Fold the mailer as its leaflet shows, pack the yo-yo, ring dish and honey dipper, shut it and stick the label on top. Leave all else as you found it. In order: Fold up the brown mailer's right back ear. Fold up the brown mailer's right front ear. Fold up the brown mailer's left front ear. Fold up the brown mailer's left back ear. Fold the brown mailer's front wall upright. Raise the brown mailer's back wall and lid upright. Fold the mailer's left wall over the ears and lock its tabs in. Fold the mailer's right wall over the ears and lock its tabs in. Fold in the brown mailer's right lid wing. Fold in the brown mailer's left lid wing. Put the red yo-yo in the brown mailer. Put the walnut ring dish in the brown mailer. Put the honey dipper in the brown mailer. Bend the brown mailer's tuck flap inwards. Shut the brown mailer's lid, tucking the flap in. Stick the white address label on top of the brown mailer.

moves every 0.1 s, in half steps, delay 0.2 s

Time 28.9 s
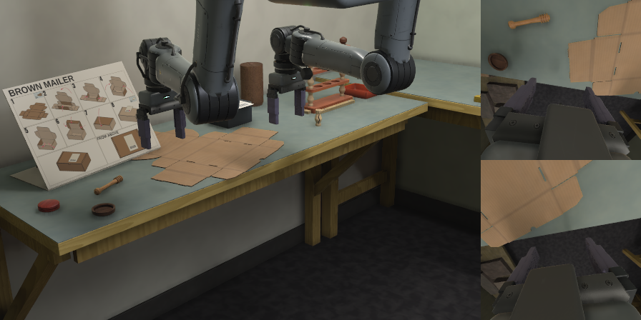C521 R529632673500600500572500569094e581583599 L450628618500600500572500569094e485578535

hold
B502497500
B509491500
B517482500
B525473500
B532465500
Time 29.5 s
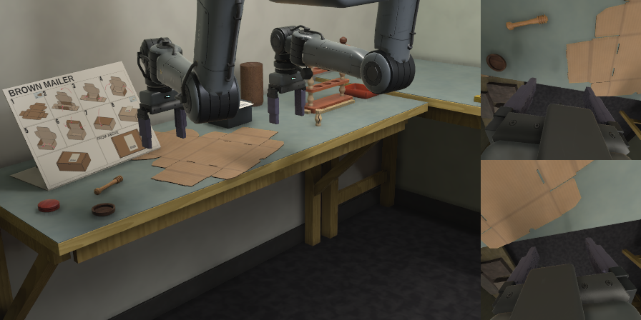C521 R530632676500600500572500569094e581583601 L451628621500600500572500569094e485578537

B537460500
B541456500
B542454500
B542454500
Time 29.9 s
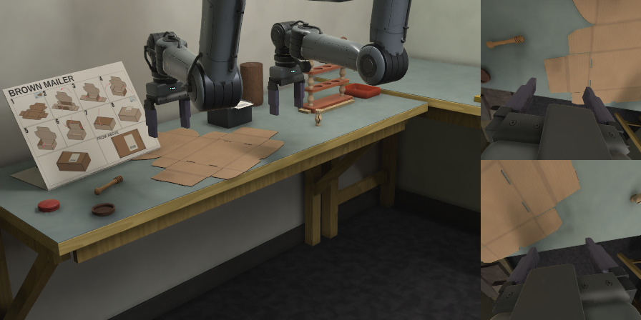C521 R531632698500600500572500569094e582583620 L452628644500600500572500569094e487578557

B541456500
B537460500
B532466500
B525473501
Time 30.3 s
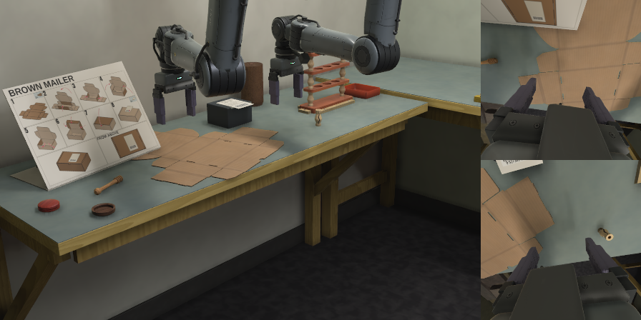C521 R533631726500600500572500569094e584583648 L454628671500600500572500569094e488578584

B518480501
B510489500
hold
hold
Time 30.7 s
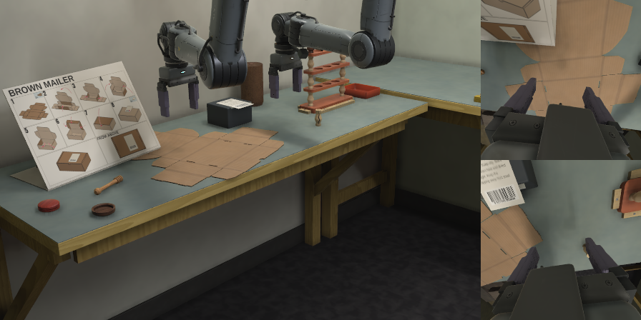C521 R533631741500600500572500569094e585583665 L454628686500600500572500569094e489578602

hold
hold
hold
hold
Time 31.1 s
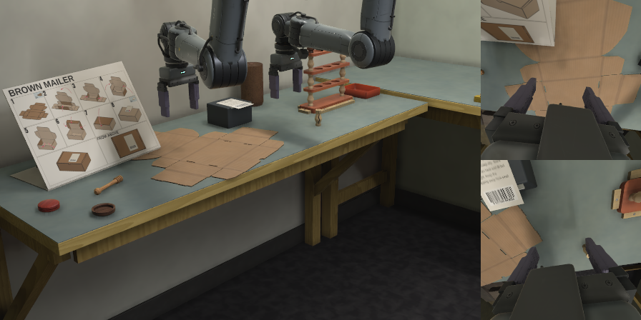C521 R533632741500600500572500569094e585583666 L454628686500600500572500569094e489578602

R472508480500492500460 L520530475500492500460
R443516463500486500460 L542562451500482500460
R433522452500484500460 L548572441500480500460
R433520456500482500460 L544564447500480500460
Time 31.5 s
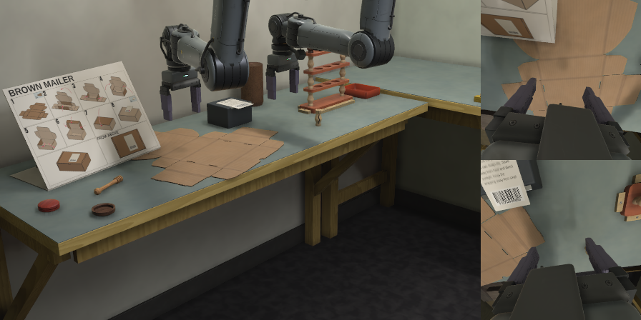C521 R529633738500600500569500572094e585583666 L457632683500600500569500573094e490579600

R434518459500482500460 L542562451500480500467
R433518456500484500460 L544564447500480500500
R432518458499484502460 L541562453500482500500
R435520464499484502469 L533556462500486500500
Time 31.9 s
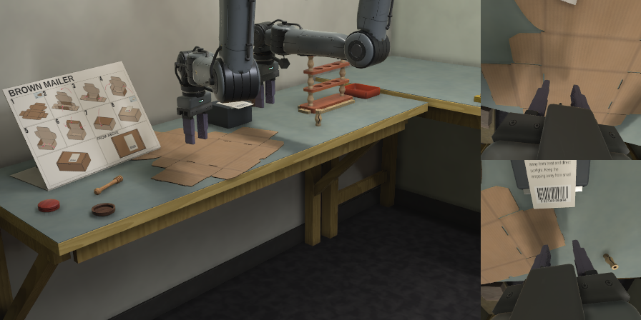C521 R514637728500600500559499581038e582583667 L467647671500600500557500582040e496582587

R438522478500486500500 L518542478500492500500
R445526494500490500500 L507528493
R449528513 L500518500
R456532525
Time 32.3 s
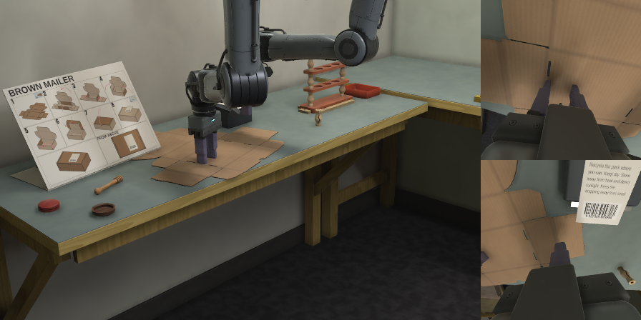C521 R500642722501600500550500587000e575582670 L473657664500600500549500587040e500583580

R458532530
R457532532
R458532533
R460530530
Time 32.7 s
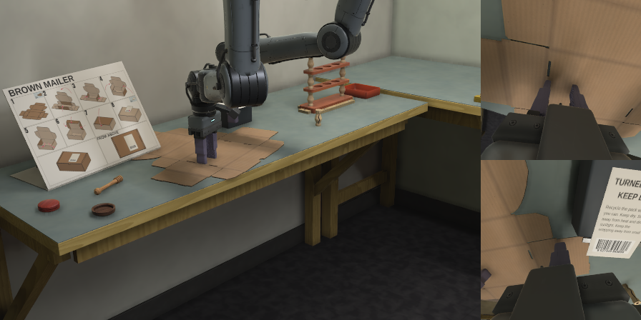C521 R490649727500600500549500587000e565578677 L473657664500600500549500587040e501583580

R477518519
hold
hold
hold
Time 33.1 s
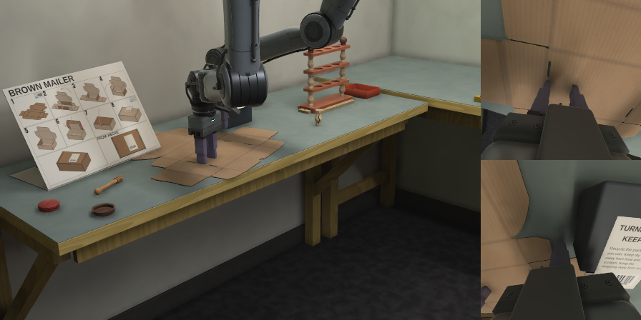C521 R483655732500600500549500587000e554572684 L473657664500600500549500587040e501583580

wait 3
R502500501
hold
hold
R501510498
R500520496
R498516492
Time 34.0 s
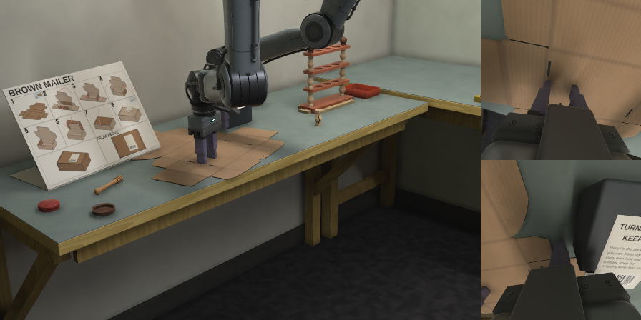C521 R483655732500600500549500587000e555572684 L473657664500600500549500587040e500583580

R495506490
R492502486
R490500482
R494496487
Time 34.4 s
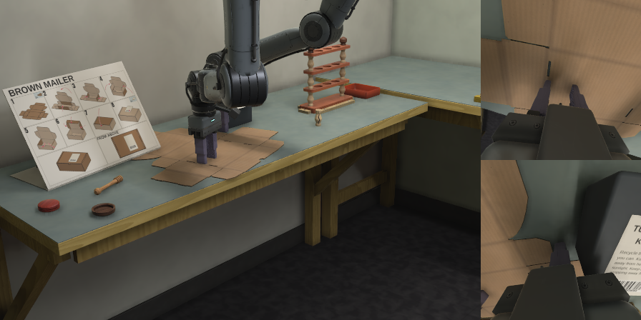C521 R483657731500600500549500587000e554572684 L473657664500600500549500587040e500583580

R497488493
R495478490
R494468487
R489462479
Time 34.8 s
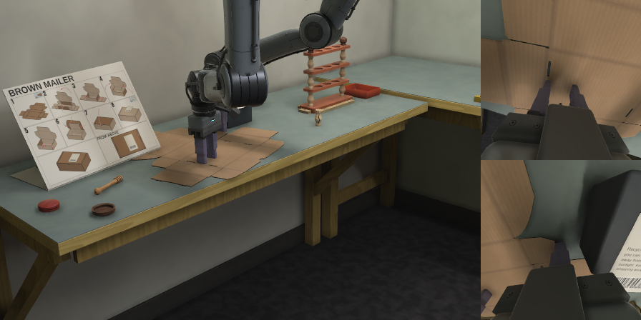C521 R482656729500600501549499587000e554572683 L473657664500600500549500587040e500583580

R486462470
R479466461
R475472454
R472484447
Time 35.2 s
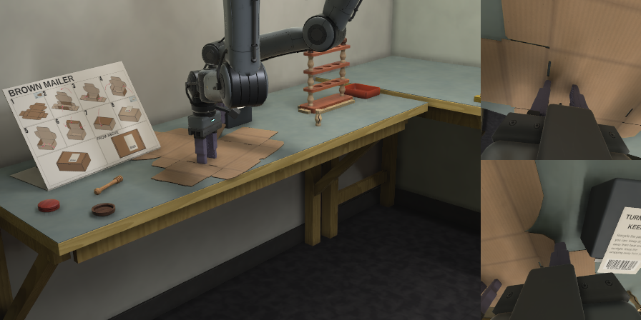C521 R480648727500600501549499587000e556574681 L473657664500600499549500587040e500583580

R474496446
R478502456
R477510457
R479520461
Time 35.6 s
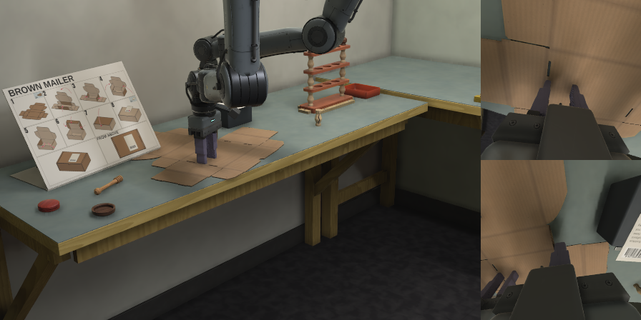C521 R474644717500600500549500587000e555574677 L473657664500600500549500587040e500583580

R482530468
R488536474
R492538483
R496534491
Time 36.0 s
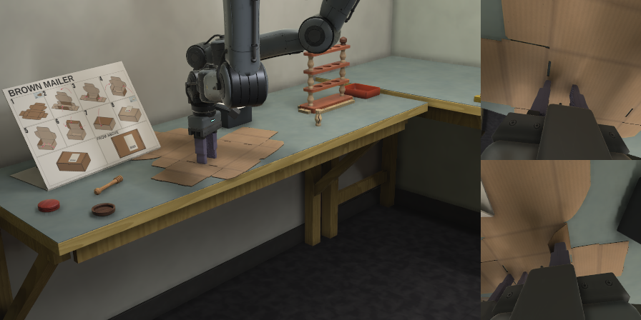C521 R470648708500600500549500587000e551573674 L473657664500600500549500587040e501583580

R499526494
R501516498
hold
hold
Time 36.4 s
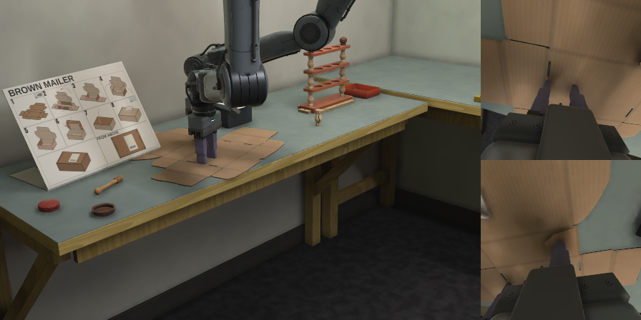C521 R468655705500600500549500587000e548571674 L473657664500600500549500587040e501583580

R502506501
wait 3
R502504501
R504492505
R506476509
R510462518
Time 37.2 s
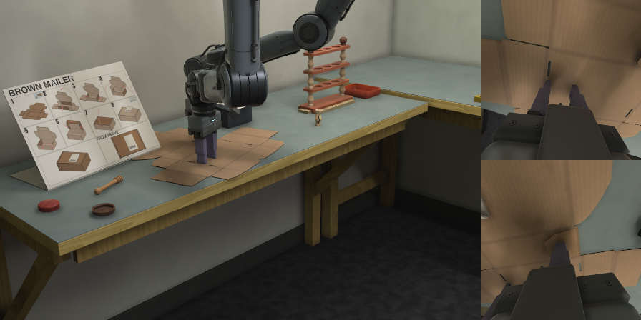C521 R468655705500600500549500587000e548571674 L473657664500600500549500587040e500583580

R515458526
R519464533
R522472537
R520480536
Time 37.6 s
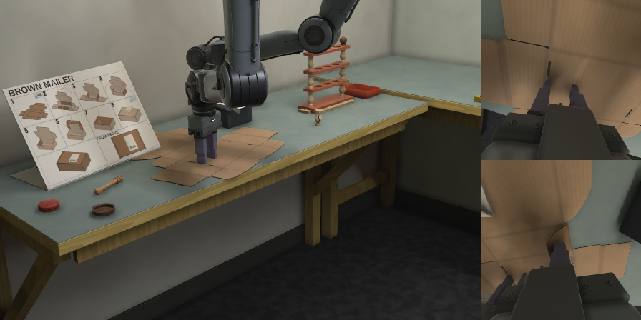C521 R470647710500600500549500587000e552573674 L473657664500600500549500587040e500583580

R525490532
R554504512
R584516493
R598522483
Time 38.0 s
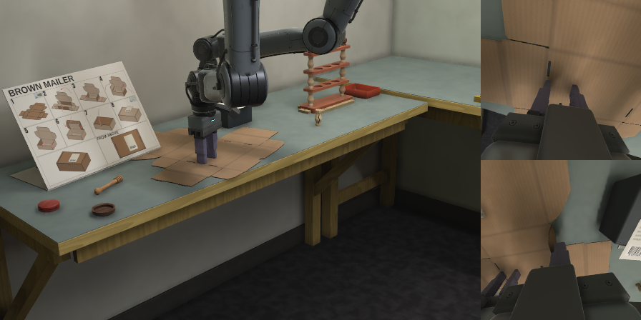C521 R476643717500600500549500587000e555574676 L473657664500600500549500587040e500583580

R595520483
R595522483
R595522483
R595520483
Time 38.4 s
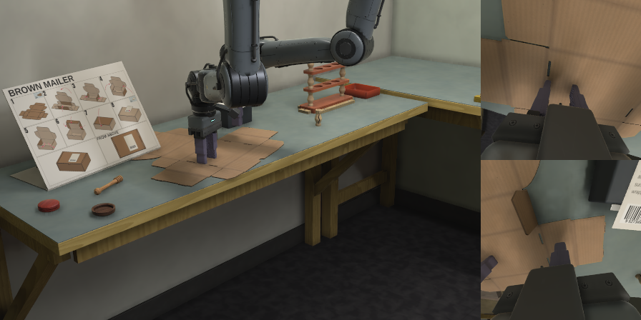C521 R497648713500600500549500587000e573581669 L473657664500600500549500587040e500583580

R595520483
R595522483
R589520485
R555512491
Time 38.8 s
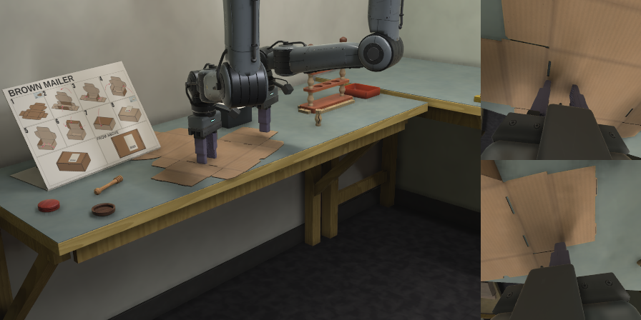C521 R517652709500600500549500587000e590583660 L473657664500600500549500587040e500583580

R517504499
hold
hold
R499512497
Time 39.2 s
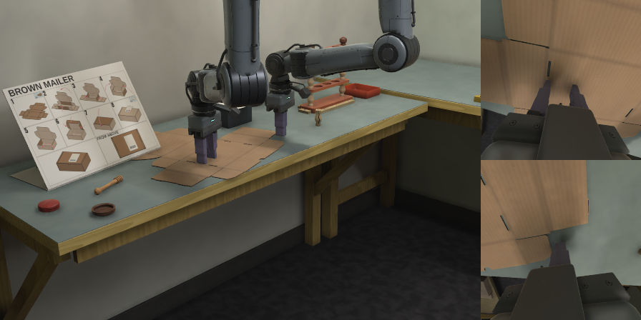C521 R527654708500600500549500587000e598583653 L473657664500600500549500587040e500583580

R497522493
R496518491
R495508490
R492502486
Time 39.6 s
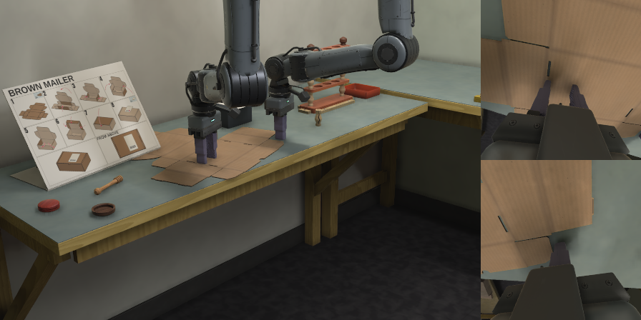C521 R526657707500600500549500587000e598583654 L473657664500600500549500587040e500583580

R492502483
R496496488
R496490491
R496478488
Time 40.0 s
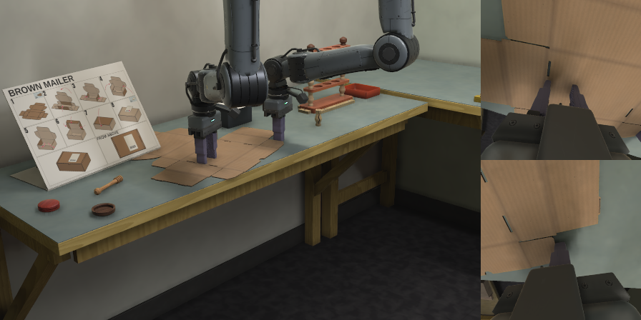C521 R525657705500600501549499587000e598583655 L473657664500600500549500587040e500583580

R493468484
R489464477
R484462469
R480466460
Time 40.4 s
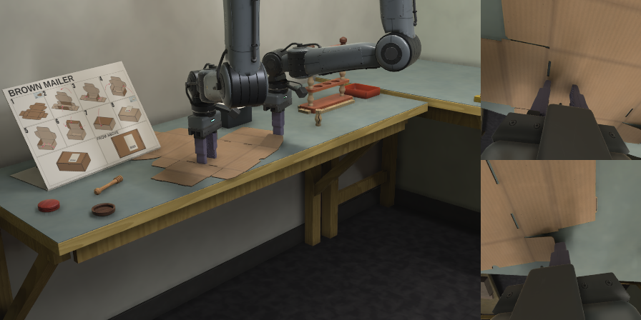C521 R525652704500600501549499587000e600582655 L473657664500600500549500587040e500583580

R476474452
R473486445
R473494448497500501500
R475500456
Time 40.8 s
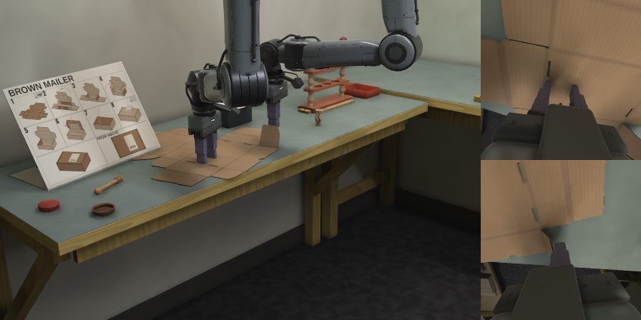C521 R521644696501600501549499587000e601582655 L473657664500600500549500587039e500583580

R475510456
R479522461
R483530466
R486536473
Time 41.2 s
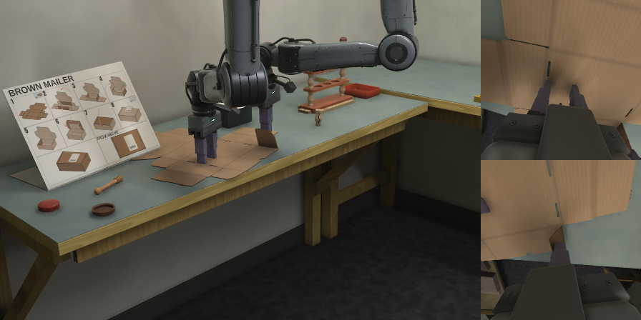C521 R515645686501600500549500587000e600582657 L473657664500600500549500587039e500583580

R491538480
R496534491
R499526497
R500516500
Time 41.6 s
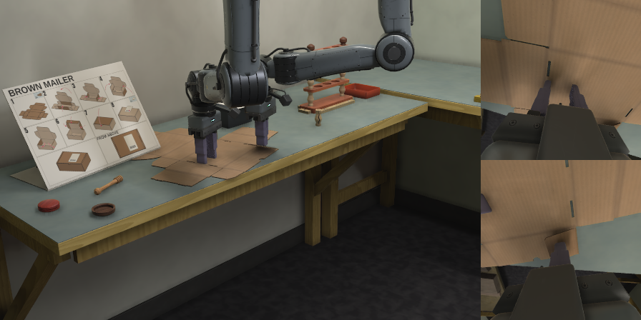C521 R512653681500600500549500587000e598583657 L473657664500600500549500587039e501583580

R500506500
hold
R500506500
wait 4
R502492504
R505476508
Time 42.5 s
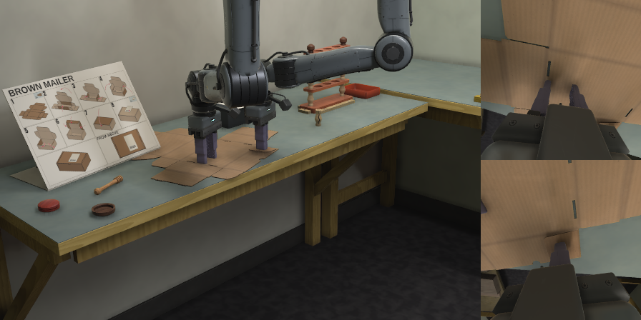C521 R512655680500600500549500587000e597583657 L473657664500600500549500587039e500583580

R510462518
R515458526
R519464533
R523474535
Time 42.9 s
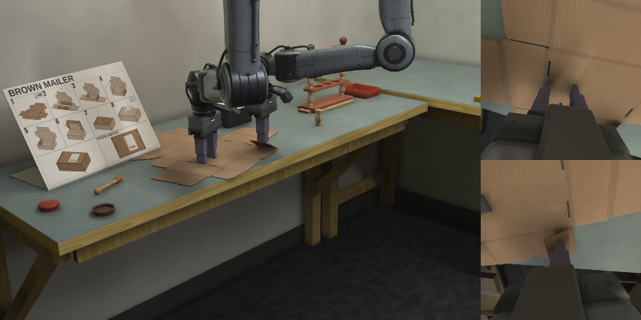C521 R513649683500600500549500587000e599583657 L473657664500600500549500587039e501583580

R522480537
R518480532
R509454520
R497430508500500500540
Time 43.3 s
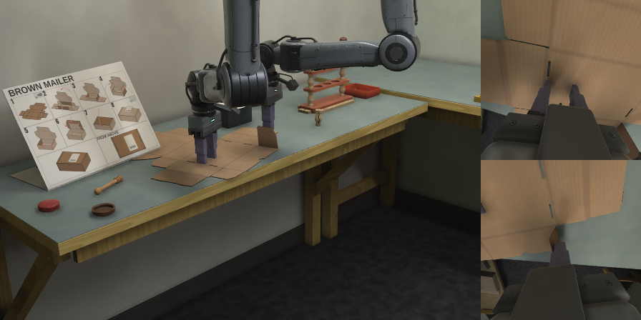C521 R518644691500600500549500587000e601582655 L473657664500600500549500587039e501583580

R479450503
R458492503
R440530505
R430556506
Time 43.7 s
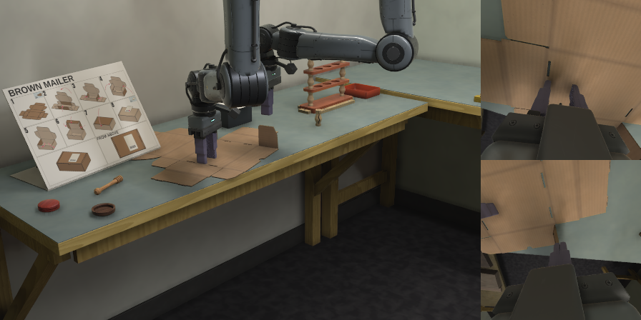C521 R515633693500600500549500587008e599583656 L473657664500600500549500587039e500583580

R429566505
R430568506
R439568504
R451566503
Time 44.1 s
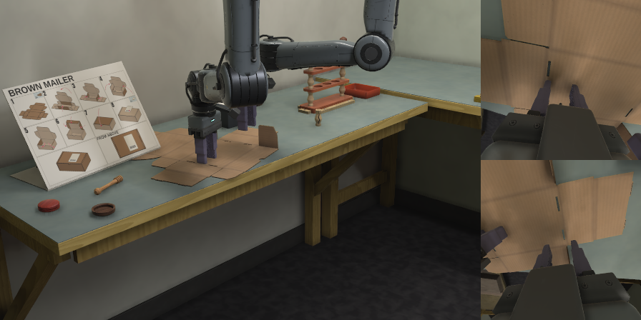C521 R500645694501600499549500587040e586583661 L473657664500600500549500587039e501583580

R475550503
R493532503
R502516501
hold
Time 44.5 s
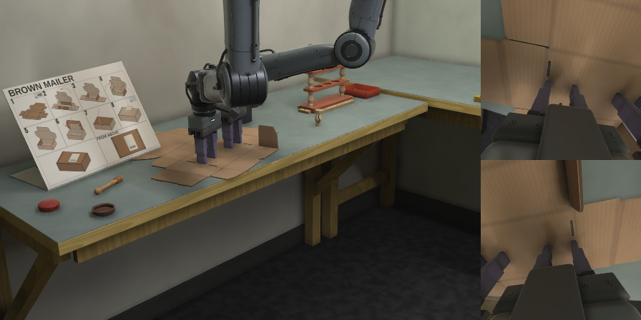C521 R491657695501600499549500587040e574582665 L473657664500600500549500587039e501583580

hold
L499496497
L495478490500500500461
L476474459
L456484426
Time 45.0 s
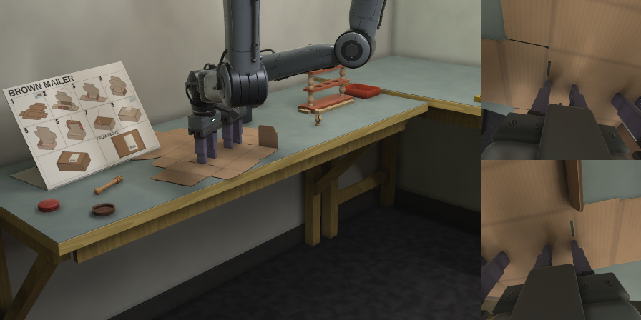C521 R491657695500600500549500587040e574582665 L473657664500600500549500587040e500583579

L449496407
R502518501 L447498406
L446500405500500500500
L447500404
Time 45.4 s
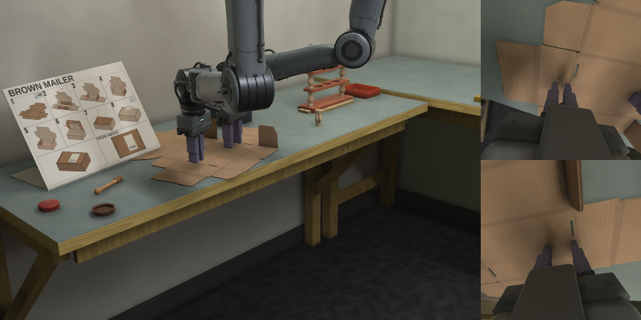C521 R491657695500600500549500587040e574582665 L466653650500600500549500587006e504583569

L447502406
L452506414
L469518448
L490528482
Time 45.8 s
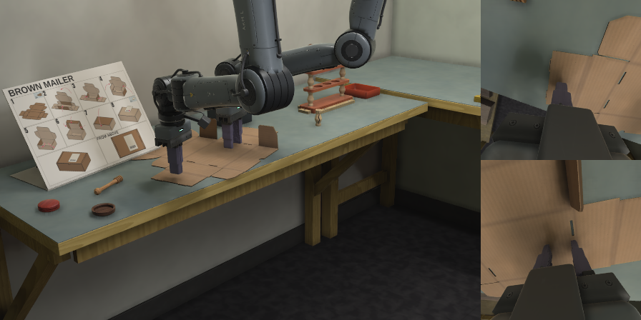C521 R491657695500600500549500587040e574582665 L454653629500600500549500587000e512581562

L501522506
L504510512
L507502516
L508500517
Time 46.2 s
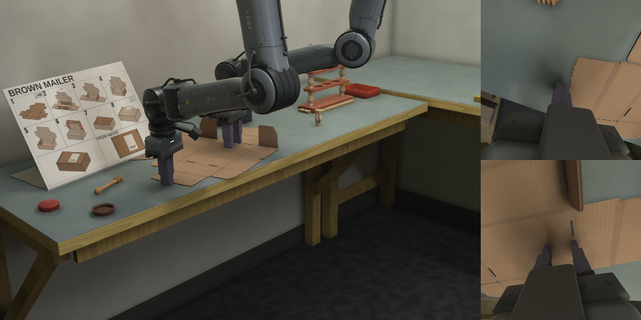C521 R491657695500600500549500587040e574582665 L450658622500600500549500587000e514581562

L507496511
L507488511
L508476514
L510468518
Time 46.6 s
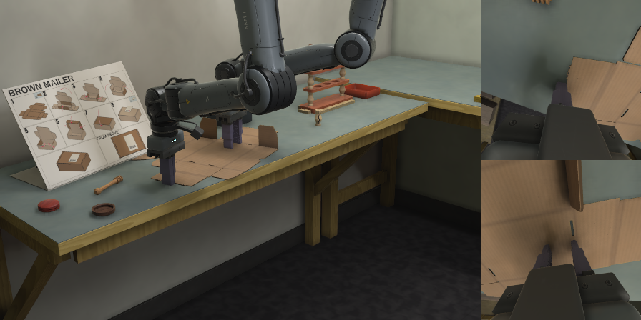C521 R491657695500600500549500587040e574582665 L451657624500600499549501587000e512581561

L513462525
L518460532
L523464543
L528470550
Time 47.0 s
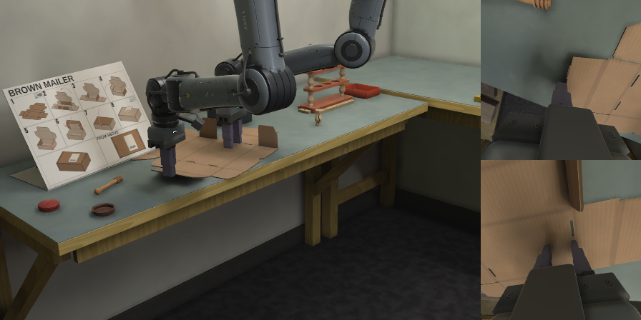C521 R491657695500600500549500587040e574582665 L452651625499600498549502587000e512581560

L531484557
L532498558
L528506550
L522508537
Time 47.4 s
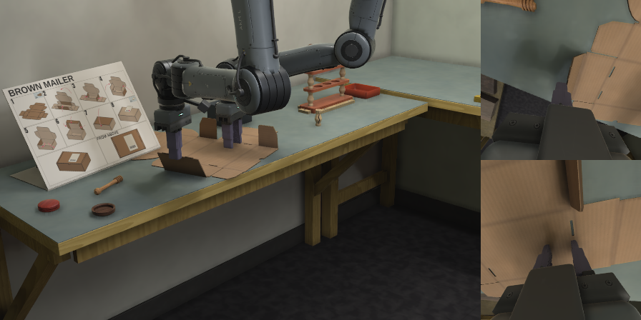C521 R491657695500600500549500587040e574582665 L456643634500600499549501587000e509582561

L504502505
L486496470
L475502454
L471514449
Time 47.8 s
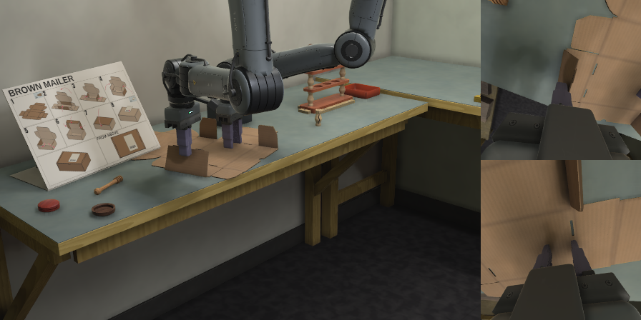C521 R491657695500600500549500587040e574582665 L460644641500600500549500587000e507582563

L468524442
L475528438
L517514438
L562496442
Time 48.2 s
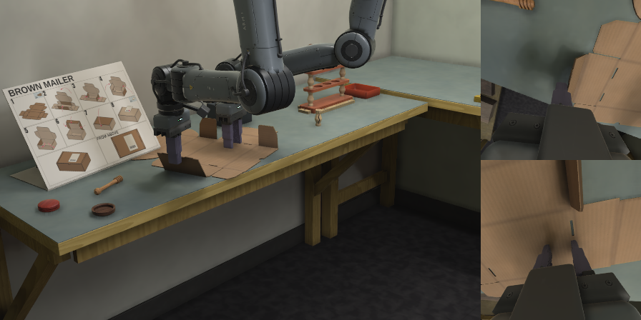C521 R491657695500600500549500587040e574582665 L454647630500600500549500587000e513581561

L583490446
L584492456
L573500496
L561508538
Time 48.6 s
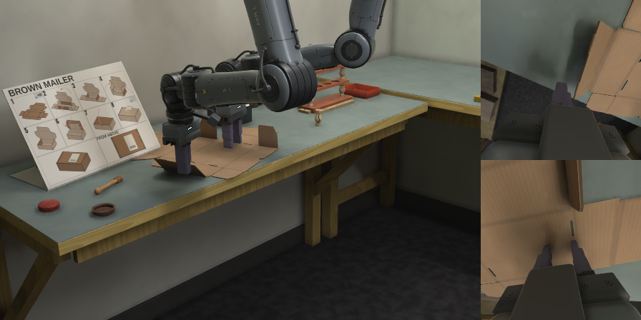C521 R491657695500600500549500587040e574582665 L464648617500600500549500587000e523576549

L548516560
L537522558
L520526536
L506530513
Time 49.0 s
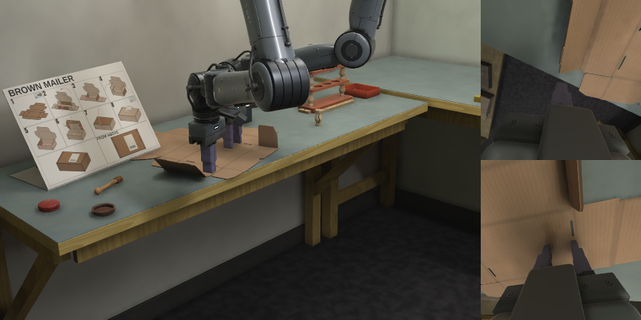C521 R491657695500600500549500587040e574582665 L479649622500600500549500587000e516575542

L502530501
L501526503
L503516507
L505506510
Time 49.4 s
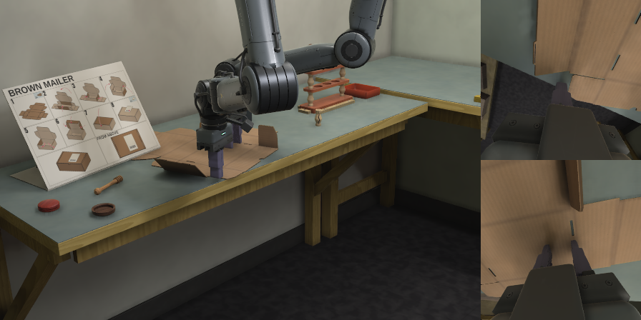C521 R491657695500600500549500587040e574582665 L481655627500600500549500587000e513577545

L503502507
hold
hold
L503502507
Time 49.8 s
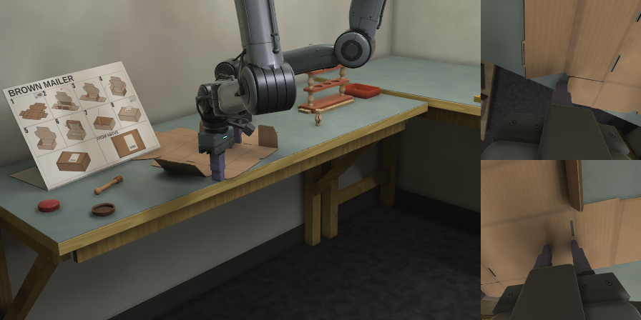C521 R491657695500600500549500587040e574582665 L482658628500600500549500587000e512578547

L507500511
L507496511
L507488511
R504518498 L506476513
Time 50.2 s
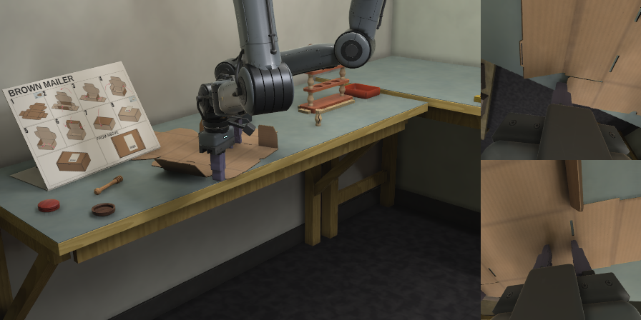C521 R491657695500600500549500587040e574582665 L483658629500600499549501587000e511578547

L508466514
L511460521
L516458531
L521462539
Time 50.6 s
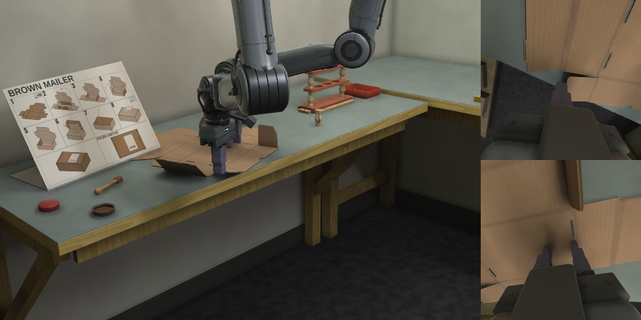C521 R490657695500600500549500587040e574582665 L483652630500600499549501587000e510578546

L525470546
L528484553
L529494548
L525500544
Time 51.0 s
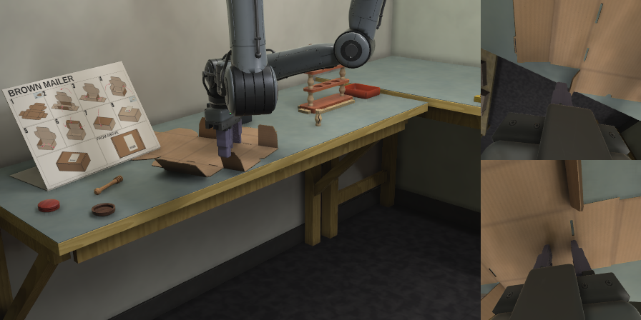C521 R490657695500600500549500587040e574582665 L488644638500600499549501587000e504579549

L525510544
L522522537
L519530530
L516536524
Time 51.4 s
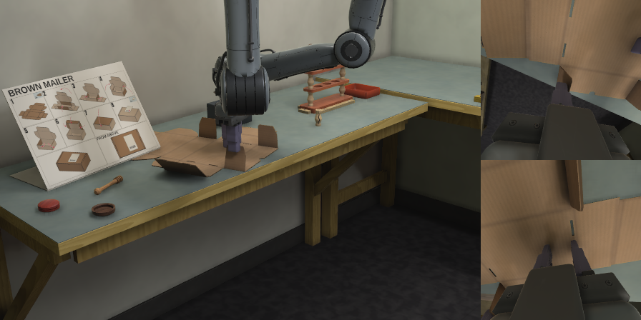C521 R490657695500600500549500587040e574582665 L493645648500600500549500587000e501582558

L510538518
L506534509
L502528501
L501516498
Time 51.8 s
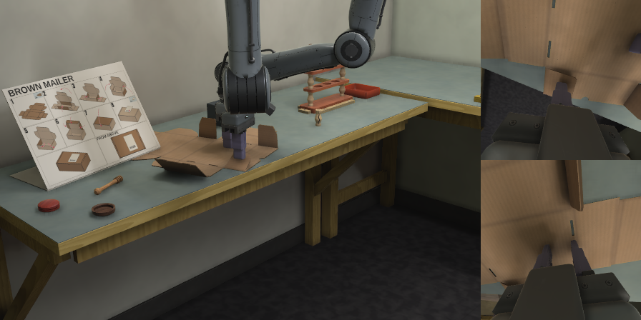C521 R490657695500600500549500587040e574582665 L496653653500600500549500587000e502583564

hold
L499504497
hold
L499506497
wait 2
L499504497
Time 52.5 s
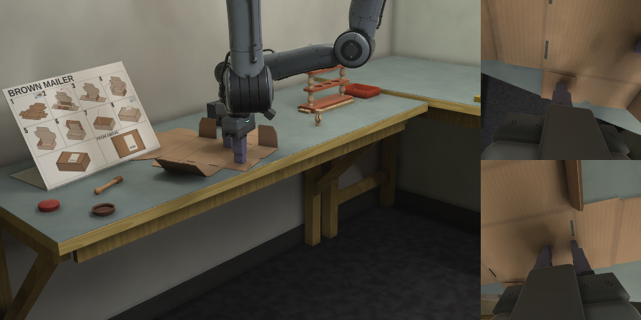C521 R490657695500600500549500587040e574582665 L496656654500600500549500587000e503583565

L499490494
L495476490
L491462480
L486458473
L482464465
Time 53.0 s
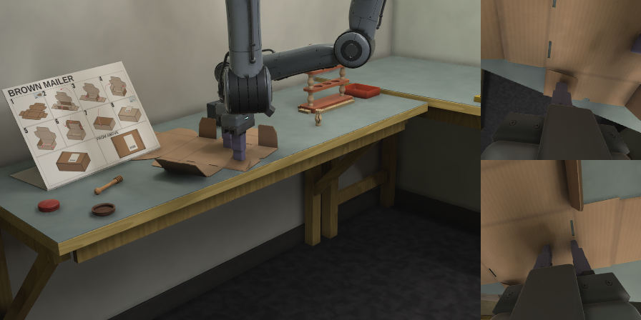C521 R490657695500600500549500587040e574582665 L496652652500600500549500587000e503583564

L480472464
L481482462
L475490468
L446502485
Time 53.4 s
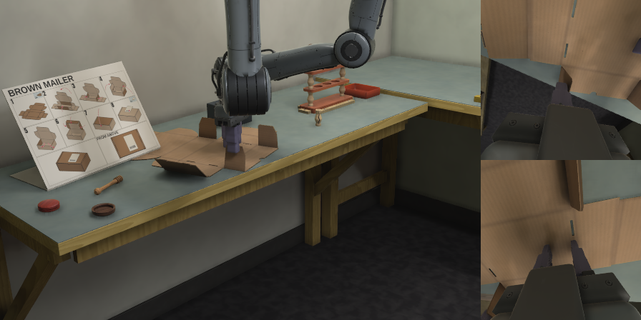C521 R490657695500600500549500587040e574582665 L492644645500600500549500587000e502581557

L414514506
L402514517
L402506517
L402502517
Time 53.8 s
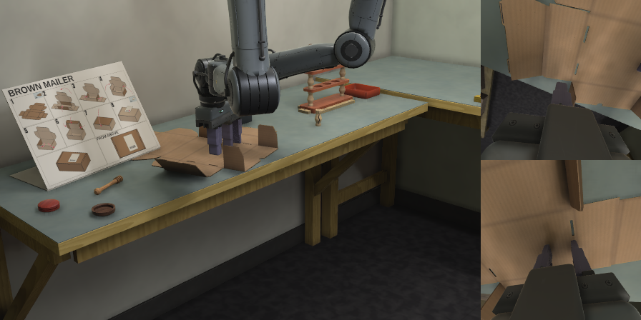C521 R490657695500600500549500587040e574582665 L478645644500600500549500587000e505581557

L401502516
L403510515
L407522513
L413536515
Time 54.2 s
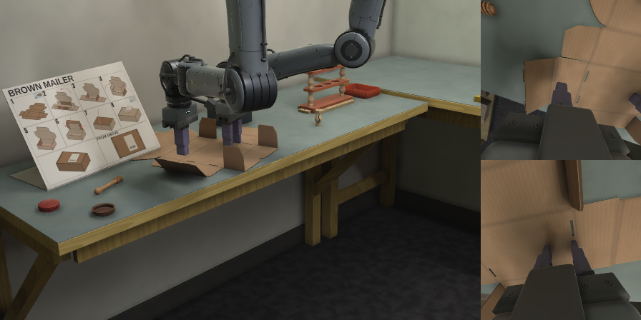C521 R490657695500600500549500587040e574582665 L456646648501600500549500587000e504583570

L422544513
L454528507
L484508499
hold
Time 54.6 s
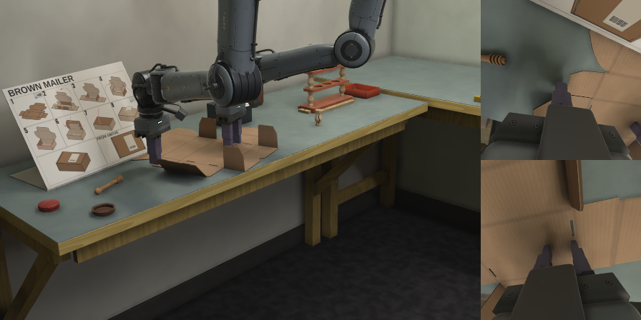C521 R490657695500600500549500587040e574582665 L438654651501600500549500587000e496583582

hold
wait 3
L500502496
hold
hold
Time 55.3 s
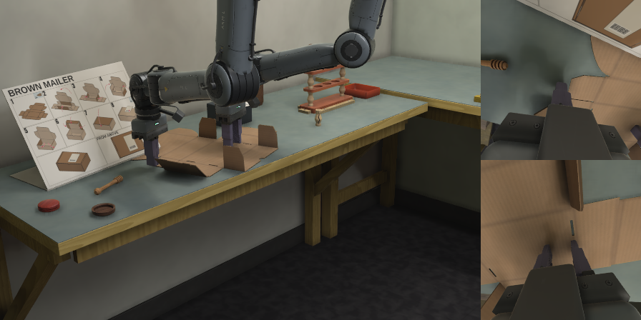C521 R490657695500600500549500587040e574582665 L437654651500600500549500587000e495583583

hold
L502510501500498500500
L502520504
L505516508500498500500
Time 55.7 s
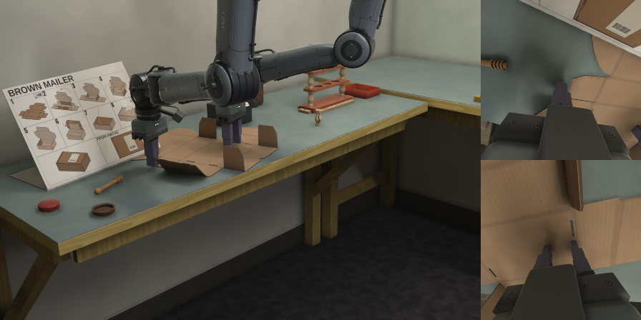C521 R490657695500600500549500587040e574582665 L437655651500600500549500587000e495583583

L505508510
L509502512
L509500512
L506494509
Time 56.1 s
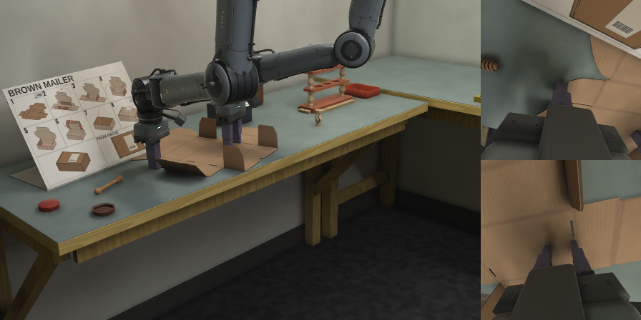C521 R490657695500600500549500587040e574582665 L438658653500600500548500588000e494582584

L508488510
L509476512
L511468516
L515462521
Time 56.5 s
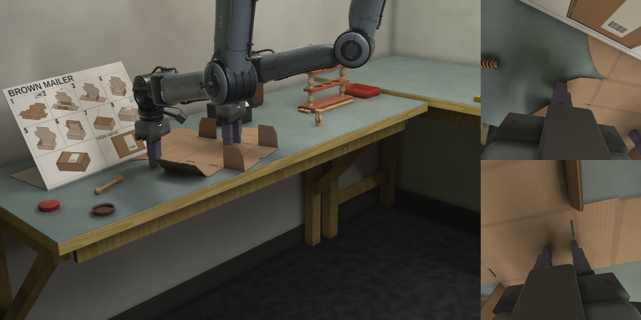C521 R490657695500600500549500587040e574582665 L439656654499600499547501588000e494582584

L520462529
L525466539
L528472546
L532484551
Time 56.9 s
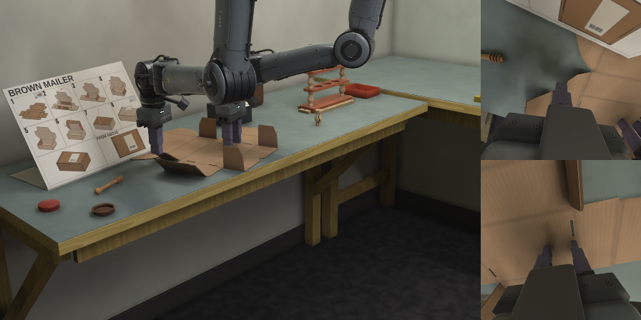C521 R490657695500600500549500587040e574582665 L440647657499600499548501588000e493582584

L531496549
L525502544
L523510543
L522520537
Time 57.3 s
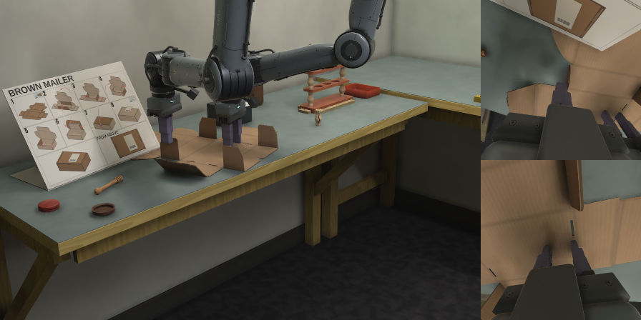C521 R490657695500600500549500587040e574582665 L447644668500600500548500588000e492582589

L519530533
L515536526
L511538516
L506534506
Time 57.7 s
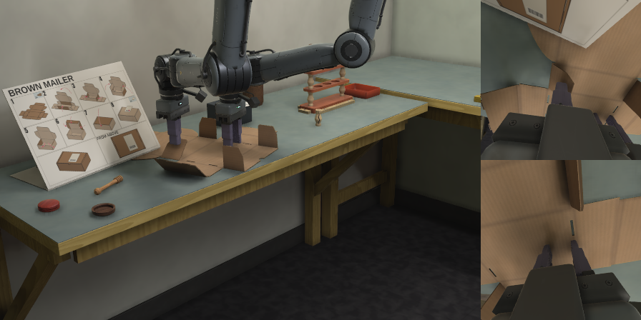C521 R490657695500600500549500587040e574582665 L451649676500600500548500588000e492580596

L503528502
L500516500
hold
hold
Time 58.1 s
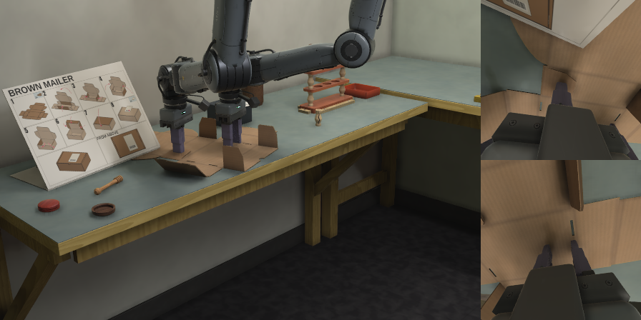C521 R490657695500600500549500587040e573582665 L452655678500600500548500588000e491579599

L501504498
L501506498
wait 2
L499504497
L499492494
L495476490
L491462480
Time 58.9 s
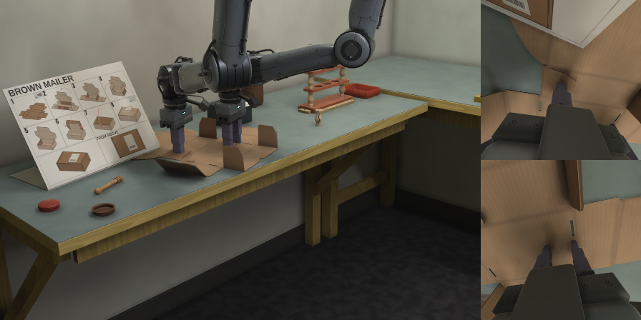C521 R490657695500600500549500587040e574582665 L452655678500600500548500588000e491579599

L486458473
L482464465
L481472462
L481480462
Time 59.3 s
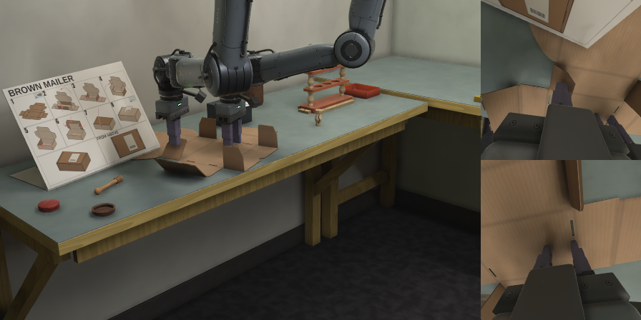C521 R490657695500600500549500587040e574582665 L450647674500600500548500588000e492580595

L482482465
L489452479
L498418492500500500540
L504414500
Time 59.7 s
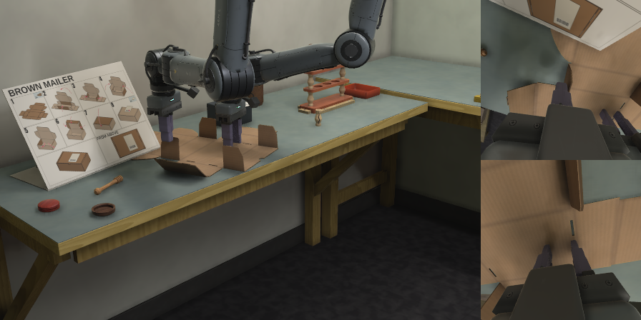C521 R490657695500600500549500587040e573582665 L446641666500600500548500588000e493582589

L513434506
L532478513
L549522519
L561554523
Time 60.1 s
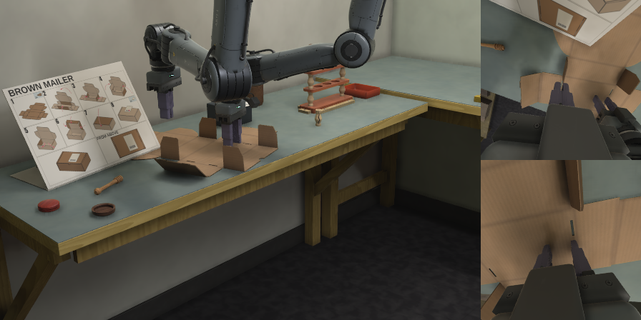C521 R490657695500600500549500587040e574582665 L448625667500600501548499588011e491582588

L561568526
L551580520
L535586512
L518586504
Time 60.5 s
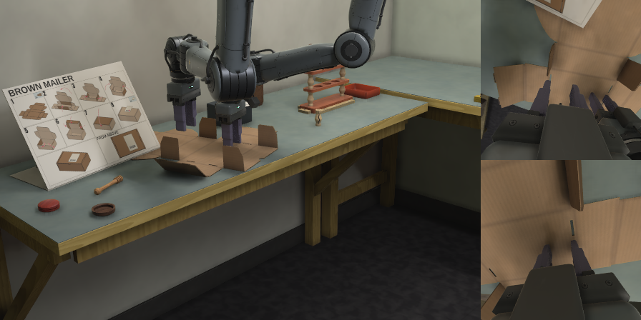C521 R490657695500600500549500587040e573582665 L461638673500600500548500588040e494582588

L507580500
L501558498
L500534500
L498514499
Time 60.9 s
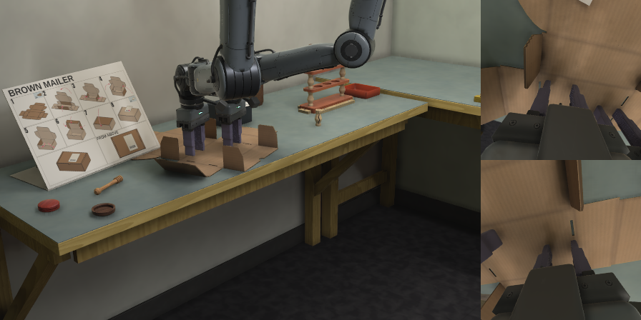C521 R490657695500600500549500587040e573582665 L464656674500600500548500588040e497582591

hold
L499516497
hold
R508512495500500500516
R512484491500496500500
R520458487498488499500
R520460487500468500500
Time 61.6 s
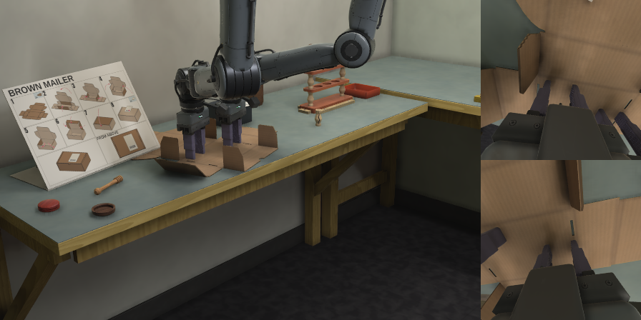C521 R490657695500600500549500587040e574582665 L464657674500600500548500588040e497581592

R524484484500450500500
R530498481500444500500
R534500479500442500500
R535502477500442500500
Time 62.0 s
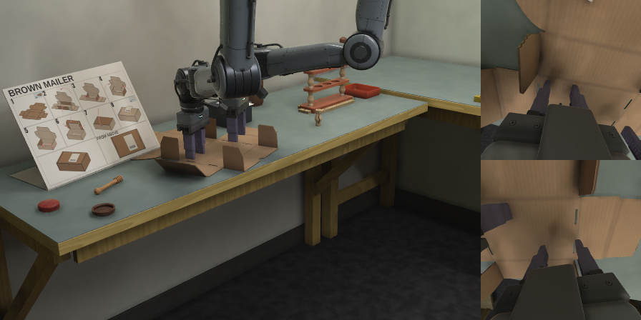C521 R495650692500600500528500596056e580583664 L464657674500600500548500588040e497582592

R538502477500442500500
R538502477498444499500
R538504477498444499500
R535502477500442500500
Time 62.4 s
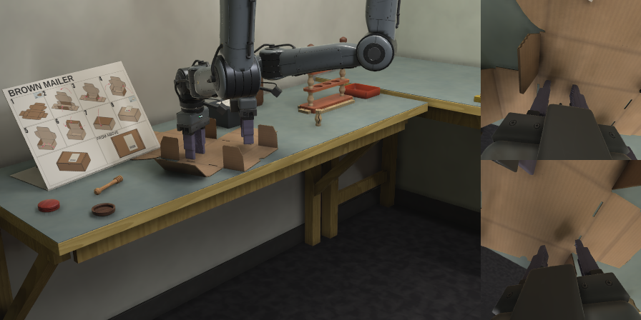C521 R503651687500600500483500599056e589583662 L464657674500600500548500588040e497581592

R536502475500442500500
R535502477500444500500
R535502477500444500500
R538502477500446500500
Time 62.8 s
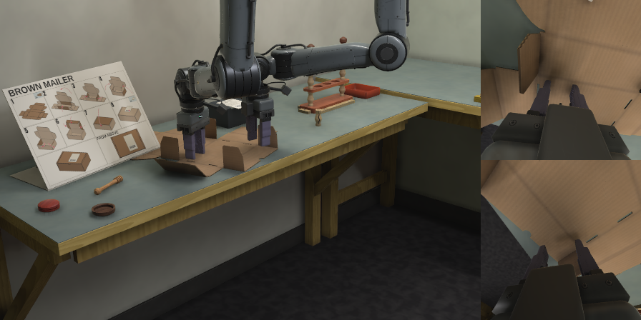C521 R511651681500600500442500582056e596583661 L464657674500600500548500588040e497581592

R543502472500452500500
R556498462500470500500
R568498455
R548512468
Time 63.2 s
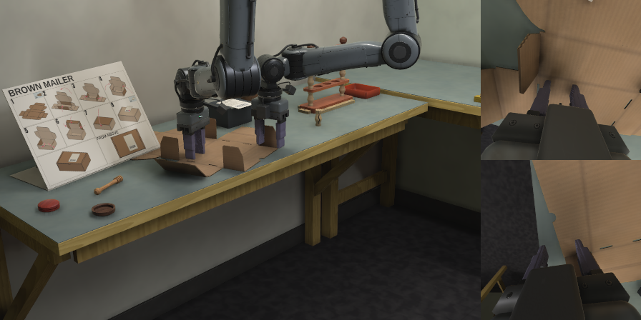C521 R519651676500600501415499552056e604582661 L464657674500600500548500588040e497581592

R517528492
R499532502
R496526502
R493516503
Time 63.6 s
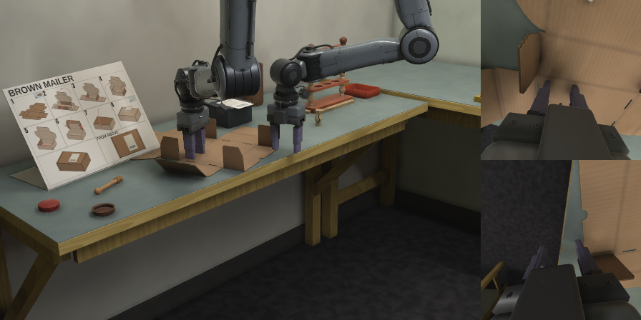C521 R529654669500600501412499548056e614579664 L464657674500600500548500588040e497581592

R489506507
R486502508
R485502509
R490496508
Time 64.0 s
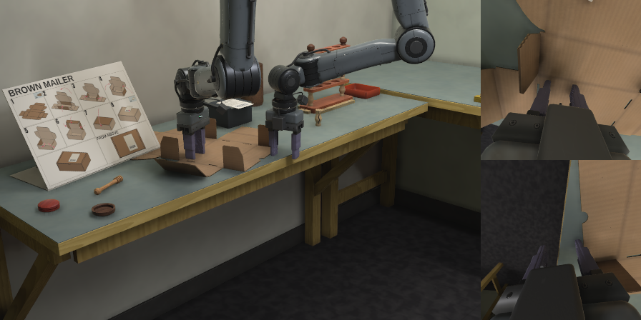C521 R527658670500600500412500548055e612580667 L464657674500600500548500588040e497581592

R491488506
R490476505500500500500
R488468504
R482460506
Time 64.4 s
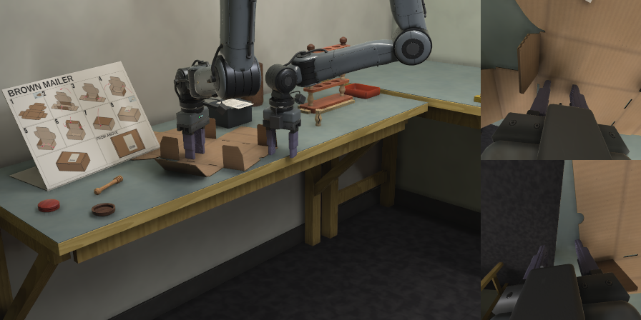C521 R526657671500600500412500548055e610580665 L464657674500600500547500588040e497581592

R476456509
R468458513
R462462516
R454470521
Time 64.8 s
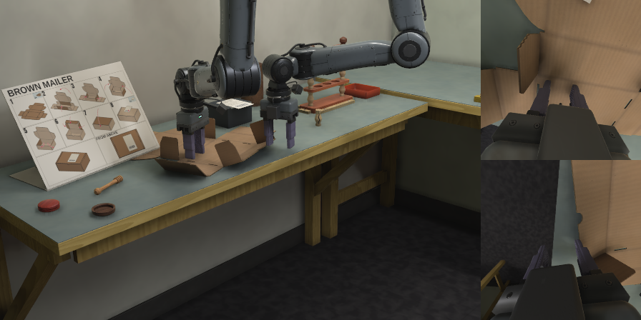C521 R524649672502600500413502549055e608581658 L464657674500600500547500588040e497581592

R454476521
R468476513
R482474506
R484484507
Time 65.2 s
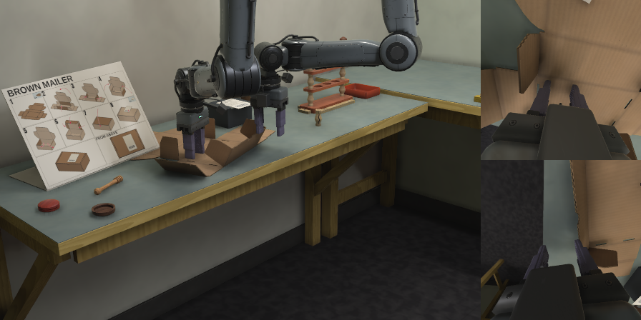C521 R517642676501600501413501549055e600582653 L464657674500600500547500588040e497581592

R485502509
R491540506
R500574500
R499576502
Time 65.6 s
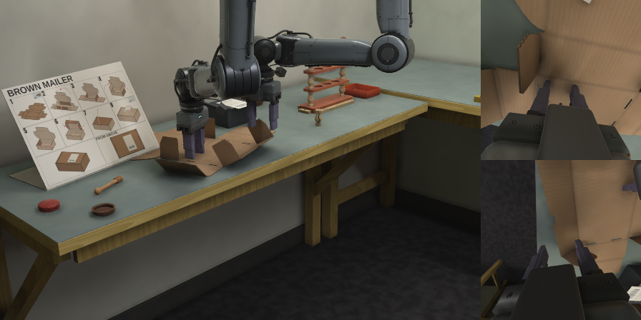C521 R512639678500600500412500548056e595583652 L464657674500600500547500588040e497581592

R490556508
R478514512
R470478514
R467464515
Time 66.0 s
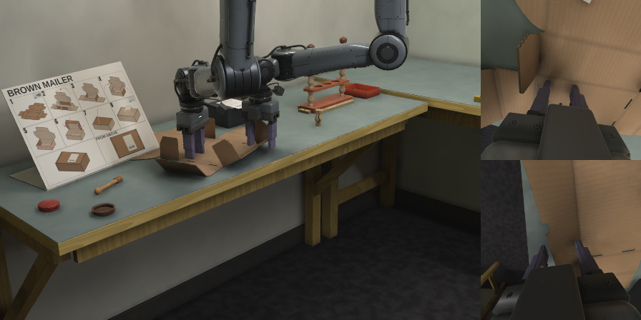C521 R511654679500600500412500548056e595583664 L464657674500600500547500588040e497581592

R465464518500500500463
R475476513
R492488505502502501460
R500496500501502503460
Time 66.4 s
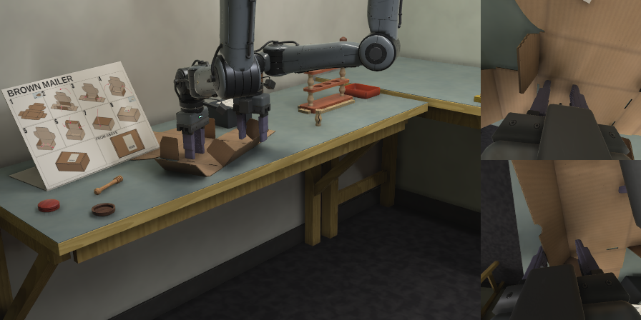C521 R505648682501600500412501548056e588583662 L464657674500600500547500588040e497581592

R500498500499500502460
R499500502500500500462
hold
hold
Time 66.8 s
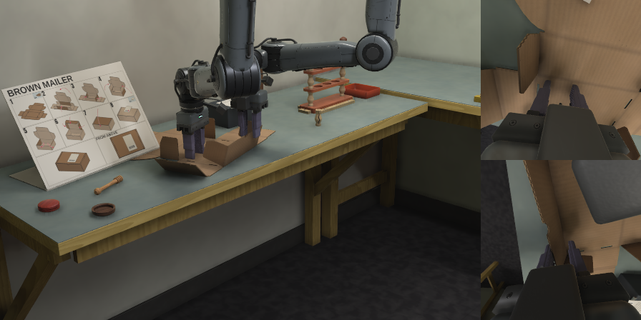C521 R504646683500600500412500548024e587583661 L464657674500600500547500588040e497581592

hold
hold
hold
hold
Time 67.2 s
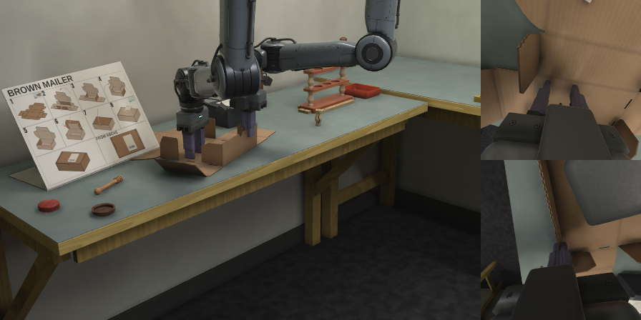C521 R503646683499600501412499548003e587583662 L464657674500600500547500588040e497581592

L499496497
L494480501501500503500
L469476520504494509500
L441486541508486517500e460492520
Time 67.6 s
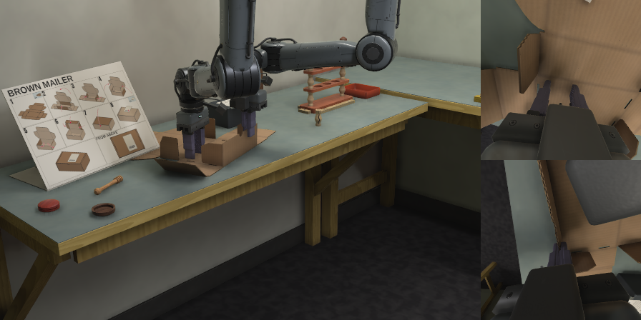C521 R503646683499600501412499548002e587583662 L464657674500600500548500588040e497582592

L428494552510482522500
L423498551510482525500
L428500547510484522500
L437502537507488516500
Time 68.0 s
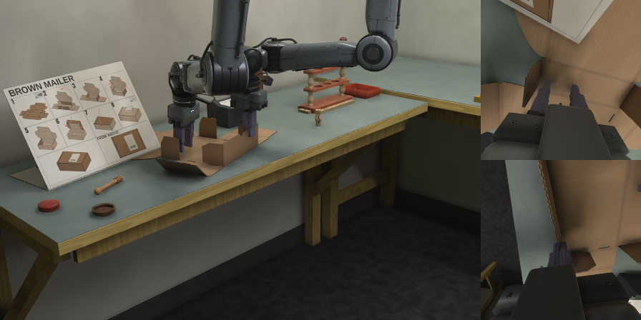C521 R503646683500600501412499548002e587583661 L453653681488599504539501592040e489580596

L454506521505494508500
L467510508
L478508498
L484502495
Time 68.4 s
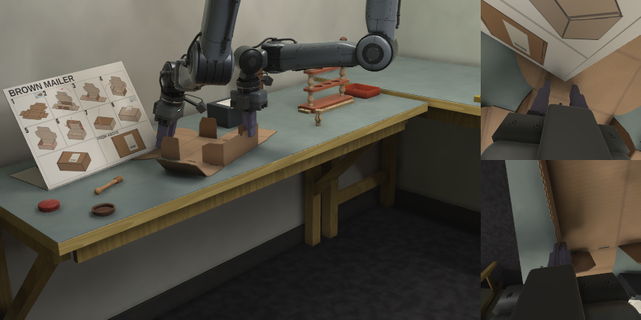C521 R503646683500600501412499548002e587583661 L439654690476597508531500595040e482576604

L491500495
hold
hold
hold
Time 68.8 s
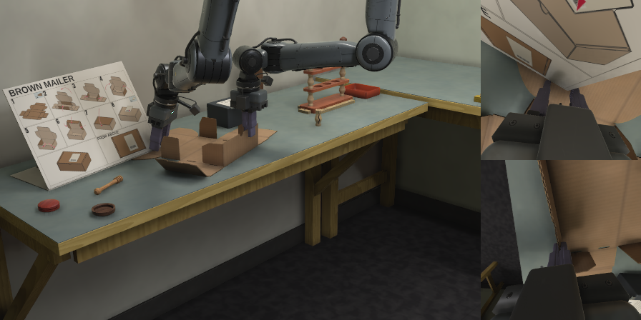C521 R503646683500600501412499548002e587583661 L436655689476597508531500595040e481576604

hold
hold
L502502501
hold
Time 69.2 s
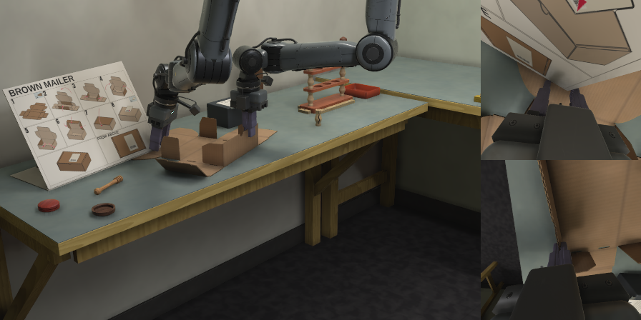C521 R503646683500600501412499548002e587583661 L436655689476597508531500595040e481576604

hold
hold
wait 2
R511502490498502499500
R524500480499504497500
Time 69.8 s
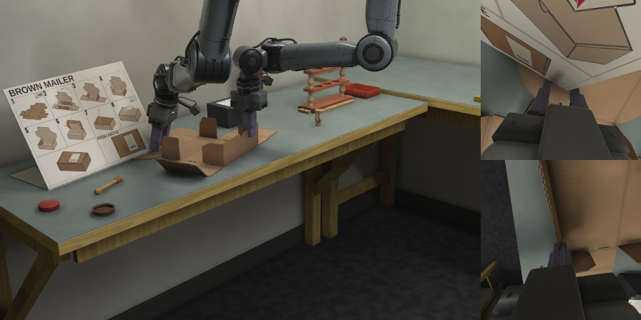C521 R503646683500600501412499548002e587583662 L436655689476597508531500595040e481576604

R532502471499504497500
R533502469 L500500500
R534502467499504497500
R537502464499506497500
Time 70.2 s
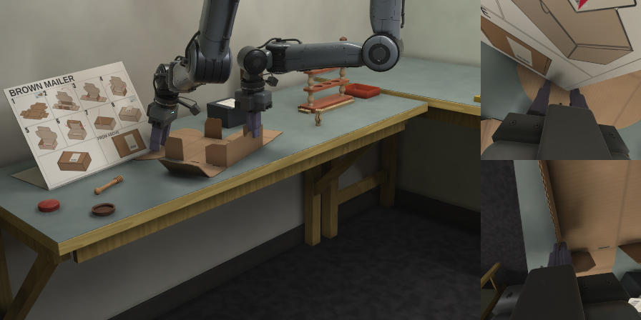C521 R507646679500600501414499551002e592583660 L436655689476597508531500595040e481576604

R538502465498506499500
R538502465499506497500
R538502465499508497500
R537502467499510497500
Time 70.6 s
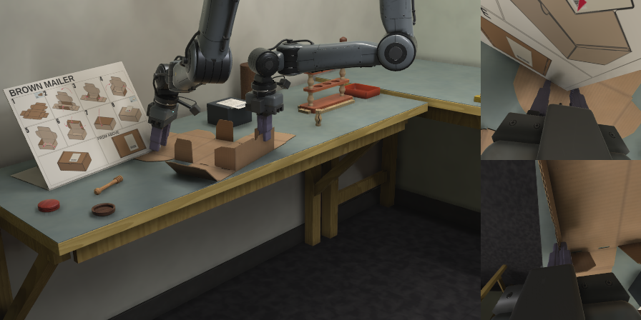C521 R515646672500600501416499555002e601582658 L436655689476597508531500595040e481576604

R534500472498512499500
R530500474498512499500
R526502476498512499500
R524502480498514499500
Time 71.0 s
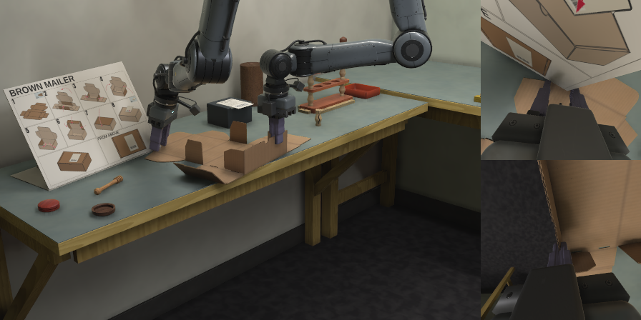C521 R523646665500600501421499561003e610581658 L436655689476597508531500595040e481576605

R522502483498514499500
R518500486498512499500
R514500490498510499500
R510502492498508499500
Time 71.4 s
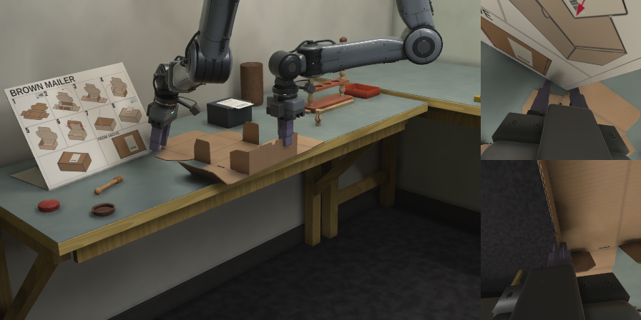C521 R528646660500600501427499568002e616579660 L436655689476597508531500595040e481576604

R506502494498506499500
hold
hold
hold
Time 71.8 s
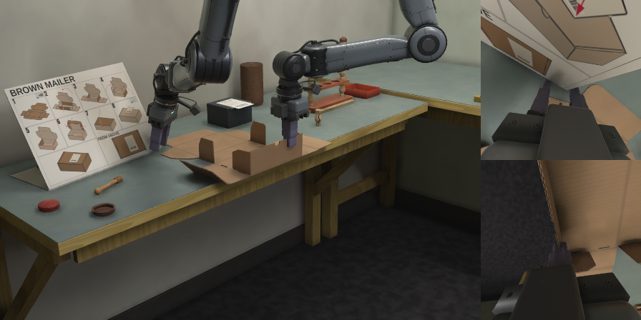C521 R530646659500600501431500572002e618578661 L436655689476597508531500595040e481576604

hold
hold
R498502499
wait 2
L511496502
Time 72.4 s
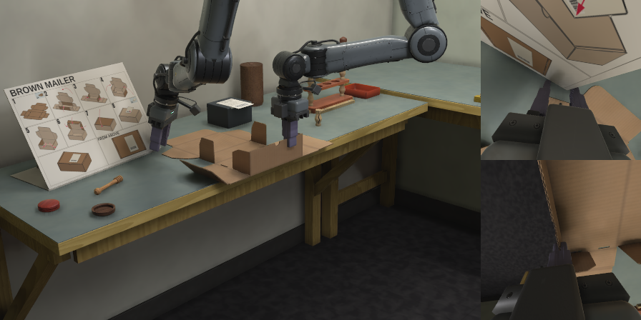C521 R530646658500600500431500573002e618578660 L436655689476597508531500595040e481576604

L522490502500506500500
L532484489496536500500
L534480472489568498540
R499502497 L529484461488584497500
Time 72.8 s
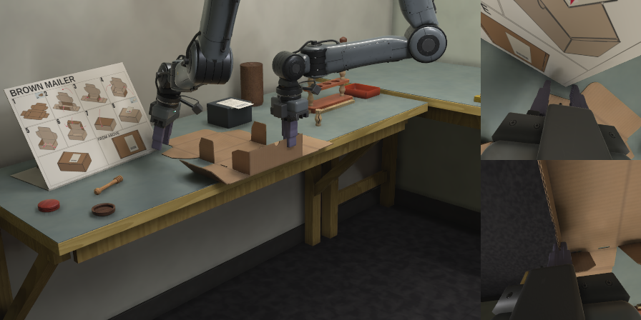C521 R530646658500600500432500573002e618578660 L438654690476597509533500595040e482576603

L521490459488586497500
L517496454486586496500
L515500453486586496500
L515502453488586497500
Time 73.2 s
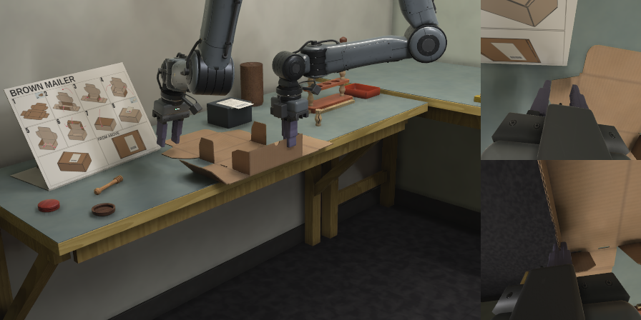C521 R530646658500600501432500573002e618578661 L445650682483598512579506561043e483580591

L516502451488586497500
L532502449486586496500
L551502447486584496500
L564502446488584497500
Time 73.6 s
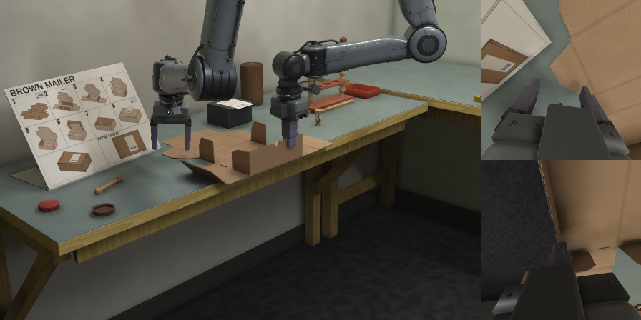C521 R530646658500600501432500573002e618578661 L448650671493599510600507498080e484581585

L569502449488580497500
L563502473490558496500
L556502504494532499500
L549500523
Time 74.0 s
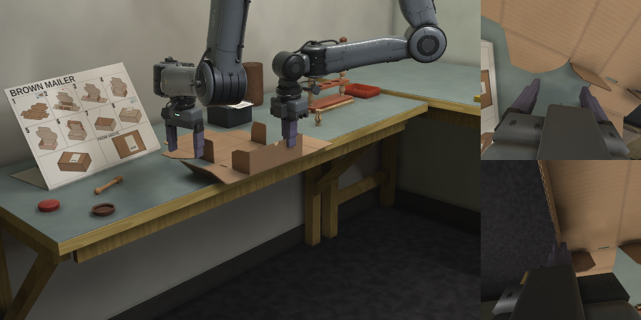C521 R530646658500600501432500573002e618578661 L461650660499600503578502438080e489582579

L545500530498502499500
L538498511
L525494490
L516492482
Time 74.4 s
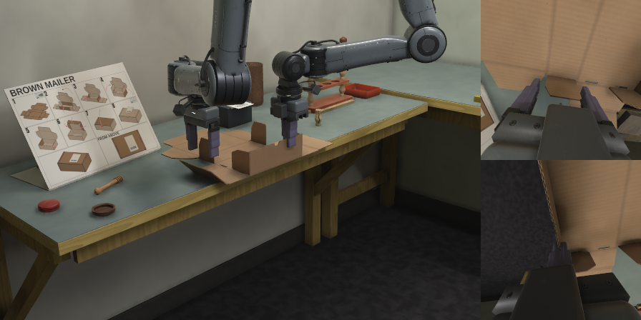C521 R530646658500600501432500573002e618578661 L472651663500600500568500427080e491583582

L509486489
L509482489
L513480487
L517478484
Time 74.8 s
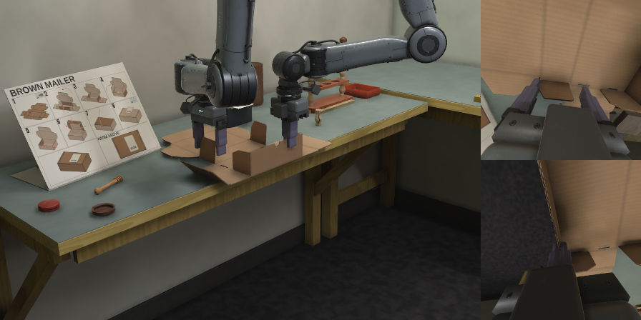C521 R530646658501600500431500572002e618578660 L476648661500600500569500427081e495583580

L519478481
L523482479
L523486479
R495500504500506500500 L515492483
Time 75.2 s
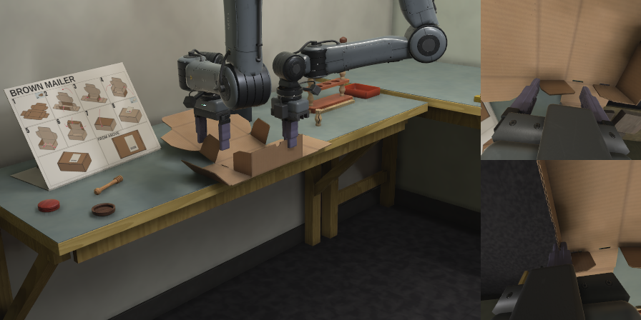C521 R531646658501600500430501571002e618578660 L479644658500600500569500427081e502583578

hold
hold
hold
R489500510 L500502500501496498500
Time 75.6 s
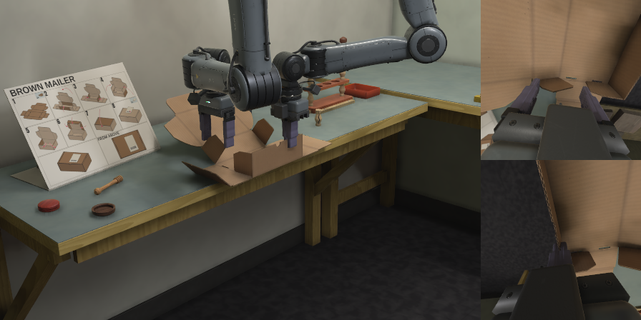C521 R531646658501600500429501571002e617578659 L482641655500600500569500427081e506583575

R482500514 L493502503501492498500
R467500522 L483500508
R459502531 L474498515498500499500
R451502538502510504500 L467498519
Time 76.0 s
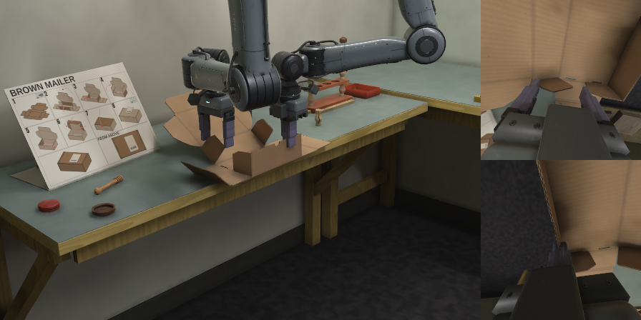C521 R529646658502600499429502571002e616579658 L481641655500600501571501429081e506583575

R447502540503512502500 L462498523498502499500
R443502542 L459500524
R444502541501510503500 L459500524498502499500
R451502538 L464500520
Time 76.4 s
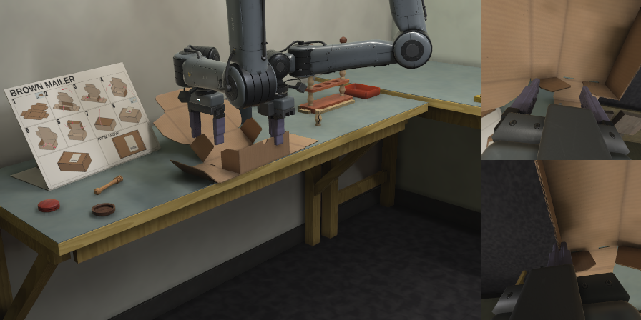C521 R521646665502600499430502571003e607581656 L474640660499600501570501429081e503583581

R456502534501510503500 L472502515
R467502527 L483504508498502499500
R476502520502510504500 L493506500
R485508512 L504508490
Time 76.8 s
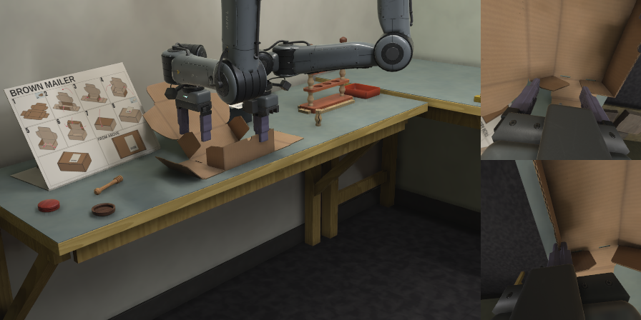C521 R511646671502600499431502572003e596583657 L465640665499600501570501428081e498582587

R490512508 L512510484
R494514506 L517514480
L520516479
L522518476496500495500
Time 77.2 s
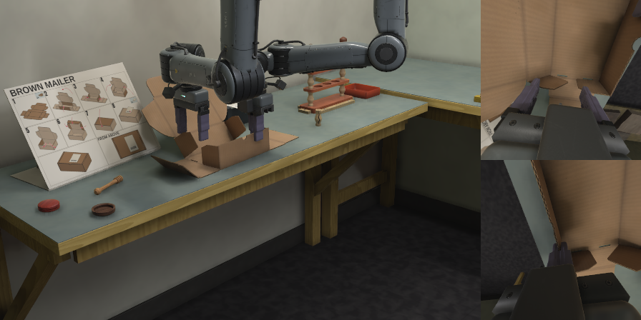C521 R508646673502600499431502572004e594583658 L465639665498600502569502428081e498582587

L521522473494500494500
L517526476491500492500
L513528480489500491500
hold
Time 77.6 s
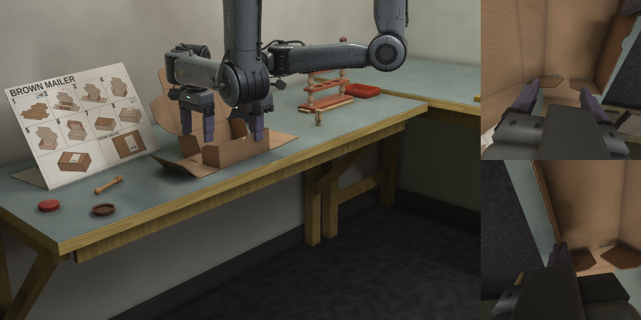C521 R508646673502600499431501572004e594583658 L468639661498600503569503428080e500583583

L505526489491500492500
L501526491
hold
hold
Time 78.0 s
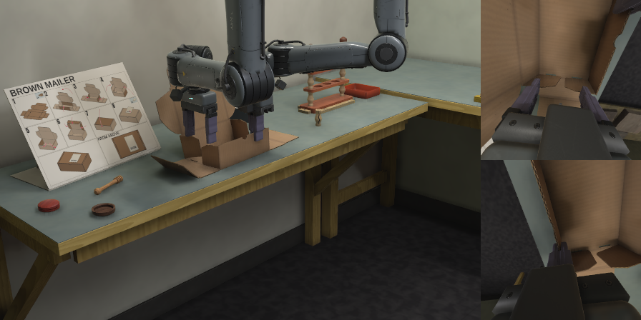C521 R508646673501600499431501572004e594583658 L470640660499600501569501428079e503583583

L503522488494496494500
R495514504 L508518484496494495500
R496514502 L510518480494492494500
R499514502 L508520479493492493500
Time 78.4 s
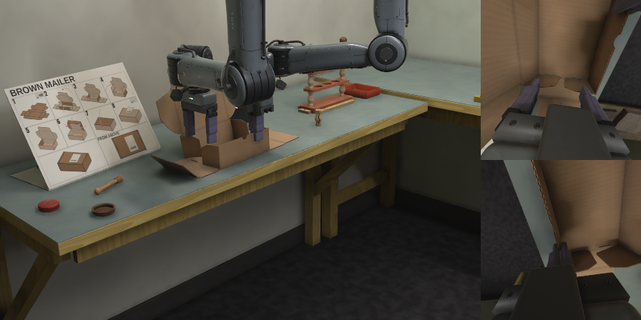C521 R508646673501600499431501572004e594583658 L470640659500600501569501428080e503583582

L506520483494492494500
hold
L499516490493498496500
hold
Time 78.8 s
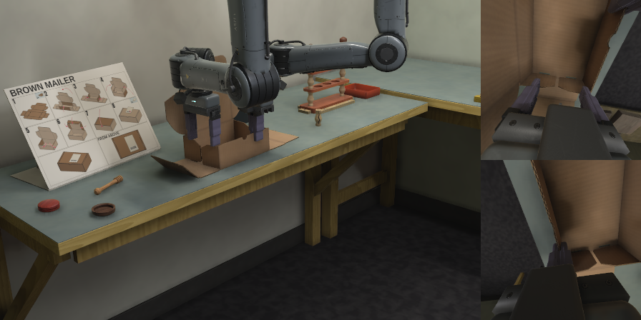C521 R508646673501600500431501572004e594583658 L472641657501600500573500431079e505583580

hold
hold
hold
R500508500500508500524
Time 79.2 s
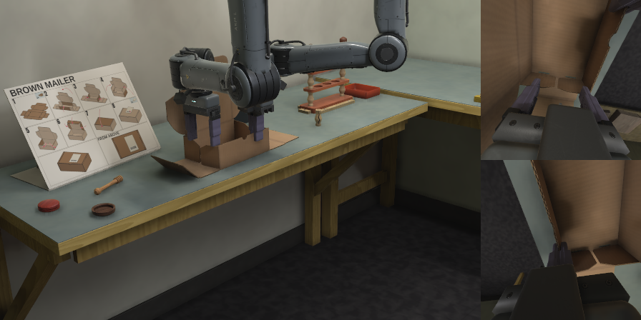C521 R508646673501600500431501573004e594583658 L472641657501600499573498432079e506583581

R503504499500508500530
R503502499
hold
hold
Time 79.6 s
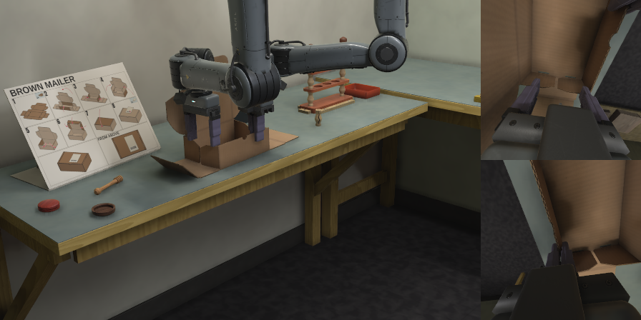C521 R509646673501600500432501573015e594583658 L472641656501600499573498432080e506583581

R498496499502506501500
R499480497500524500500
R500462500500544500500
R500454500500554500500
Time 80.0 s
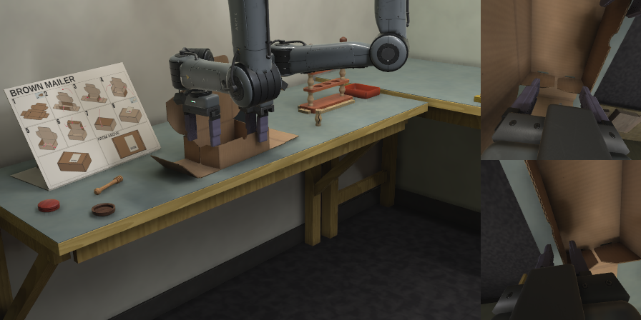C521 R509645673501600500436500577034e595583658 L472641656502600499573498432080e506583581

R501456503500556500500
R498464511500556500500
R497472517500554500500
R496480526500554500500
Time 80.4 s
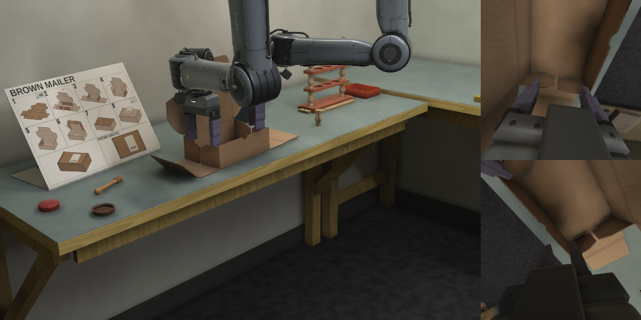C521 R509636674501600499472501596034e596583654 L472641656502600498573497432080e506583581

R493486534500554500500
R492494540500554500500
R493500542500554500500
R493504542500554500500
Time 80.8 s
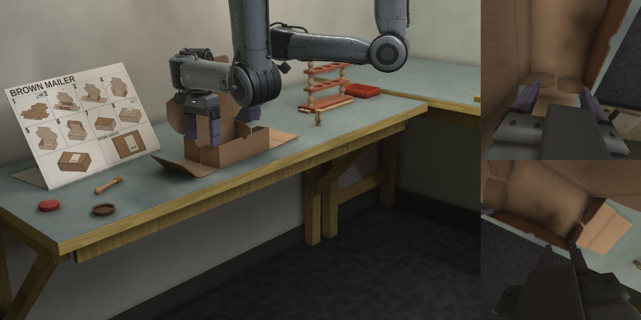C521 R507631680500600499514501599034e594583654 L472641656502600498573497432080e506583581

R493508542500554500500
R492516544500554500500
R494524541500550500500
R496530526502532501500
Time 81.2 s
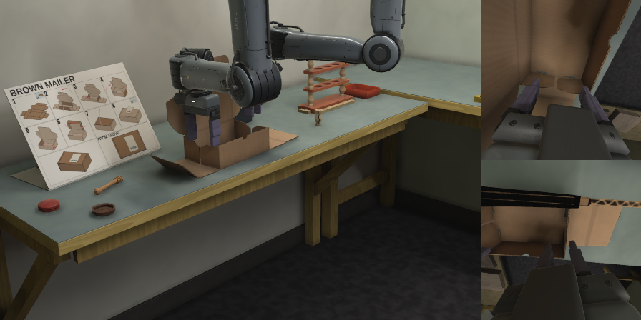C521 R506633690500600499553501585034e591583657 L472641656502600498573497432080e506583581

R497536508
R501548498
R501560498
R501566498
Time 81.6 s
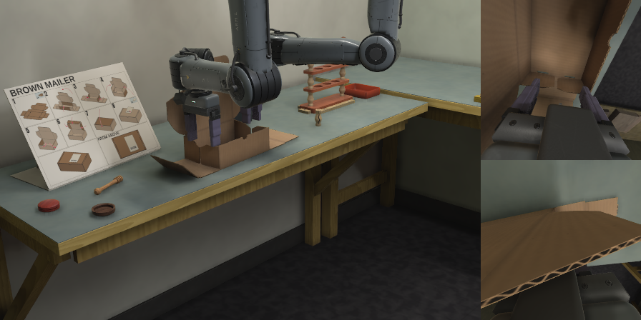C521 R505640694499600499569501572034e589583660 L472641656502600498573497432080e506583581

R500560500500500500466
R500536500
R500512500
hold
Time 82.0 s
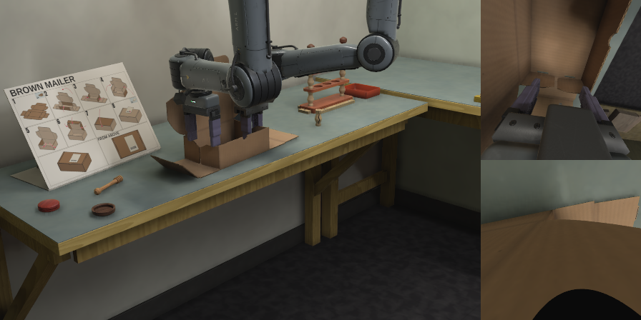C521 R505653694500600499569501573034e588583660 L472641656502600498573497432080e506583581

hold
hold
hold
R498504499
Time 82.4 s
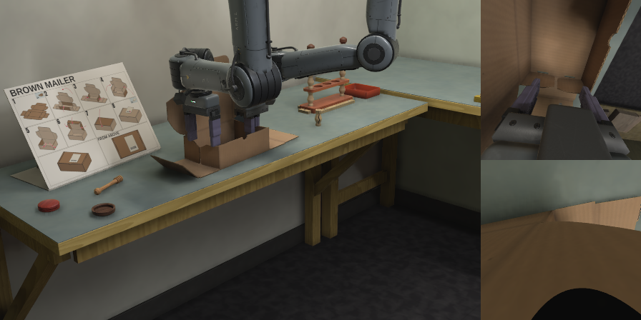C521 R505654694500600499569501573007e588583660 L472641656502600498573497432080e506583581

R498510499
hold
hold
hold
hold
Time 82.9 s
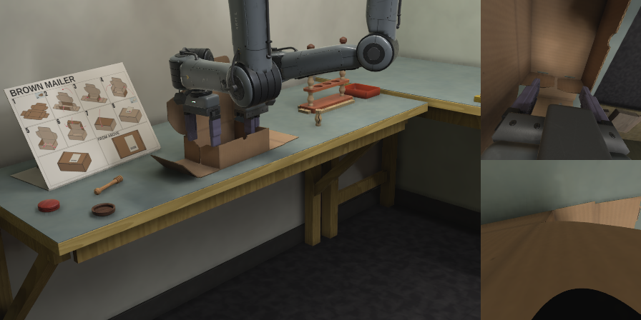C521 R505654694500600500569501573006e588583660 L472641656502600498573497432080e506583581

Le491502485
hold
Le493502477
hold
Le494502480
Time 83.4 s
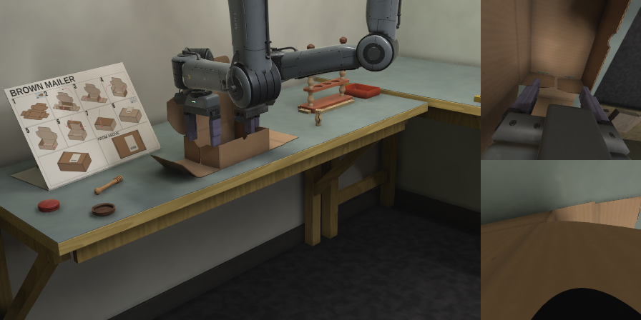C521 R505654694500600500569501573006e588583660 L472641656502600498573497432080e506583580

R500508500
Le492500486
L499500497
L499478497
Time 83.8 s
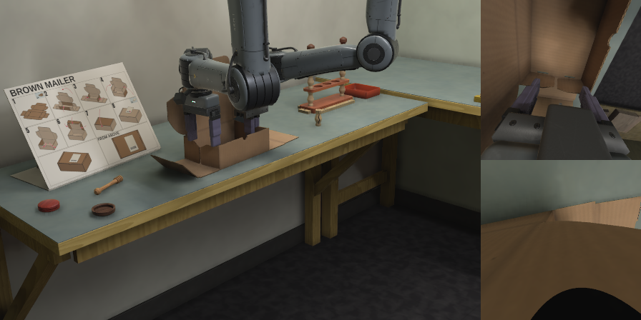C521 R505654694500600500569501573006e588583660 L472641656502600498573497432080e506583575

L491448492
L477422481500500500476
L470432472500490500500
L472462473500476500500
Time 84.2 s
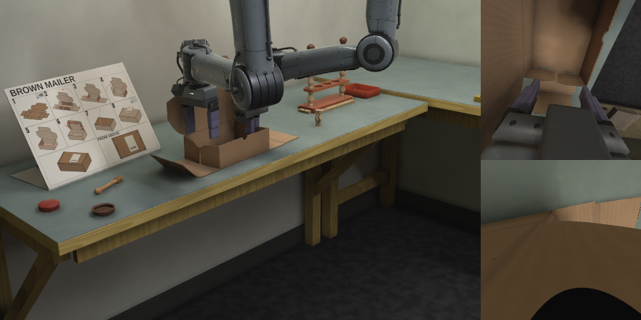C521 R505654694500600500569501573006e587583660 L471633655503600498573497432080e507583575

L476486478499462502500
L482500484499450502500
L487508487499442502500
L487510490499440502500
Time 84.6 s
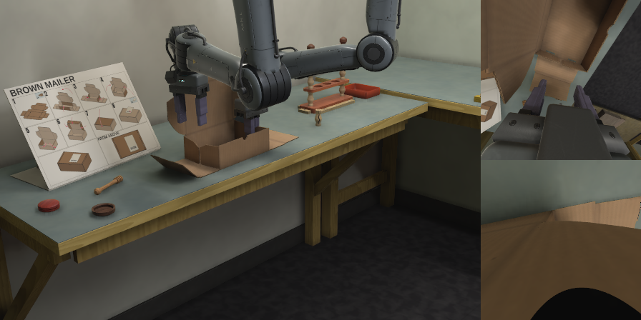C521 R505654694500600500569501573006e588583660 L465626649503600498586497449056e511583575

L486512489499442502500
L485516486499442502500
L485518486501440503500
L485518486501440503500
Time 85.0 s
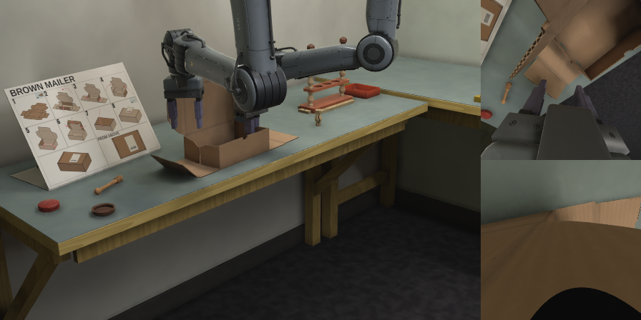C521 R505654694500600500569501573006e588583660 L462628647502600499600498493056e509583571

L486518489500442500500
L486516489500442500500
L486514489501440503500
L487514487501440503500
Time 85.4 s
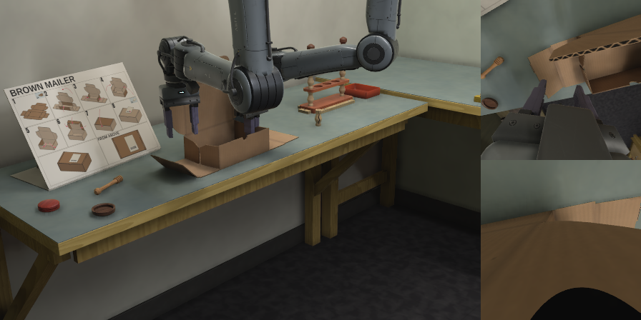C521 R505654694500600500569501573006e588583660 L459632644502600500593499538056e507583568

L475522475499452502500
L459536460500470500500
L462542462500486500500
L483538482
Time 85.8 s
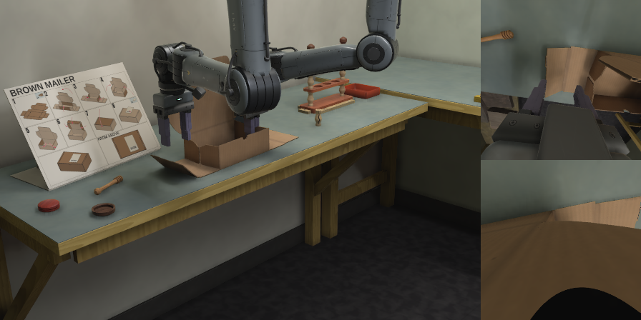C521 R505654694500600500569501573006e587583660 L454636640500600500571500571056e505583565

L497546501
L504566505
L512550512502500504500
L520506524508500510500
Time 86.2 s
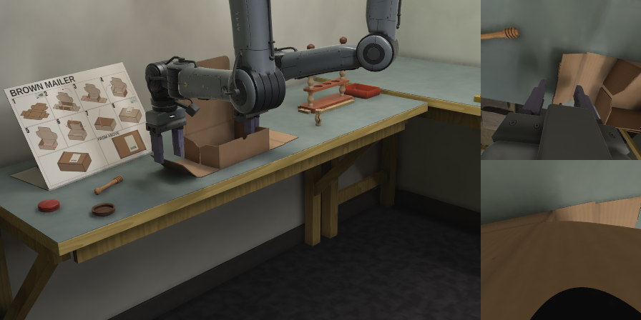C521 R505654694500600500569501573006e588583660 L451647636500600500568500573056e507583566

L526476530510500511500
L527468529509500508464
L521474520
L509486508502500501460
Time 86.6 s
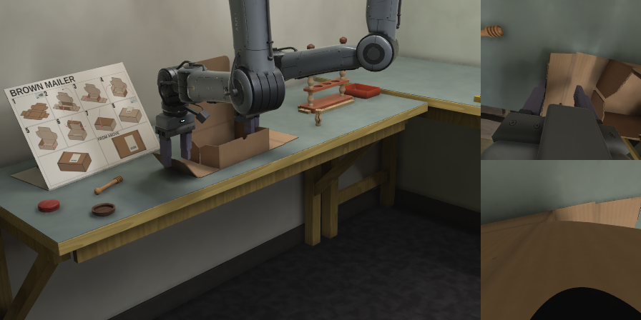C521 R505654694500600500569501573006e587583660 L455648642494600505568500573056e507582564

L501494503500500500460
L500498500500500500464
hold
L500502500
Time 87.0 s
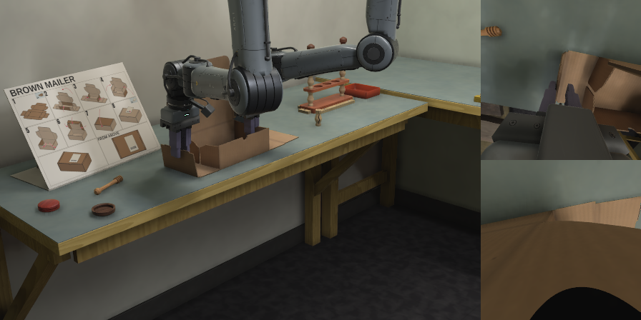C521 R505654694500600500569501573006e588583660 L457645643493600507568500573015e506582562

hold
hold
hold
L500490504
L501480506
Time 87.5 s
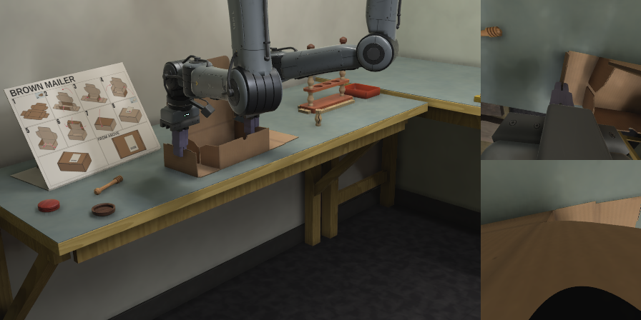C521 R505654694500600500569501573006e588583660 L457645643493600506568500573002e506582562

L504468509
L510462511500500500500
L513458517
L520458522
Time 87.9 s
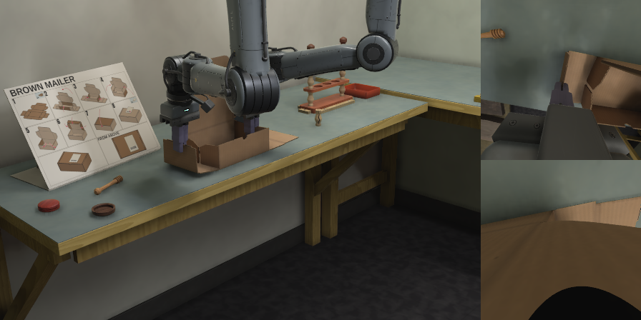C521 R505654694499600499569501573006e587583660 L457641644492600506568501573002e504582561

L526460530
L531466533
L533474534
L533482534
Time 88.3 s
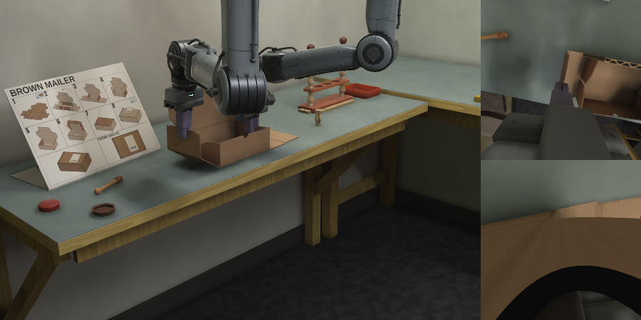C521 R504654694498600499569502573006e587583660 L461632648492600505568502573002e499582561

L531488533
L529496530504500498524
L519502519
hold
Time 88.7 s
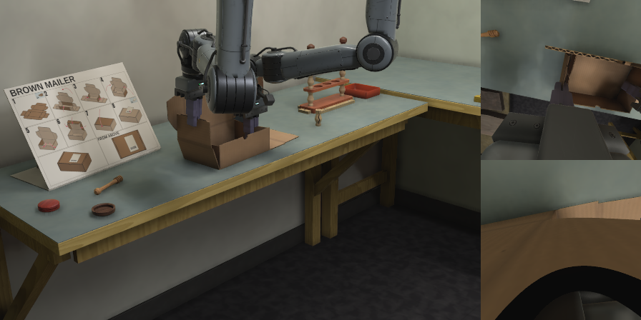C521 R504654695499600500569501573006e588583660 L467627654492600505568502573002e494582565

hold
L502506501
hold
L497498498500500500522
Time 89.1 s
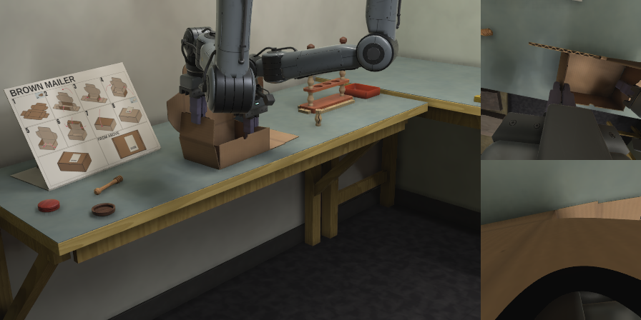C521 R505654695499600500569501573006e588583660 L469627657493600506568501573014e494583566

L486492484
L472488469
L454494448
L437502431
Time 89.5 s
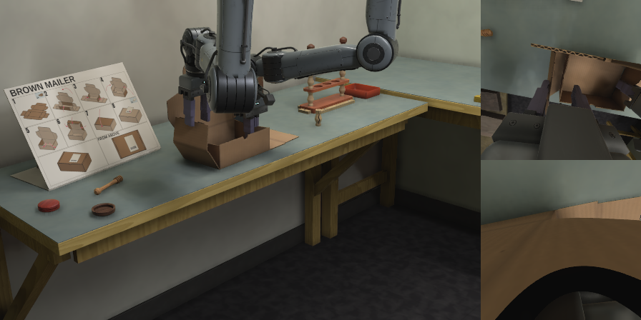C521 R505654695499600500569501573006e588583660 L468627656493600507568500573048e495583565

L430506424
L433510426
L440526434
L449548445
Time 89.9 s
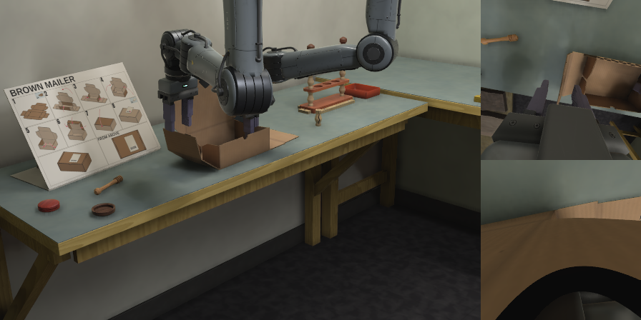C521 R505654695499600500569501573006e588583660 L455627642493600507568500573048e503582560

L472568466
L494576491
L516560519
L532538539
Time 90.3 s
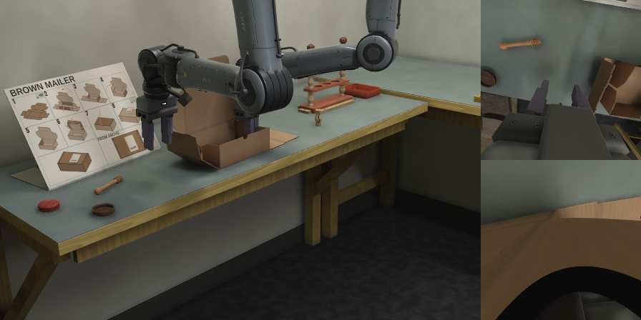C521 R505654695499600500569501573006e588583660 L445636630493600507568500573048e512582562

L537518546
L536504544
L535480538
L532462532
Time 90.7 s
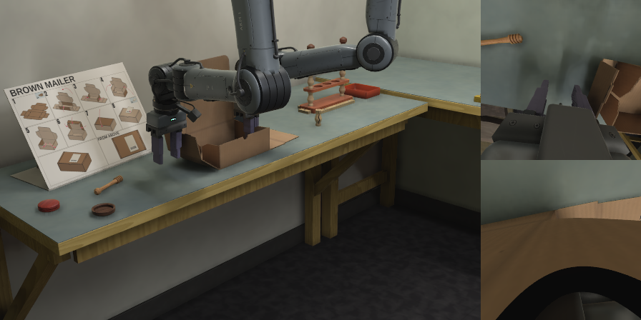C521 R505654695499600500569501573006e587583660 L450646637493600506568500573048e509582563

L531456533
L533460537
L532468539502500501500
L533476537505500503500
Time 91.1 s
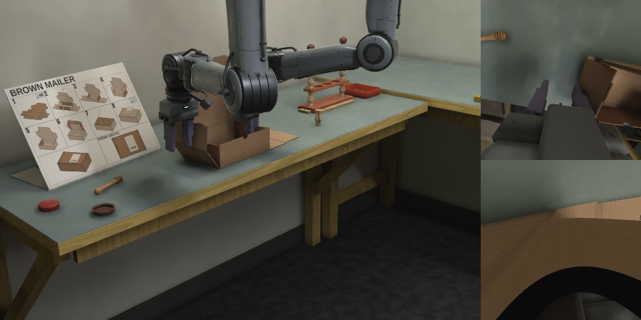C521 R505654695499600500569501573006e587583660 L457639645492599507568500573048e503582562

L531482538511500509500
L528490538517500518500
L519500533521500523500
L515508526523500524500e434486478
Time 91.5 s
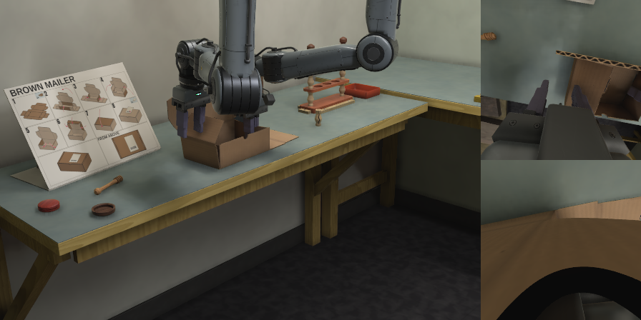C521 R505654695499600500569501573006e587583660 L464633654488599511568500573048e496582562

L507514519525500525500
L503520511525500525500
L497528505521502520500
L495536504516502517500
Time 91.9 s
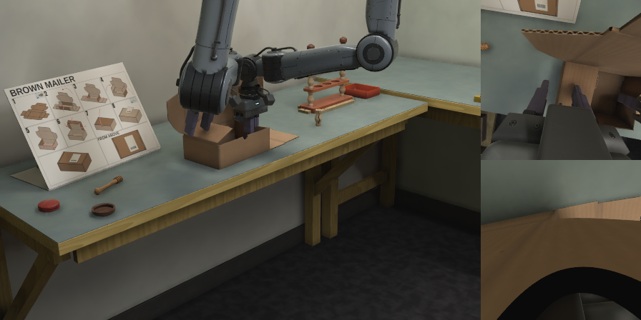C521 R505654695499600500569501573006e587583660 L468634660471592527568500573048e480579557

L496542502512500512500
L494548501508500510500
L497550501505500508500e507504507
L494558491500500507500
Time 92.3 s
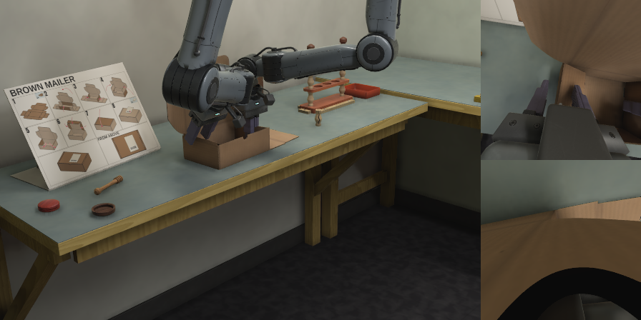C521 R505654695499600500569501573006e587583660 L467641661459583539568499573048e475577556

L495546497501500506500
L498536496498500503461
L497524493491500506500
L495512492488500509460
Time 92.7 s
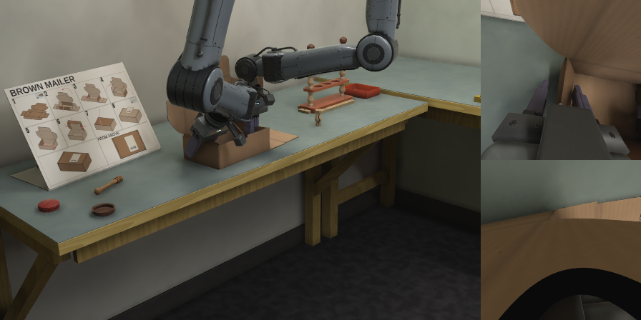C521 R505654695499600500569501573006e587583660 L466650662455578543569499573048e477578558

L497512493490500508500
L495510492496498507463
hold
L496506495
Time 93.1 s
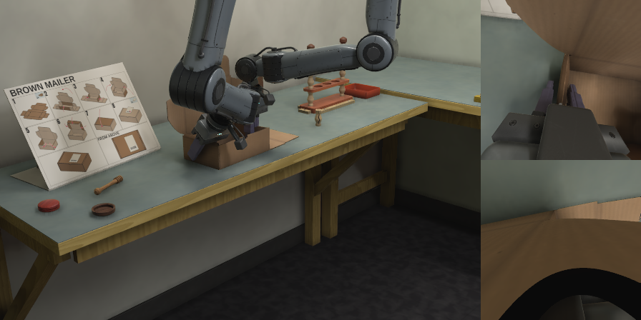C521 R505654695499600500569501573006e587583660 L466652662453579539569505572023e478579561

hold
hold
L494506494493500512500
L495506492488500516500
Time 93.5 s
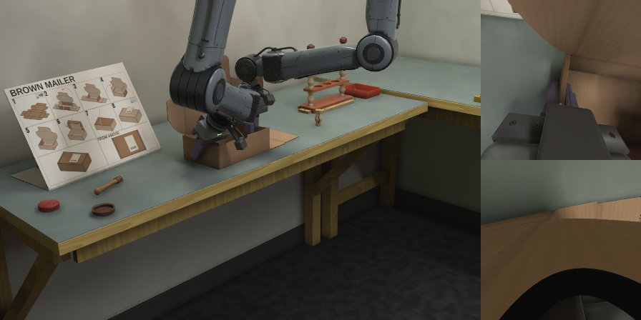C521 R505654695499600500569501573006e587583660 L466652662453579539569505573013e478579561

L495512492489498514500
L495522492491498511500
L495522492
hold
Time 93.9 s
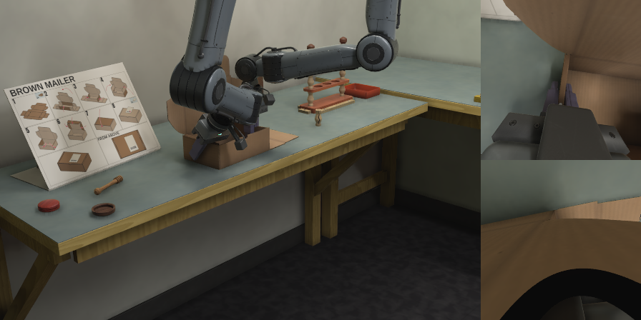C521 R505654695499600500569501573006e587583660 L466652661451579537569509572014e478579562

hold
L495524492495498509508
L494528494
L494530494
L493534493495498509500
L494536491
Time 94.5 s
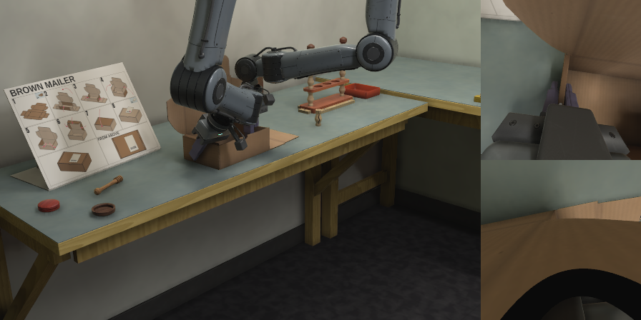C521 R505654695499600500569501573006e587583660 L466652661451579537569509572014e478579562

L494534494497500505508
hold
L494528494500500507508
hold
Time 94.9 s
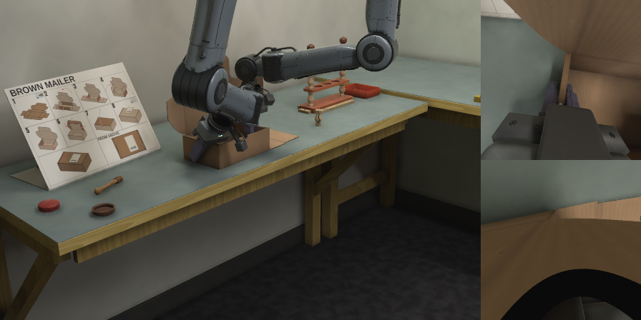C521 R505654695499600500569501573006e587583660 L466654661451580535568510573017e479580563

L493526496501500506510
L497518498510500499503
L499510502520500494500
L497508501517500496500
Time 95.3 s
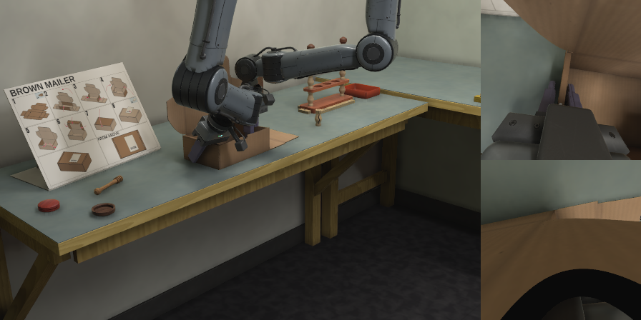C521 R505654695499600500569501573006e587583660 L466654661452581534568509573027e479580563

hold
hold
hold
hold
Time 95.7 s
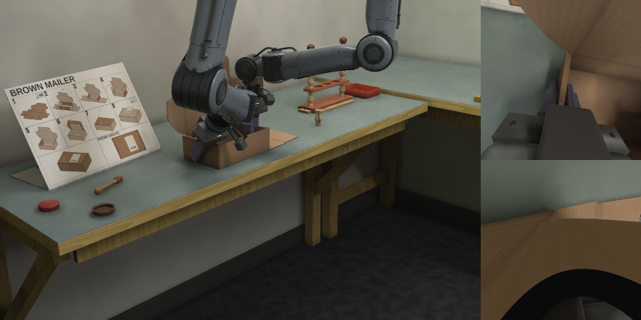C521 R505654695499600500569501573006e587583660 L466654662456580541568500573019e479579559

R502506497498500499522 L497510498502502504481
R502502497498500499528 L500508500
hold
hold
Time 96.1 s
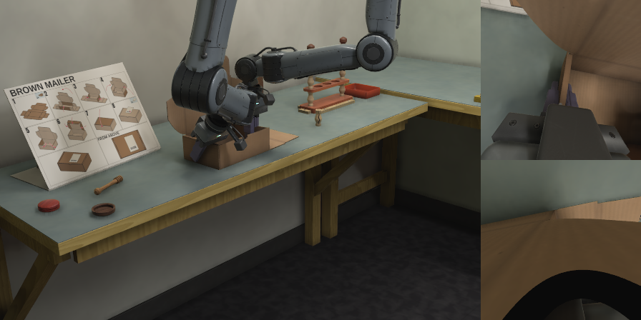C521 R505654695499600500569501573006e587583660 L466653662456580541568500573013e479579559

hold
hold
R502500501
R502494501500500500522
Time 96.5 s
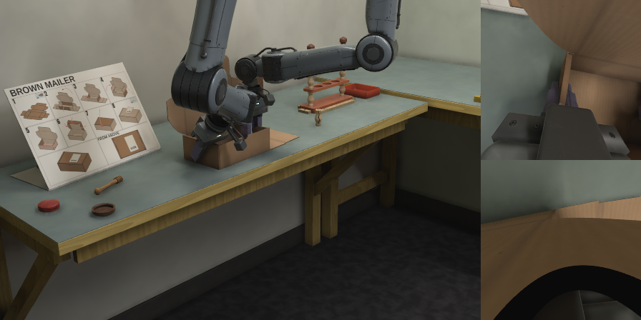C521 R505654694500600499569501573034e587583660 L466653662456580541568500573013e479579559

R502460501
R502424501
R504414505
R513428510
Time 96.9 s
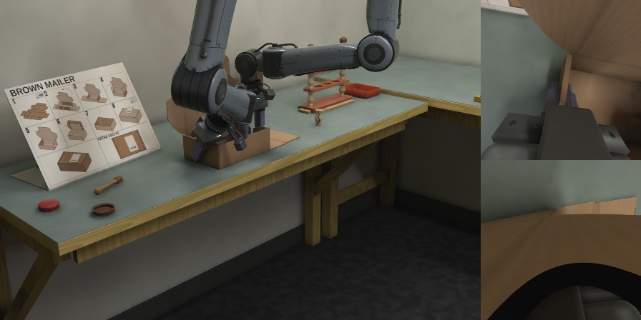C521 R505648694499600499569501573056e588583660 L466653662456580541569500573013e479579559

R526460526
R540492541
R551516555
R558532562
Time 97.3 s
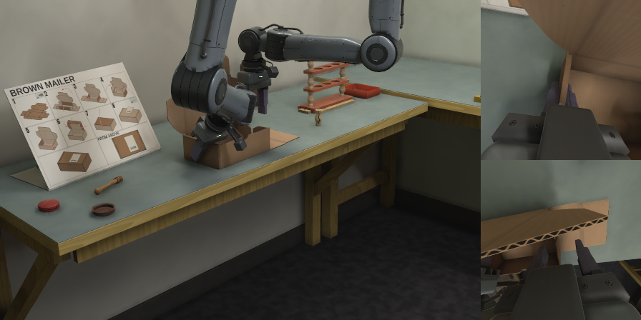C521 R509635699499600499569501573056e590583659 L466653662456580541569500573013e479579559

R562540564
R560538566
R560536566
R560534563
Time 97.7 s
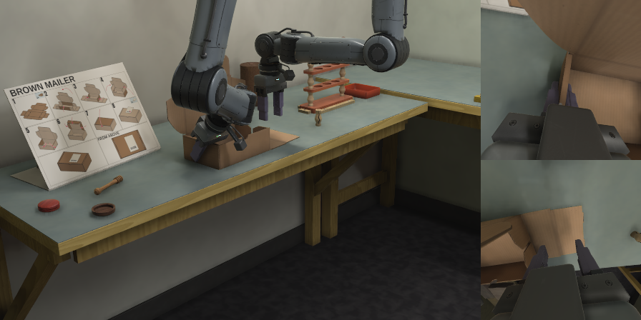C521 R521642712500600499569501573056e592583656 L466653662456580541569500573013e479579559

R560532566
R559532565
R539532540
R513532513
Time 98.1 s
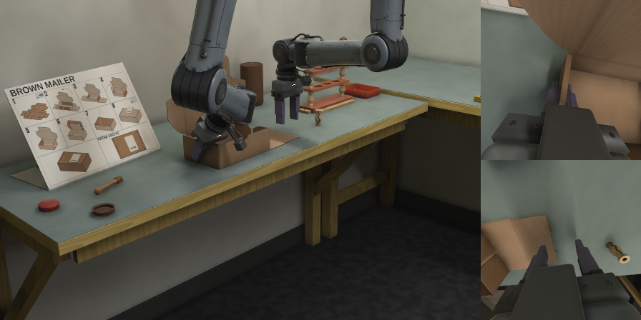C521 R535650727500600499569501573056e591583656 L466653662456580541569500573013e479579559

R501530498
R499526497 L500510500
R494516494
R492506490
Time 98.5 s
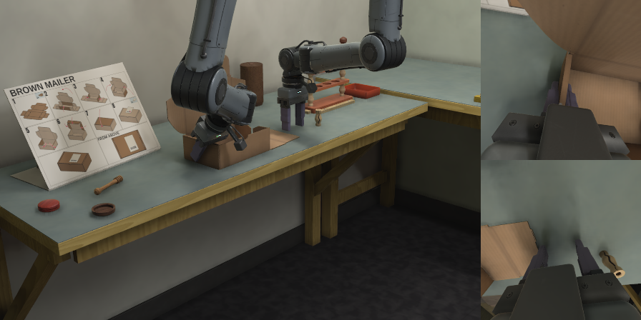C521 R538656730500600499569501573056e591583659 L466653662457580541569500573013e479579559

R488504485
R486504484499500502500
R491498488
R493490489
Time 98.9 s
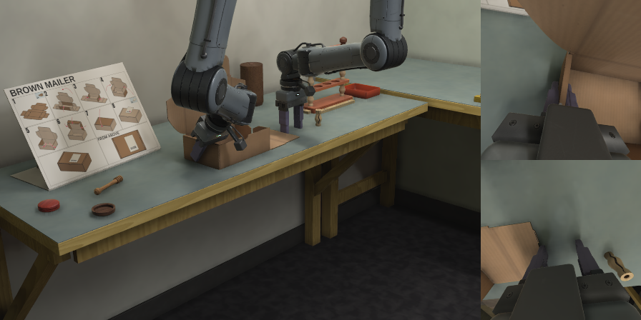C521 R536657728500600500569500572057e591583659 L466653662456580541569500573013e479579559

R493478489
R491470488
R487466483
R482462480
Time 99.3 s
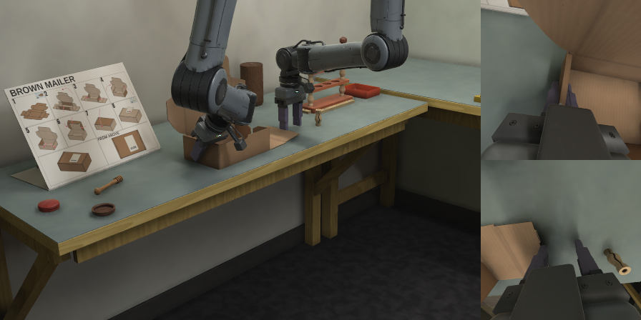C521 R536654728500600500569500572055e592583658 L466653662456580541569500573013e479579559

R477464472
R473468467
R470476465
R471482463
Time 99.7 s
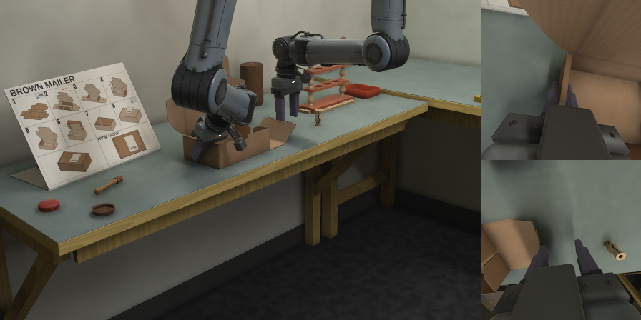C521 R532646725500600500569500572055e592583657 L466654662456580541569500573013e479579559

R481476474
R493466489
R491478488
R487502483
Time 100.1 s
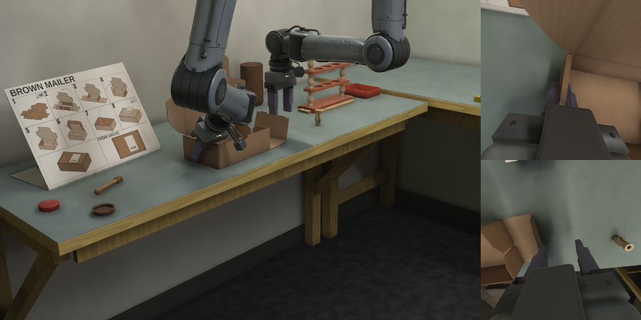C521 R528640719499600500569501572056e592583656 L466653662457580541569500573013e479579559

R494544491
R501578498
R499576494502500501500
R490556486504500505500
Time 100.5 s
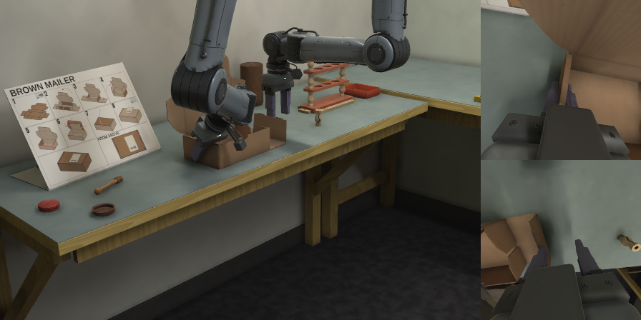C521 R526644717499600499569501572056e592583656 L466653662457580541569500573013e479579559

R481530474506500506500
R476510466510502504500
R470494458512500503500
R471478463510498504464
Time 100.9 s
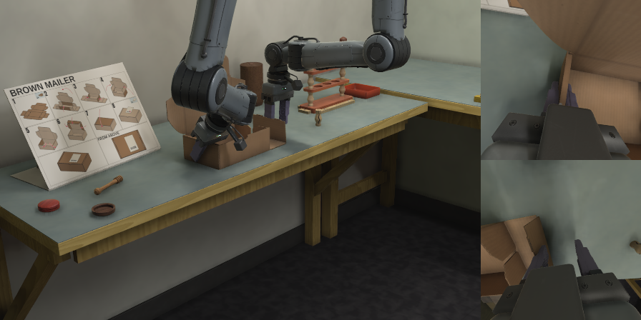C521 R524649716495600501569503572054e592583653 L466654662456580541569500573013e479579559

R486476482
R493488493502500501500
R498496499
hold
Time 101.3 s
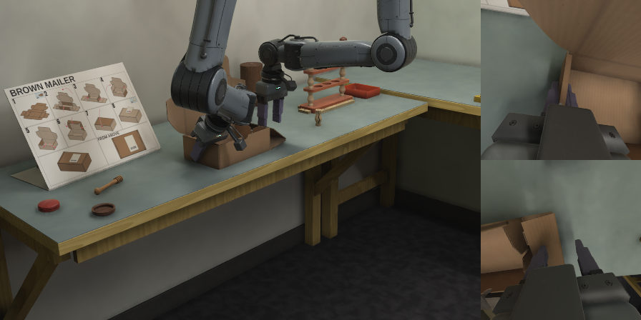C521 R518646709493600506569501573056e597583655 L466653662457580541569500573013e479579559

R500500500499500502460
R500500500500500500467
hold
hold
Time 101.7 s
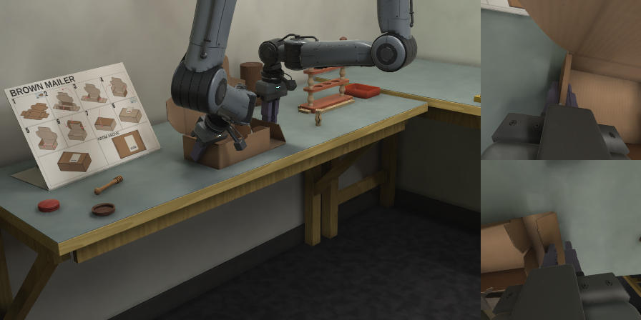C521 R518645709492600506569501573012e597583655 L466654662457580541569500573013e479579559

R503502499
hold
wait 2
R501500498500500500540
R501500498500500500540
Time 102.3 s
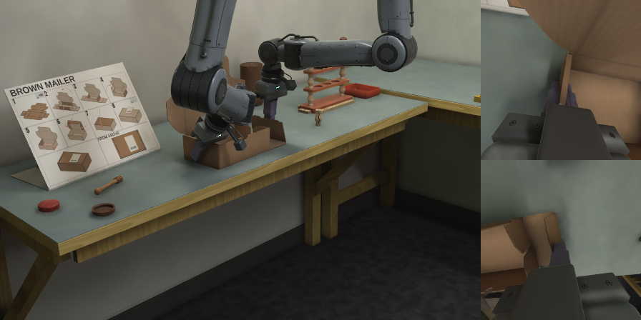C521 R518645709493600506569501573000e597583655 L466653662457580541569500573013e479579559

R500502500500500500540
R502502501500500500540
R500500500499500502540
R501500498499500502538
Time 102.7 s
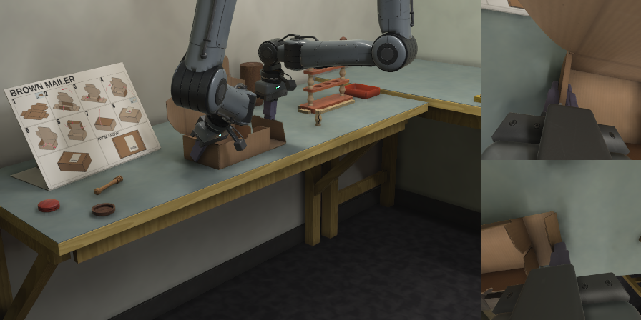C521 R518645709493600506569501573005e597583656 L466654662457580541569500573013e479579559

hold
hold
hold
hold
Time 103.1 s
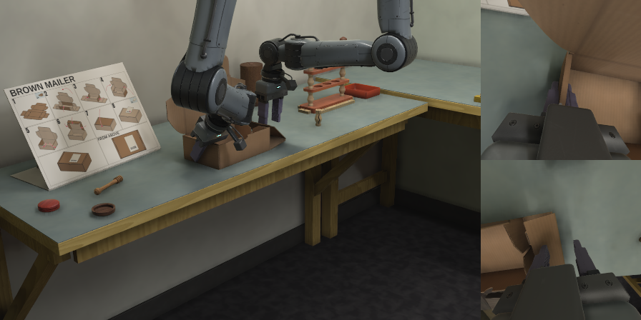C521 R518645709492600506569501573050e597583655 L466653662457580541569500573013e479579559

R501500498500500500507
hold
hold
hold
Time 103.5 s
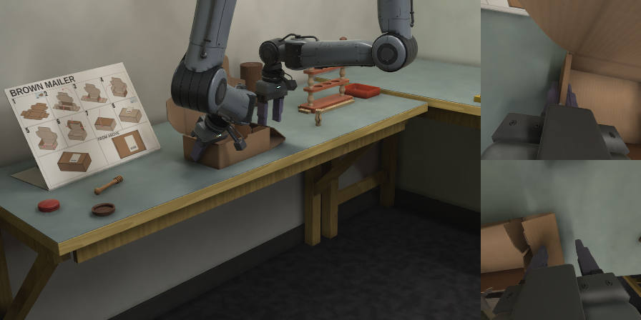C521 R518645709492599506569501573056e597583655 L466654662457580541569500573013e479579559

R501484498
R500452500
R500428500
R500420500
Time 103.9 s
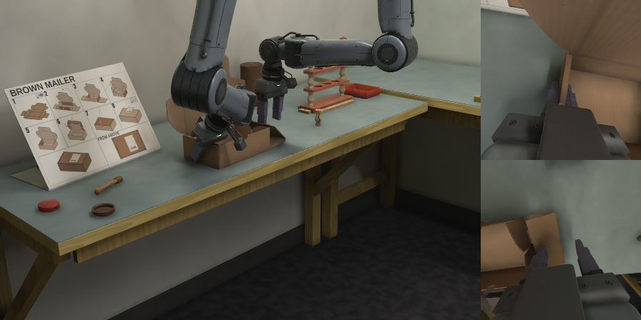C521 R518642709492600506569501573056e598583655 L466654662457580541569500573013e479579559

R503440499
R502472501
hold
hold
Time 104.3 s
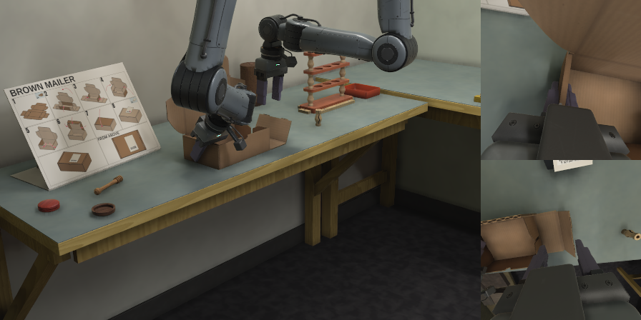C521 R518628709492599506569501573057e598583655 L466653662457580541569500573013e479579559

hold
R512528512496500495500
R521554523495502490500
R525564527493502489500
R525564525492500490500
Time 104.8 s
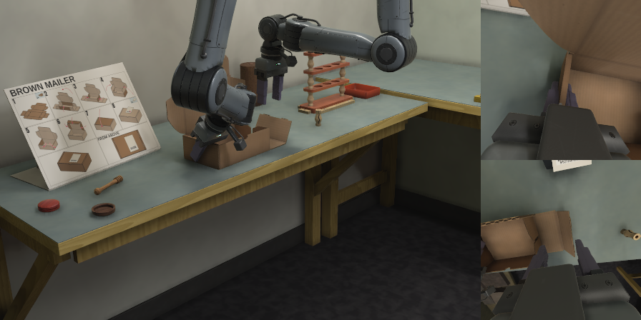C521 R519630710493600505569501573057e596583655 L466654662457580541569500573013e479579559

R509568508498500496500
R495564490503500502500
R481528474507500507500
R472486469512500512464
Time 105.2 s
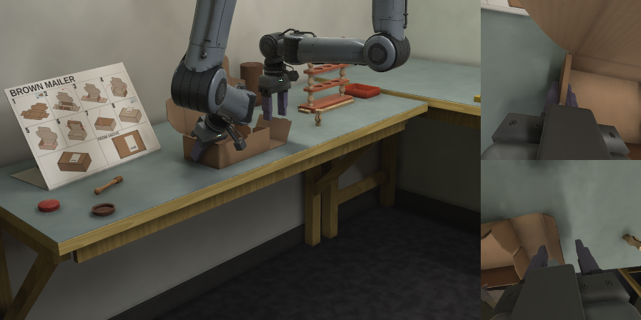C521 R523644715500600500569500572057e593583657 L466654662457580541569500573013e479579559

R480478478508500510500
R495488492
hold
hold
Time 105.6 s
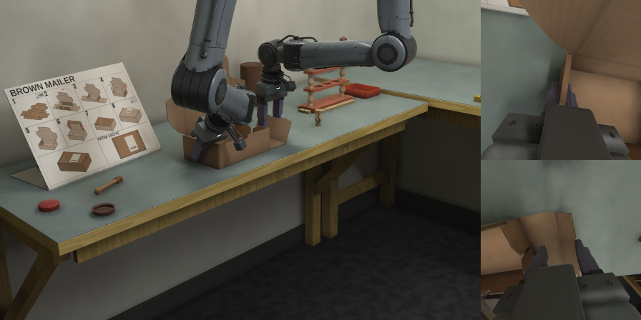C521 R519646710494600507569500572057e598583656 L466654662457580541569500573013e479579559

hold
R501500498500500500479
hold
hold
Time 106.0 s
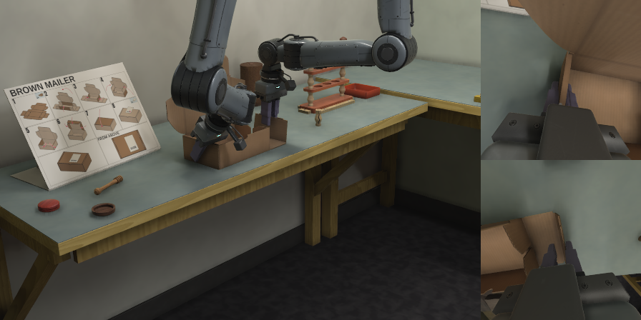C521 R518645709493600506569500572021e598583656 L466654662457580541569500573013e479579559

hold
hold
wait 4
R503500502
hold
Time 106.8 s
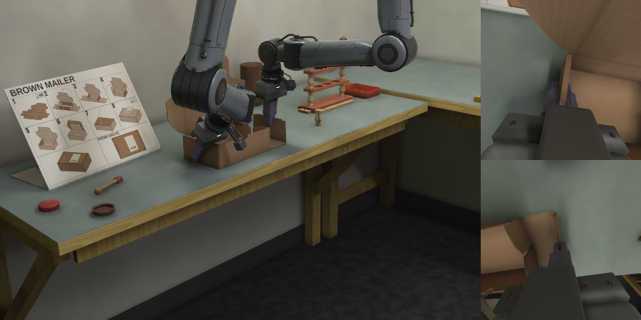C521 R518645709493600506569500572002e598583656 L466654662457580541569500573013e479579559

hold
R503490499503500499500
R501480498
R498470496503500499500
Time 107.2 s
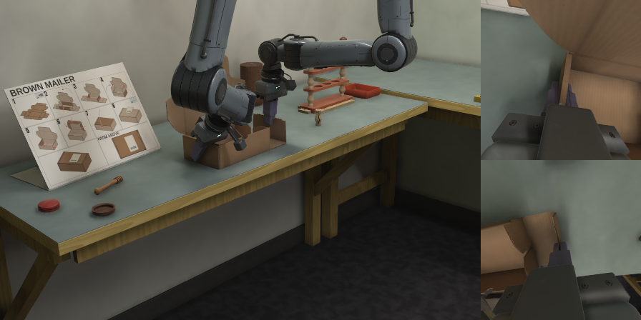C521 R518645709493600506569501572002e597583656 L466654662457580541569500573013e479579559

R494462491
R488458485
R484458481500500500500
R478464475
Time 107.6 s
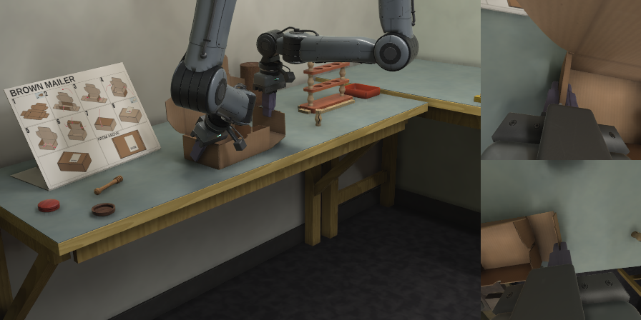C521 R517638708494600508569499572002e599583658 L466653662457580542569499572013e479579558

R474470470
R469476467
R468482464
R470490465
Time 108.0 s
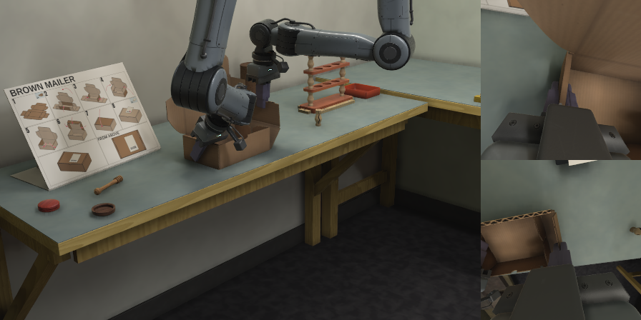C521 R512630703495600508569498572002e599583662 L466653662457580541569500573013e479579559

R474498470498500503524
R484502481
hold
hold
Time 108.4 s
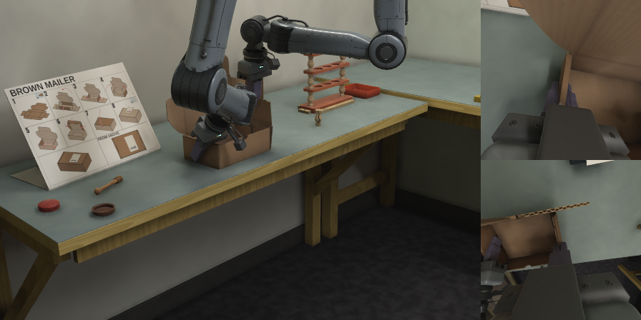C521 R507627697495600508569497572002e596583665 L466654662457580541569500573013e479579559

hold
hold
R503500502500500500522
R515494514
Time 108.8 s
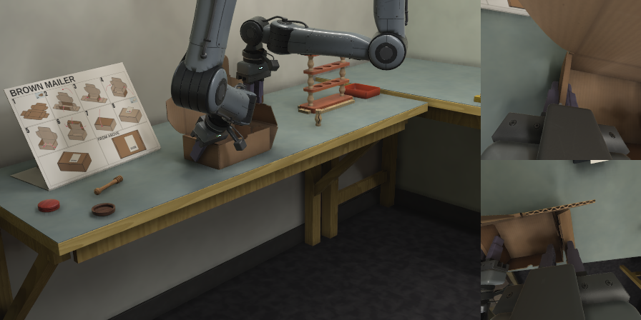C521 R506628696494600508569499572026e595583664 L466654662457580541569500573013e479579559

R529488530
R548492551
R564502568
R571506575
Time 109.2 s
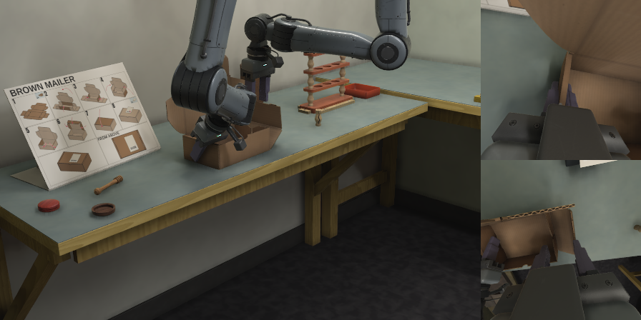C521 R510626701494600508569499572048e597583663 L466653662456580541569500573013e479579559

R571510572
R563528565
R552548553
R530568531
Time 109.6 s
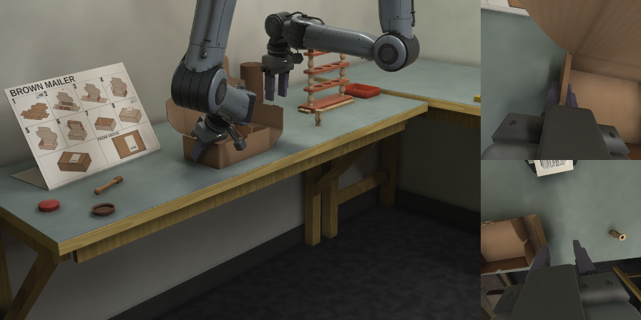C521 R526628717493600507569499572048e599583656 L466654662457580541569500573013e479579559

R509576508
R483560482
R465536465
R459518460
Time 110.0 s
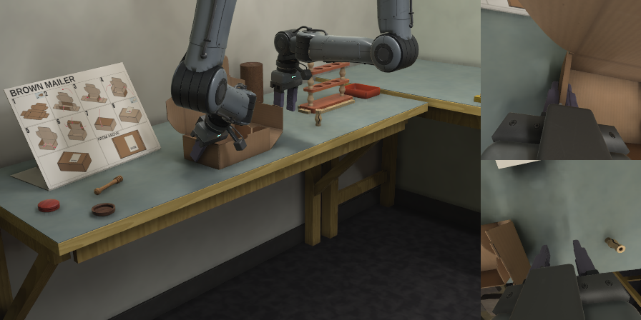C521 R530642722494600507569499572048e597583653 L466653662456580541569500573013e479579559

R460504461
R465480465
R469462467
R467458466
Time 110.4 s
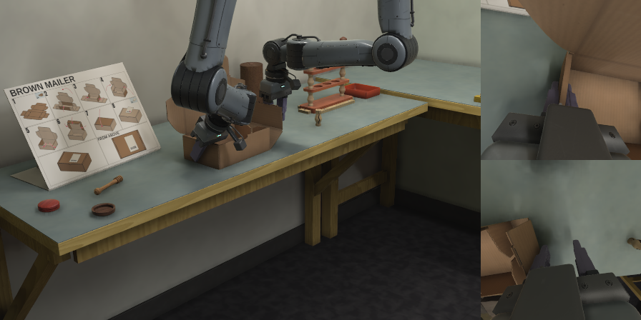C521 R521645713494600508569498572048e598583656 L466653662456580541569500573013e479579559

R468460464
R467466463501500503500
R465474465504500505500
R463484468510500511500
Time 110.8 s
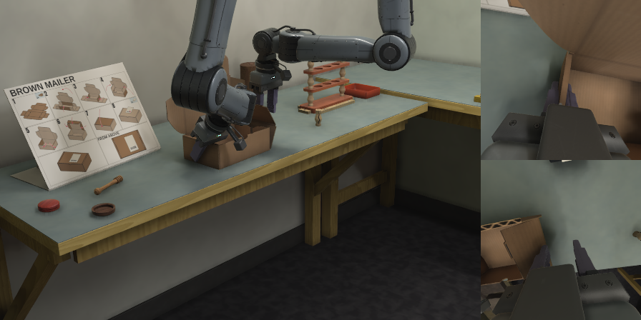C521 R514636706494599508569499572048e598583660 L466654662456580541569500573013e479579559

R464492471514500518500
R470500477520500524500
R474508484524500526500
R484516492524500526500
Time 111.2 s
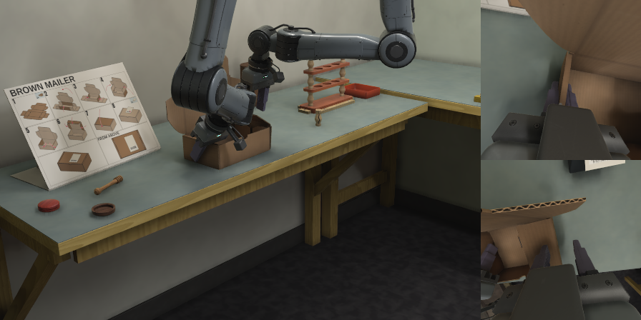C521 R506633699483597517569499572048e602582666 L466653662456580541568500573013e479579559

R489520498522500525500
R496528502520500522500
R497534505516498517500
R498542503512498512500
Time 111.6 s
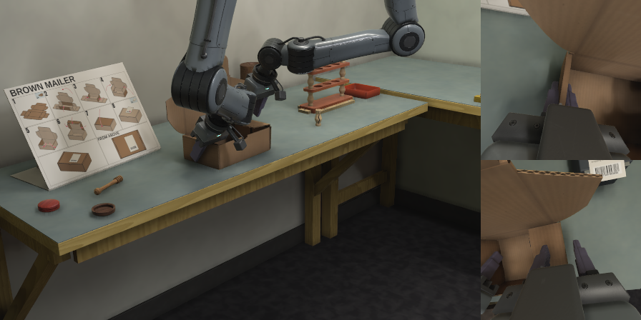C521 R503637698466587534570499572048e609578683 L466654662456580541568500573013e479579559

R498546503506500509500
R500550504506500506500
R504552509507500504500
R500542504505500503500
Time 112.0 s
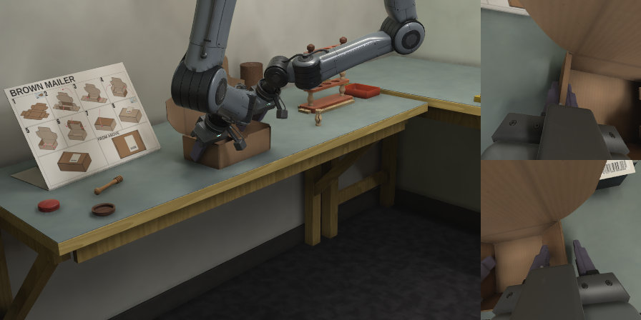C521 R501645698457581540569501572048e609577686 L466654662456580541568500573013e479579559

R503536502504502498461
R507522504507500493500
R508514503512500488460
hold
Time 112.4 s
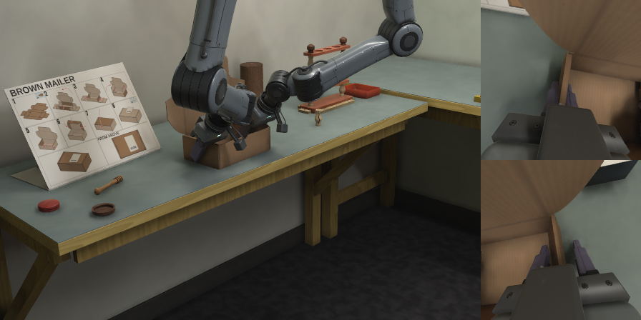C521 R501652699456579543570499572048e607578683 L466654662457580541568500573013e479579559

hold
R505510503503502499460
hold
hold
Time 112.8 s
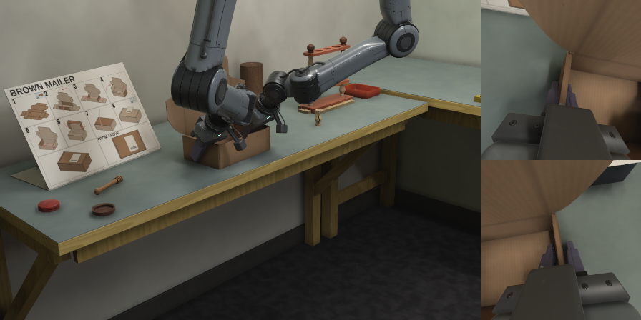C521 R501652699459579545569494572019e605578683 L466654662457580541568500573013e479579559

R505508503507500497500
R506506506511500493500
R507506507516502489500
R507514507515502491500
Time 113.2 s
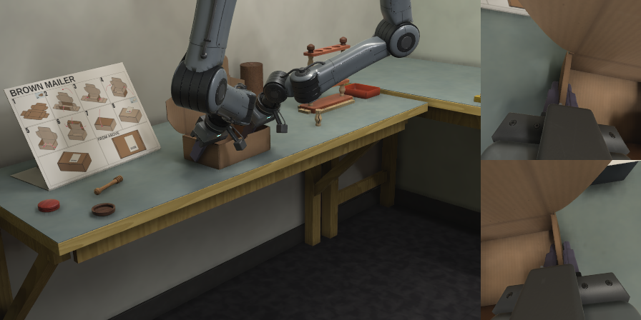C521 R501652699459579545569494572013e605578683 L466654662457580541568500573013e479579559

R507522507
R507522507
hold
hold
R507526507510504495508
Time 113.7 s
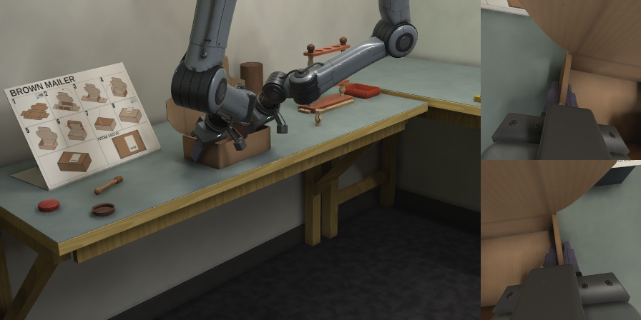C521 R501652699461579547568491573015e604579684 L466654662457580541569500573013e479579559

R507528507
R507532507
R507534507509504496500
R507534507507502497508
R506534506
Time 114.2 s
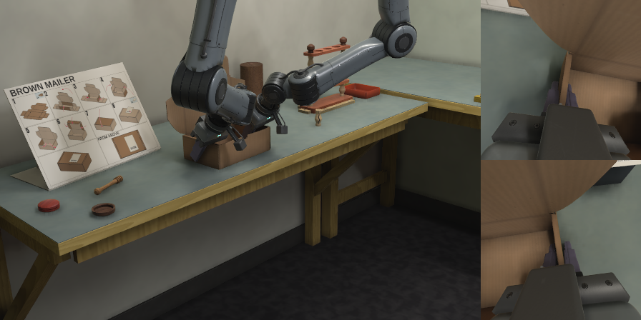C521 R502653700462579548569490572017e603579683 L466654662456580541569500573013e479579559

R506532506507500500508
R506530506507500500500
hold
R506528506508500503510
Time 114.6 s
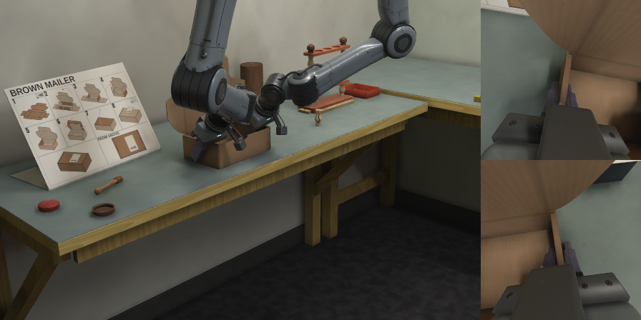C521 R502654700463580547569490572017e603579683 L466654662456580541569500573013e479579559

R502520504498502511500
R499512502491502518500e526494504
R499510502495500516500
hold
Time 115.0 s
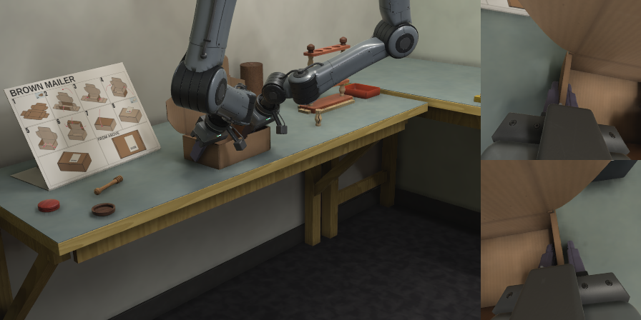C521 R501654699460581544569495572027e604579683 L466654662457580541569500573013e479579559

R504512505504500505497
R504514505505500503496
R504514505503498502500
hold
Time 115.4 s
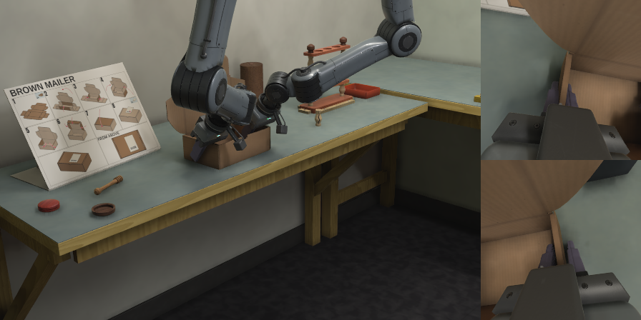C521 R501653699457580542570500571027e607578683 L466654662457580541569500573013e479579559

hold
R504514505503500502497
hold
hold
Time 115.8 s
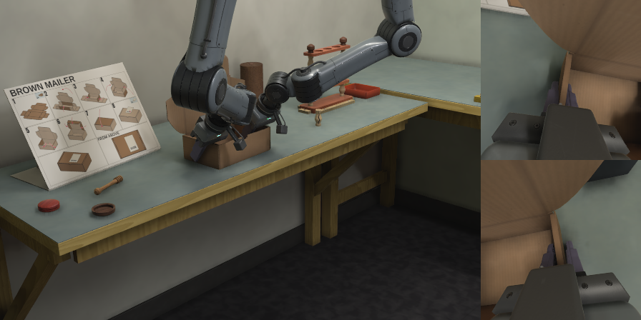C521 R501653699457580542570499572020e607578683 L466654662457580541569500573013e479579559

R503508502503498502510 L500508500
R502502501503498502516
R502502501
R502502501
hold
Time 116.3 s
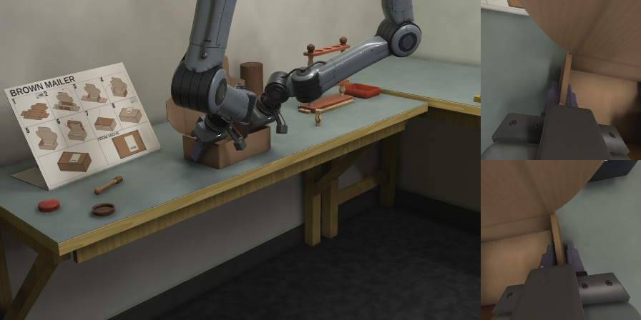C521 R501653699457580543570499572033e607578684 L466654662457580541569500573013e479579559

R503498499
R511464493
R517428487
R518412486
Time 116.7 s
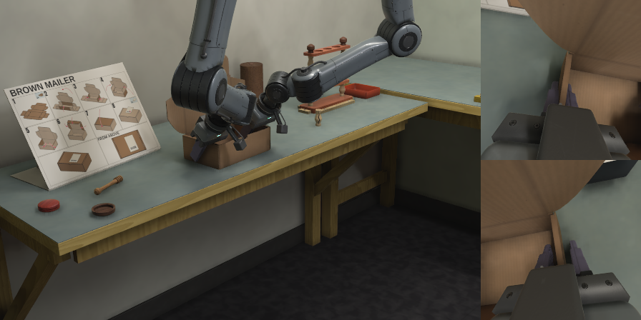C521 R501652699457579543570499572036e607578684 L466654662457580541569500573013e479579559

R518418494501498503464
R516442527506482513500e557464545
R516466557511464523500e584438569
R515480568513456529500
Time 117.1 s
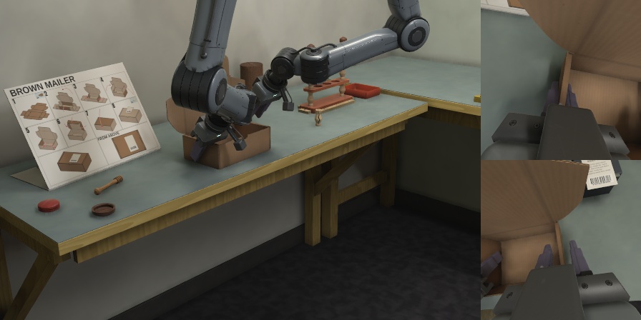C521 R505634697453577543568500574036e613575687 L466653662457580541569500573013e479579559

R512484561511454528500
R514486558511454528500
R514484561512452531500
R517484564512452531500
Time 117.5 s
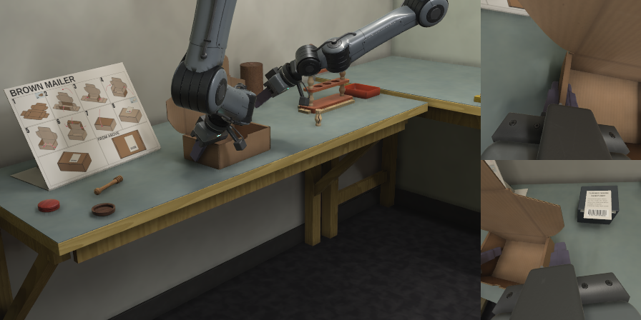C521 R508629711427562530541503591000e629561702 L466654662457580541569500573013e479579559

R520486566510458525500
R515490544507474516500
R505496515
hold
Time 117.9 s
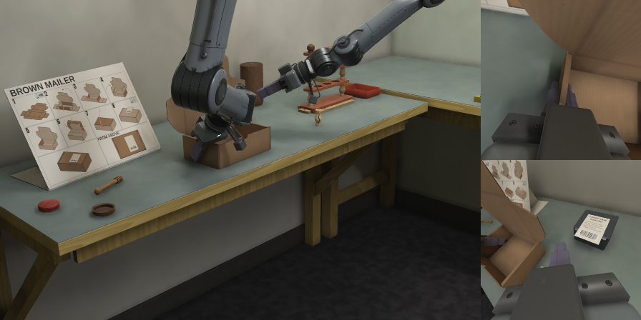C521 R512626725410544508509500600000e633549712 L466654662457580541569500573013e479579559

R500502500500500500500
hold
R496500500
R462500500
R431500497498498499500
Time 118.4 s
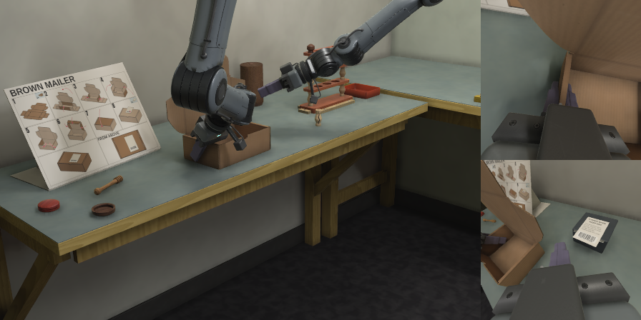C521 R512626726410542507507500600000e633548713 L466654662457580541569500573013e479579559

R438498475
R469500455
R500502446
R521500452
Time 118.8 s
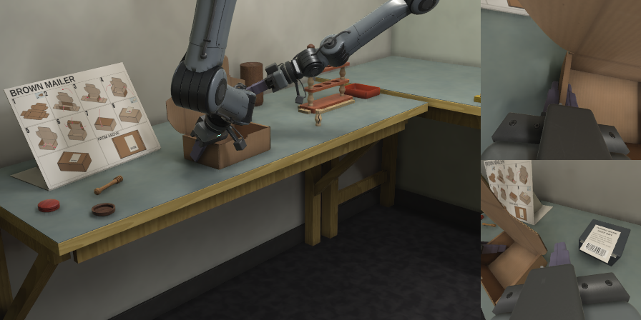C521 R500626722410542505506500600000e627554713 L466654662457580541569500573013e479579559

R525502448e518496490
R514504443e511502490
R501502442 L501508503
R488502443
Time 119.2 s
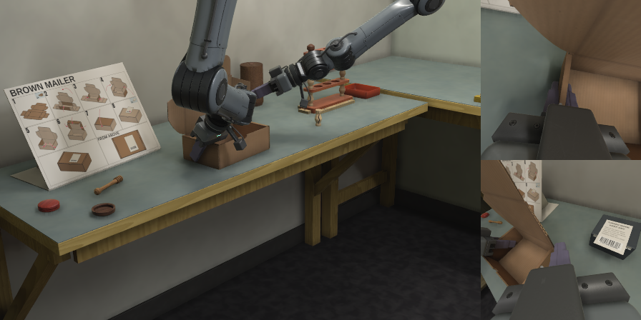C521 R504626712410543506507500600000e629554710 L466654662456580541568500574013e479579559

R474500451
R463500461
R454500472
R449500480
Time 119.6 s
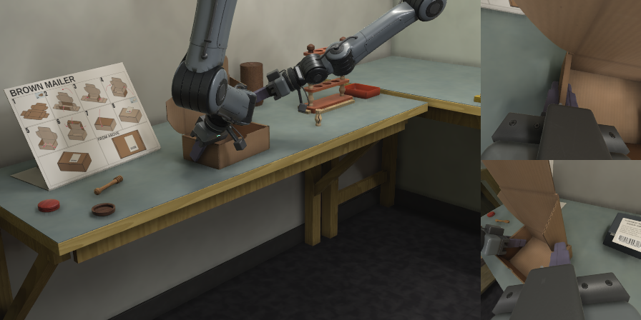C521 R500626701410543506506500600000e629558707 L466654662456580540568500574013e479579559

R446500488
R448500493
R451500503
R458500507
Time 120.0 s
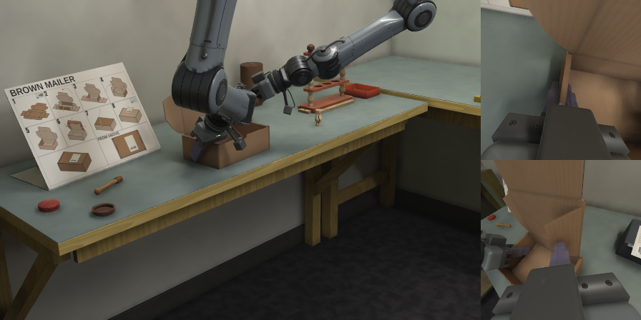C521 R489626697410542505506500600000e621564704 L466654662456580541568500574013e479579559

R475500506 L502508501
R492500502
hold
hold
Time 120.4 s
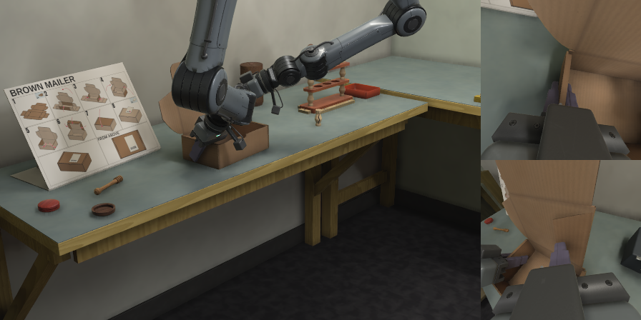C521 R482626698410542506506500600000e614567703 L466654662456580540567500574013e479579559

hold
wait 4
R506500499
R525500494
R547500489
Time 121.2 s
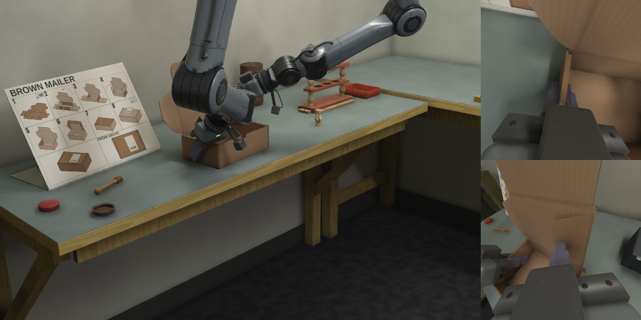C521 R482626698410542506506500600000e614567703 L466654662456580540567500574013e479579559

R559500492
R560502502e541472509
R555502513e538470514
R551502520e534470514
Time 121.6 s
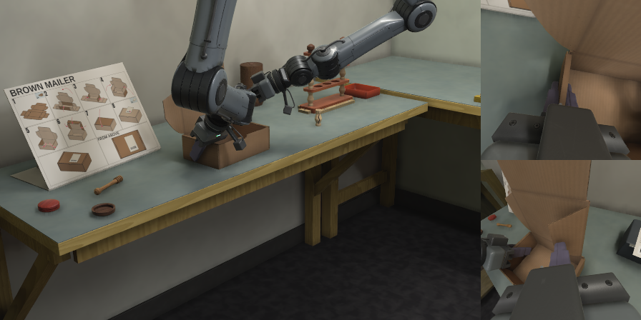C521 R492626696410543505506500600000e621564703 L466654663456580541568500573013e479579559

R545502526
R537500528
R523500516
R509500505
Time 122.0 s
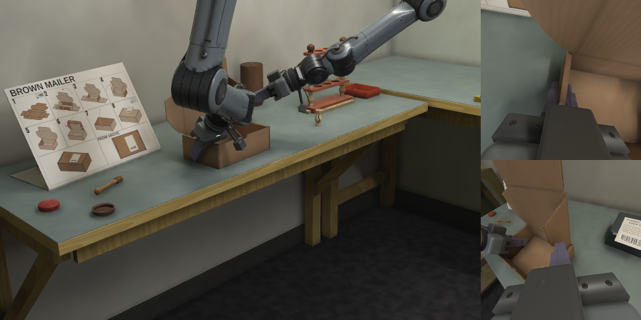C521 R502626701410542506506500600000e629558706 L466654663456580541569500573013e479579559

hold
hold
L500504500502500504518e496500502
L500500500502500504524e493500503
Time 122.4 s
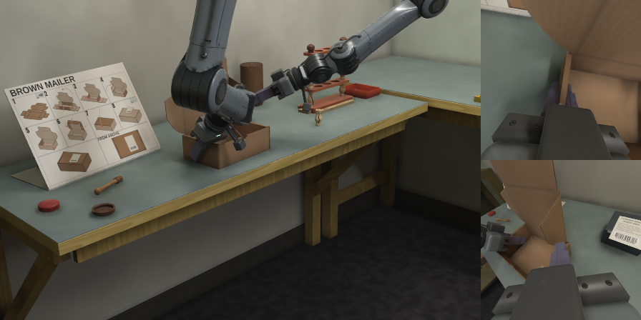C521 R504626703410542505506500600000e631556707 L466654663456580541569500573013e479579559

L500498500
hold
hold
L500502500502500501500
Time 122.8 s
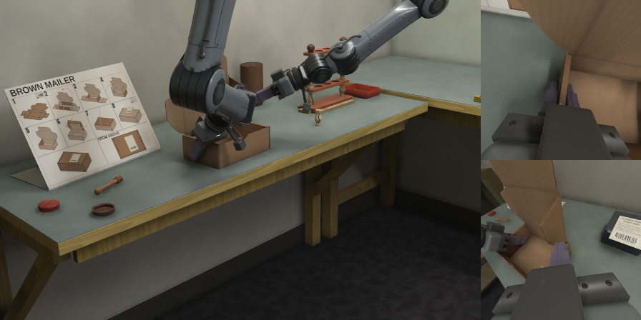C521 R504626703410542505506500600000e631556707 L466653663456579542568500573025e478579559

hold
R506502499499504497536 L501496498
R536504499496518488500 L507464493
R562506498490536478500 L516426486
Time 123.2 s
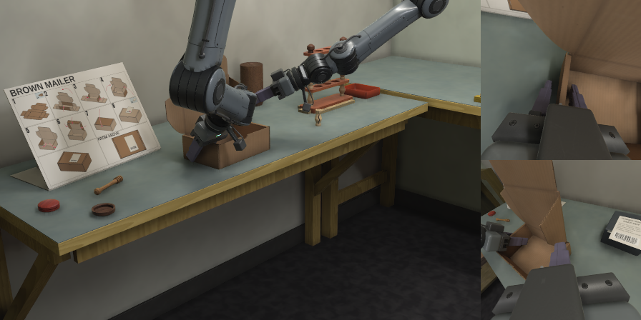C521 R504626703410543506507500600000e631556707 L466653663455579542568500573037e478579559

R554508496489544472500 L518412483
R529510492489544472500 L506418483502502501464e473486486
R493510489487544471500 L470442484512518507500e448466447
R466510483487546471500 L442466483522536514500e426438410
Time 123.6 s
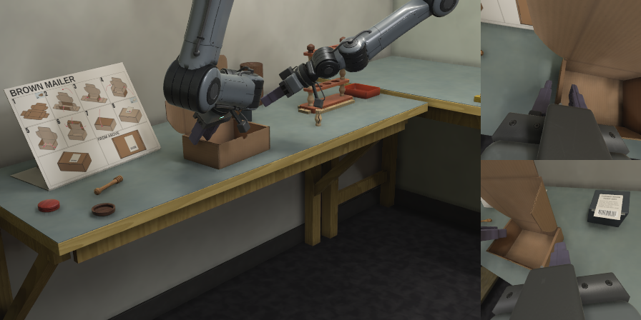C521 R515627702422558524533504594000e636555703 L469638660456579543569499573037e476577556

R449512473489546472500 L433478480527544514500e418422409
R453514469489542472500e385582431 L441482485529546513500e422418428
R471520478493526481500 L445486487529546513500e431420448
R488530493 L444486484529546513500
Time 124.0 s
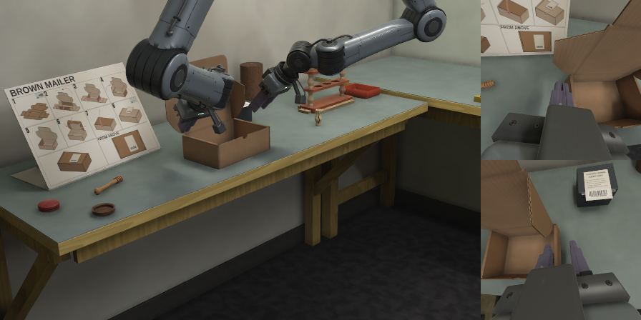C521 R508630698448575540563502578036e624570690 L457630656463566565585497552000e461566541

R496552507 L439486481528546512500
R489568510 L435486479526544511500
R484576511 L456488484516528508500
R488574512498500499464 L487496494
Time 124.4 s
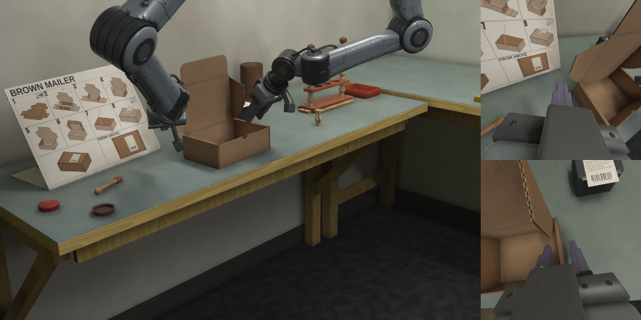C521 R505639697455579542569500573036e614576684 L444627652483547587598499520000e448550533

R497544508
R498512503
hold
R500500500
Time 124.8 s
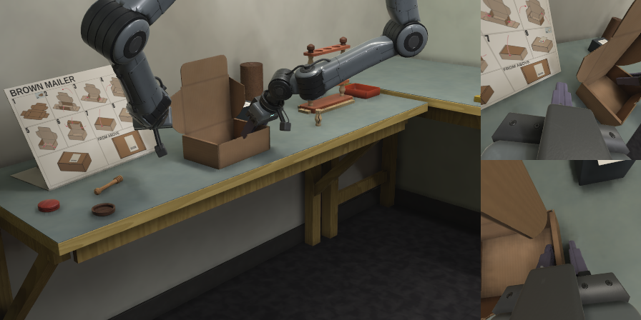C521 R503651698455579542569500573025e610578681 L441626651489542590599500512000e445546532

L500500500
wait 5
R500504500
R500508500
R500510500
hold
hold
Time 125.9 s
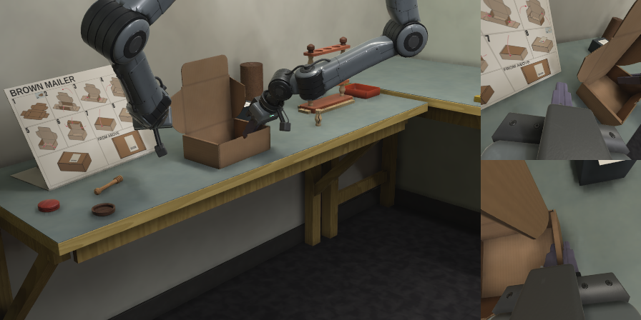C521 R502651698455579542568500573013e610578681 L441626651489542590599500512000e445546532

L495500539
L494500574
R502510501500500500500 L518498570
L543500536
L552500504
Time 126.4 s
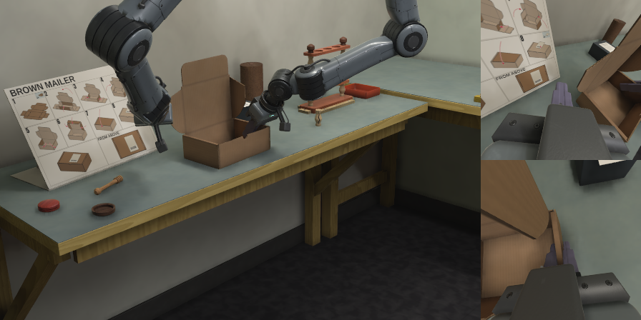C521 R502651698455579542569500573013e610578680 L440626661489542590599500512000e446550536

L550498484
L555502480
L560502490
R499510497 L559502504e512516503
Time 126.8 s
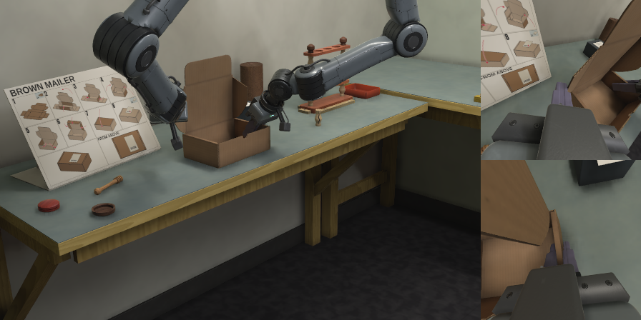C521 R502651699455579542569500572013e610578680 L450626661489542590599500513000e449554537

L554502515
L546498528
L537500539
L524500548
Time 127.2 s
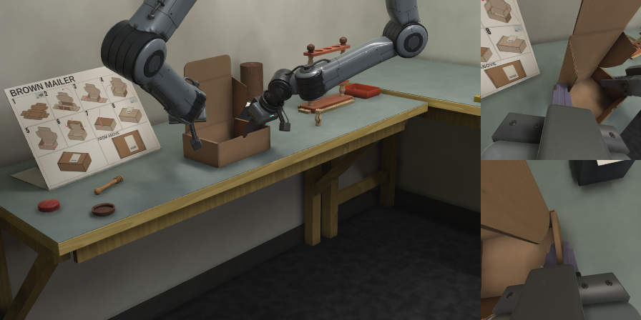C521 R502651699455579542569500572013e610578681 L462626663489543590599500512000e452557537

L517500553
L509498555
L502500553
L494500548
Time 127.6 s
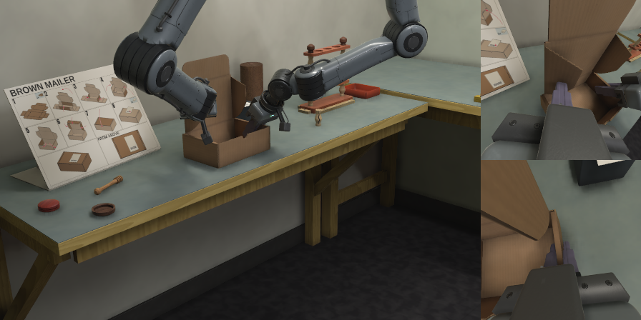C521 R502651699455579542569500572013e610578680 L468626673489542590599500512000e455563544

L491500541
L494500525
L496500510
hold
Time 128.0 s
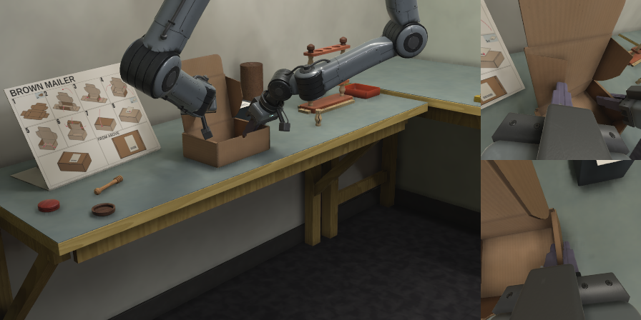C521 R502651699455579542570501572013e610578680 L466626683489542590599500512000e456567552

hold
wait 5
L500500496
L509500475
L515500453
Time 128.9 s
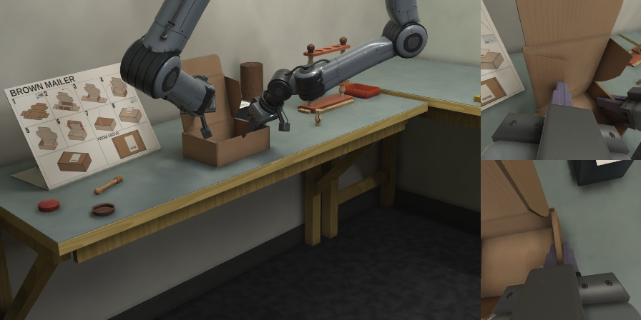C521 R502651699456579543570501572013e610578680 L466626683489542590599500512000e456568552

L510500443
L502500440e490474459
L491500443
L483502447
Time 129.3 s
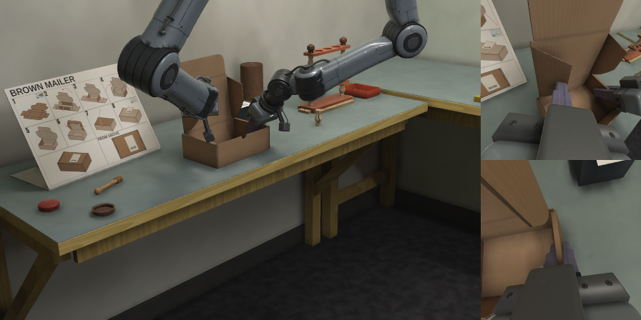C521 R502651699455579543569500572013e609578680 L468626673489542590599500512000e457565546

L477502453
L475500461
L483500478
hold
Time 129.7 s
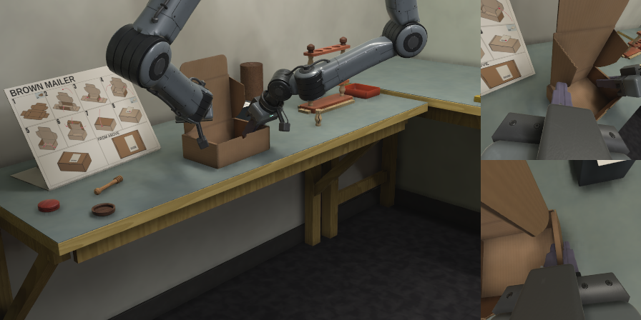C521 R502651699455579543569500572013e609578680 L464626662489542590599500512000e454559538

L501500498
hold
hold
hold
L467508470489502498540
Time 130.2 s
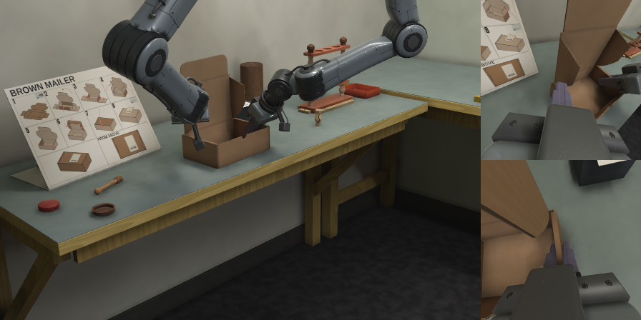C521 R502651699455579542569500572013e610578680 L463626661489542590599500512000e453557536

L435516438478502498540
L417518425475502499540
L422518428475502499540
L420518427473502498540
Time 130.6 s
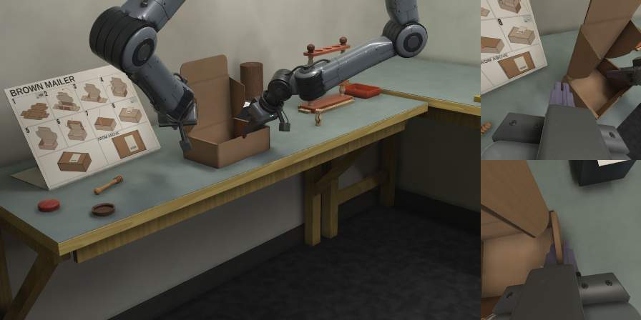C521 R502651699455579542569500572013e610578680 L454628652491552585599500511011e448551533

L422518428473502498540
L423518427473500498500
L425516428474500496500
L423516427474502496500
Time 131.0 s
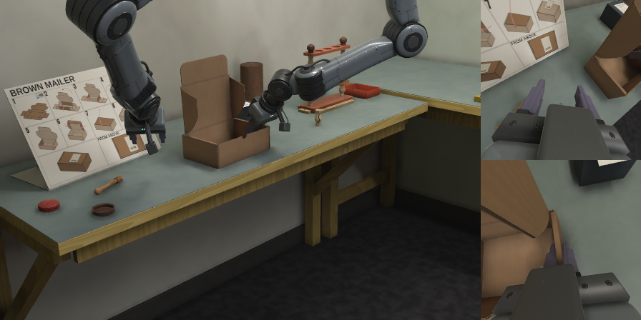C521 R502651699455579542569500573013e610578680 L436632636492567573600501510068e441537528

L422516428475502499500
L423516427475502499500
L424516425473502498500e484474507
L423514427473502498500
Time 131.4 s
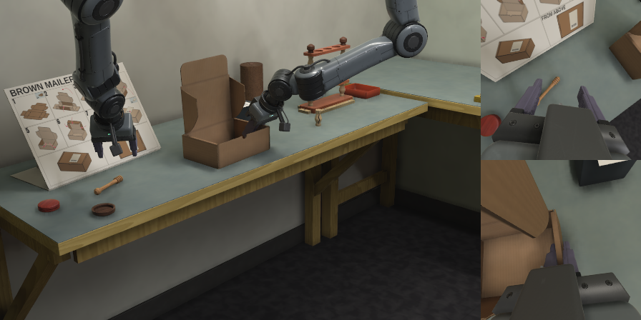C521 R502651699455579542569500573013e610578680 L419635620494580559600501509072e437527526

L421514426473502498500
L424516425473502498500
L425514428473500498500
L423514427473500498500
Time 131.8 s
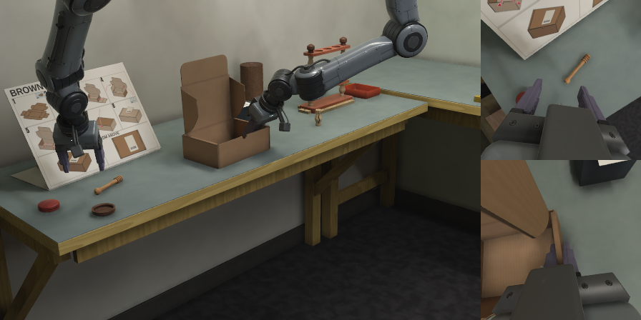C521 R502651699455579542569500573013e610578680 L401638604497591542600500507072e434524528

L429512432476502497500
L458508458
L488504485496500500500
L499502497497500501500
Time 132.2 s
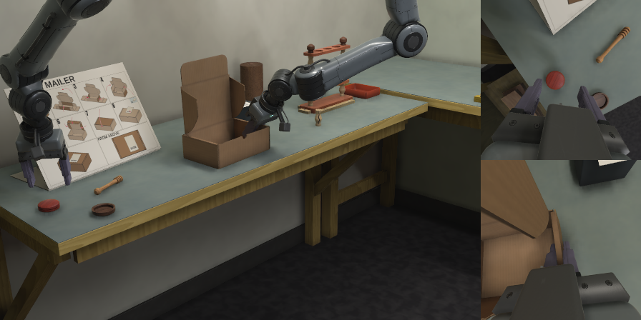C521 R502651699455579542569500573013e610578680 L385641589499597526600499506072e432526534

L500500500
L500504500
L497522508
L493542515
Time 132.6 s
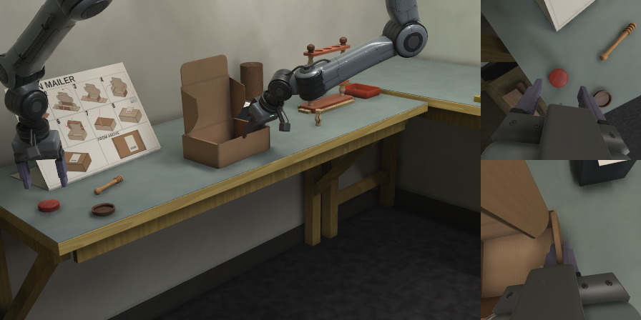C521 R502651699455579542569500573013e610578680 L385641589499597525600500506072e431527535

L495552511
L498550503
L499544502
L500536500
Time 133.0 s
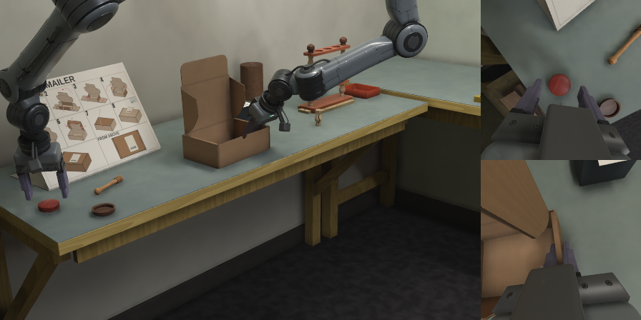C521 R502651699455579542569500573013e610578680 L384651591499597524600500506072e431533540

L501520498
hold
hold
L499502497500500500460
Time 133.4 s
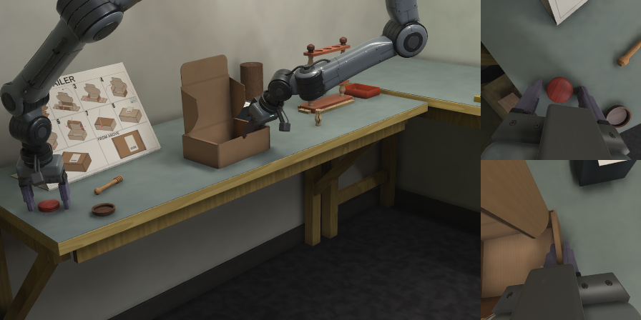C521 R502651699455579542569500573013e610578680 L384657591499597525600500506072e432539545

L499502497500500500460
L501502498500500500460
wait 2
L501502498498500499460
L501502498498500499490
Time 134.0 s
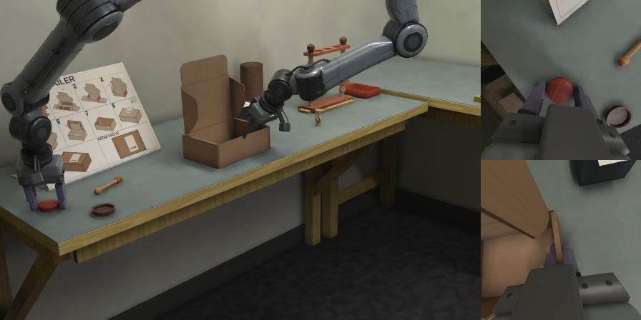C521 R502651699455579542569500573013e610578680 L384657591498597525600500506051e432539544

L501502498500500500490
L501500498500500500490
L501494498
L501482498
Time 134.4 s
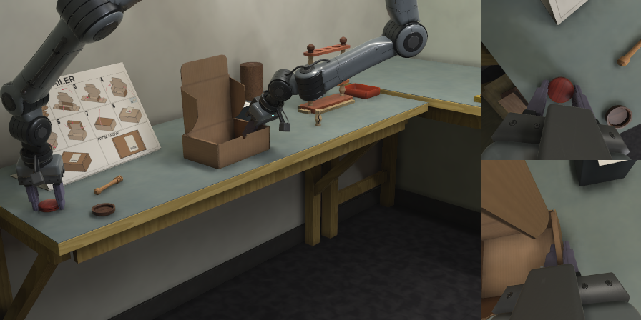C521 R502651699455579542569500573013e610578680 L384657591498597525600500506048e432539545

L498452499
L500434500
L498452499
hold
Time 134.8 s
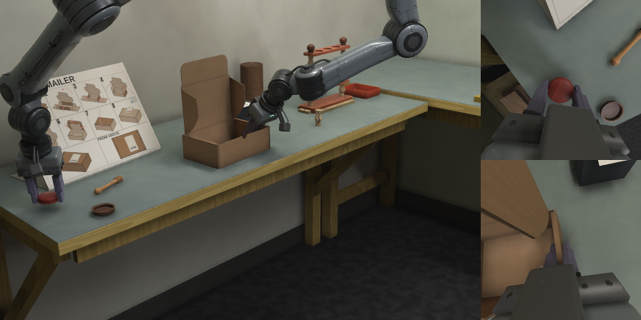C521 R502651699455579542569500573013e610578680 L384649591498597524600500506048e432535541

L502500501
hold
L507496500
L540480499500506500500
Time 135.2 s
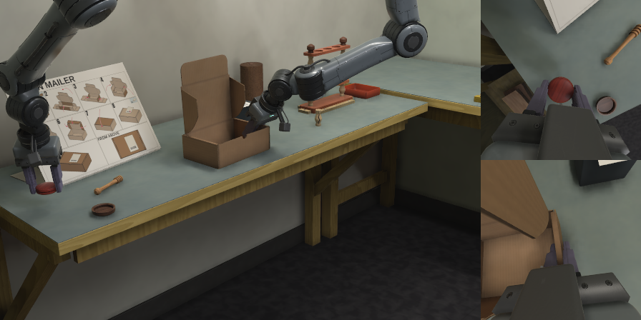C521 R502651699455579542569500573013e610578680 L384646591499597524600500506048e431531538

L578464496500512500500
L595458498500514500500
L596462505501514498500
L593472520501514498500
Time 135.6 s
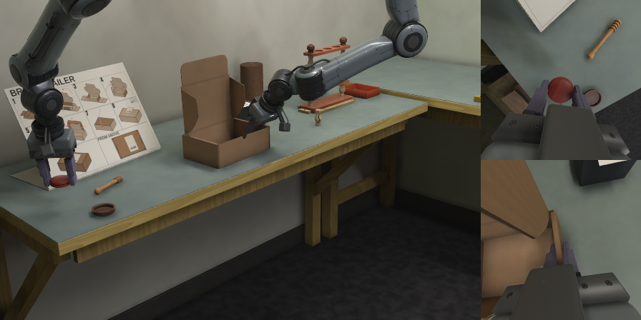C521 R502651699455579542569500573013e610578680 L396640591500597524600500500048e432526532

L590482537501514498500
L588492552500514500500
L585498560500514500500e495520516
L585500564500512500500
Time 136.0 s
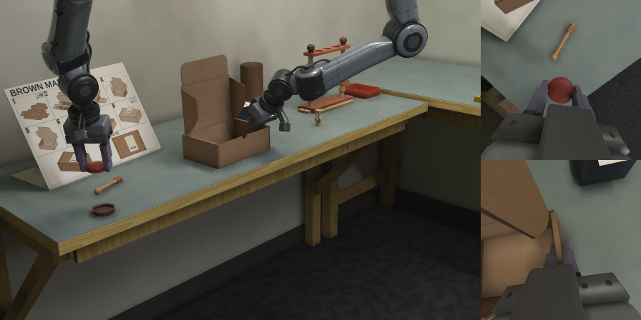C521 R502651699455579542569500573013e610578680 L416635597502597524599500490048e434518526

L582500565500512500500
L584500562501512498500
L584500562501512498500
L583500563500512500500
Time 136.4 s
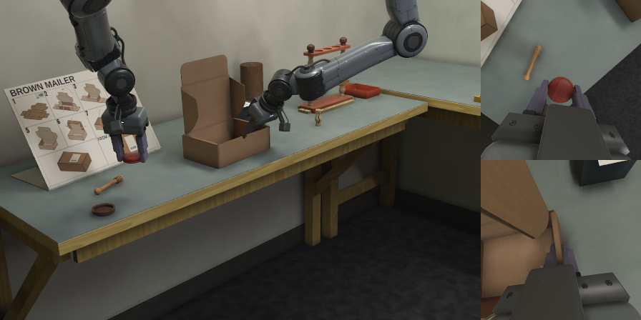C521 R502651699455579542569500573013e610578680 L435635611505597524598500480048e433525530

L583500563500512500500
L583500563500512500500
L583500563498512499500
L585500564498512499500e506556570
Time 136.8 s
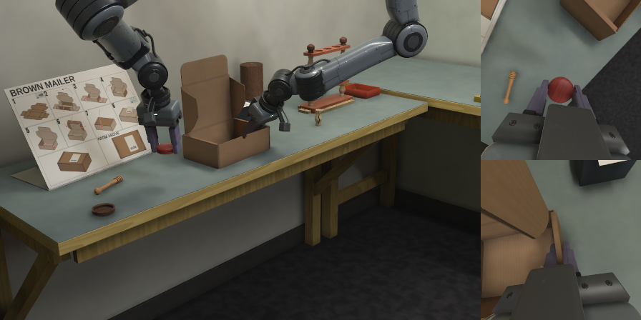C521 R502651699455579542569500573013e610578680 L453634625507597524596500471048e434536538

L583500563500512500500
L583500560500512500500
L583500563500512500500
L578500565500512500500
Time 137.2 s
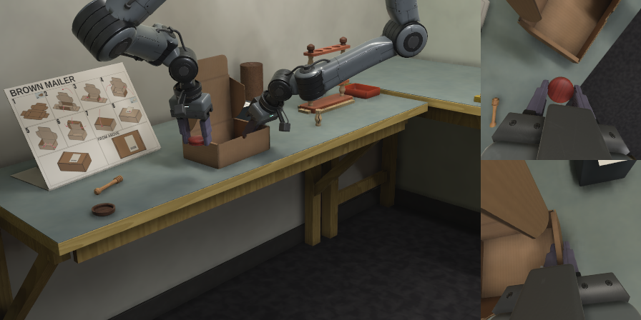C521 R502651699455579542569500573013e610578680 L472635639509597523593500463048e436549553

L569500566500512500500
L551500574500514500500
L529500582500514500500
L505502590500514500500
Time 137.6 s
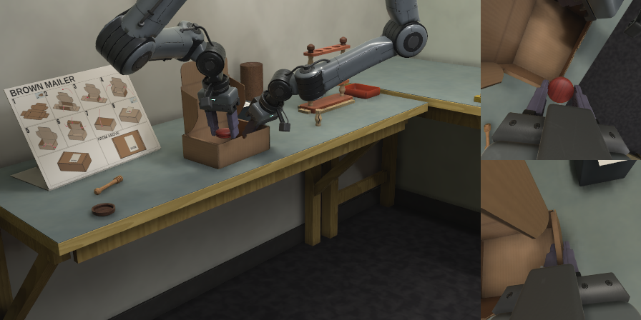C521 R502651699455579542569500573013e610578680 L489635654512597522589500454048e442559571

L492508589500512500500
L494532567500508500500
L503556542
L509574524e521512520
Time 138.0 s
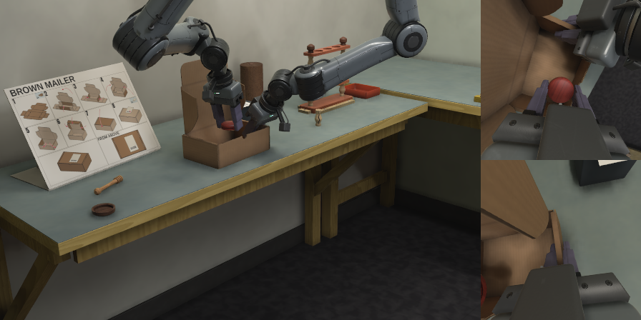C521 R502651699455579542569500573013e610578680 L490636673514597520584500445048e446562591

L509578515
L508562510
L505540503500500500514
L502520501
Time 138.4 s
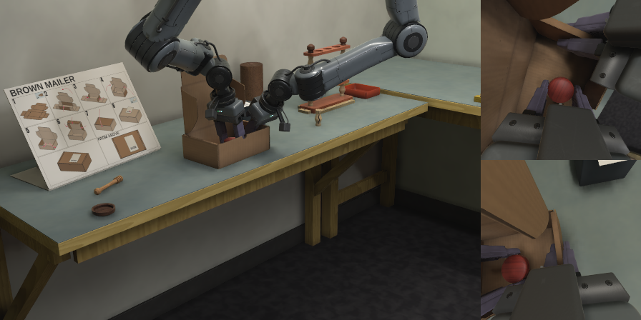C521 R502651699455579542569500573013e610578680 L491652679514597520583500445048e452564597

hold
hold
hold
hold
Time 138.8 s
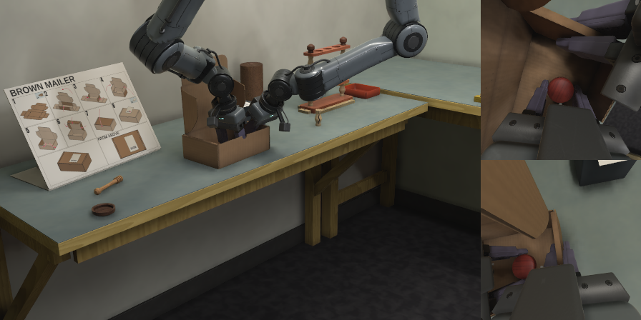C521 R502651699455579542569500573013e610578680 L492656679514597520583500445056e454565598

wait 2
L495460490
L490420482
L487408480
L497416475500500500513
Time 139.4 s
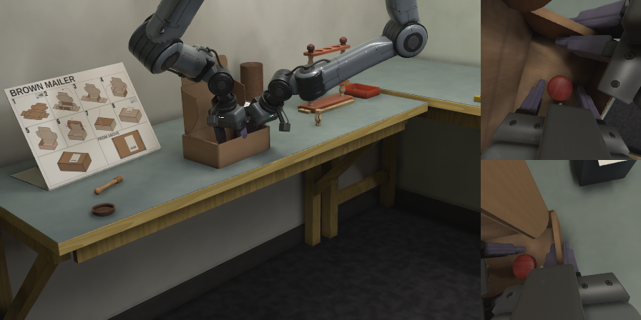C521 R502651699455579542569500573013e610578680 L492652678514597520583500445062e452565597

L523442455499500502500
L543472435495502504500e497502479
L523492425493502503500
L484498427493502503500
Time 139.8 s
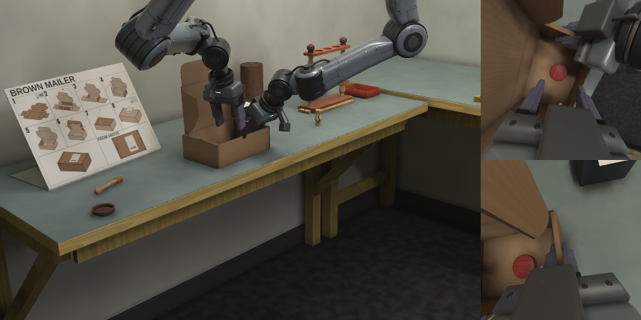C521 R502651699455579542569500573013e610578680 L492635672513597521583501445062e447562592

L450506422493500503500
L430508424496500502500
L421508423496502502500
L421510426493502503500
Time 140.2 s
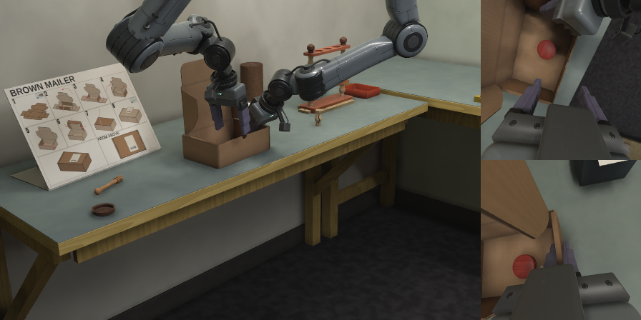C521 R502651699455579542569500573013e610578680 L490634656511598516583500444075e443561581

L421510426493500503500
L420508424495500504500
L421508423495502504500
L421510426496502502500
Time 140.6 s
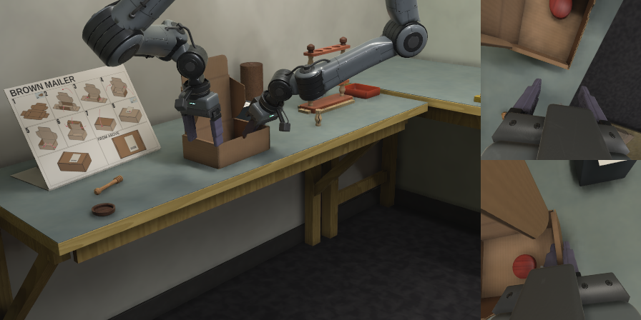C521 R502651699455579542569500573013e610578680 L472636639508599512582500443075e436553564

L420510424496500502500
L420508424495500504500
L421508426495502504500
L421508426495502504500
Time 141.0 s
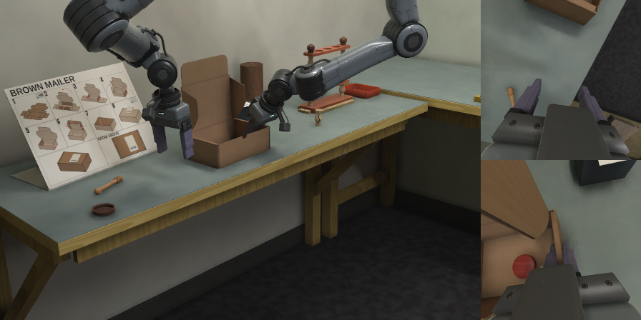C521 R502651699455579542569500573013e610578680 L454638622506599509582500443075e433542548

L424508422495500504500
L426508419493500503500
L431508415
L433506414496500502500
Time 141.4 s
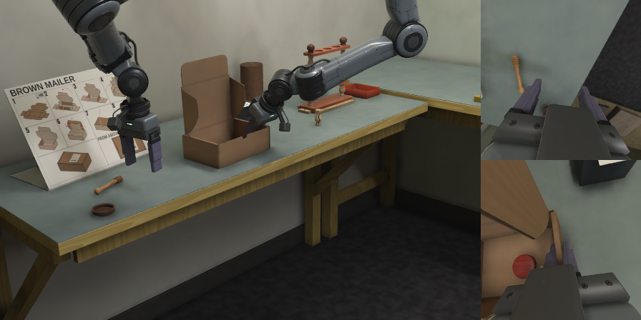C521 R502651699455579542569500573013e610578680 L437640606503600505581501442075e432532538

L434506412495502504500
L439506420495502504500
L463504449
L489500484
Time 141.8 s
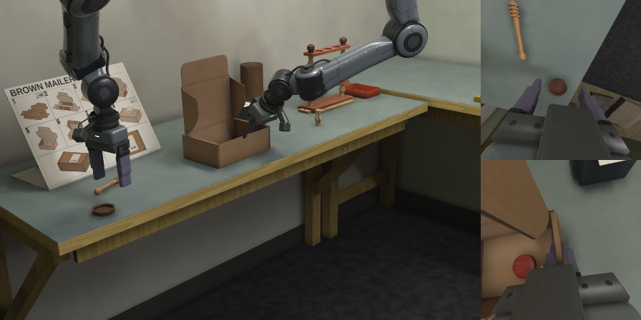C521 R502651699455579542569500573013e610578680 L421641587501600502581500441075e433524530

hold
hold
L506522509499500502500
L511544516e495532523
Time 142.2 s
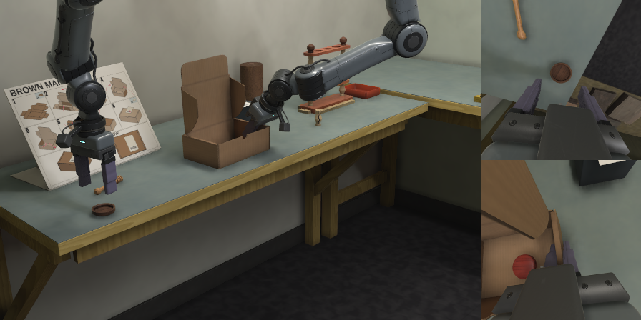C521 R502651699455579542569500573013e610578680 L416641581501600501581500441075e433521528

L512554515
L503552507
L502548501
L500536500
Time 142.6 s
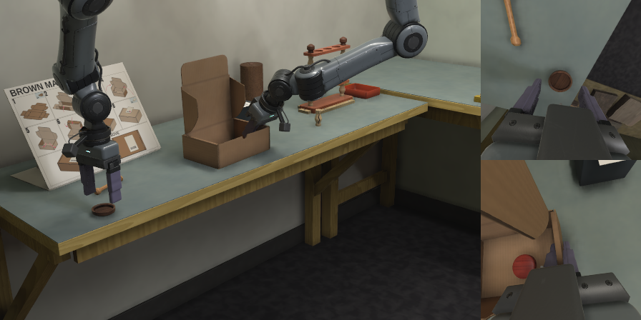C521 R502651698455579542569500573013e610578681 L418649583500600500581500441075e433527532

L501520498
L501506498499500502500
hold
L501500498500500500460
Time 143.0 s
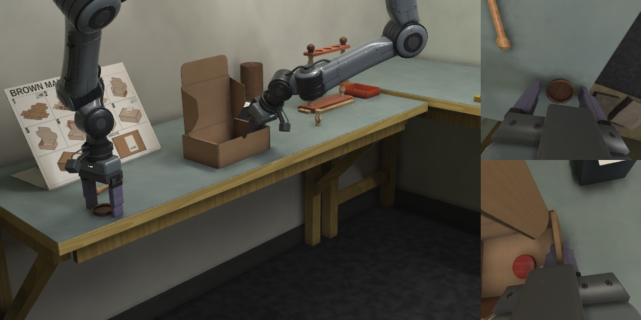C521 R502651698455579542569500573013e610578681 L418657583500600500581500441075e434532535

L501500498500500500460
L501500498500500500460
L500500500
L500500500500500500460
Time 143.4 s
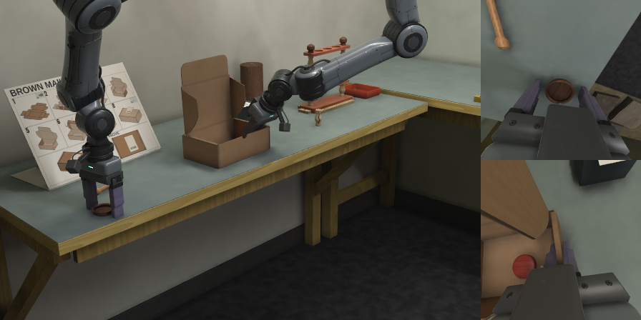C521 R502651699455579542569500573013e610578681 L418657583499600500581500441075e434532535

L500500500500500500460
L500498500500500500490
L501492498500500500490
L499480497500500500490
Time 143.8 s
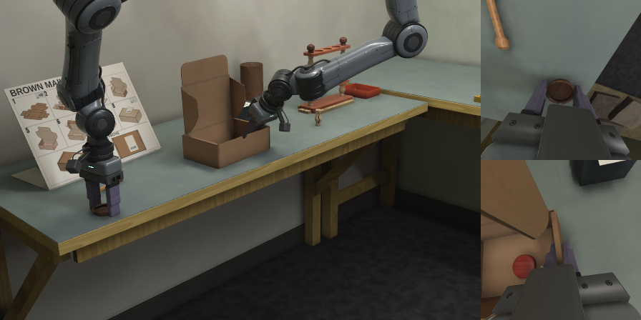C521 R502651699455579542569500573013e610578681 L418657583499600500581500441052e434532535

L498454499
L500434500
L500454500
L501486498
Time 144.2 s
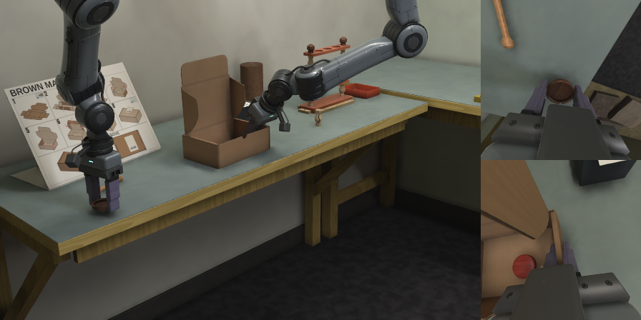C521 R502651699455579542569500573013e610578681 L418652583499600500581501441052e433529533

hold
hold
L500500500
hold
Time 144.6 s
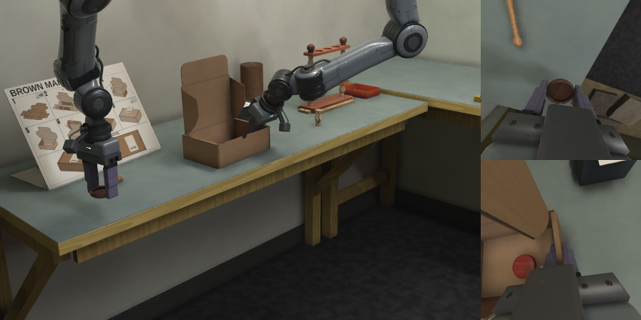C521 R502651699455579542569500573013e610578681 L418646583499600500581500441052e433525531

hold
L540478499
L579456502500498500500
L590452506
L587458519
L581474541
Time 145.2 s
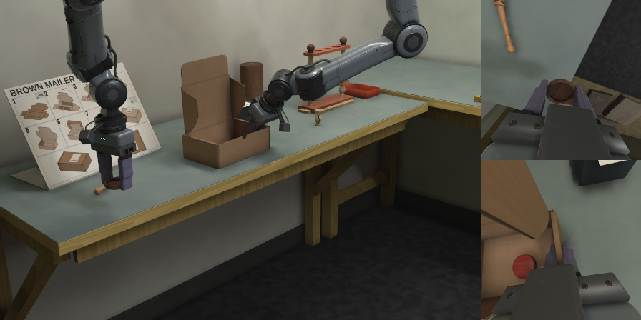C521 R502651699455579542569500573013e610578681 L429640584499600500581501442052e433521528

L574490562
L572498577499498497500
L570500581
L567500582
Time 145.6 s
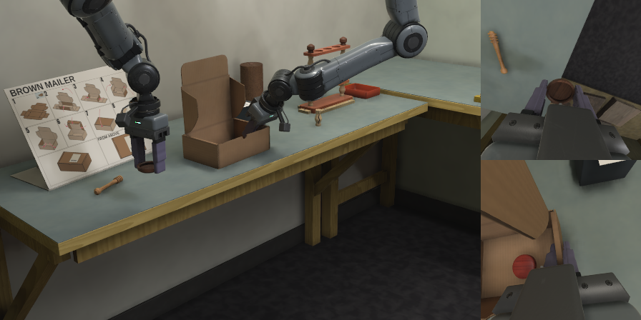C521 R502651699455579542569500573013e610578681 L447635594499600500581500442052e433525530

L567500582e501570583
L570500581500498500500e503566594
L570500581e499552608
L571500579e492532622
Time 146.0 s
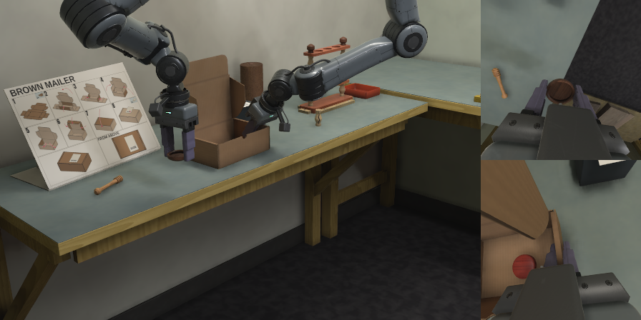C521 R502651699455579542569500573013e610578680 L462635612500600500582500443052e433541545

L568500580e493516632
L568500580e499506638
L568500580e506496638
L561500580498498499500e513484635
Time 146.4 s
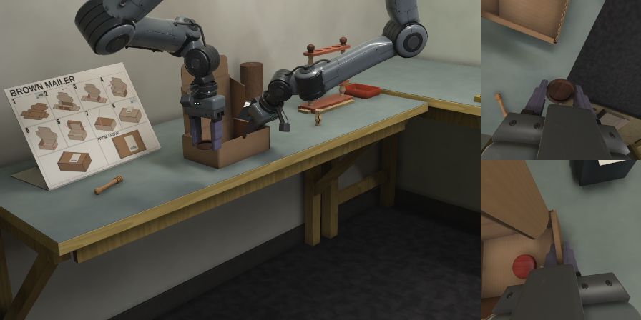C521 R502651699455579542569500573013e610578680 L478635630500600500582500443052e432549571

L551500581e517470628
L527500582e513456612
L499500582e508448590
L468500582e505458560
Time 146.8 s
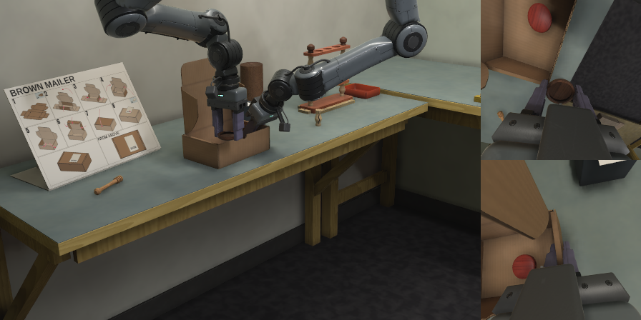C521 R502651699455579542569500573013e610578680 L490635649500600499583500444052e435546601

L453506577501498498500e505476534
L460530553
L478556529
L495576509e527542498
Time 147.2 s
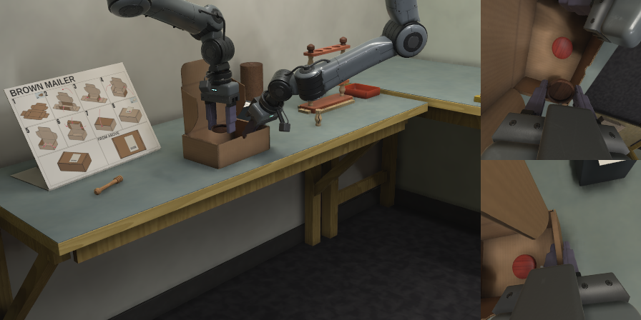C521 R502651699455579542569500573013e610578680 L483636666501600499583499445052e437537616

L499580502502500501500
L502564497
L501542498502500501514
L501522498
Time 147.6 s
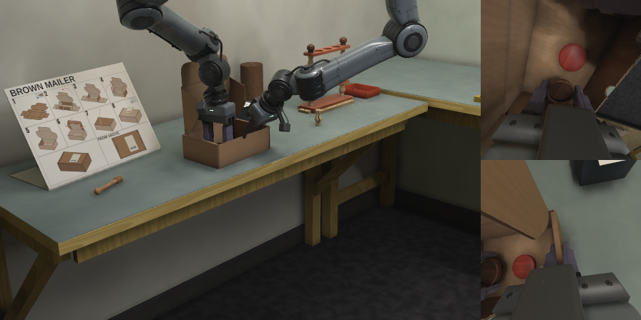C521 R502651699455579542569500573013e610578680 L481652668500600500583499445052e443544617

hold
hold
hold
hold
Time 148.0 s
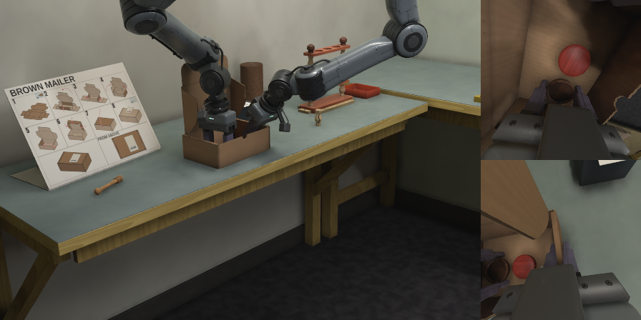C521 R502651699455579542569500573013e610578680 L481656668500600500583500445060e445547617

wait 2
L501458498
L501418498
L499404497
L508412491e473462502
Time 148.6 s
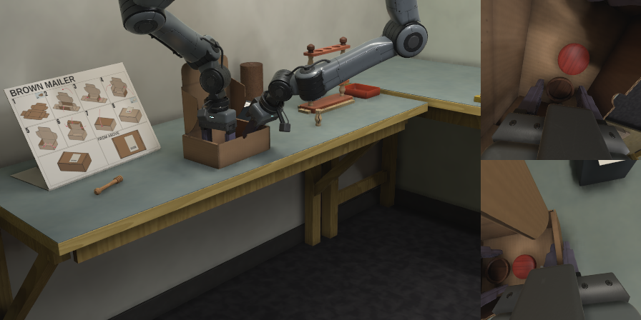C521 R502651698455579542569500573013e610578680 L482653668500600500583500445066e443546616

L534440467e484478499
L559470442498500499478e495494497
L557486431e497494498
L532488437e487480499
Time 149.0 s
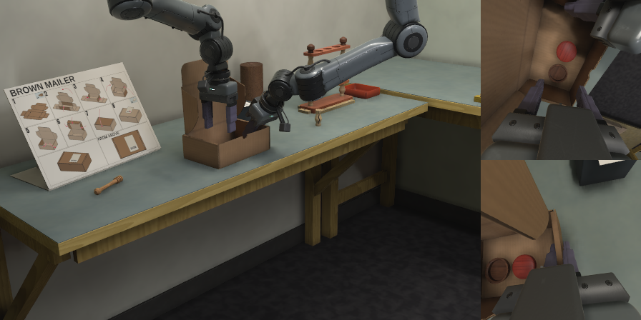C521 R502651698455579542569500573013e610578680 L485635665500600501583500445066e438539615

L484488446499498502500e470472477
L441486454500496500500e455470447
L413486462498494499500
L402486465498494499500
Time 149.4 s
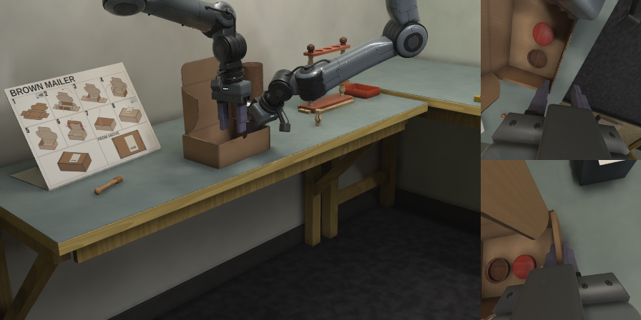C521 R502651698455579542569500573013e610578680 L491632652500600500584500445044e434535613

L400484468500494500500
L399486466500494500500
L398486467500494500500
L399486466
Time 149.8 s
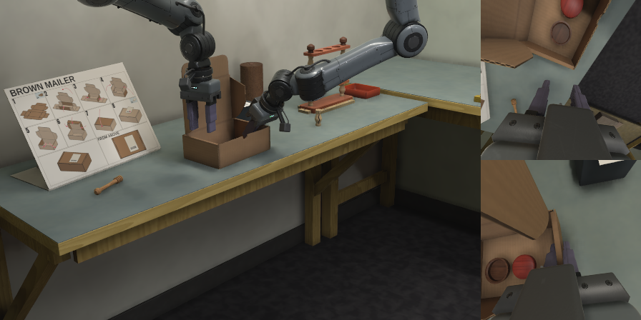C521 R502651698455579542569500573013e610578681 L470628644500600500586500449044e424528596

L399484466500496500500
L401486467500494500500
L403494466500494500500
L407506461499496502500
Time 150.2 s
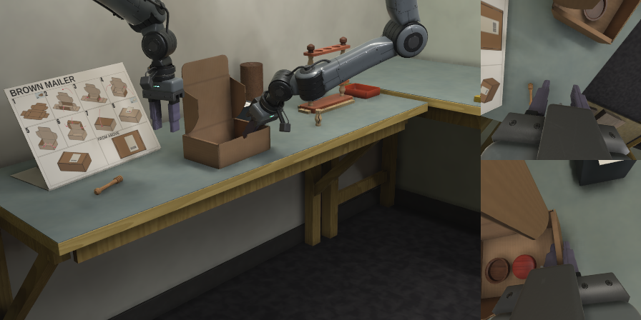C521 R502651698455579542569500573013e610578680 L447625636500600500588500452044e419521578

L415528455
L423546453500498500500
L428558449
L435556453e504510486
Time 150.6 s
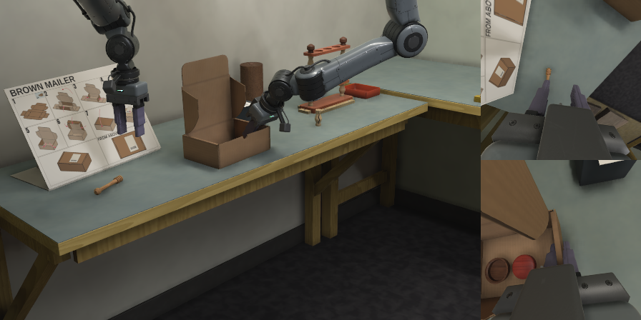C521 R502651698455578542569500573013e610578680 L427627628500600500589500455044e418518567

L461534471
L486510489
L499502497
hold
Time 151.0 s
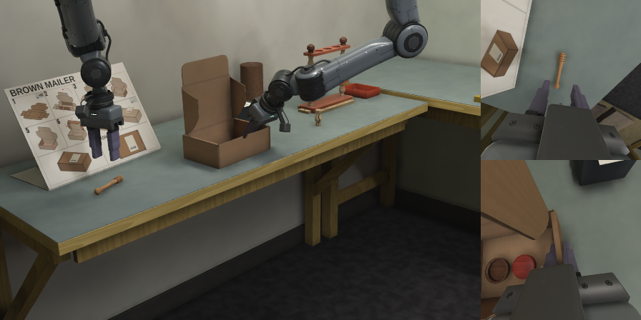C521 R502651698455578542569500573013e610578681 L414637619500600500590500455044e419520563

hold
hold
L504526509
L507554516
L508566517
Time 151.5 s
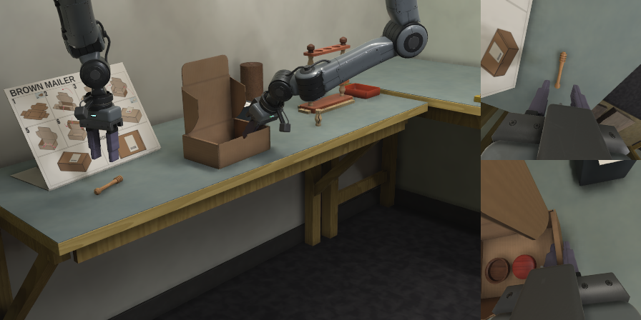C521 R502651698455578542569500573013e610578680 L413638619500600500590500456044e419520563

L504564509
L502556504
L502546501
L500526500
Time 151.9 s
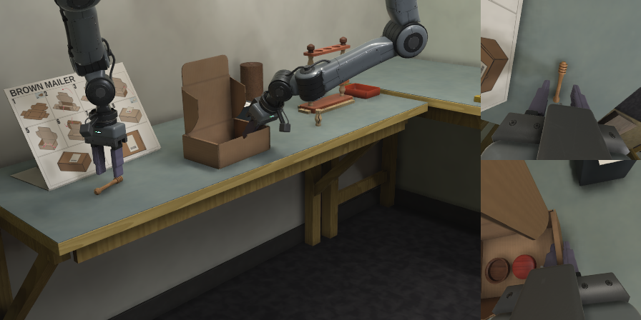C521 R502651698455578542569500573013e610578680 L414651622500600500590500456044e421528571

hold
L498500499
L498500499500502500460
L500500500500502500460
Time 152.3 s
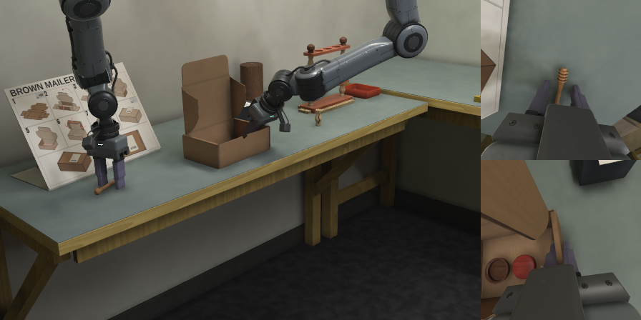C521 R502651698455578542569500573013e610578680 L415657622500600500590500455044e422532573

L500500500500500500460
hold
L501500498500500500465
hold
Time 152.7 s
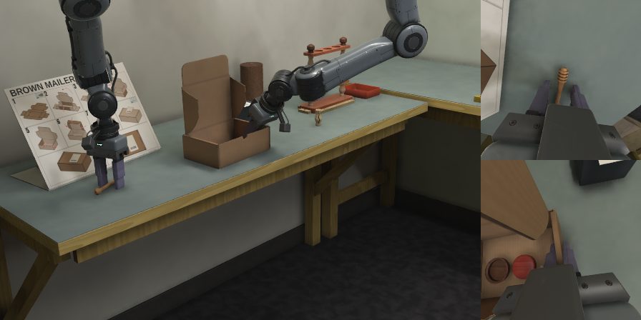C521 R502651698455578542569500573013e610578680 L415657622500600500589500455035e422532573

hold
hold
L500498500
L500492500
L500480500
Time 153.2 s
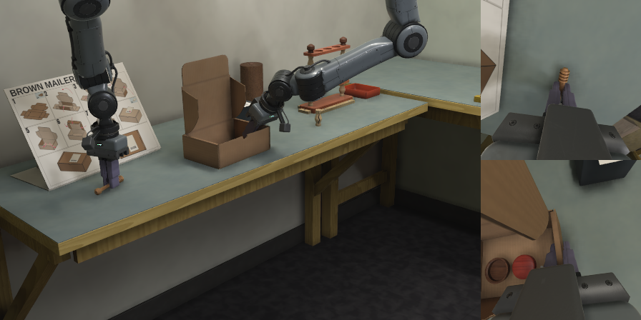C521 R502651698455578542569500573013e610578680 L415657622500600500589500455009e422532573

L500454500e489468484
L498436499e486458477
L498454499
hold
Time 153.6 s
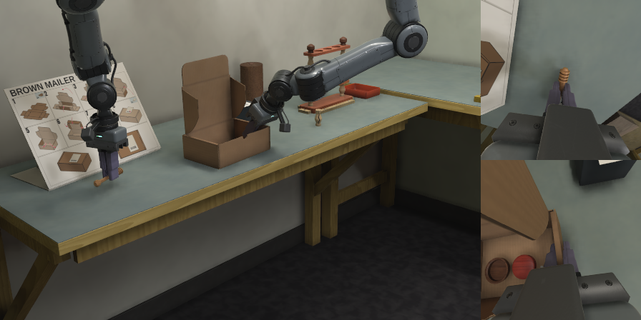C521 R502651698455578542569500573013e610578680 L415650622500600500589500455009e421528571

hold
hold
L537478490502500504500
L576456484503502507500
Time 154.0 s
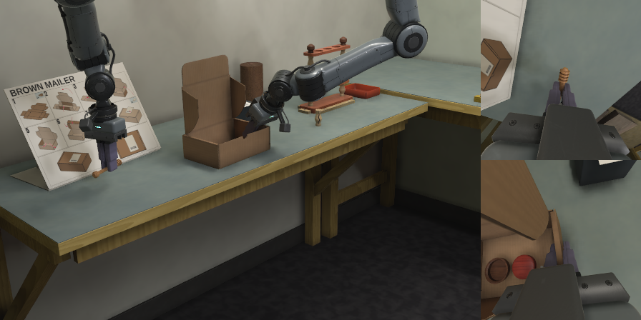C521 R502651698455578542569500573013e610578680 L415646622500600500589500455009e420525569

L589452485505504508500
L587458500505504508500
L585474522505504508500
L585490545505504508500e498518548
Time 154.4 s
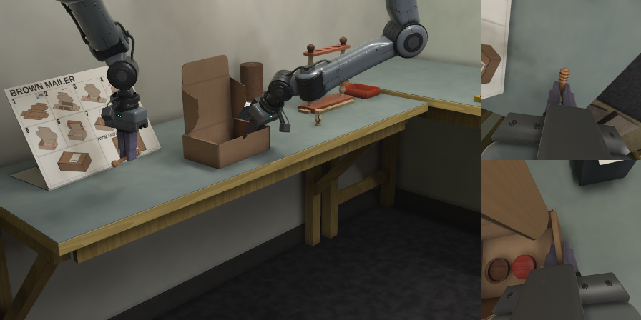C521 R502651699455578542569500573013e610578681 L430637620495600503588506453009e420522561

L585498557505504508500e501526574
L584500562504504509500e507536584
L584500562505504508500e515540589
L583500563506504509500e522540594
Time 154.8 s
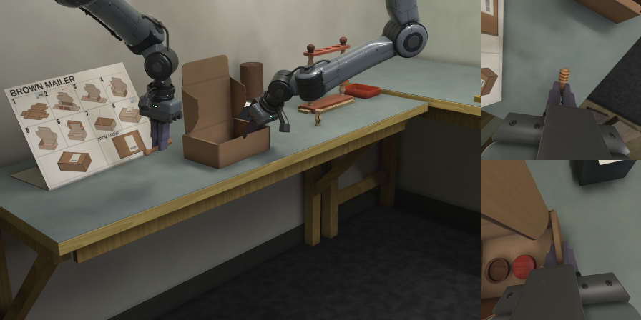C521 R502651698455578542569500573013e610578680 L448635630489599507586513451009e420525570

L581500562505504510500e531540599
L582500565505504510500e542542603
L575498570504504509500e546536601
L564500575505504508500e553530596
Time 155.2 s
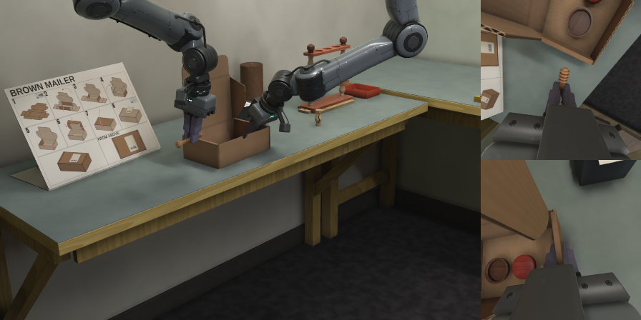C521 R502651699455578542569500573013e610578680 L467635644482598511583521449009e425534590

L549500584505504508500e554520588
L535500592503504507500e552510579
L522500598502502504500e550502571
L515508594502502504500e545500561
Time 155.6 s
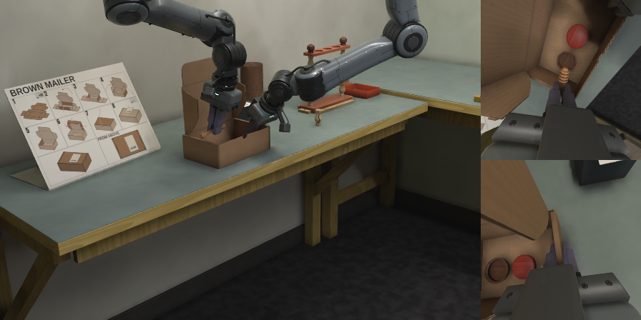C521 R502651699455578542569500573013e610578680 L480635661477596515580528447009e436541611

L502532569
L489556540
L480572521
L480576513
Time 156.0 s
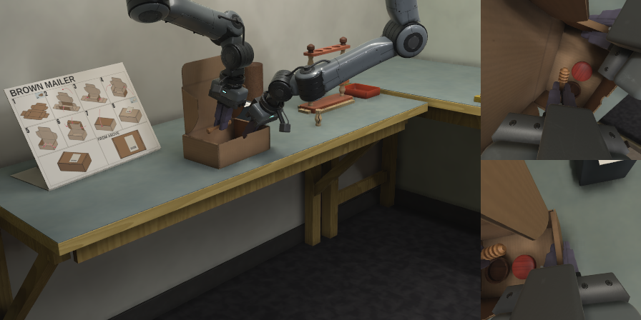C521 R502651699455578542569500573013e610578680 L482639679474595516579530447009e447542624

L483562508
L488540504502500501511
L494520501
hold
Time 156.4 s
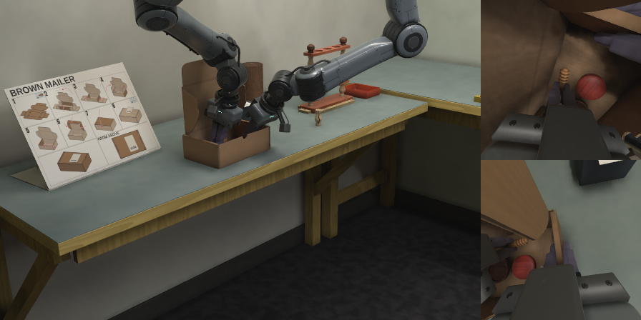C521 R502651699455578542569500573013e610578680 L478654683474595516579531447009e451547625

hold
L499500497
Le498494503
hold
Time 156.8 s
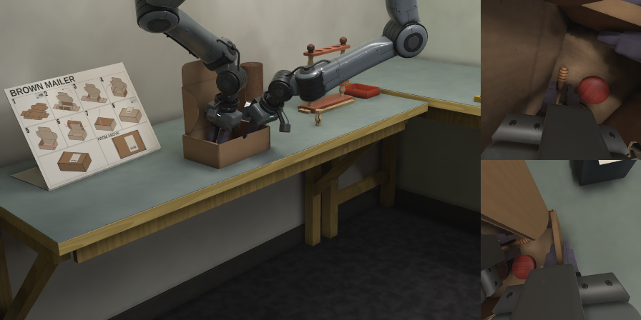C521 R502651698455578542569500573013e610578680 L478655683474595517579531447020e452547624

hold
hold
L510462492
L521424485
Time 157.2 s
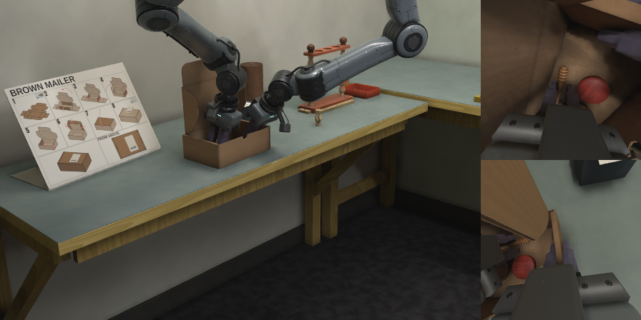C521 R502651698455578542569500573013e610578680 L478655683474595517579531447020e452547625

L522410483e475472499
L522410483499500497517e477470502
L517404492505504489500
L511400497507508481500
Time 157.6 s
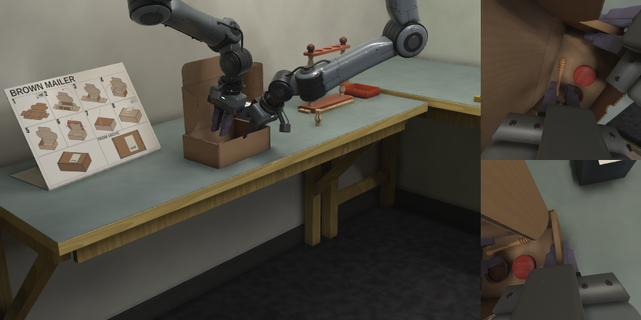C521 R502651698455578542569500573013e610578680 L482639679474595517579531447020e448543624

L506396499509510475500
L507396504510512473500
L501396506510512473500
L496398510511510471500e452452449
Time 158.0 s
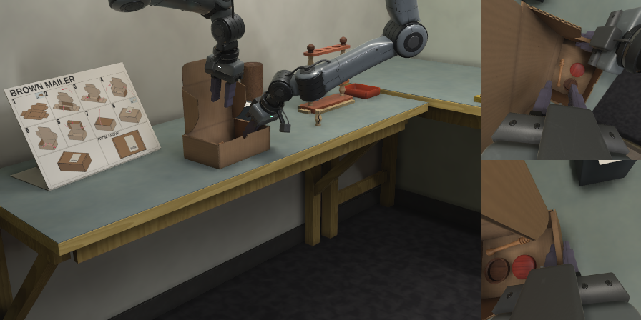C521 R502651698455578542569500573013e610578680 L484617679490597524580522444037e437535618

L484402518511510471500
L474408526512512472500
L469416530512512472500
L467430531510512473500
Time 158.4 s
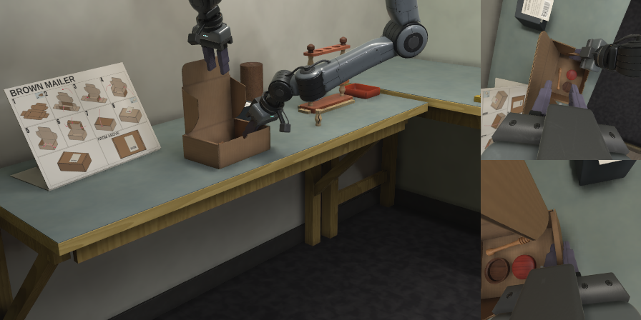C521 R502651698455578542569500573013e610578680 L482595682513594532578510438037e426525607

L466476533510512473500
L468520529510510473500
L479526515506506483500
L492510505
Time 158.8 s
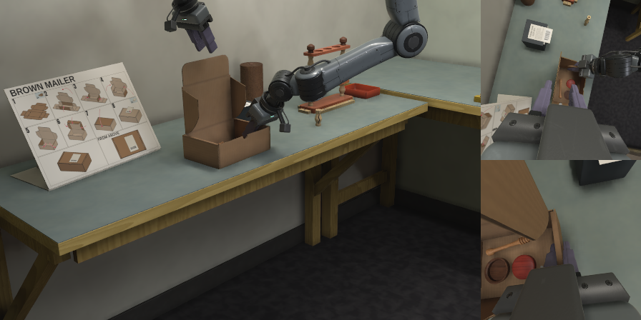C521 R502651698455578542569500573013e610578680 L475585689535586537573500432037e422521597

hold
L500502500
L500506500
L501524498
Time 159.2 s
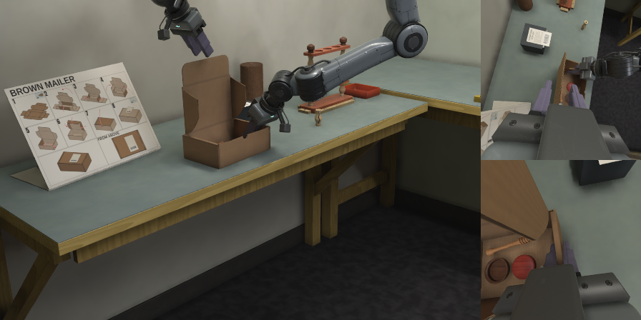C521 R502651698455578542569500573013e610578680 L473587691540584538572497430037e422524595

L501544498498498499500
L502554497497498498500
L502550497498498496464
L501530498
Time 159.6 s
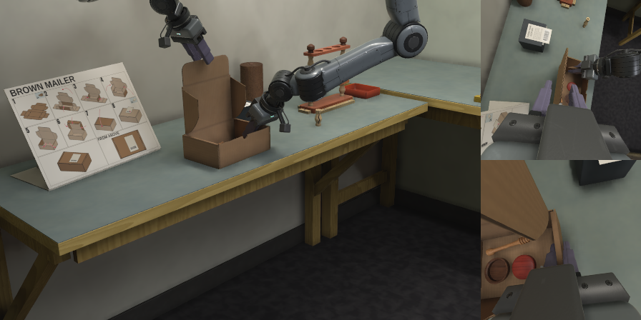C521 R502651698455578542569500573013e610578680 L473594690540584537572496431037e423527595

L500510500
hold
hold
hold
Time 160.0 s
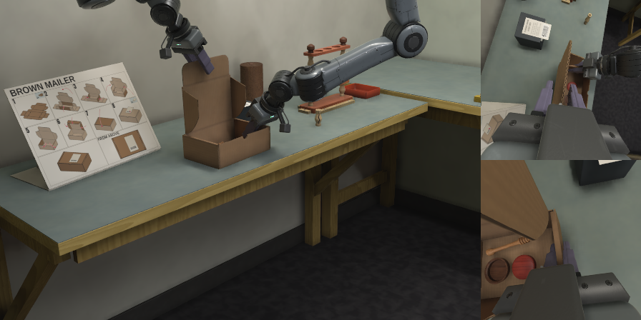C521 R502651698455578543569500573013e610578680 L474599690541584537573495431025e424530595

hold
hold
L501500498502500504500
L505502496518500520500e494498475
L510502492533500537500
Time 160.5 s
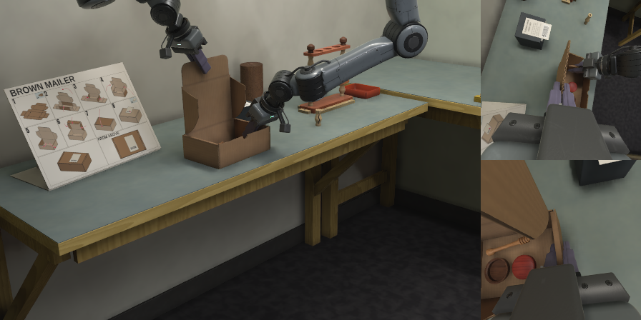C521 R502651698454578543569500573013e610578680 L474599690541584537573495431006e424530595

L513504487543500545500
L514506490544500546500
L511508493542500542500
L509508496540500539500e522550441
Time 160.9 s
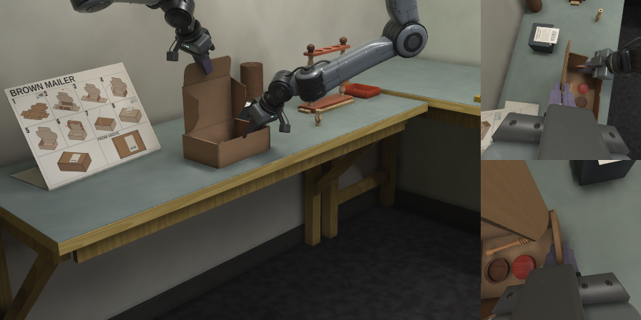C521 R502651699455578543569500572013e610578680 L475599689521581555570526434006e423532586

L508510498536500537500e537566440
L507510497533500534500e550576446
L507512497532498532500e558576456
L504514498537498535500e571584464
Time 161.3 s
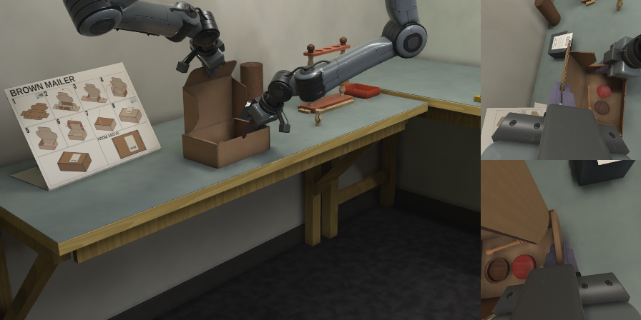C521 R502651699455578543569500572013e609578680 L478601687500565576556563446007e428542573

L504518498542498542500e577580477
L504520498544498546500e571568495
L503520499544498546500e562556510
L502520501544498546500e558548520
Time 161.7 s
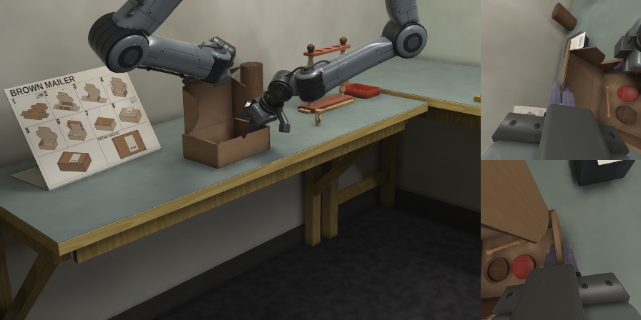C521 R502651699455578543569500572013e609578680 L479603685485540590535588467006e442559565

L502520501544498546500e560546528
L502518501543498545500e564544537
L501518503543498545500e575544542
L502512501530500531500e564532530
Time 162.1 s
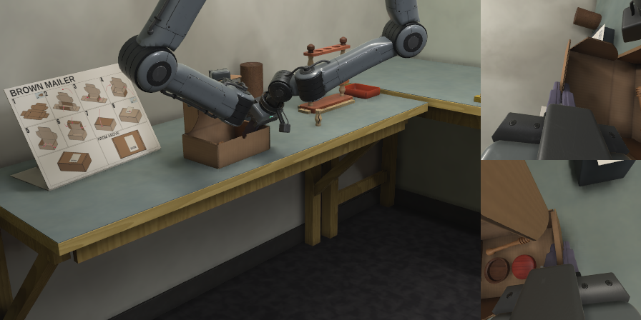C521 R502651699455578543569500572013e609578680 L479607685477500597501600500006e454569568

L502506501512500512500e530514512
L502498501487500487500
L502490501468500464500
L503486499457500452500
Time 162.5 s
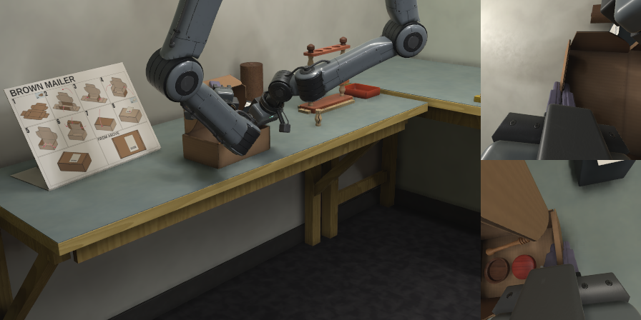C521 R502651699455578543569500572013e609578680 L479609685480475595478595521006e465575574

L502484501455500451500
L501484503455500451500
L500484504456502449512
L500486504458502453500
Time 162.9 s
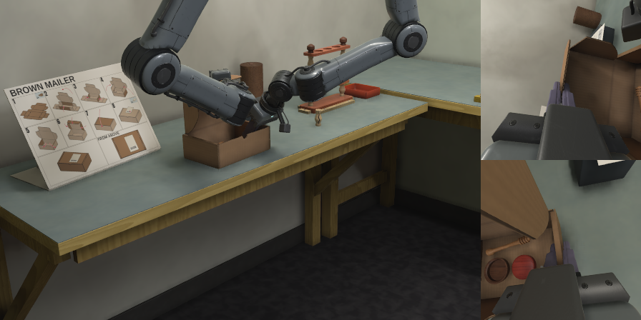C521 R502651699455578543569500572013e610578680 L479606685477511597509599491006e453568565

L499488506461502457500
L498492503472500469518
L494496499487498487500
hold
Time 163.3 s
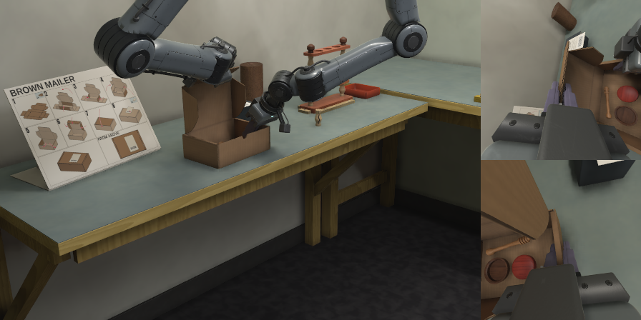C521 R502651699455578543569500572013e610578680 L479603686489549587542581460018e441558563

hold
L510482492496502495540
L527448475488502485540
L527440475480500478540e467464508
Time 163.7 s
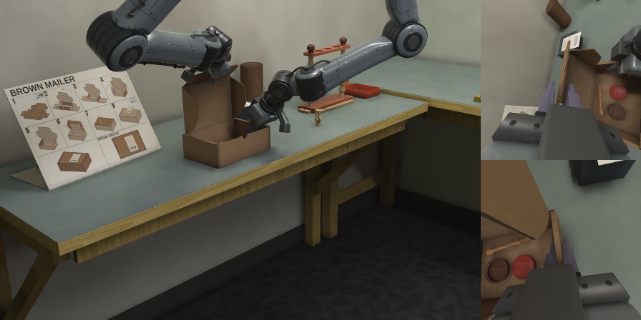C521 R502652699455578543569500572013e610578680 L478602686491554584547576456024e439556563

L511464490477498481531e460458539
L495484504476498483500e461458563
L489490507476498483500e464456574
L481492512469496478500e466448592
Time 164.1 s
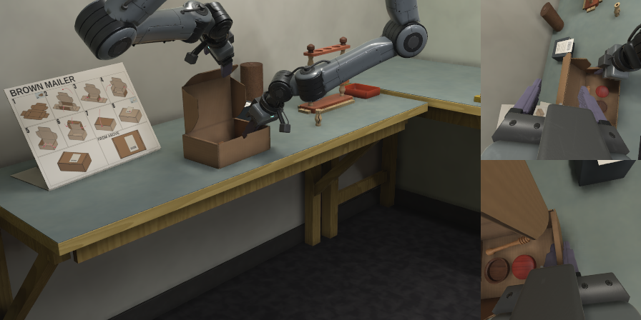C521 R502652699455578543569500572013e610578680 L483592682498565576556564447082e433549566

L474492519459494472500e475444605
L466496524449494468500e483440607
L467504522446496466500e492442603
L467508522443498467500e499436600
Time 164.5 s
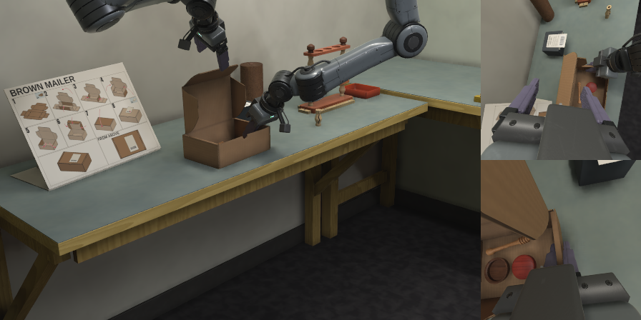C521 R502652699455578543569500573013e610578680 L479590685508580560566540437084e426539584

L469512523443500467500e507424606
L473508521456500473500e512430590
L486502510478500486500
hold
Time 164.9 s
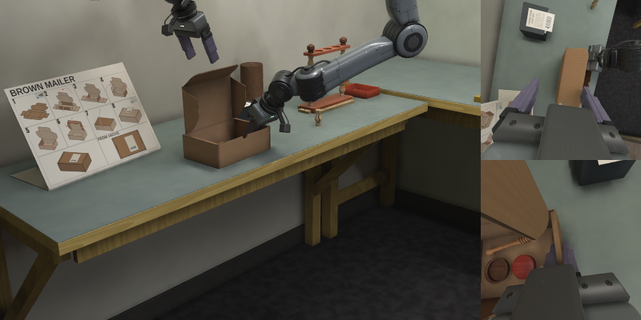C521 R502652699455578543569500573013e610578680 L472592690529593523572494431084e426524607

hold
hold
L504528493489502507500e510488525
L507556485478504512500e522476551
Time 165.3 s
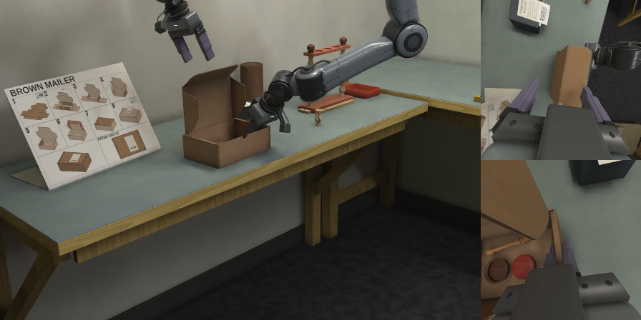C521 R502652699455578543569500573013e610578680 L470592692535593514571483432084e427520612

L507558488484504511500e520482543
L505552491493502507500e513500517
L505548491500500504500
L505544491502500504460
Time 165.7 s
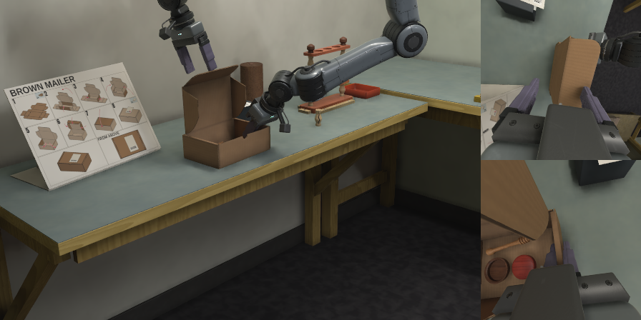C521 R502652699455578543569500573013e610578680 L471601690529596503571480432084e431516620

L504528493504500505460
L504514493504500505460
L504508493
L503508495502500504460
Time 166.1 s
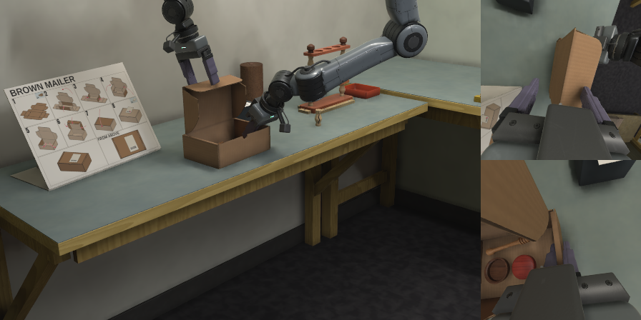C521 R502652699455578543569500573013e610578680 L472609688526596504571483432084e432520620

L504506493502500504465
L507506493503500502500
L514508485506500506500
L521508478506500506500
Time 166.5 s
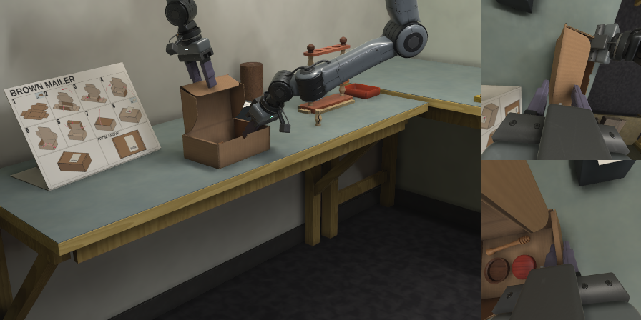C521 R502652699454578543569500573013e610578680 L474610687525597505572485432044e431521619

L515508483505500503500
L507506493
hold
hold
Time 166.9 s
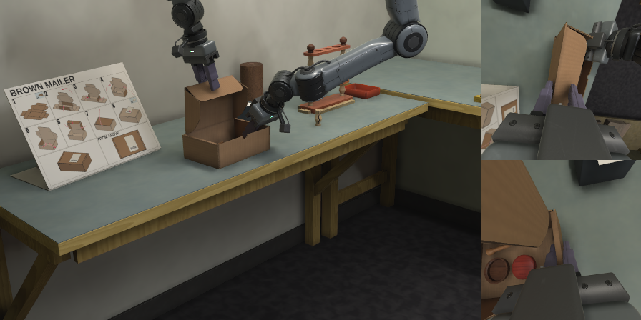C521 R502652699454578543569500573013e610578680 L477611684522597509572490432033e430522616

hold
hold
L500500500
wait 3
R501504498499498497518 L500500500500500500503
R501502498499498497524
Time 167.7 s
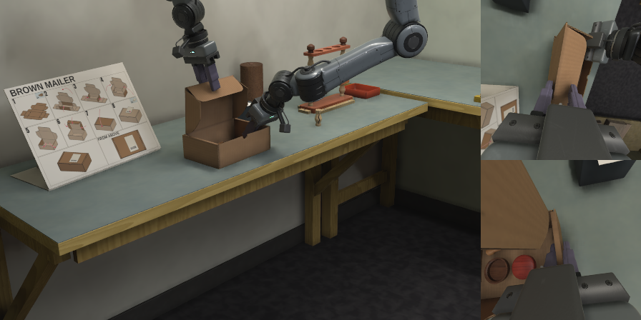C521 R502652699454578543569500573013e610578680 L477611684522597509572490432033e430522616

hold
hold
R501500498498500499500
hold
hold
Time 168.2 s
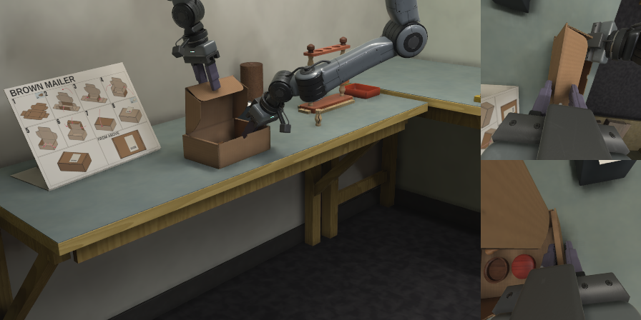C521 R502652698455578543568500573028e610578680 L477611684522597508572490432036e430522616

R503494499
R512460488
R525424478
R535416482504498498500
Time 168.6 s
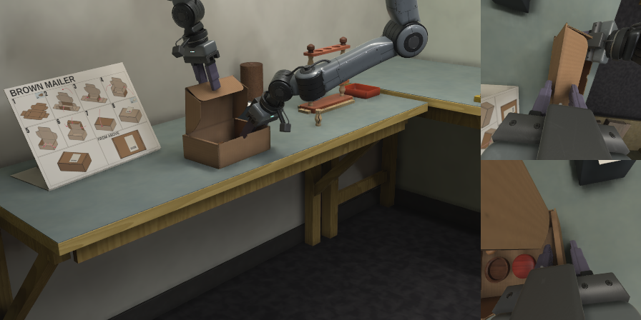C521 R503651698455579542569500573037e610578681 L477611684522597508572490432036e430522616

R542428497510494495500
R550460529522484490500e532474543
R556492558534476486504 L502504497502500504500
R537508565542470481500 L510512487510500514500
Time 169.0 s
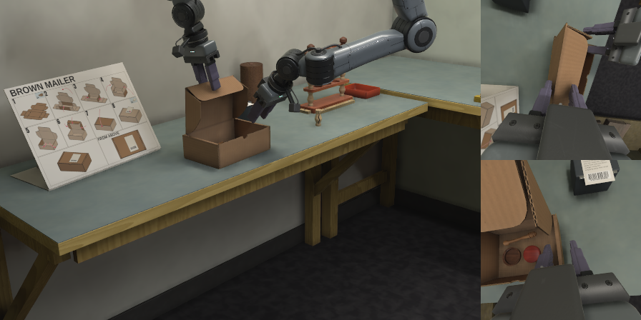C521 R510634695455578544567497574037e617575684 L477611684522597508572489432036e430522616

R511512554543468480500 L521520478521500523500
R493510552546468479500 L527524472525500527500
R489510552546468479500 L530526471525500527500
R485510547544468478500 L531530470526500526500
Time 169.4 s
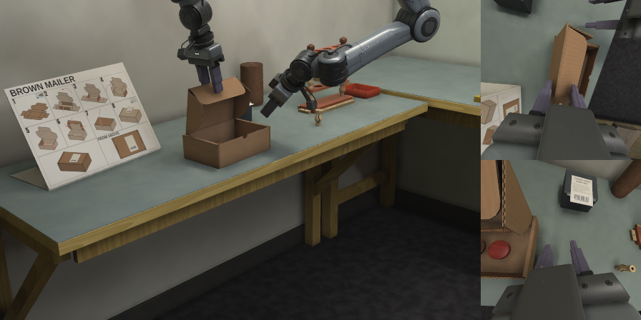C521 R517634708454569556547466581041e620570693 L479613682513598516573502431036e429524614

R487510544544466478500 L533538469526500526500
R486510541546466479500 L533546469525500527500e519542500
R487510544546468479500 L531550472525500527500e522538506
R484510544544468478500 L525550478525500525500e523526516
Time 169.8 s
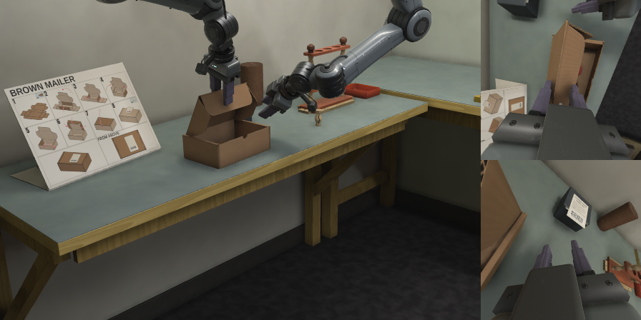C521 R514637718449556565519433572041e616570697 L486619676493593535569530434037e430530611

R483510546544466478500 L519548481521500523500e526508537
R483510546544466478500 L514542485519500519500e532496555
R485510543540470480500 L511534486512500512500e531496549
R491508525526482488500 L513522487491500492500
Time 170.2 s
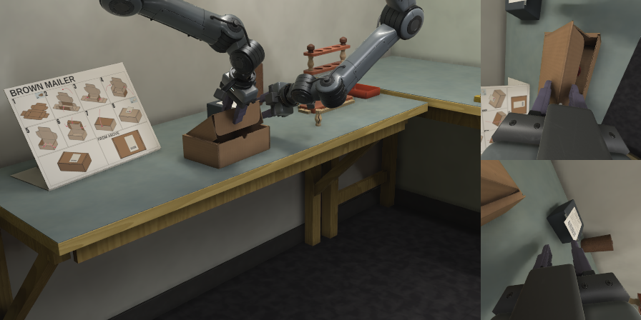C521 R511639728440542568490411545041e611569701 L491629670476582551561554442037e436536615

L515514488473500471500
L508510486465500462500e473520437
L506506490463500461500
L506502494463500461500
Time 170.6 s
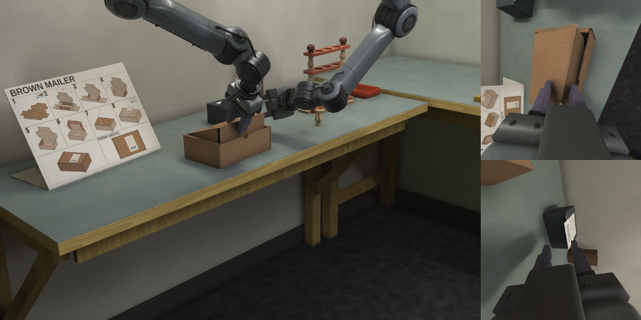C521 R509640734434534567476406524041e609568704 L494634668480586548563548440037e437539614

L506506494463500461500
L505512496467500466500
L504520498475500473500
L503524499484500483500
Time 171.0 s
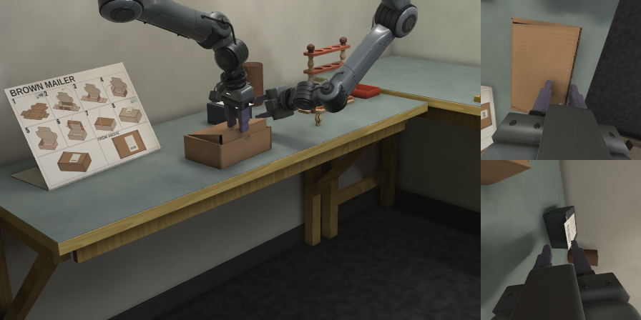C521 R509640734434534567476406524041e609568704 L496635666508597522572510432036e434539609

L499516502493500493464
L495480509
L488446523500502504500e490466520
L470452552502500513500e501460543
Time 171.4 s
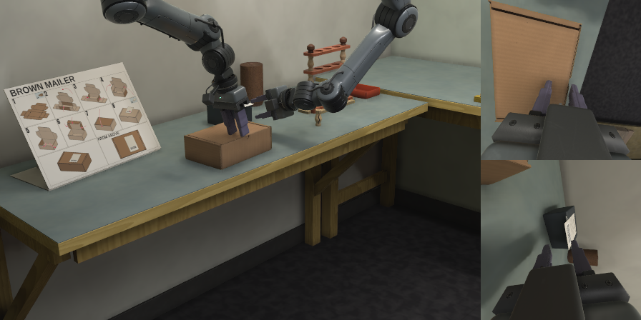C521 R509640734434534567476406524041e609568704 L496639666521597509572490432036e435540610

L457474577503500518500
L454486586502500520500
L454488582502500520500
L471494550
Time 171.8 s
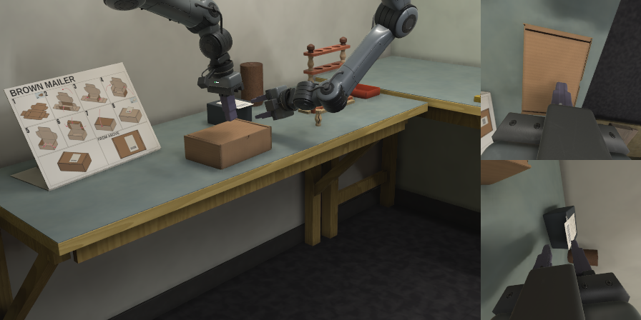C521 R509640734434534567476406524041e609569704 L490630676513599509573497431000e436533618

L491498515
hold
hold
hold
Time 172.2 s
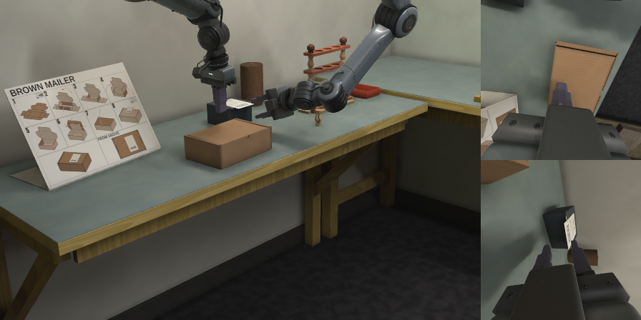C521 R509640734434534567476406524041e609568704 L484629688505599510573503431000e441530626

hold
hold
R497500501
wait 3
R479500522
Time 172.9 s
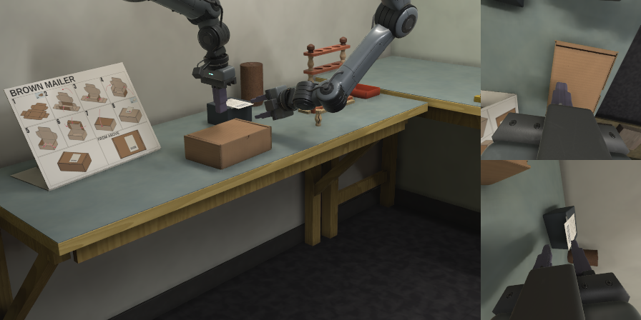C521 R509640734434534567476406524041e609569704 L484629687505599510573504431000e440530626

R457498544500498500500
R453496546e467494519
R465498535498500499474
R482496517498500499500
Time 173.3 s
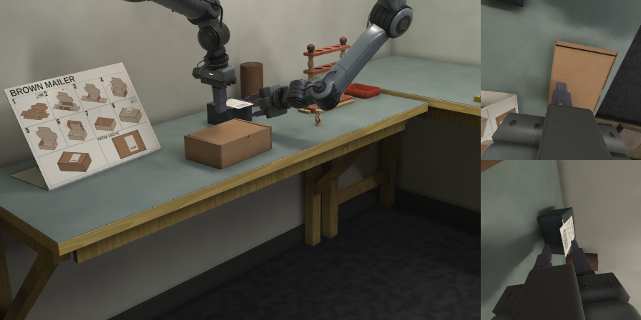C521 R503640741434534567476406524041e606569705 L484629688505599510573504431000e440530626

R496492507
R502492501
R500492500
hold
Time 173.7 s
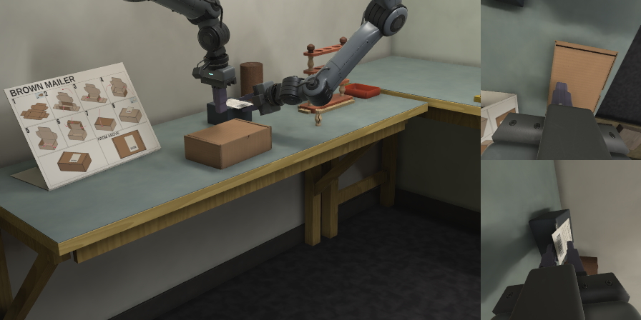C521 R499639744434535566476406525018e602567708 L484629687505599510573504431000e440530626

hold
R500500500500500500486
hold
hold
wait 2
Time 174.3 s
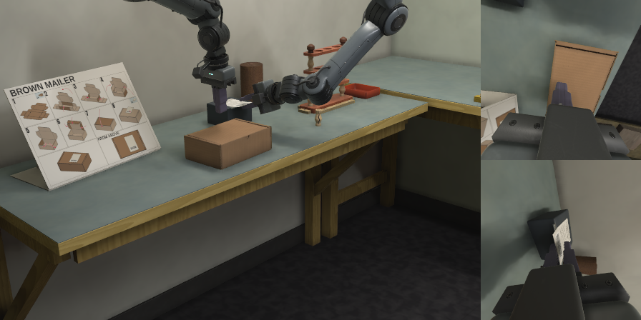C521 R499638744434535566476406525015e603567708 L484629687505599510573504431000e440530626

hold
R500498500
R502488497
R507472493
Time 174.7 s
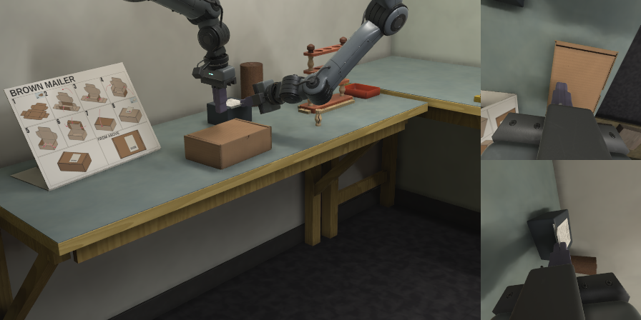C521 R499638744434535566476406525000e603567708 L484629687505599510573504431000e440530626

R518442483
R522422480
R514444490
R505482496
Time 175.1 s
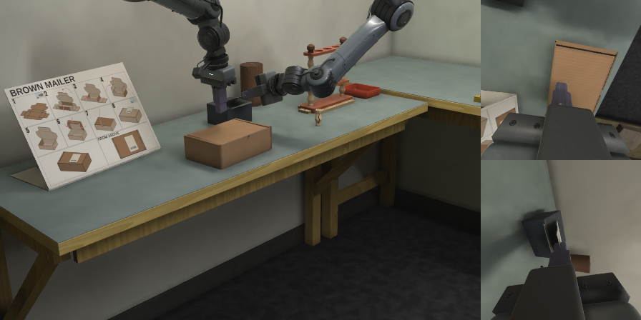C521 R502629741434535566476406525000e607564710 L484629687505599510573504431000e440530626

R499498497
hold
R500500500
hold
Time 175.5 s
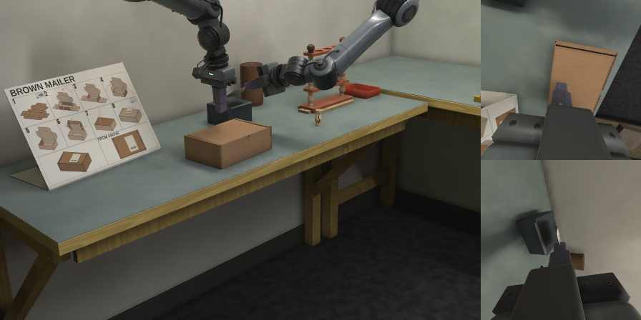C521 R503624740434535566476406525000e611562712 L484629687505599510573504431000e440530626

R499494478502500501500
R496484439503498502500
R493484409502498504500e489524472
R496492404502498504500
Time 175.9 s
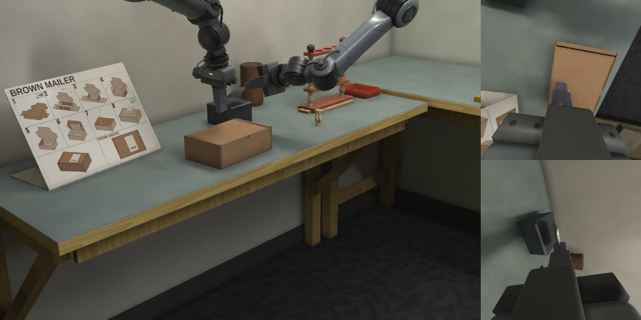C521 R503623737433534566476406524000e611562712 L484629688505599510573504431000e440530626

R496502404505498503500
R497506402505498503500e491542435
R496508401502498504500e505544416
R497508402502498504500e514540401
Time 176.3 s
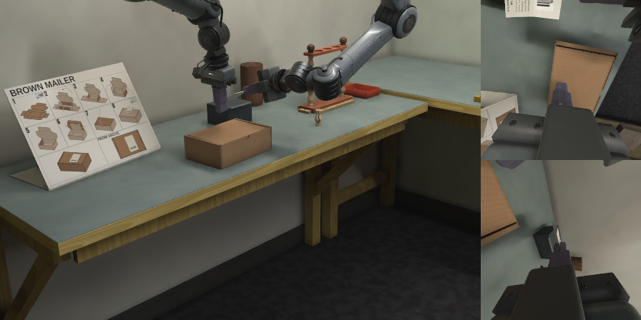C521 R502622715431530566478405521000e608569703 L484629688505599510573504431000e441530626

R496508401502498504500e516534390
R497508402504498505500e508526399
R496514411e493518420
R490526425503498502500e487514426
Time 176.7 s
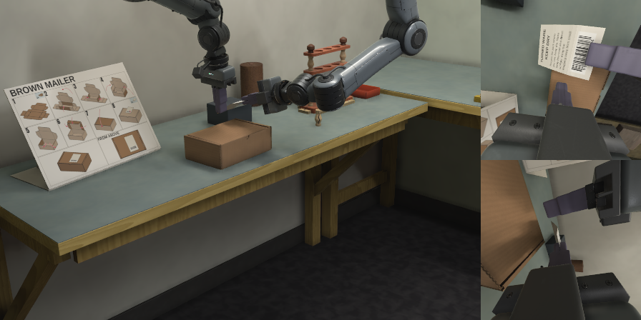C521 R501623693429528565480404519000e610578682 L484629687505599510573504431000e440530626

R483538433e483512428 L500500507502500501500
R486550451
R489548468
R497538482
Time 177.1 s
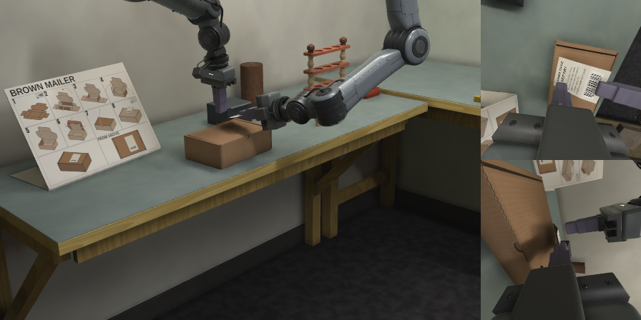C521 R499630677429525565481403517000e607581664 L484629688504599510572504431000e441530626

R505526491
R506512499
hold
hold
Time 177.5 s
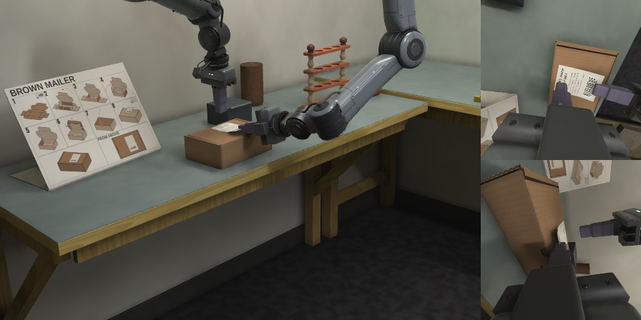C521 R498638674428525565481403517000e603582658 L484629688504599510572504431000e441530626

hold
R500500500500494500500 L503534495500498500500
R500500500500488500500 L506566490500496500500
L510562492
L503538499
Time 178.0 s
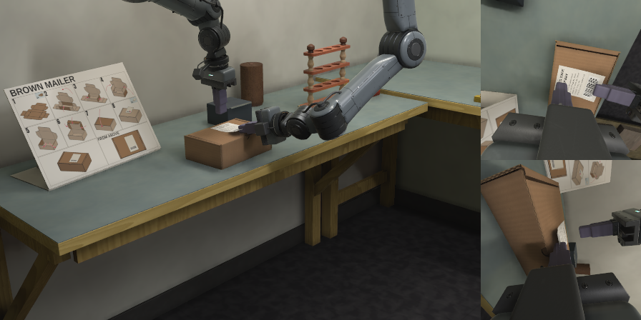C521 R498637674427525564481403516000e604582659 L484632687504599510573504432000e441532626

R498500499500498500500 L498518499e505502503
R499500497498498499513
R499496497
R498490499500498500517
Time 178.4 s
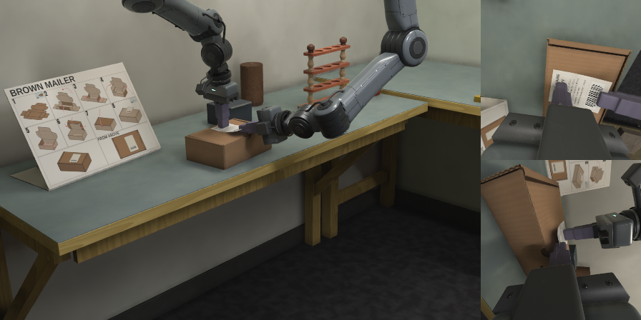C521 R498637674425525561480403516000e605582662 L485640686504599510574504432000e444536626

hold
hold
hold
R505500496
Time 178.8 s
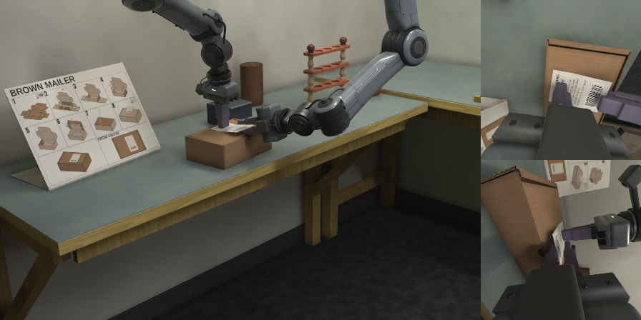C521 R498636674425526561480403516017e606582662 L485640686504599510574504432000e444536626

R522498490
R544494485500500500540
R557490488500500500540
R560484497500502500540 L499510497
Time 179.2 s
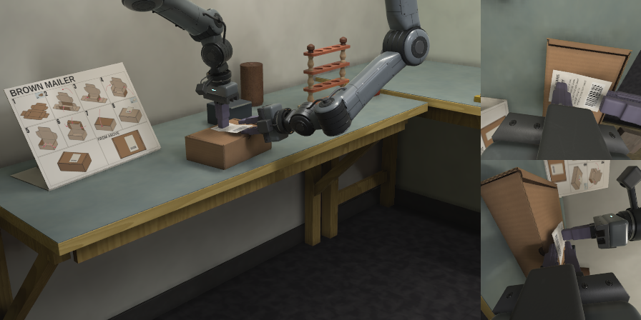C521 R500636673425526560480403516017e607581662 L485640686504599510574504432000e444536626

R565476509500500500540e566478508 L499498497
R570470520500500500530 L504488493
R574466525 L525486478
R565468524e568464516 L541496464
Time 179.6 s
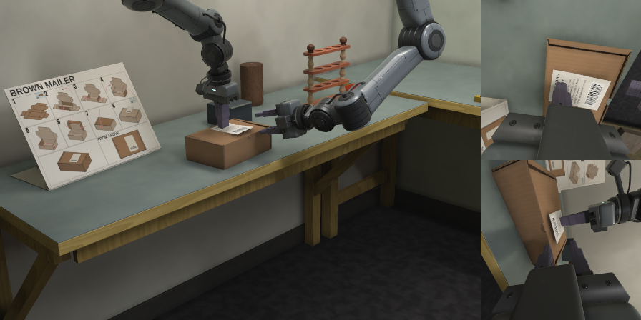C521 R513632673425526561480403516045e619578664 L485640686504599510574504432000e444536626

R541482514e545474500 L534514472
L513526487
L498516499
L497512501
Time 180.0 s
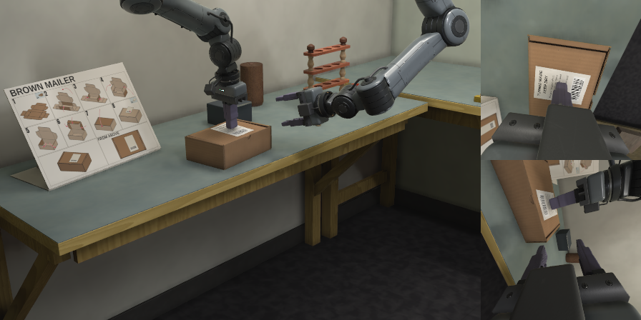C521 R527626677425526561479404516060e633571667 L492639680504599510574504432000e443537624

hold
L497510501
L497498501
L502488497
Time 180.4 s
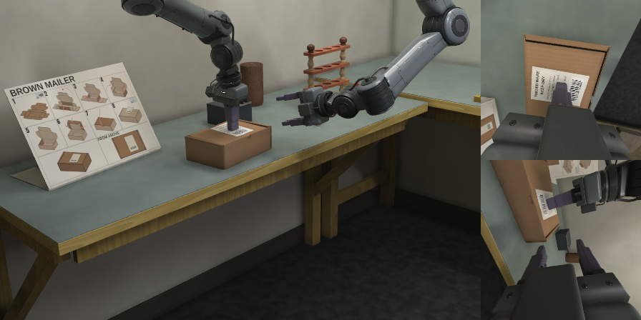C521 R526626677425526561480403516060e633571667 L492640680504599510574504432000e444538624

R500498500 L523488479
L542498463
L532514471
L512524488
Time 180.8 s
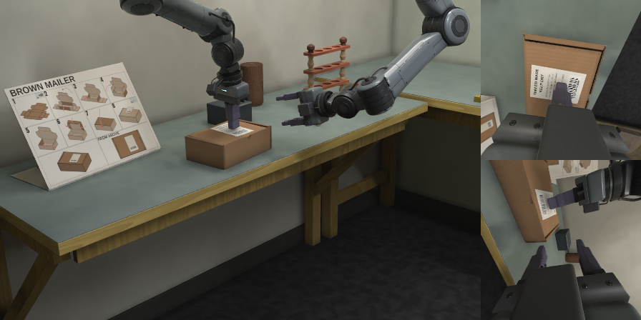C521 R526626677425526561480403516060e633571667 L494638678504599510574504432000e443538624

L500518500
hold
hold
hold
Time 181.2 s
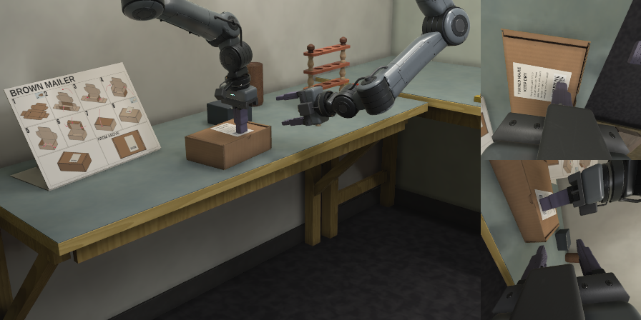C521 R526626677425526561480403516060e633571667 L498640674504599510574504432000e444540623

L499478483e484486492
L494448464501500498540e465472481
L488438448501500498540
L483450436500500500540
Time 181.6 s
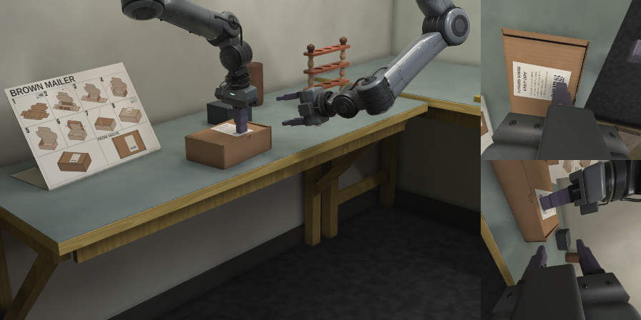C521 R526626677425526561480403516060e633571667 L498639673504599510574504432000e443539623

L482460426500500500540
L480466422500500500540
L478468421500500500529
L482470426e466476448
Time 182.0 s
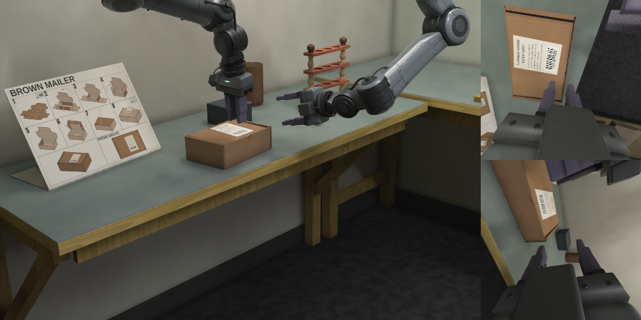C521 R526626677425526561480403516060e633571667 L495627659504599511574504433031e433534613

L489482453e480480471
Le495494492
L500500500
hold
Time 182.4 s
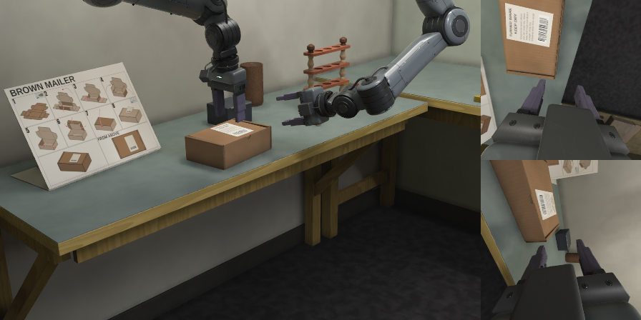C521 R526626677425526561480403516060e633571667 L491621644504599511574504433060e426529603

hold
hold
hold
hold
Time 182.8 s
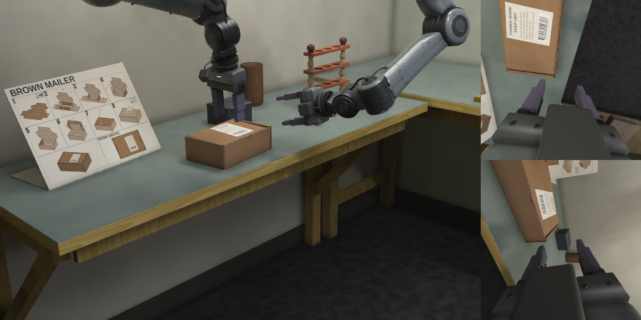C521 R526626677425526561480403516060e633571667 L491621644504599511574504433060e426529602

hold
hold
hold
hold
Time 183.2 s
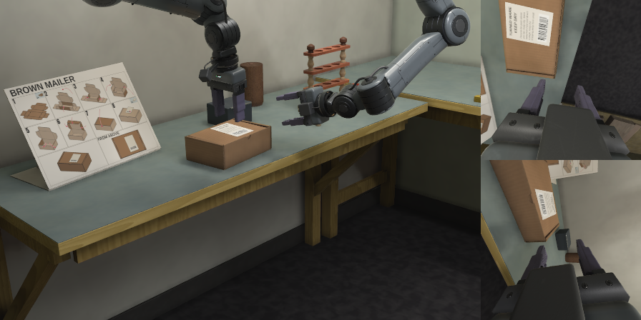C521 R526626677425526561480403516060e633571667 L491621644504599511574504433060e426529603

hold
hold
hold
hold
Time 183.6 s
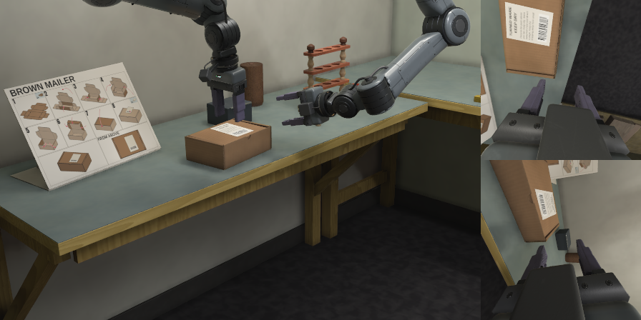C521 R526626677425526561480403516060e633571667 L491621644504599511574504433060e426529603

done
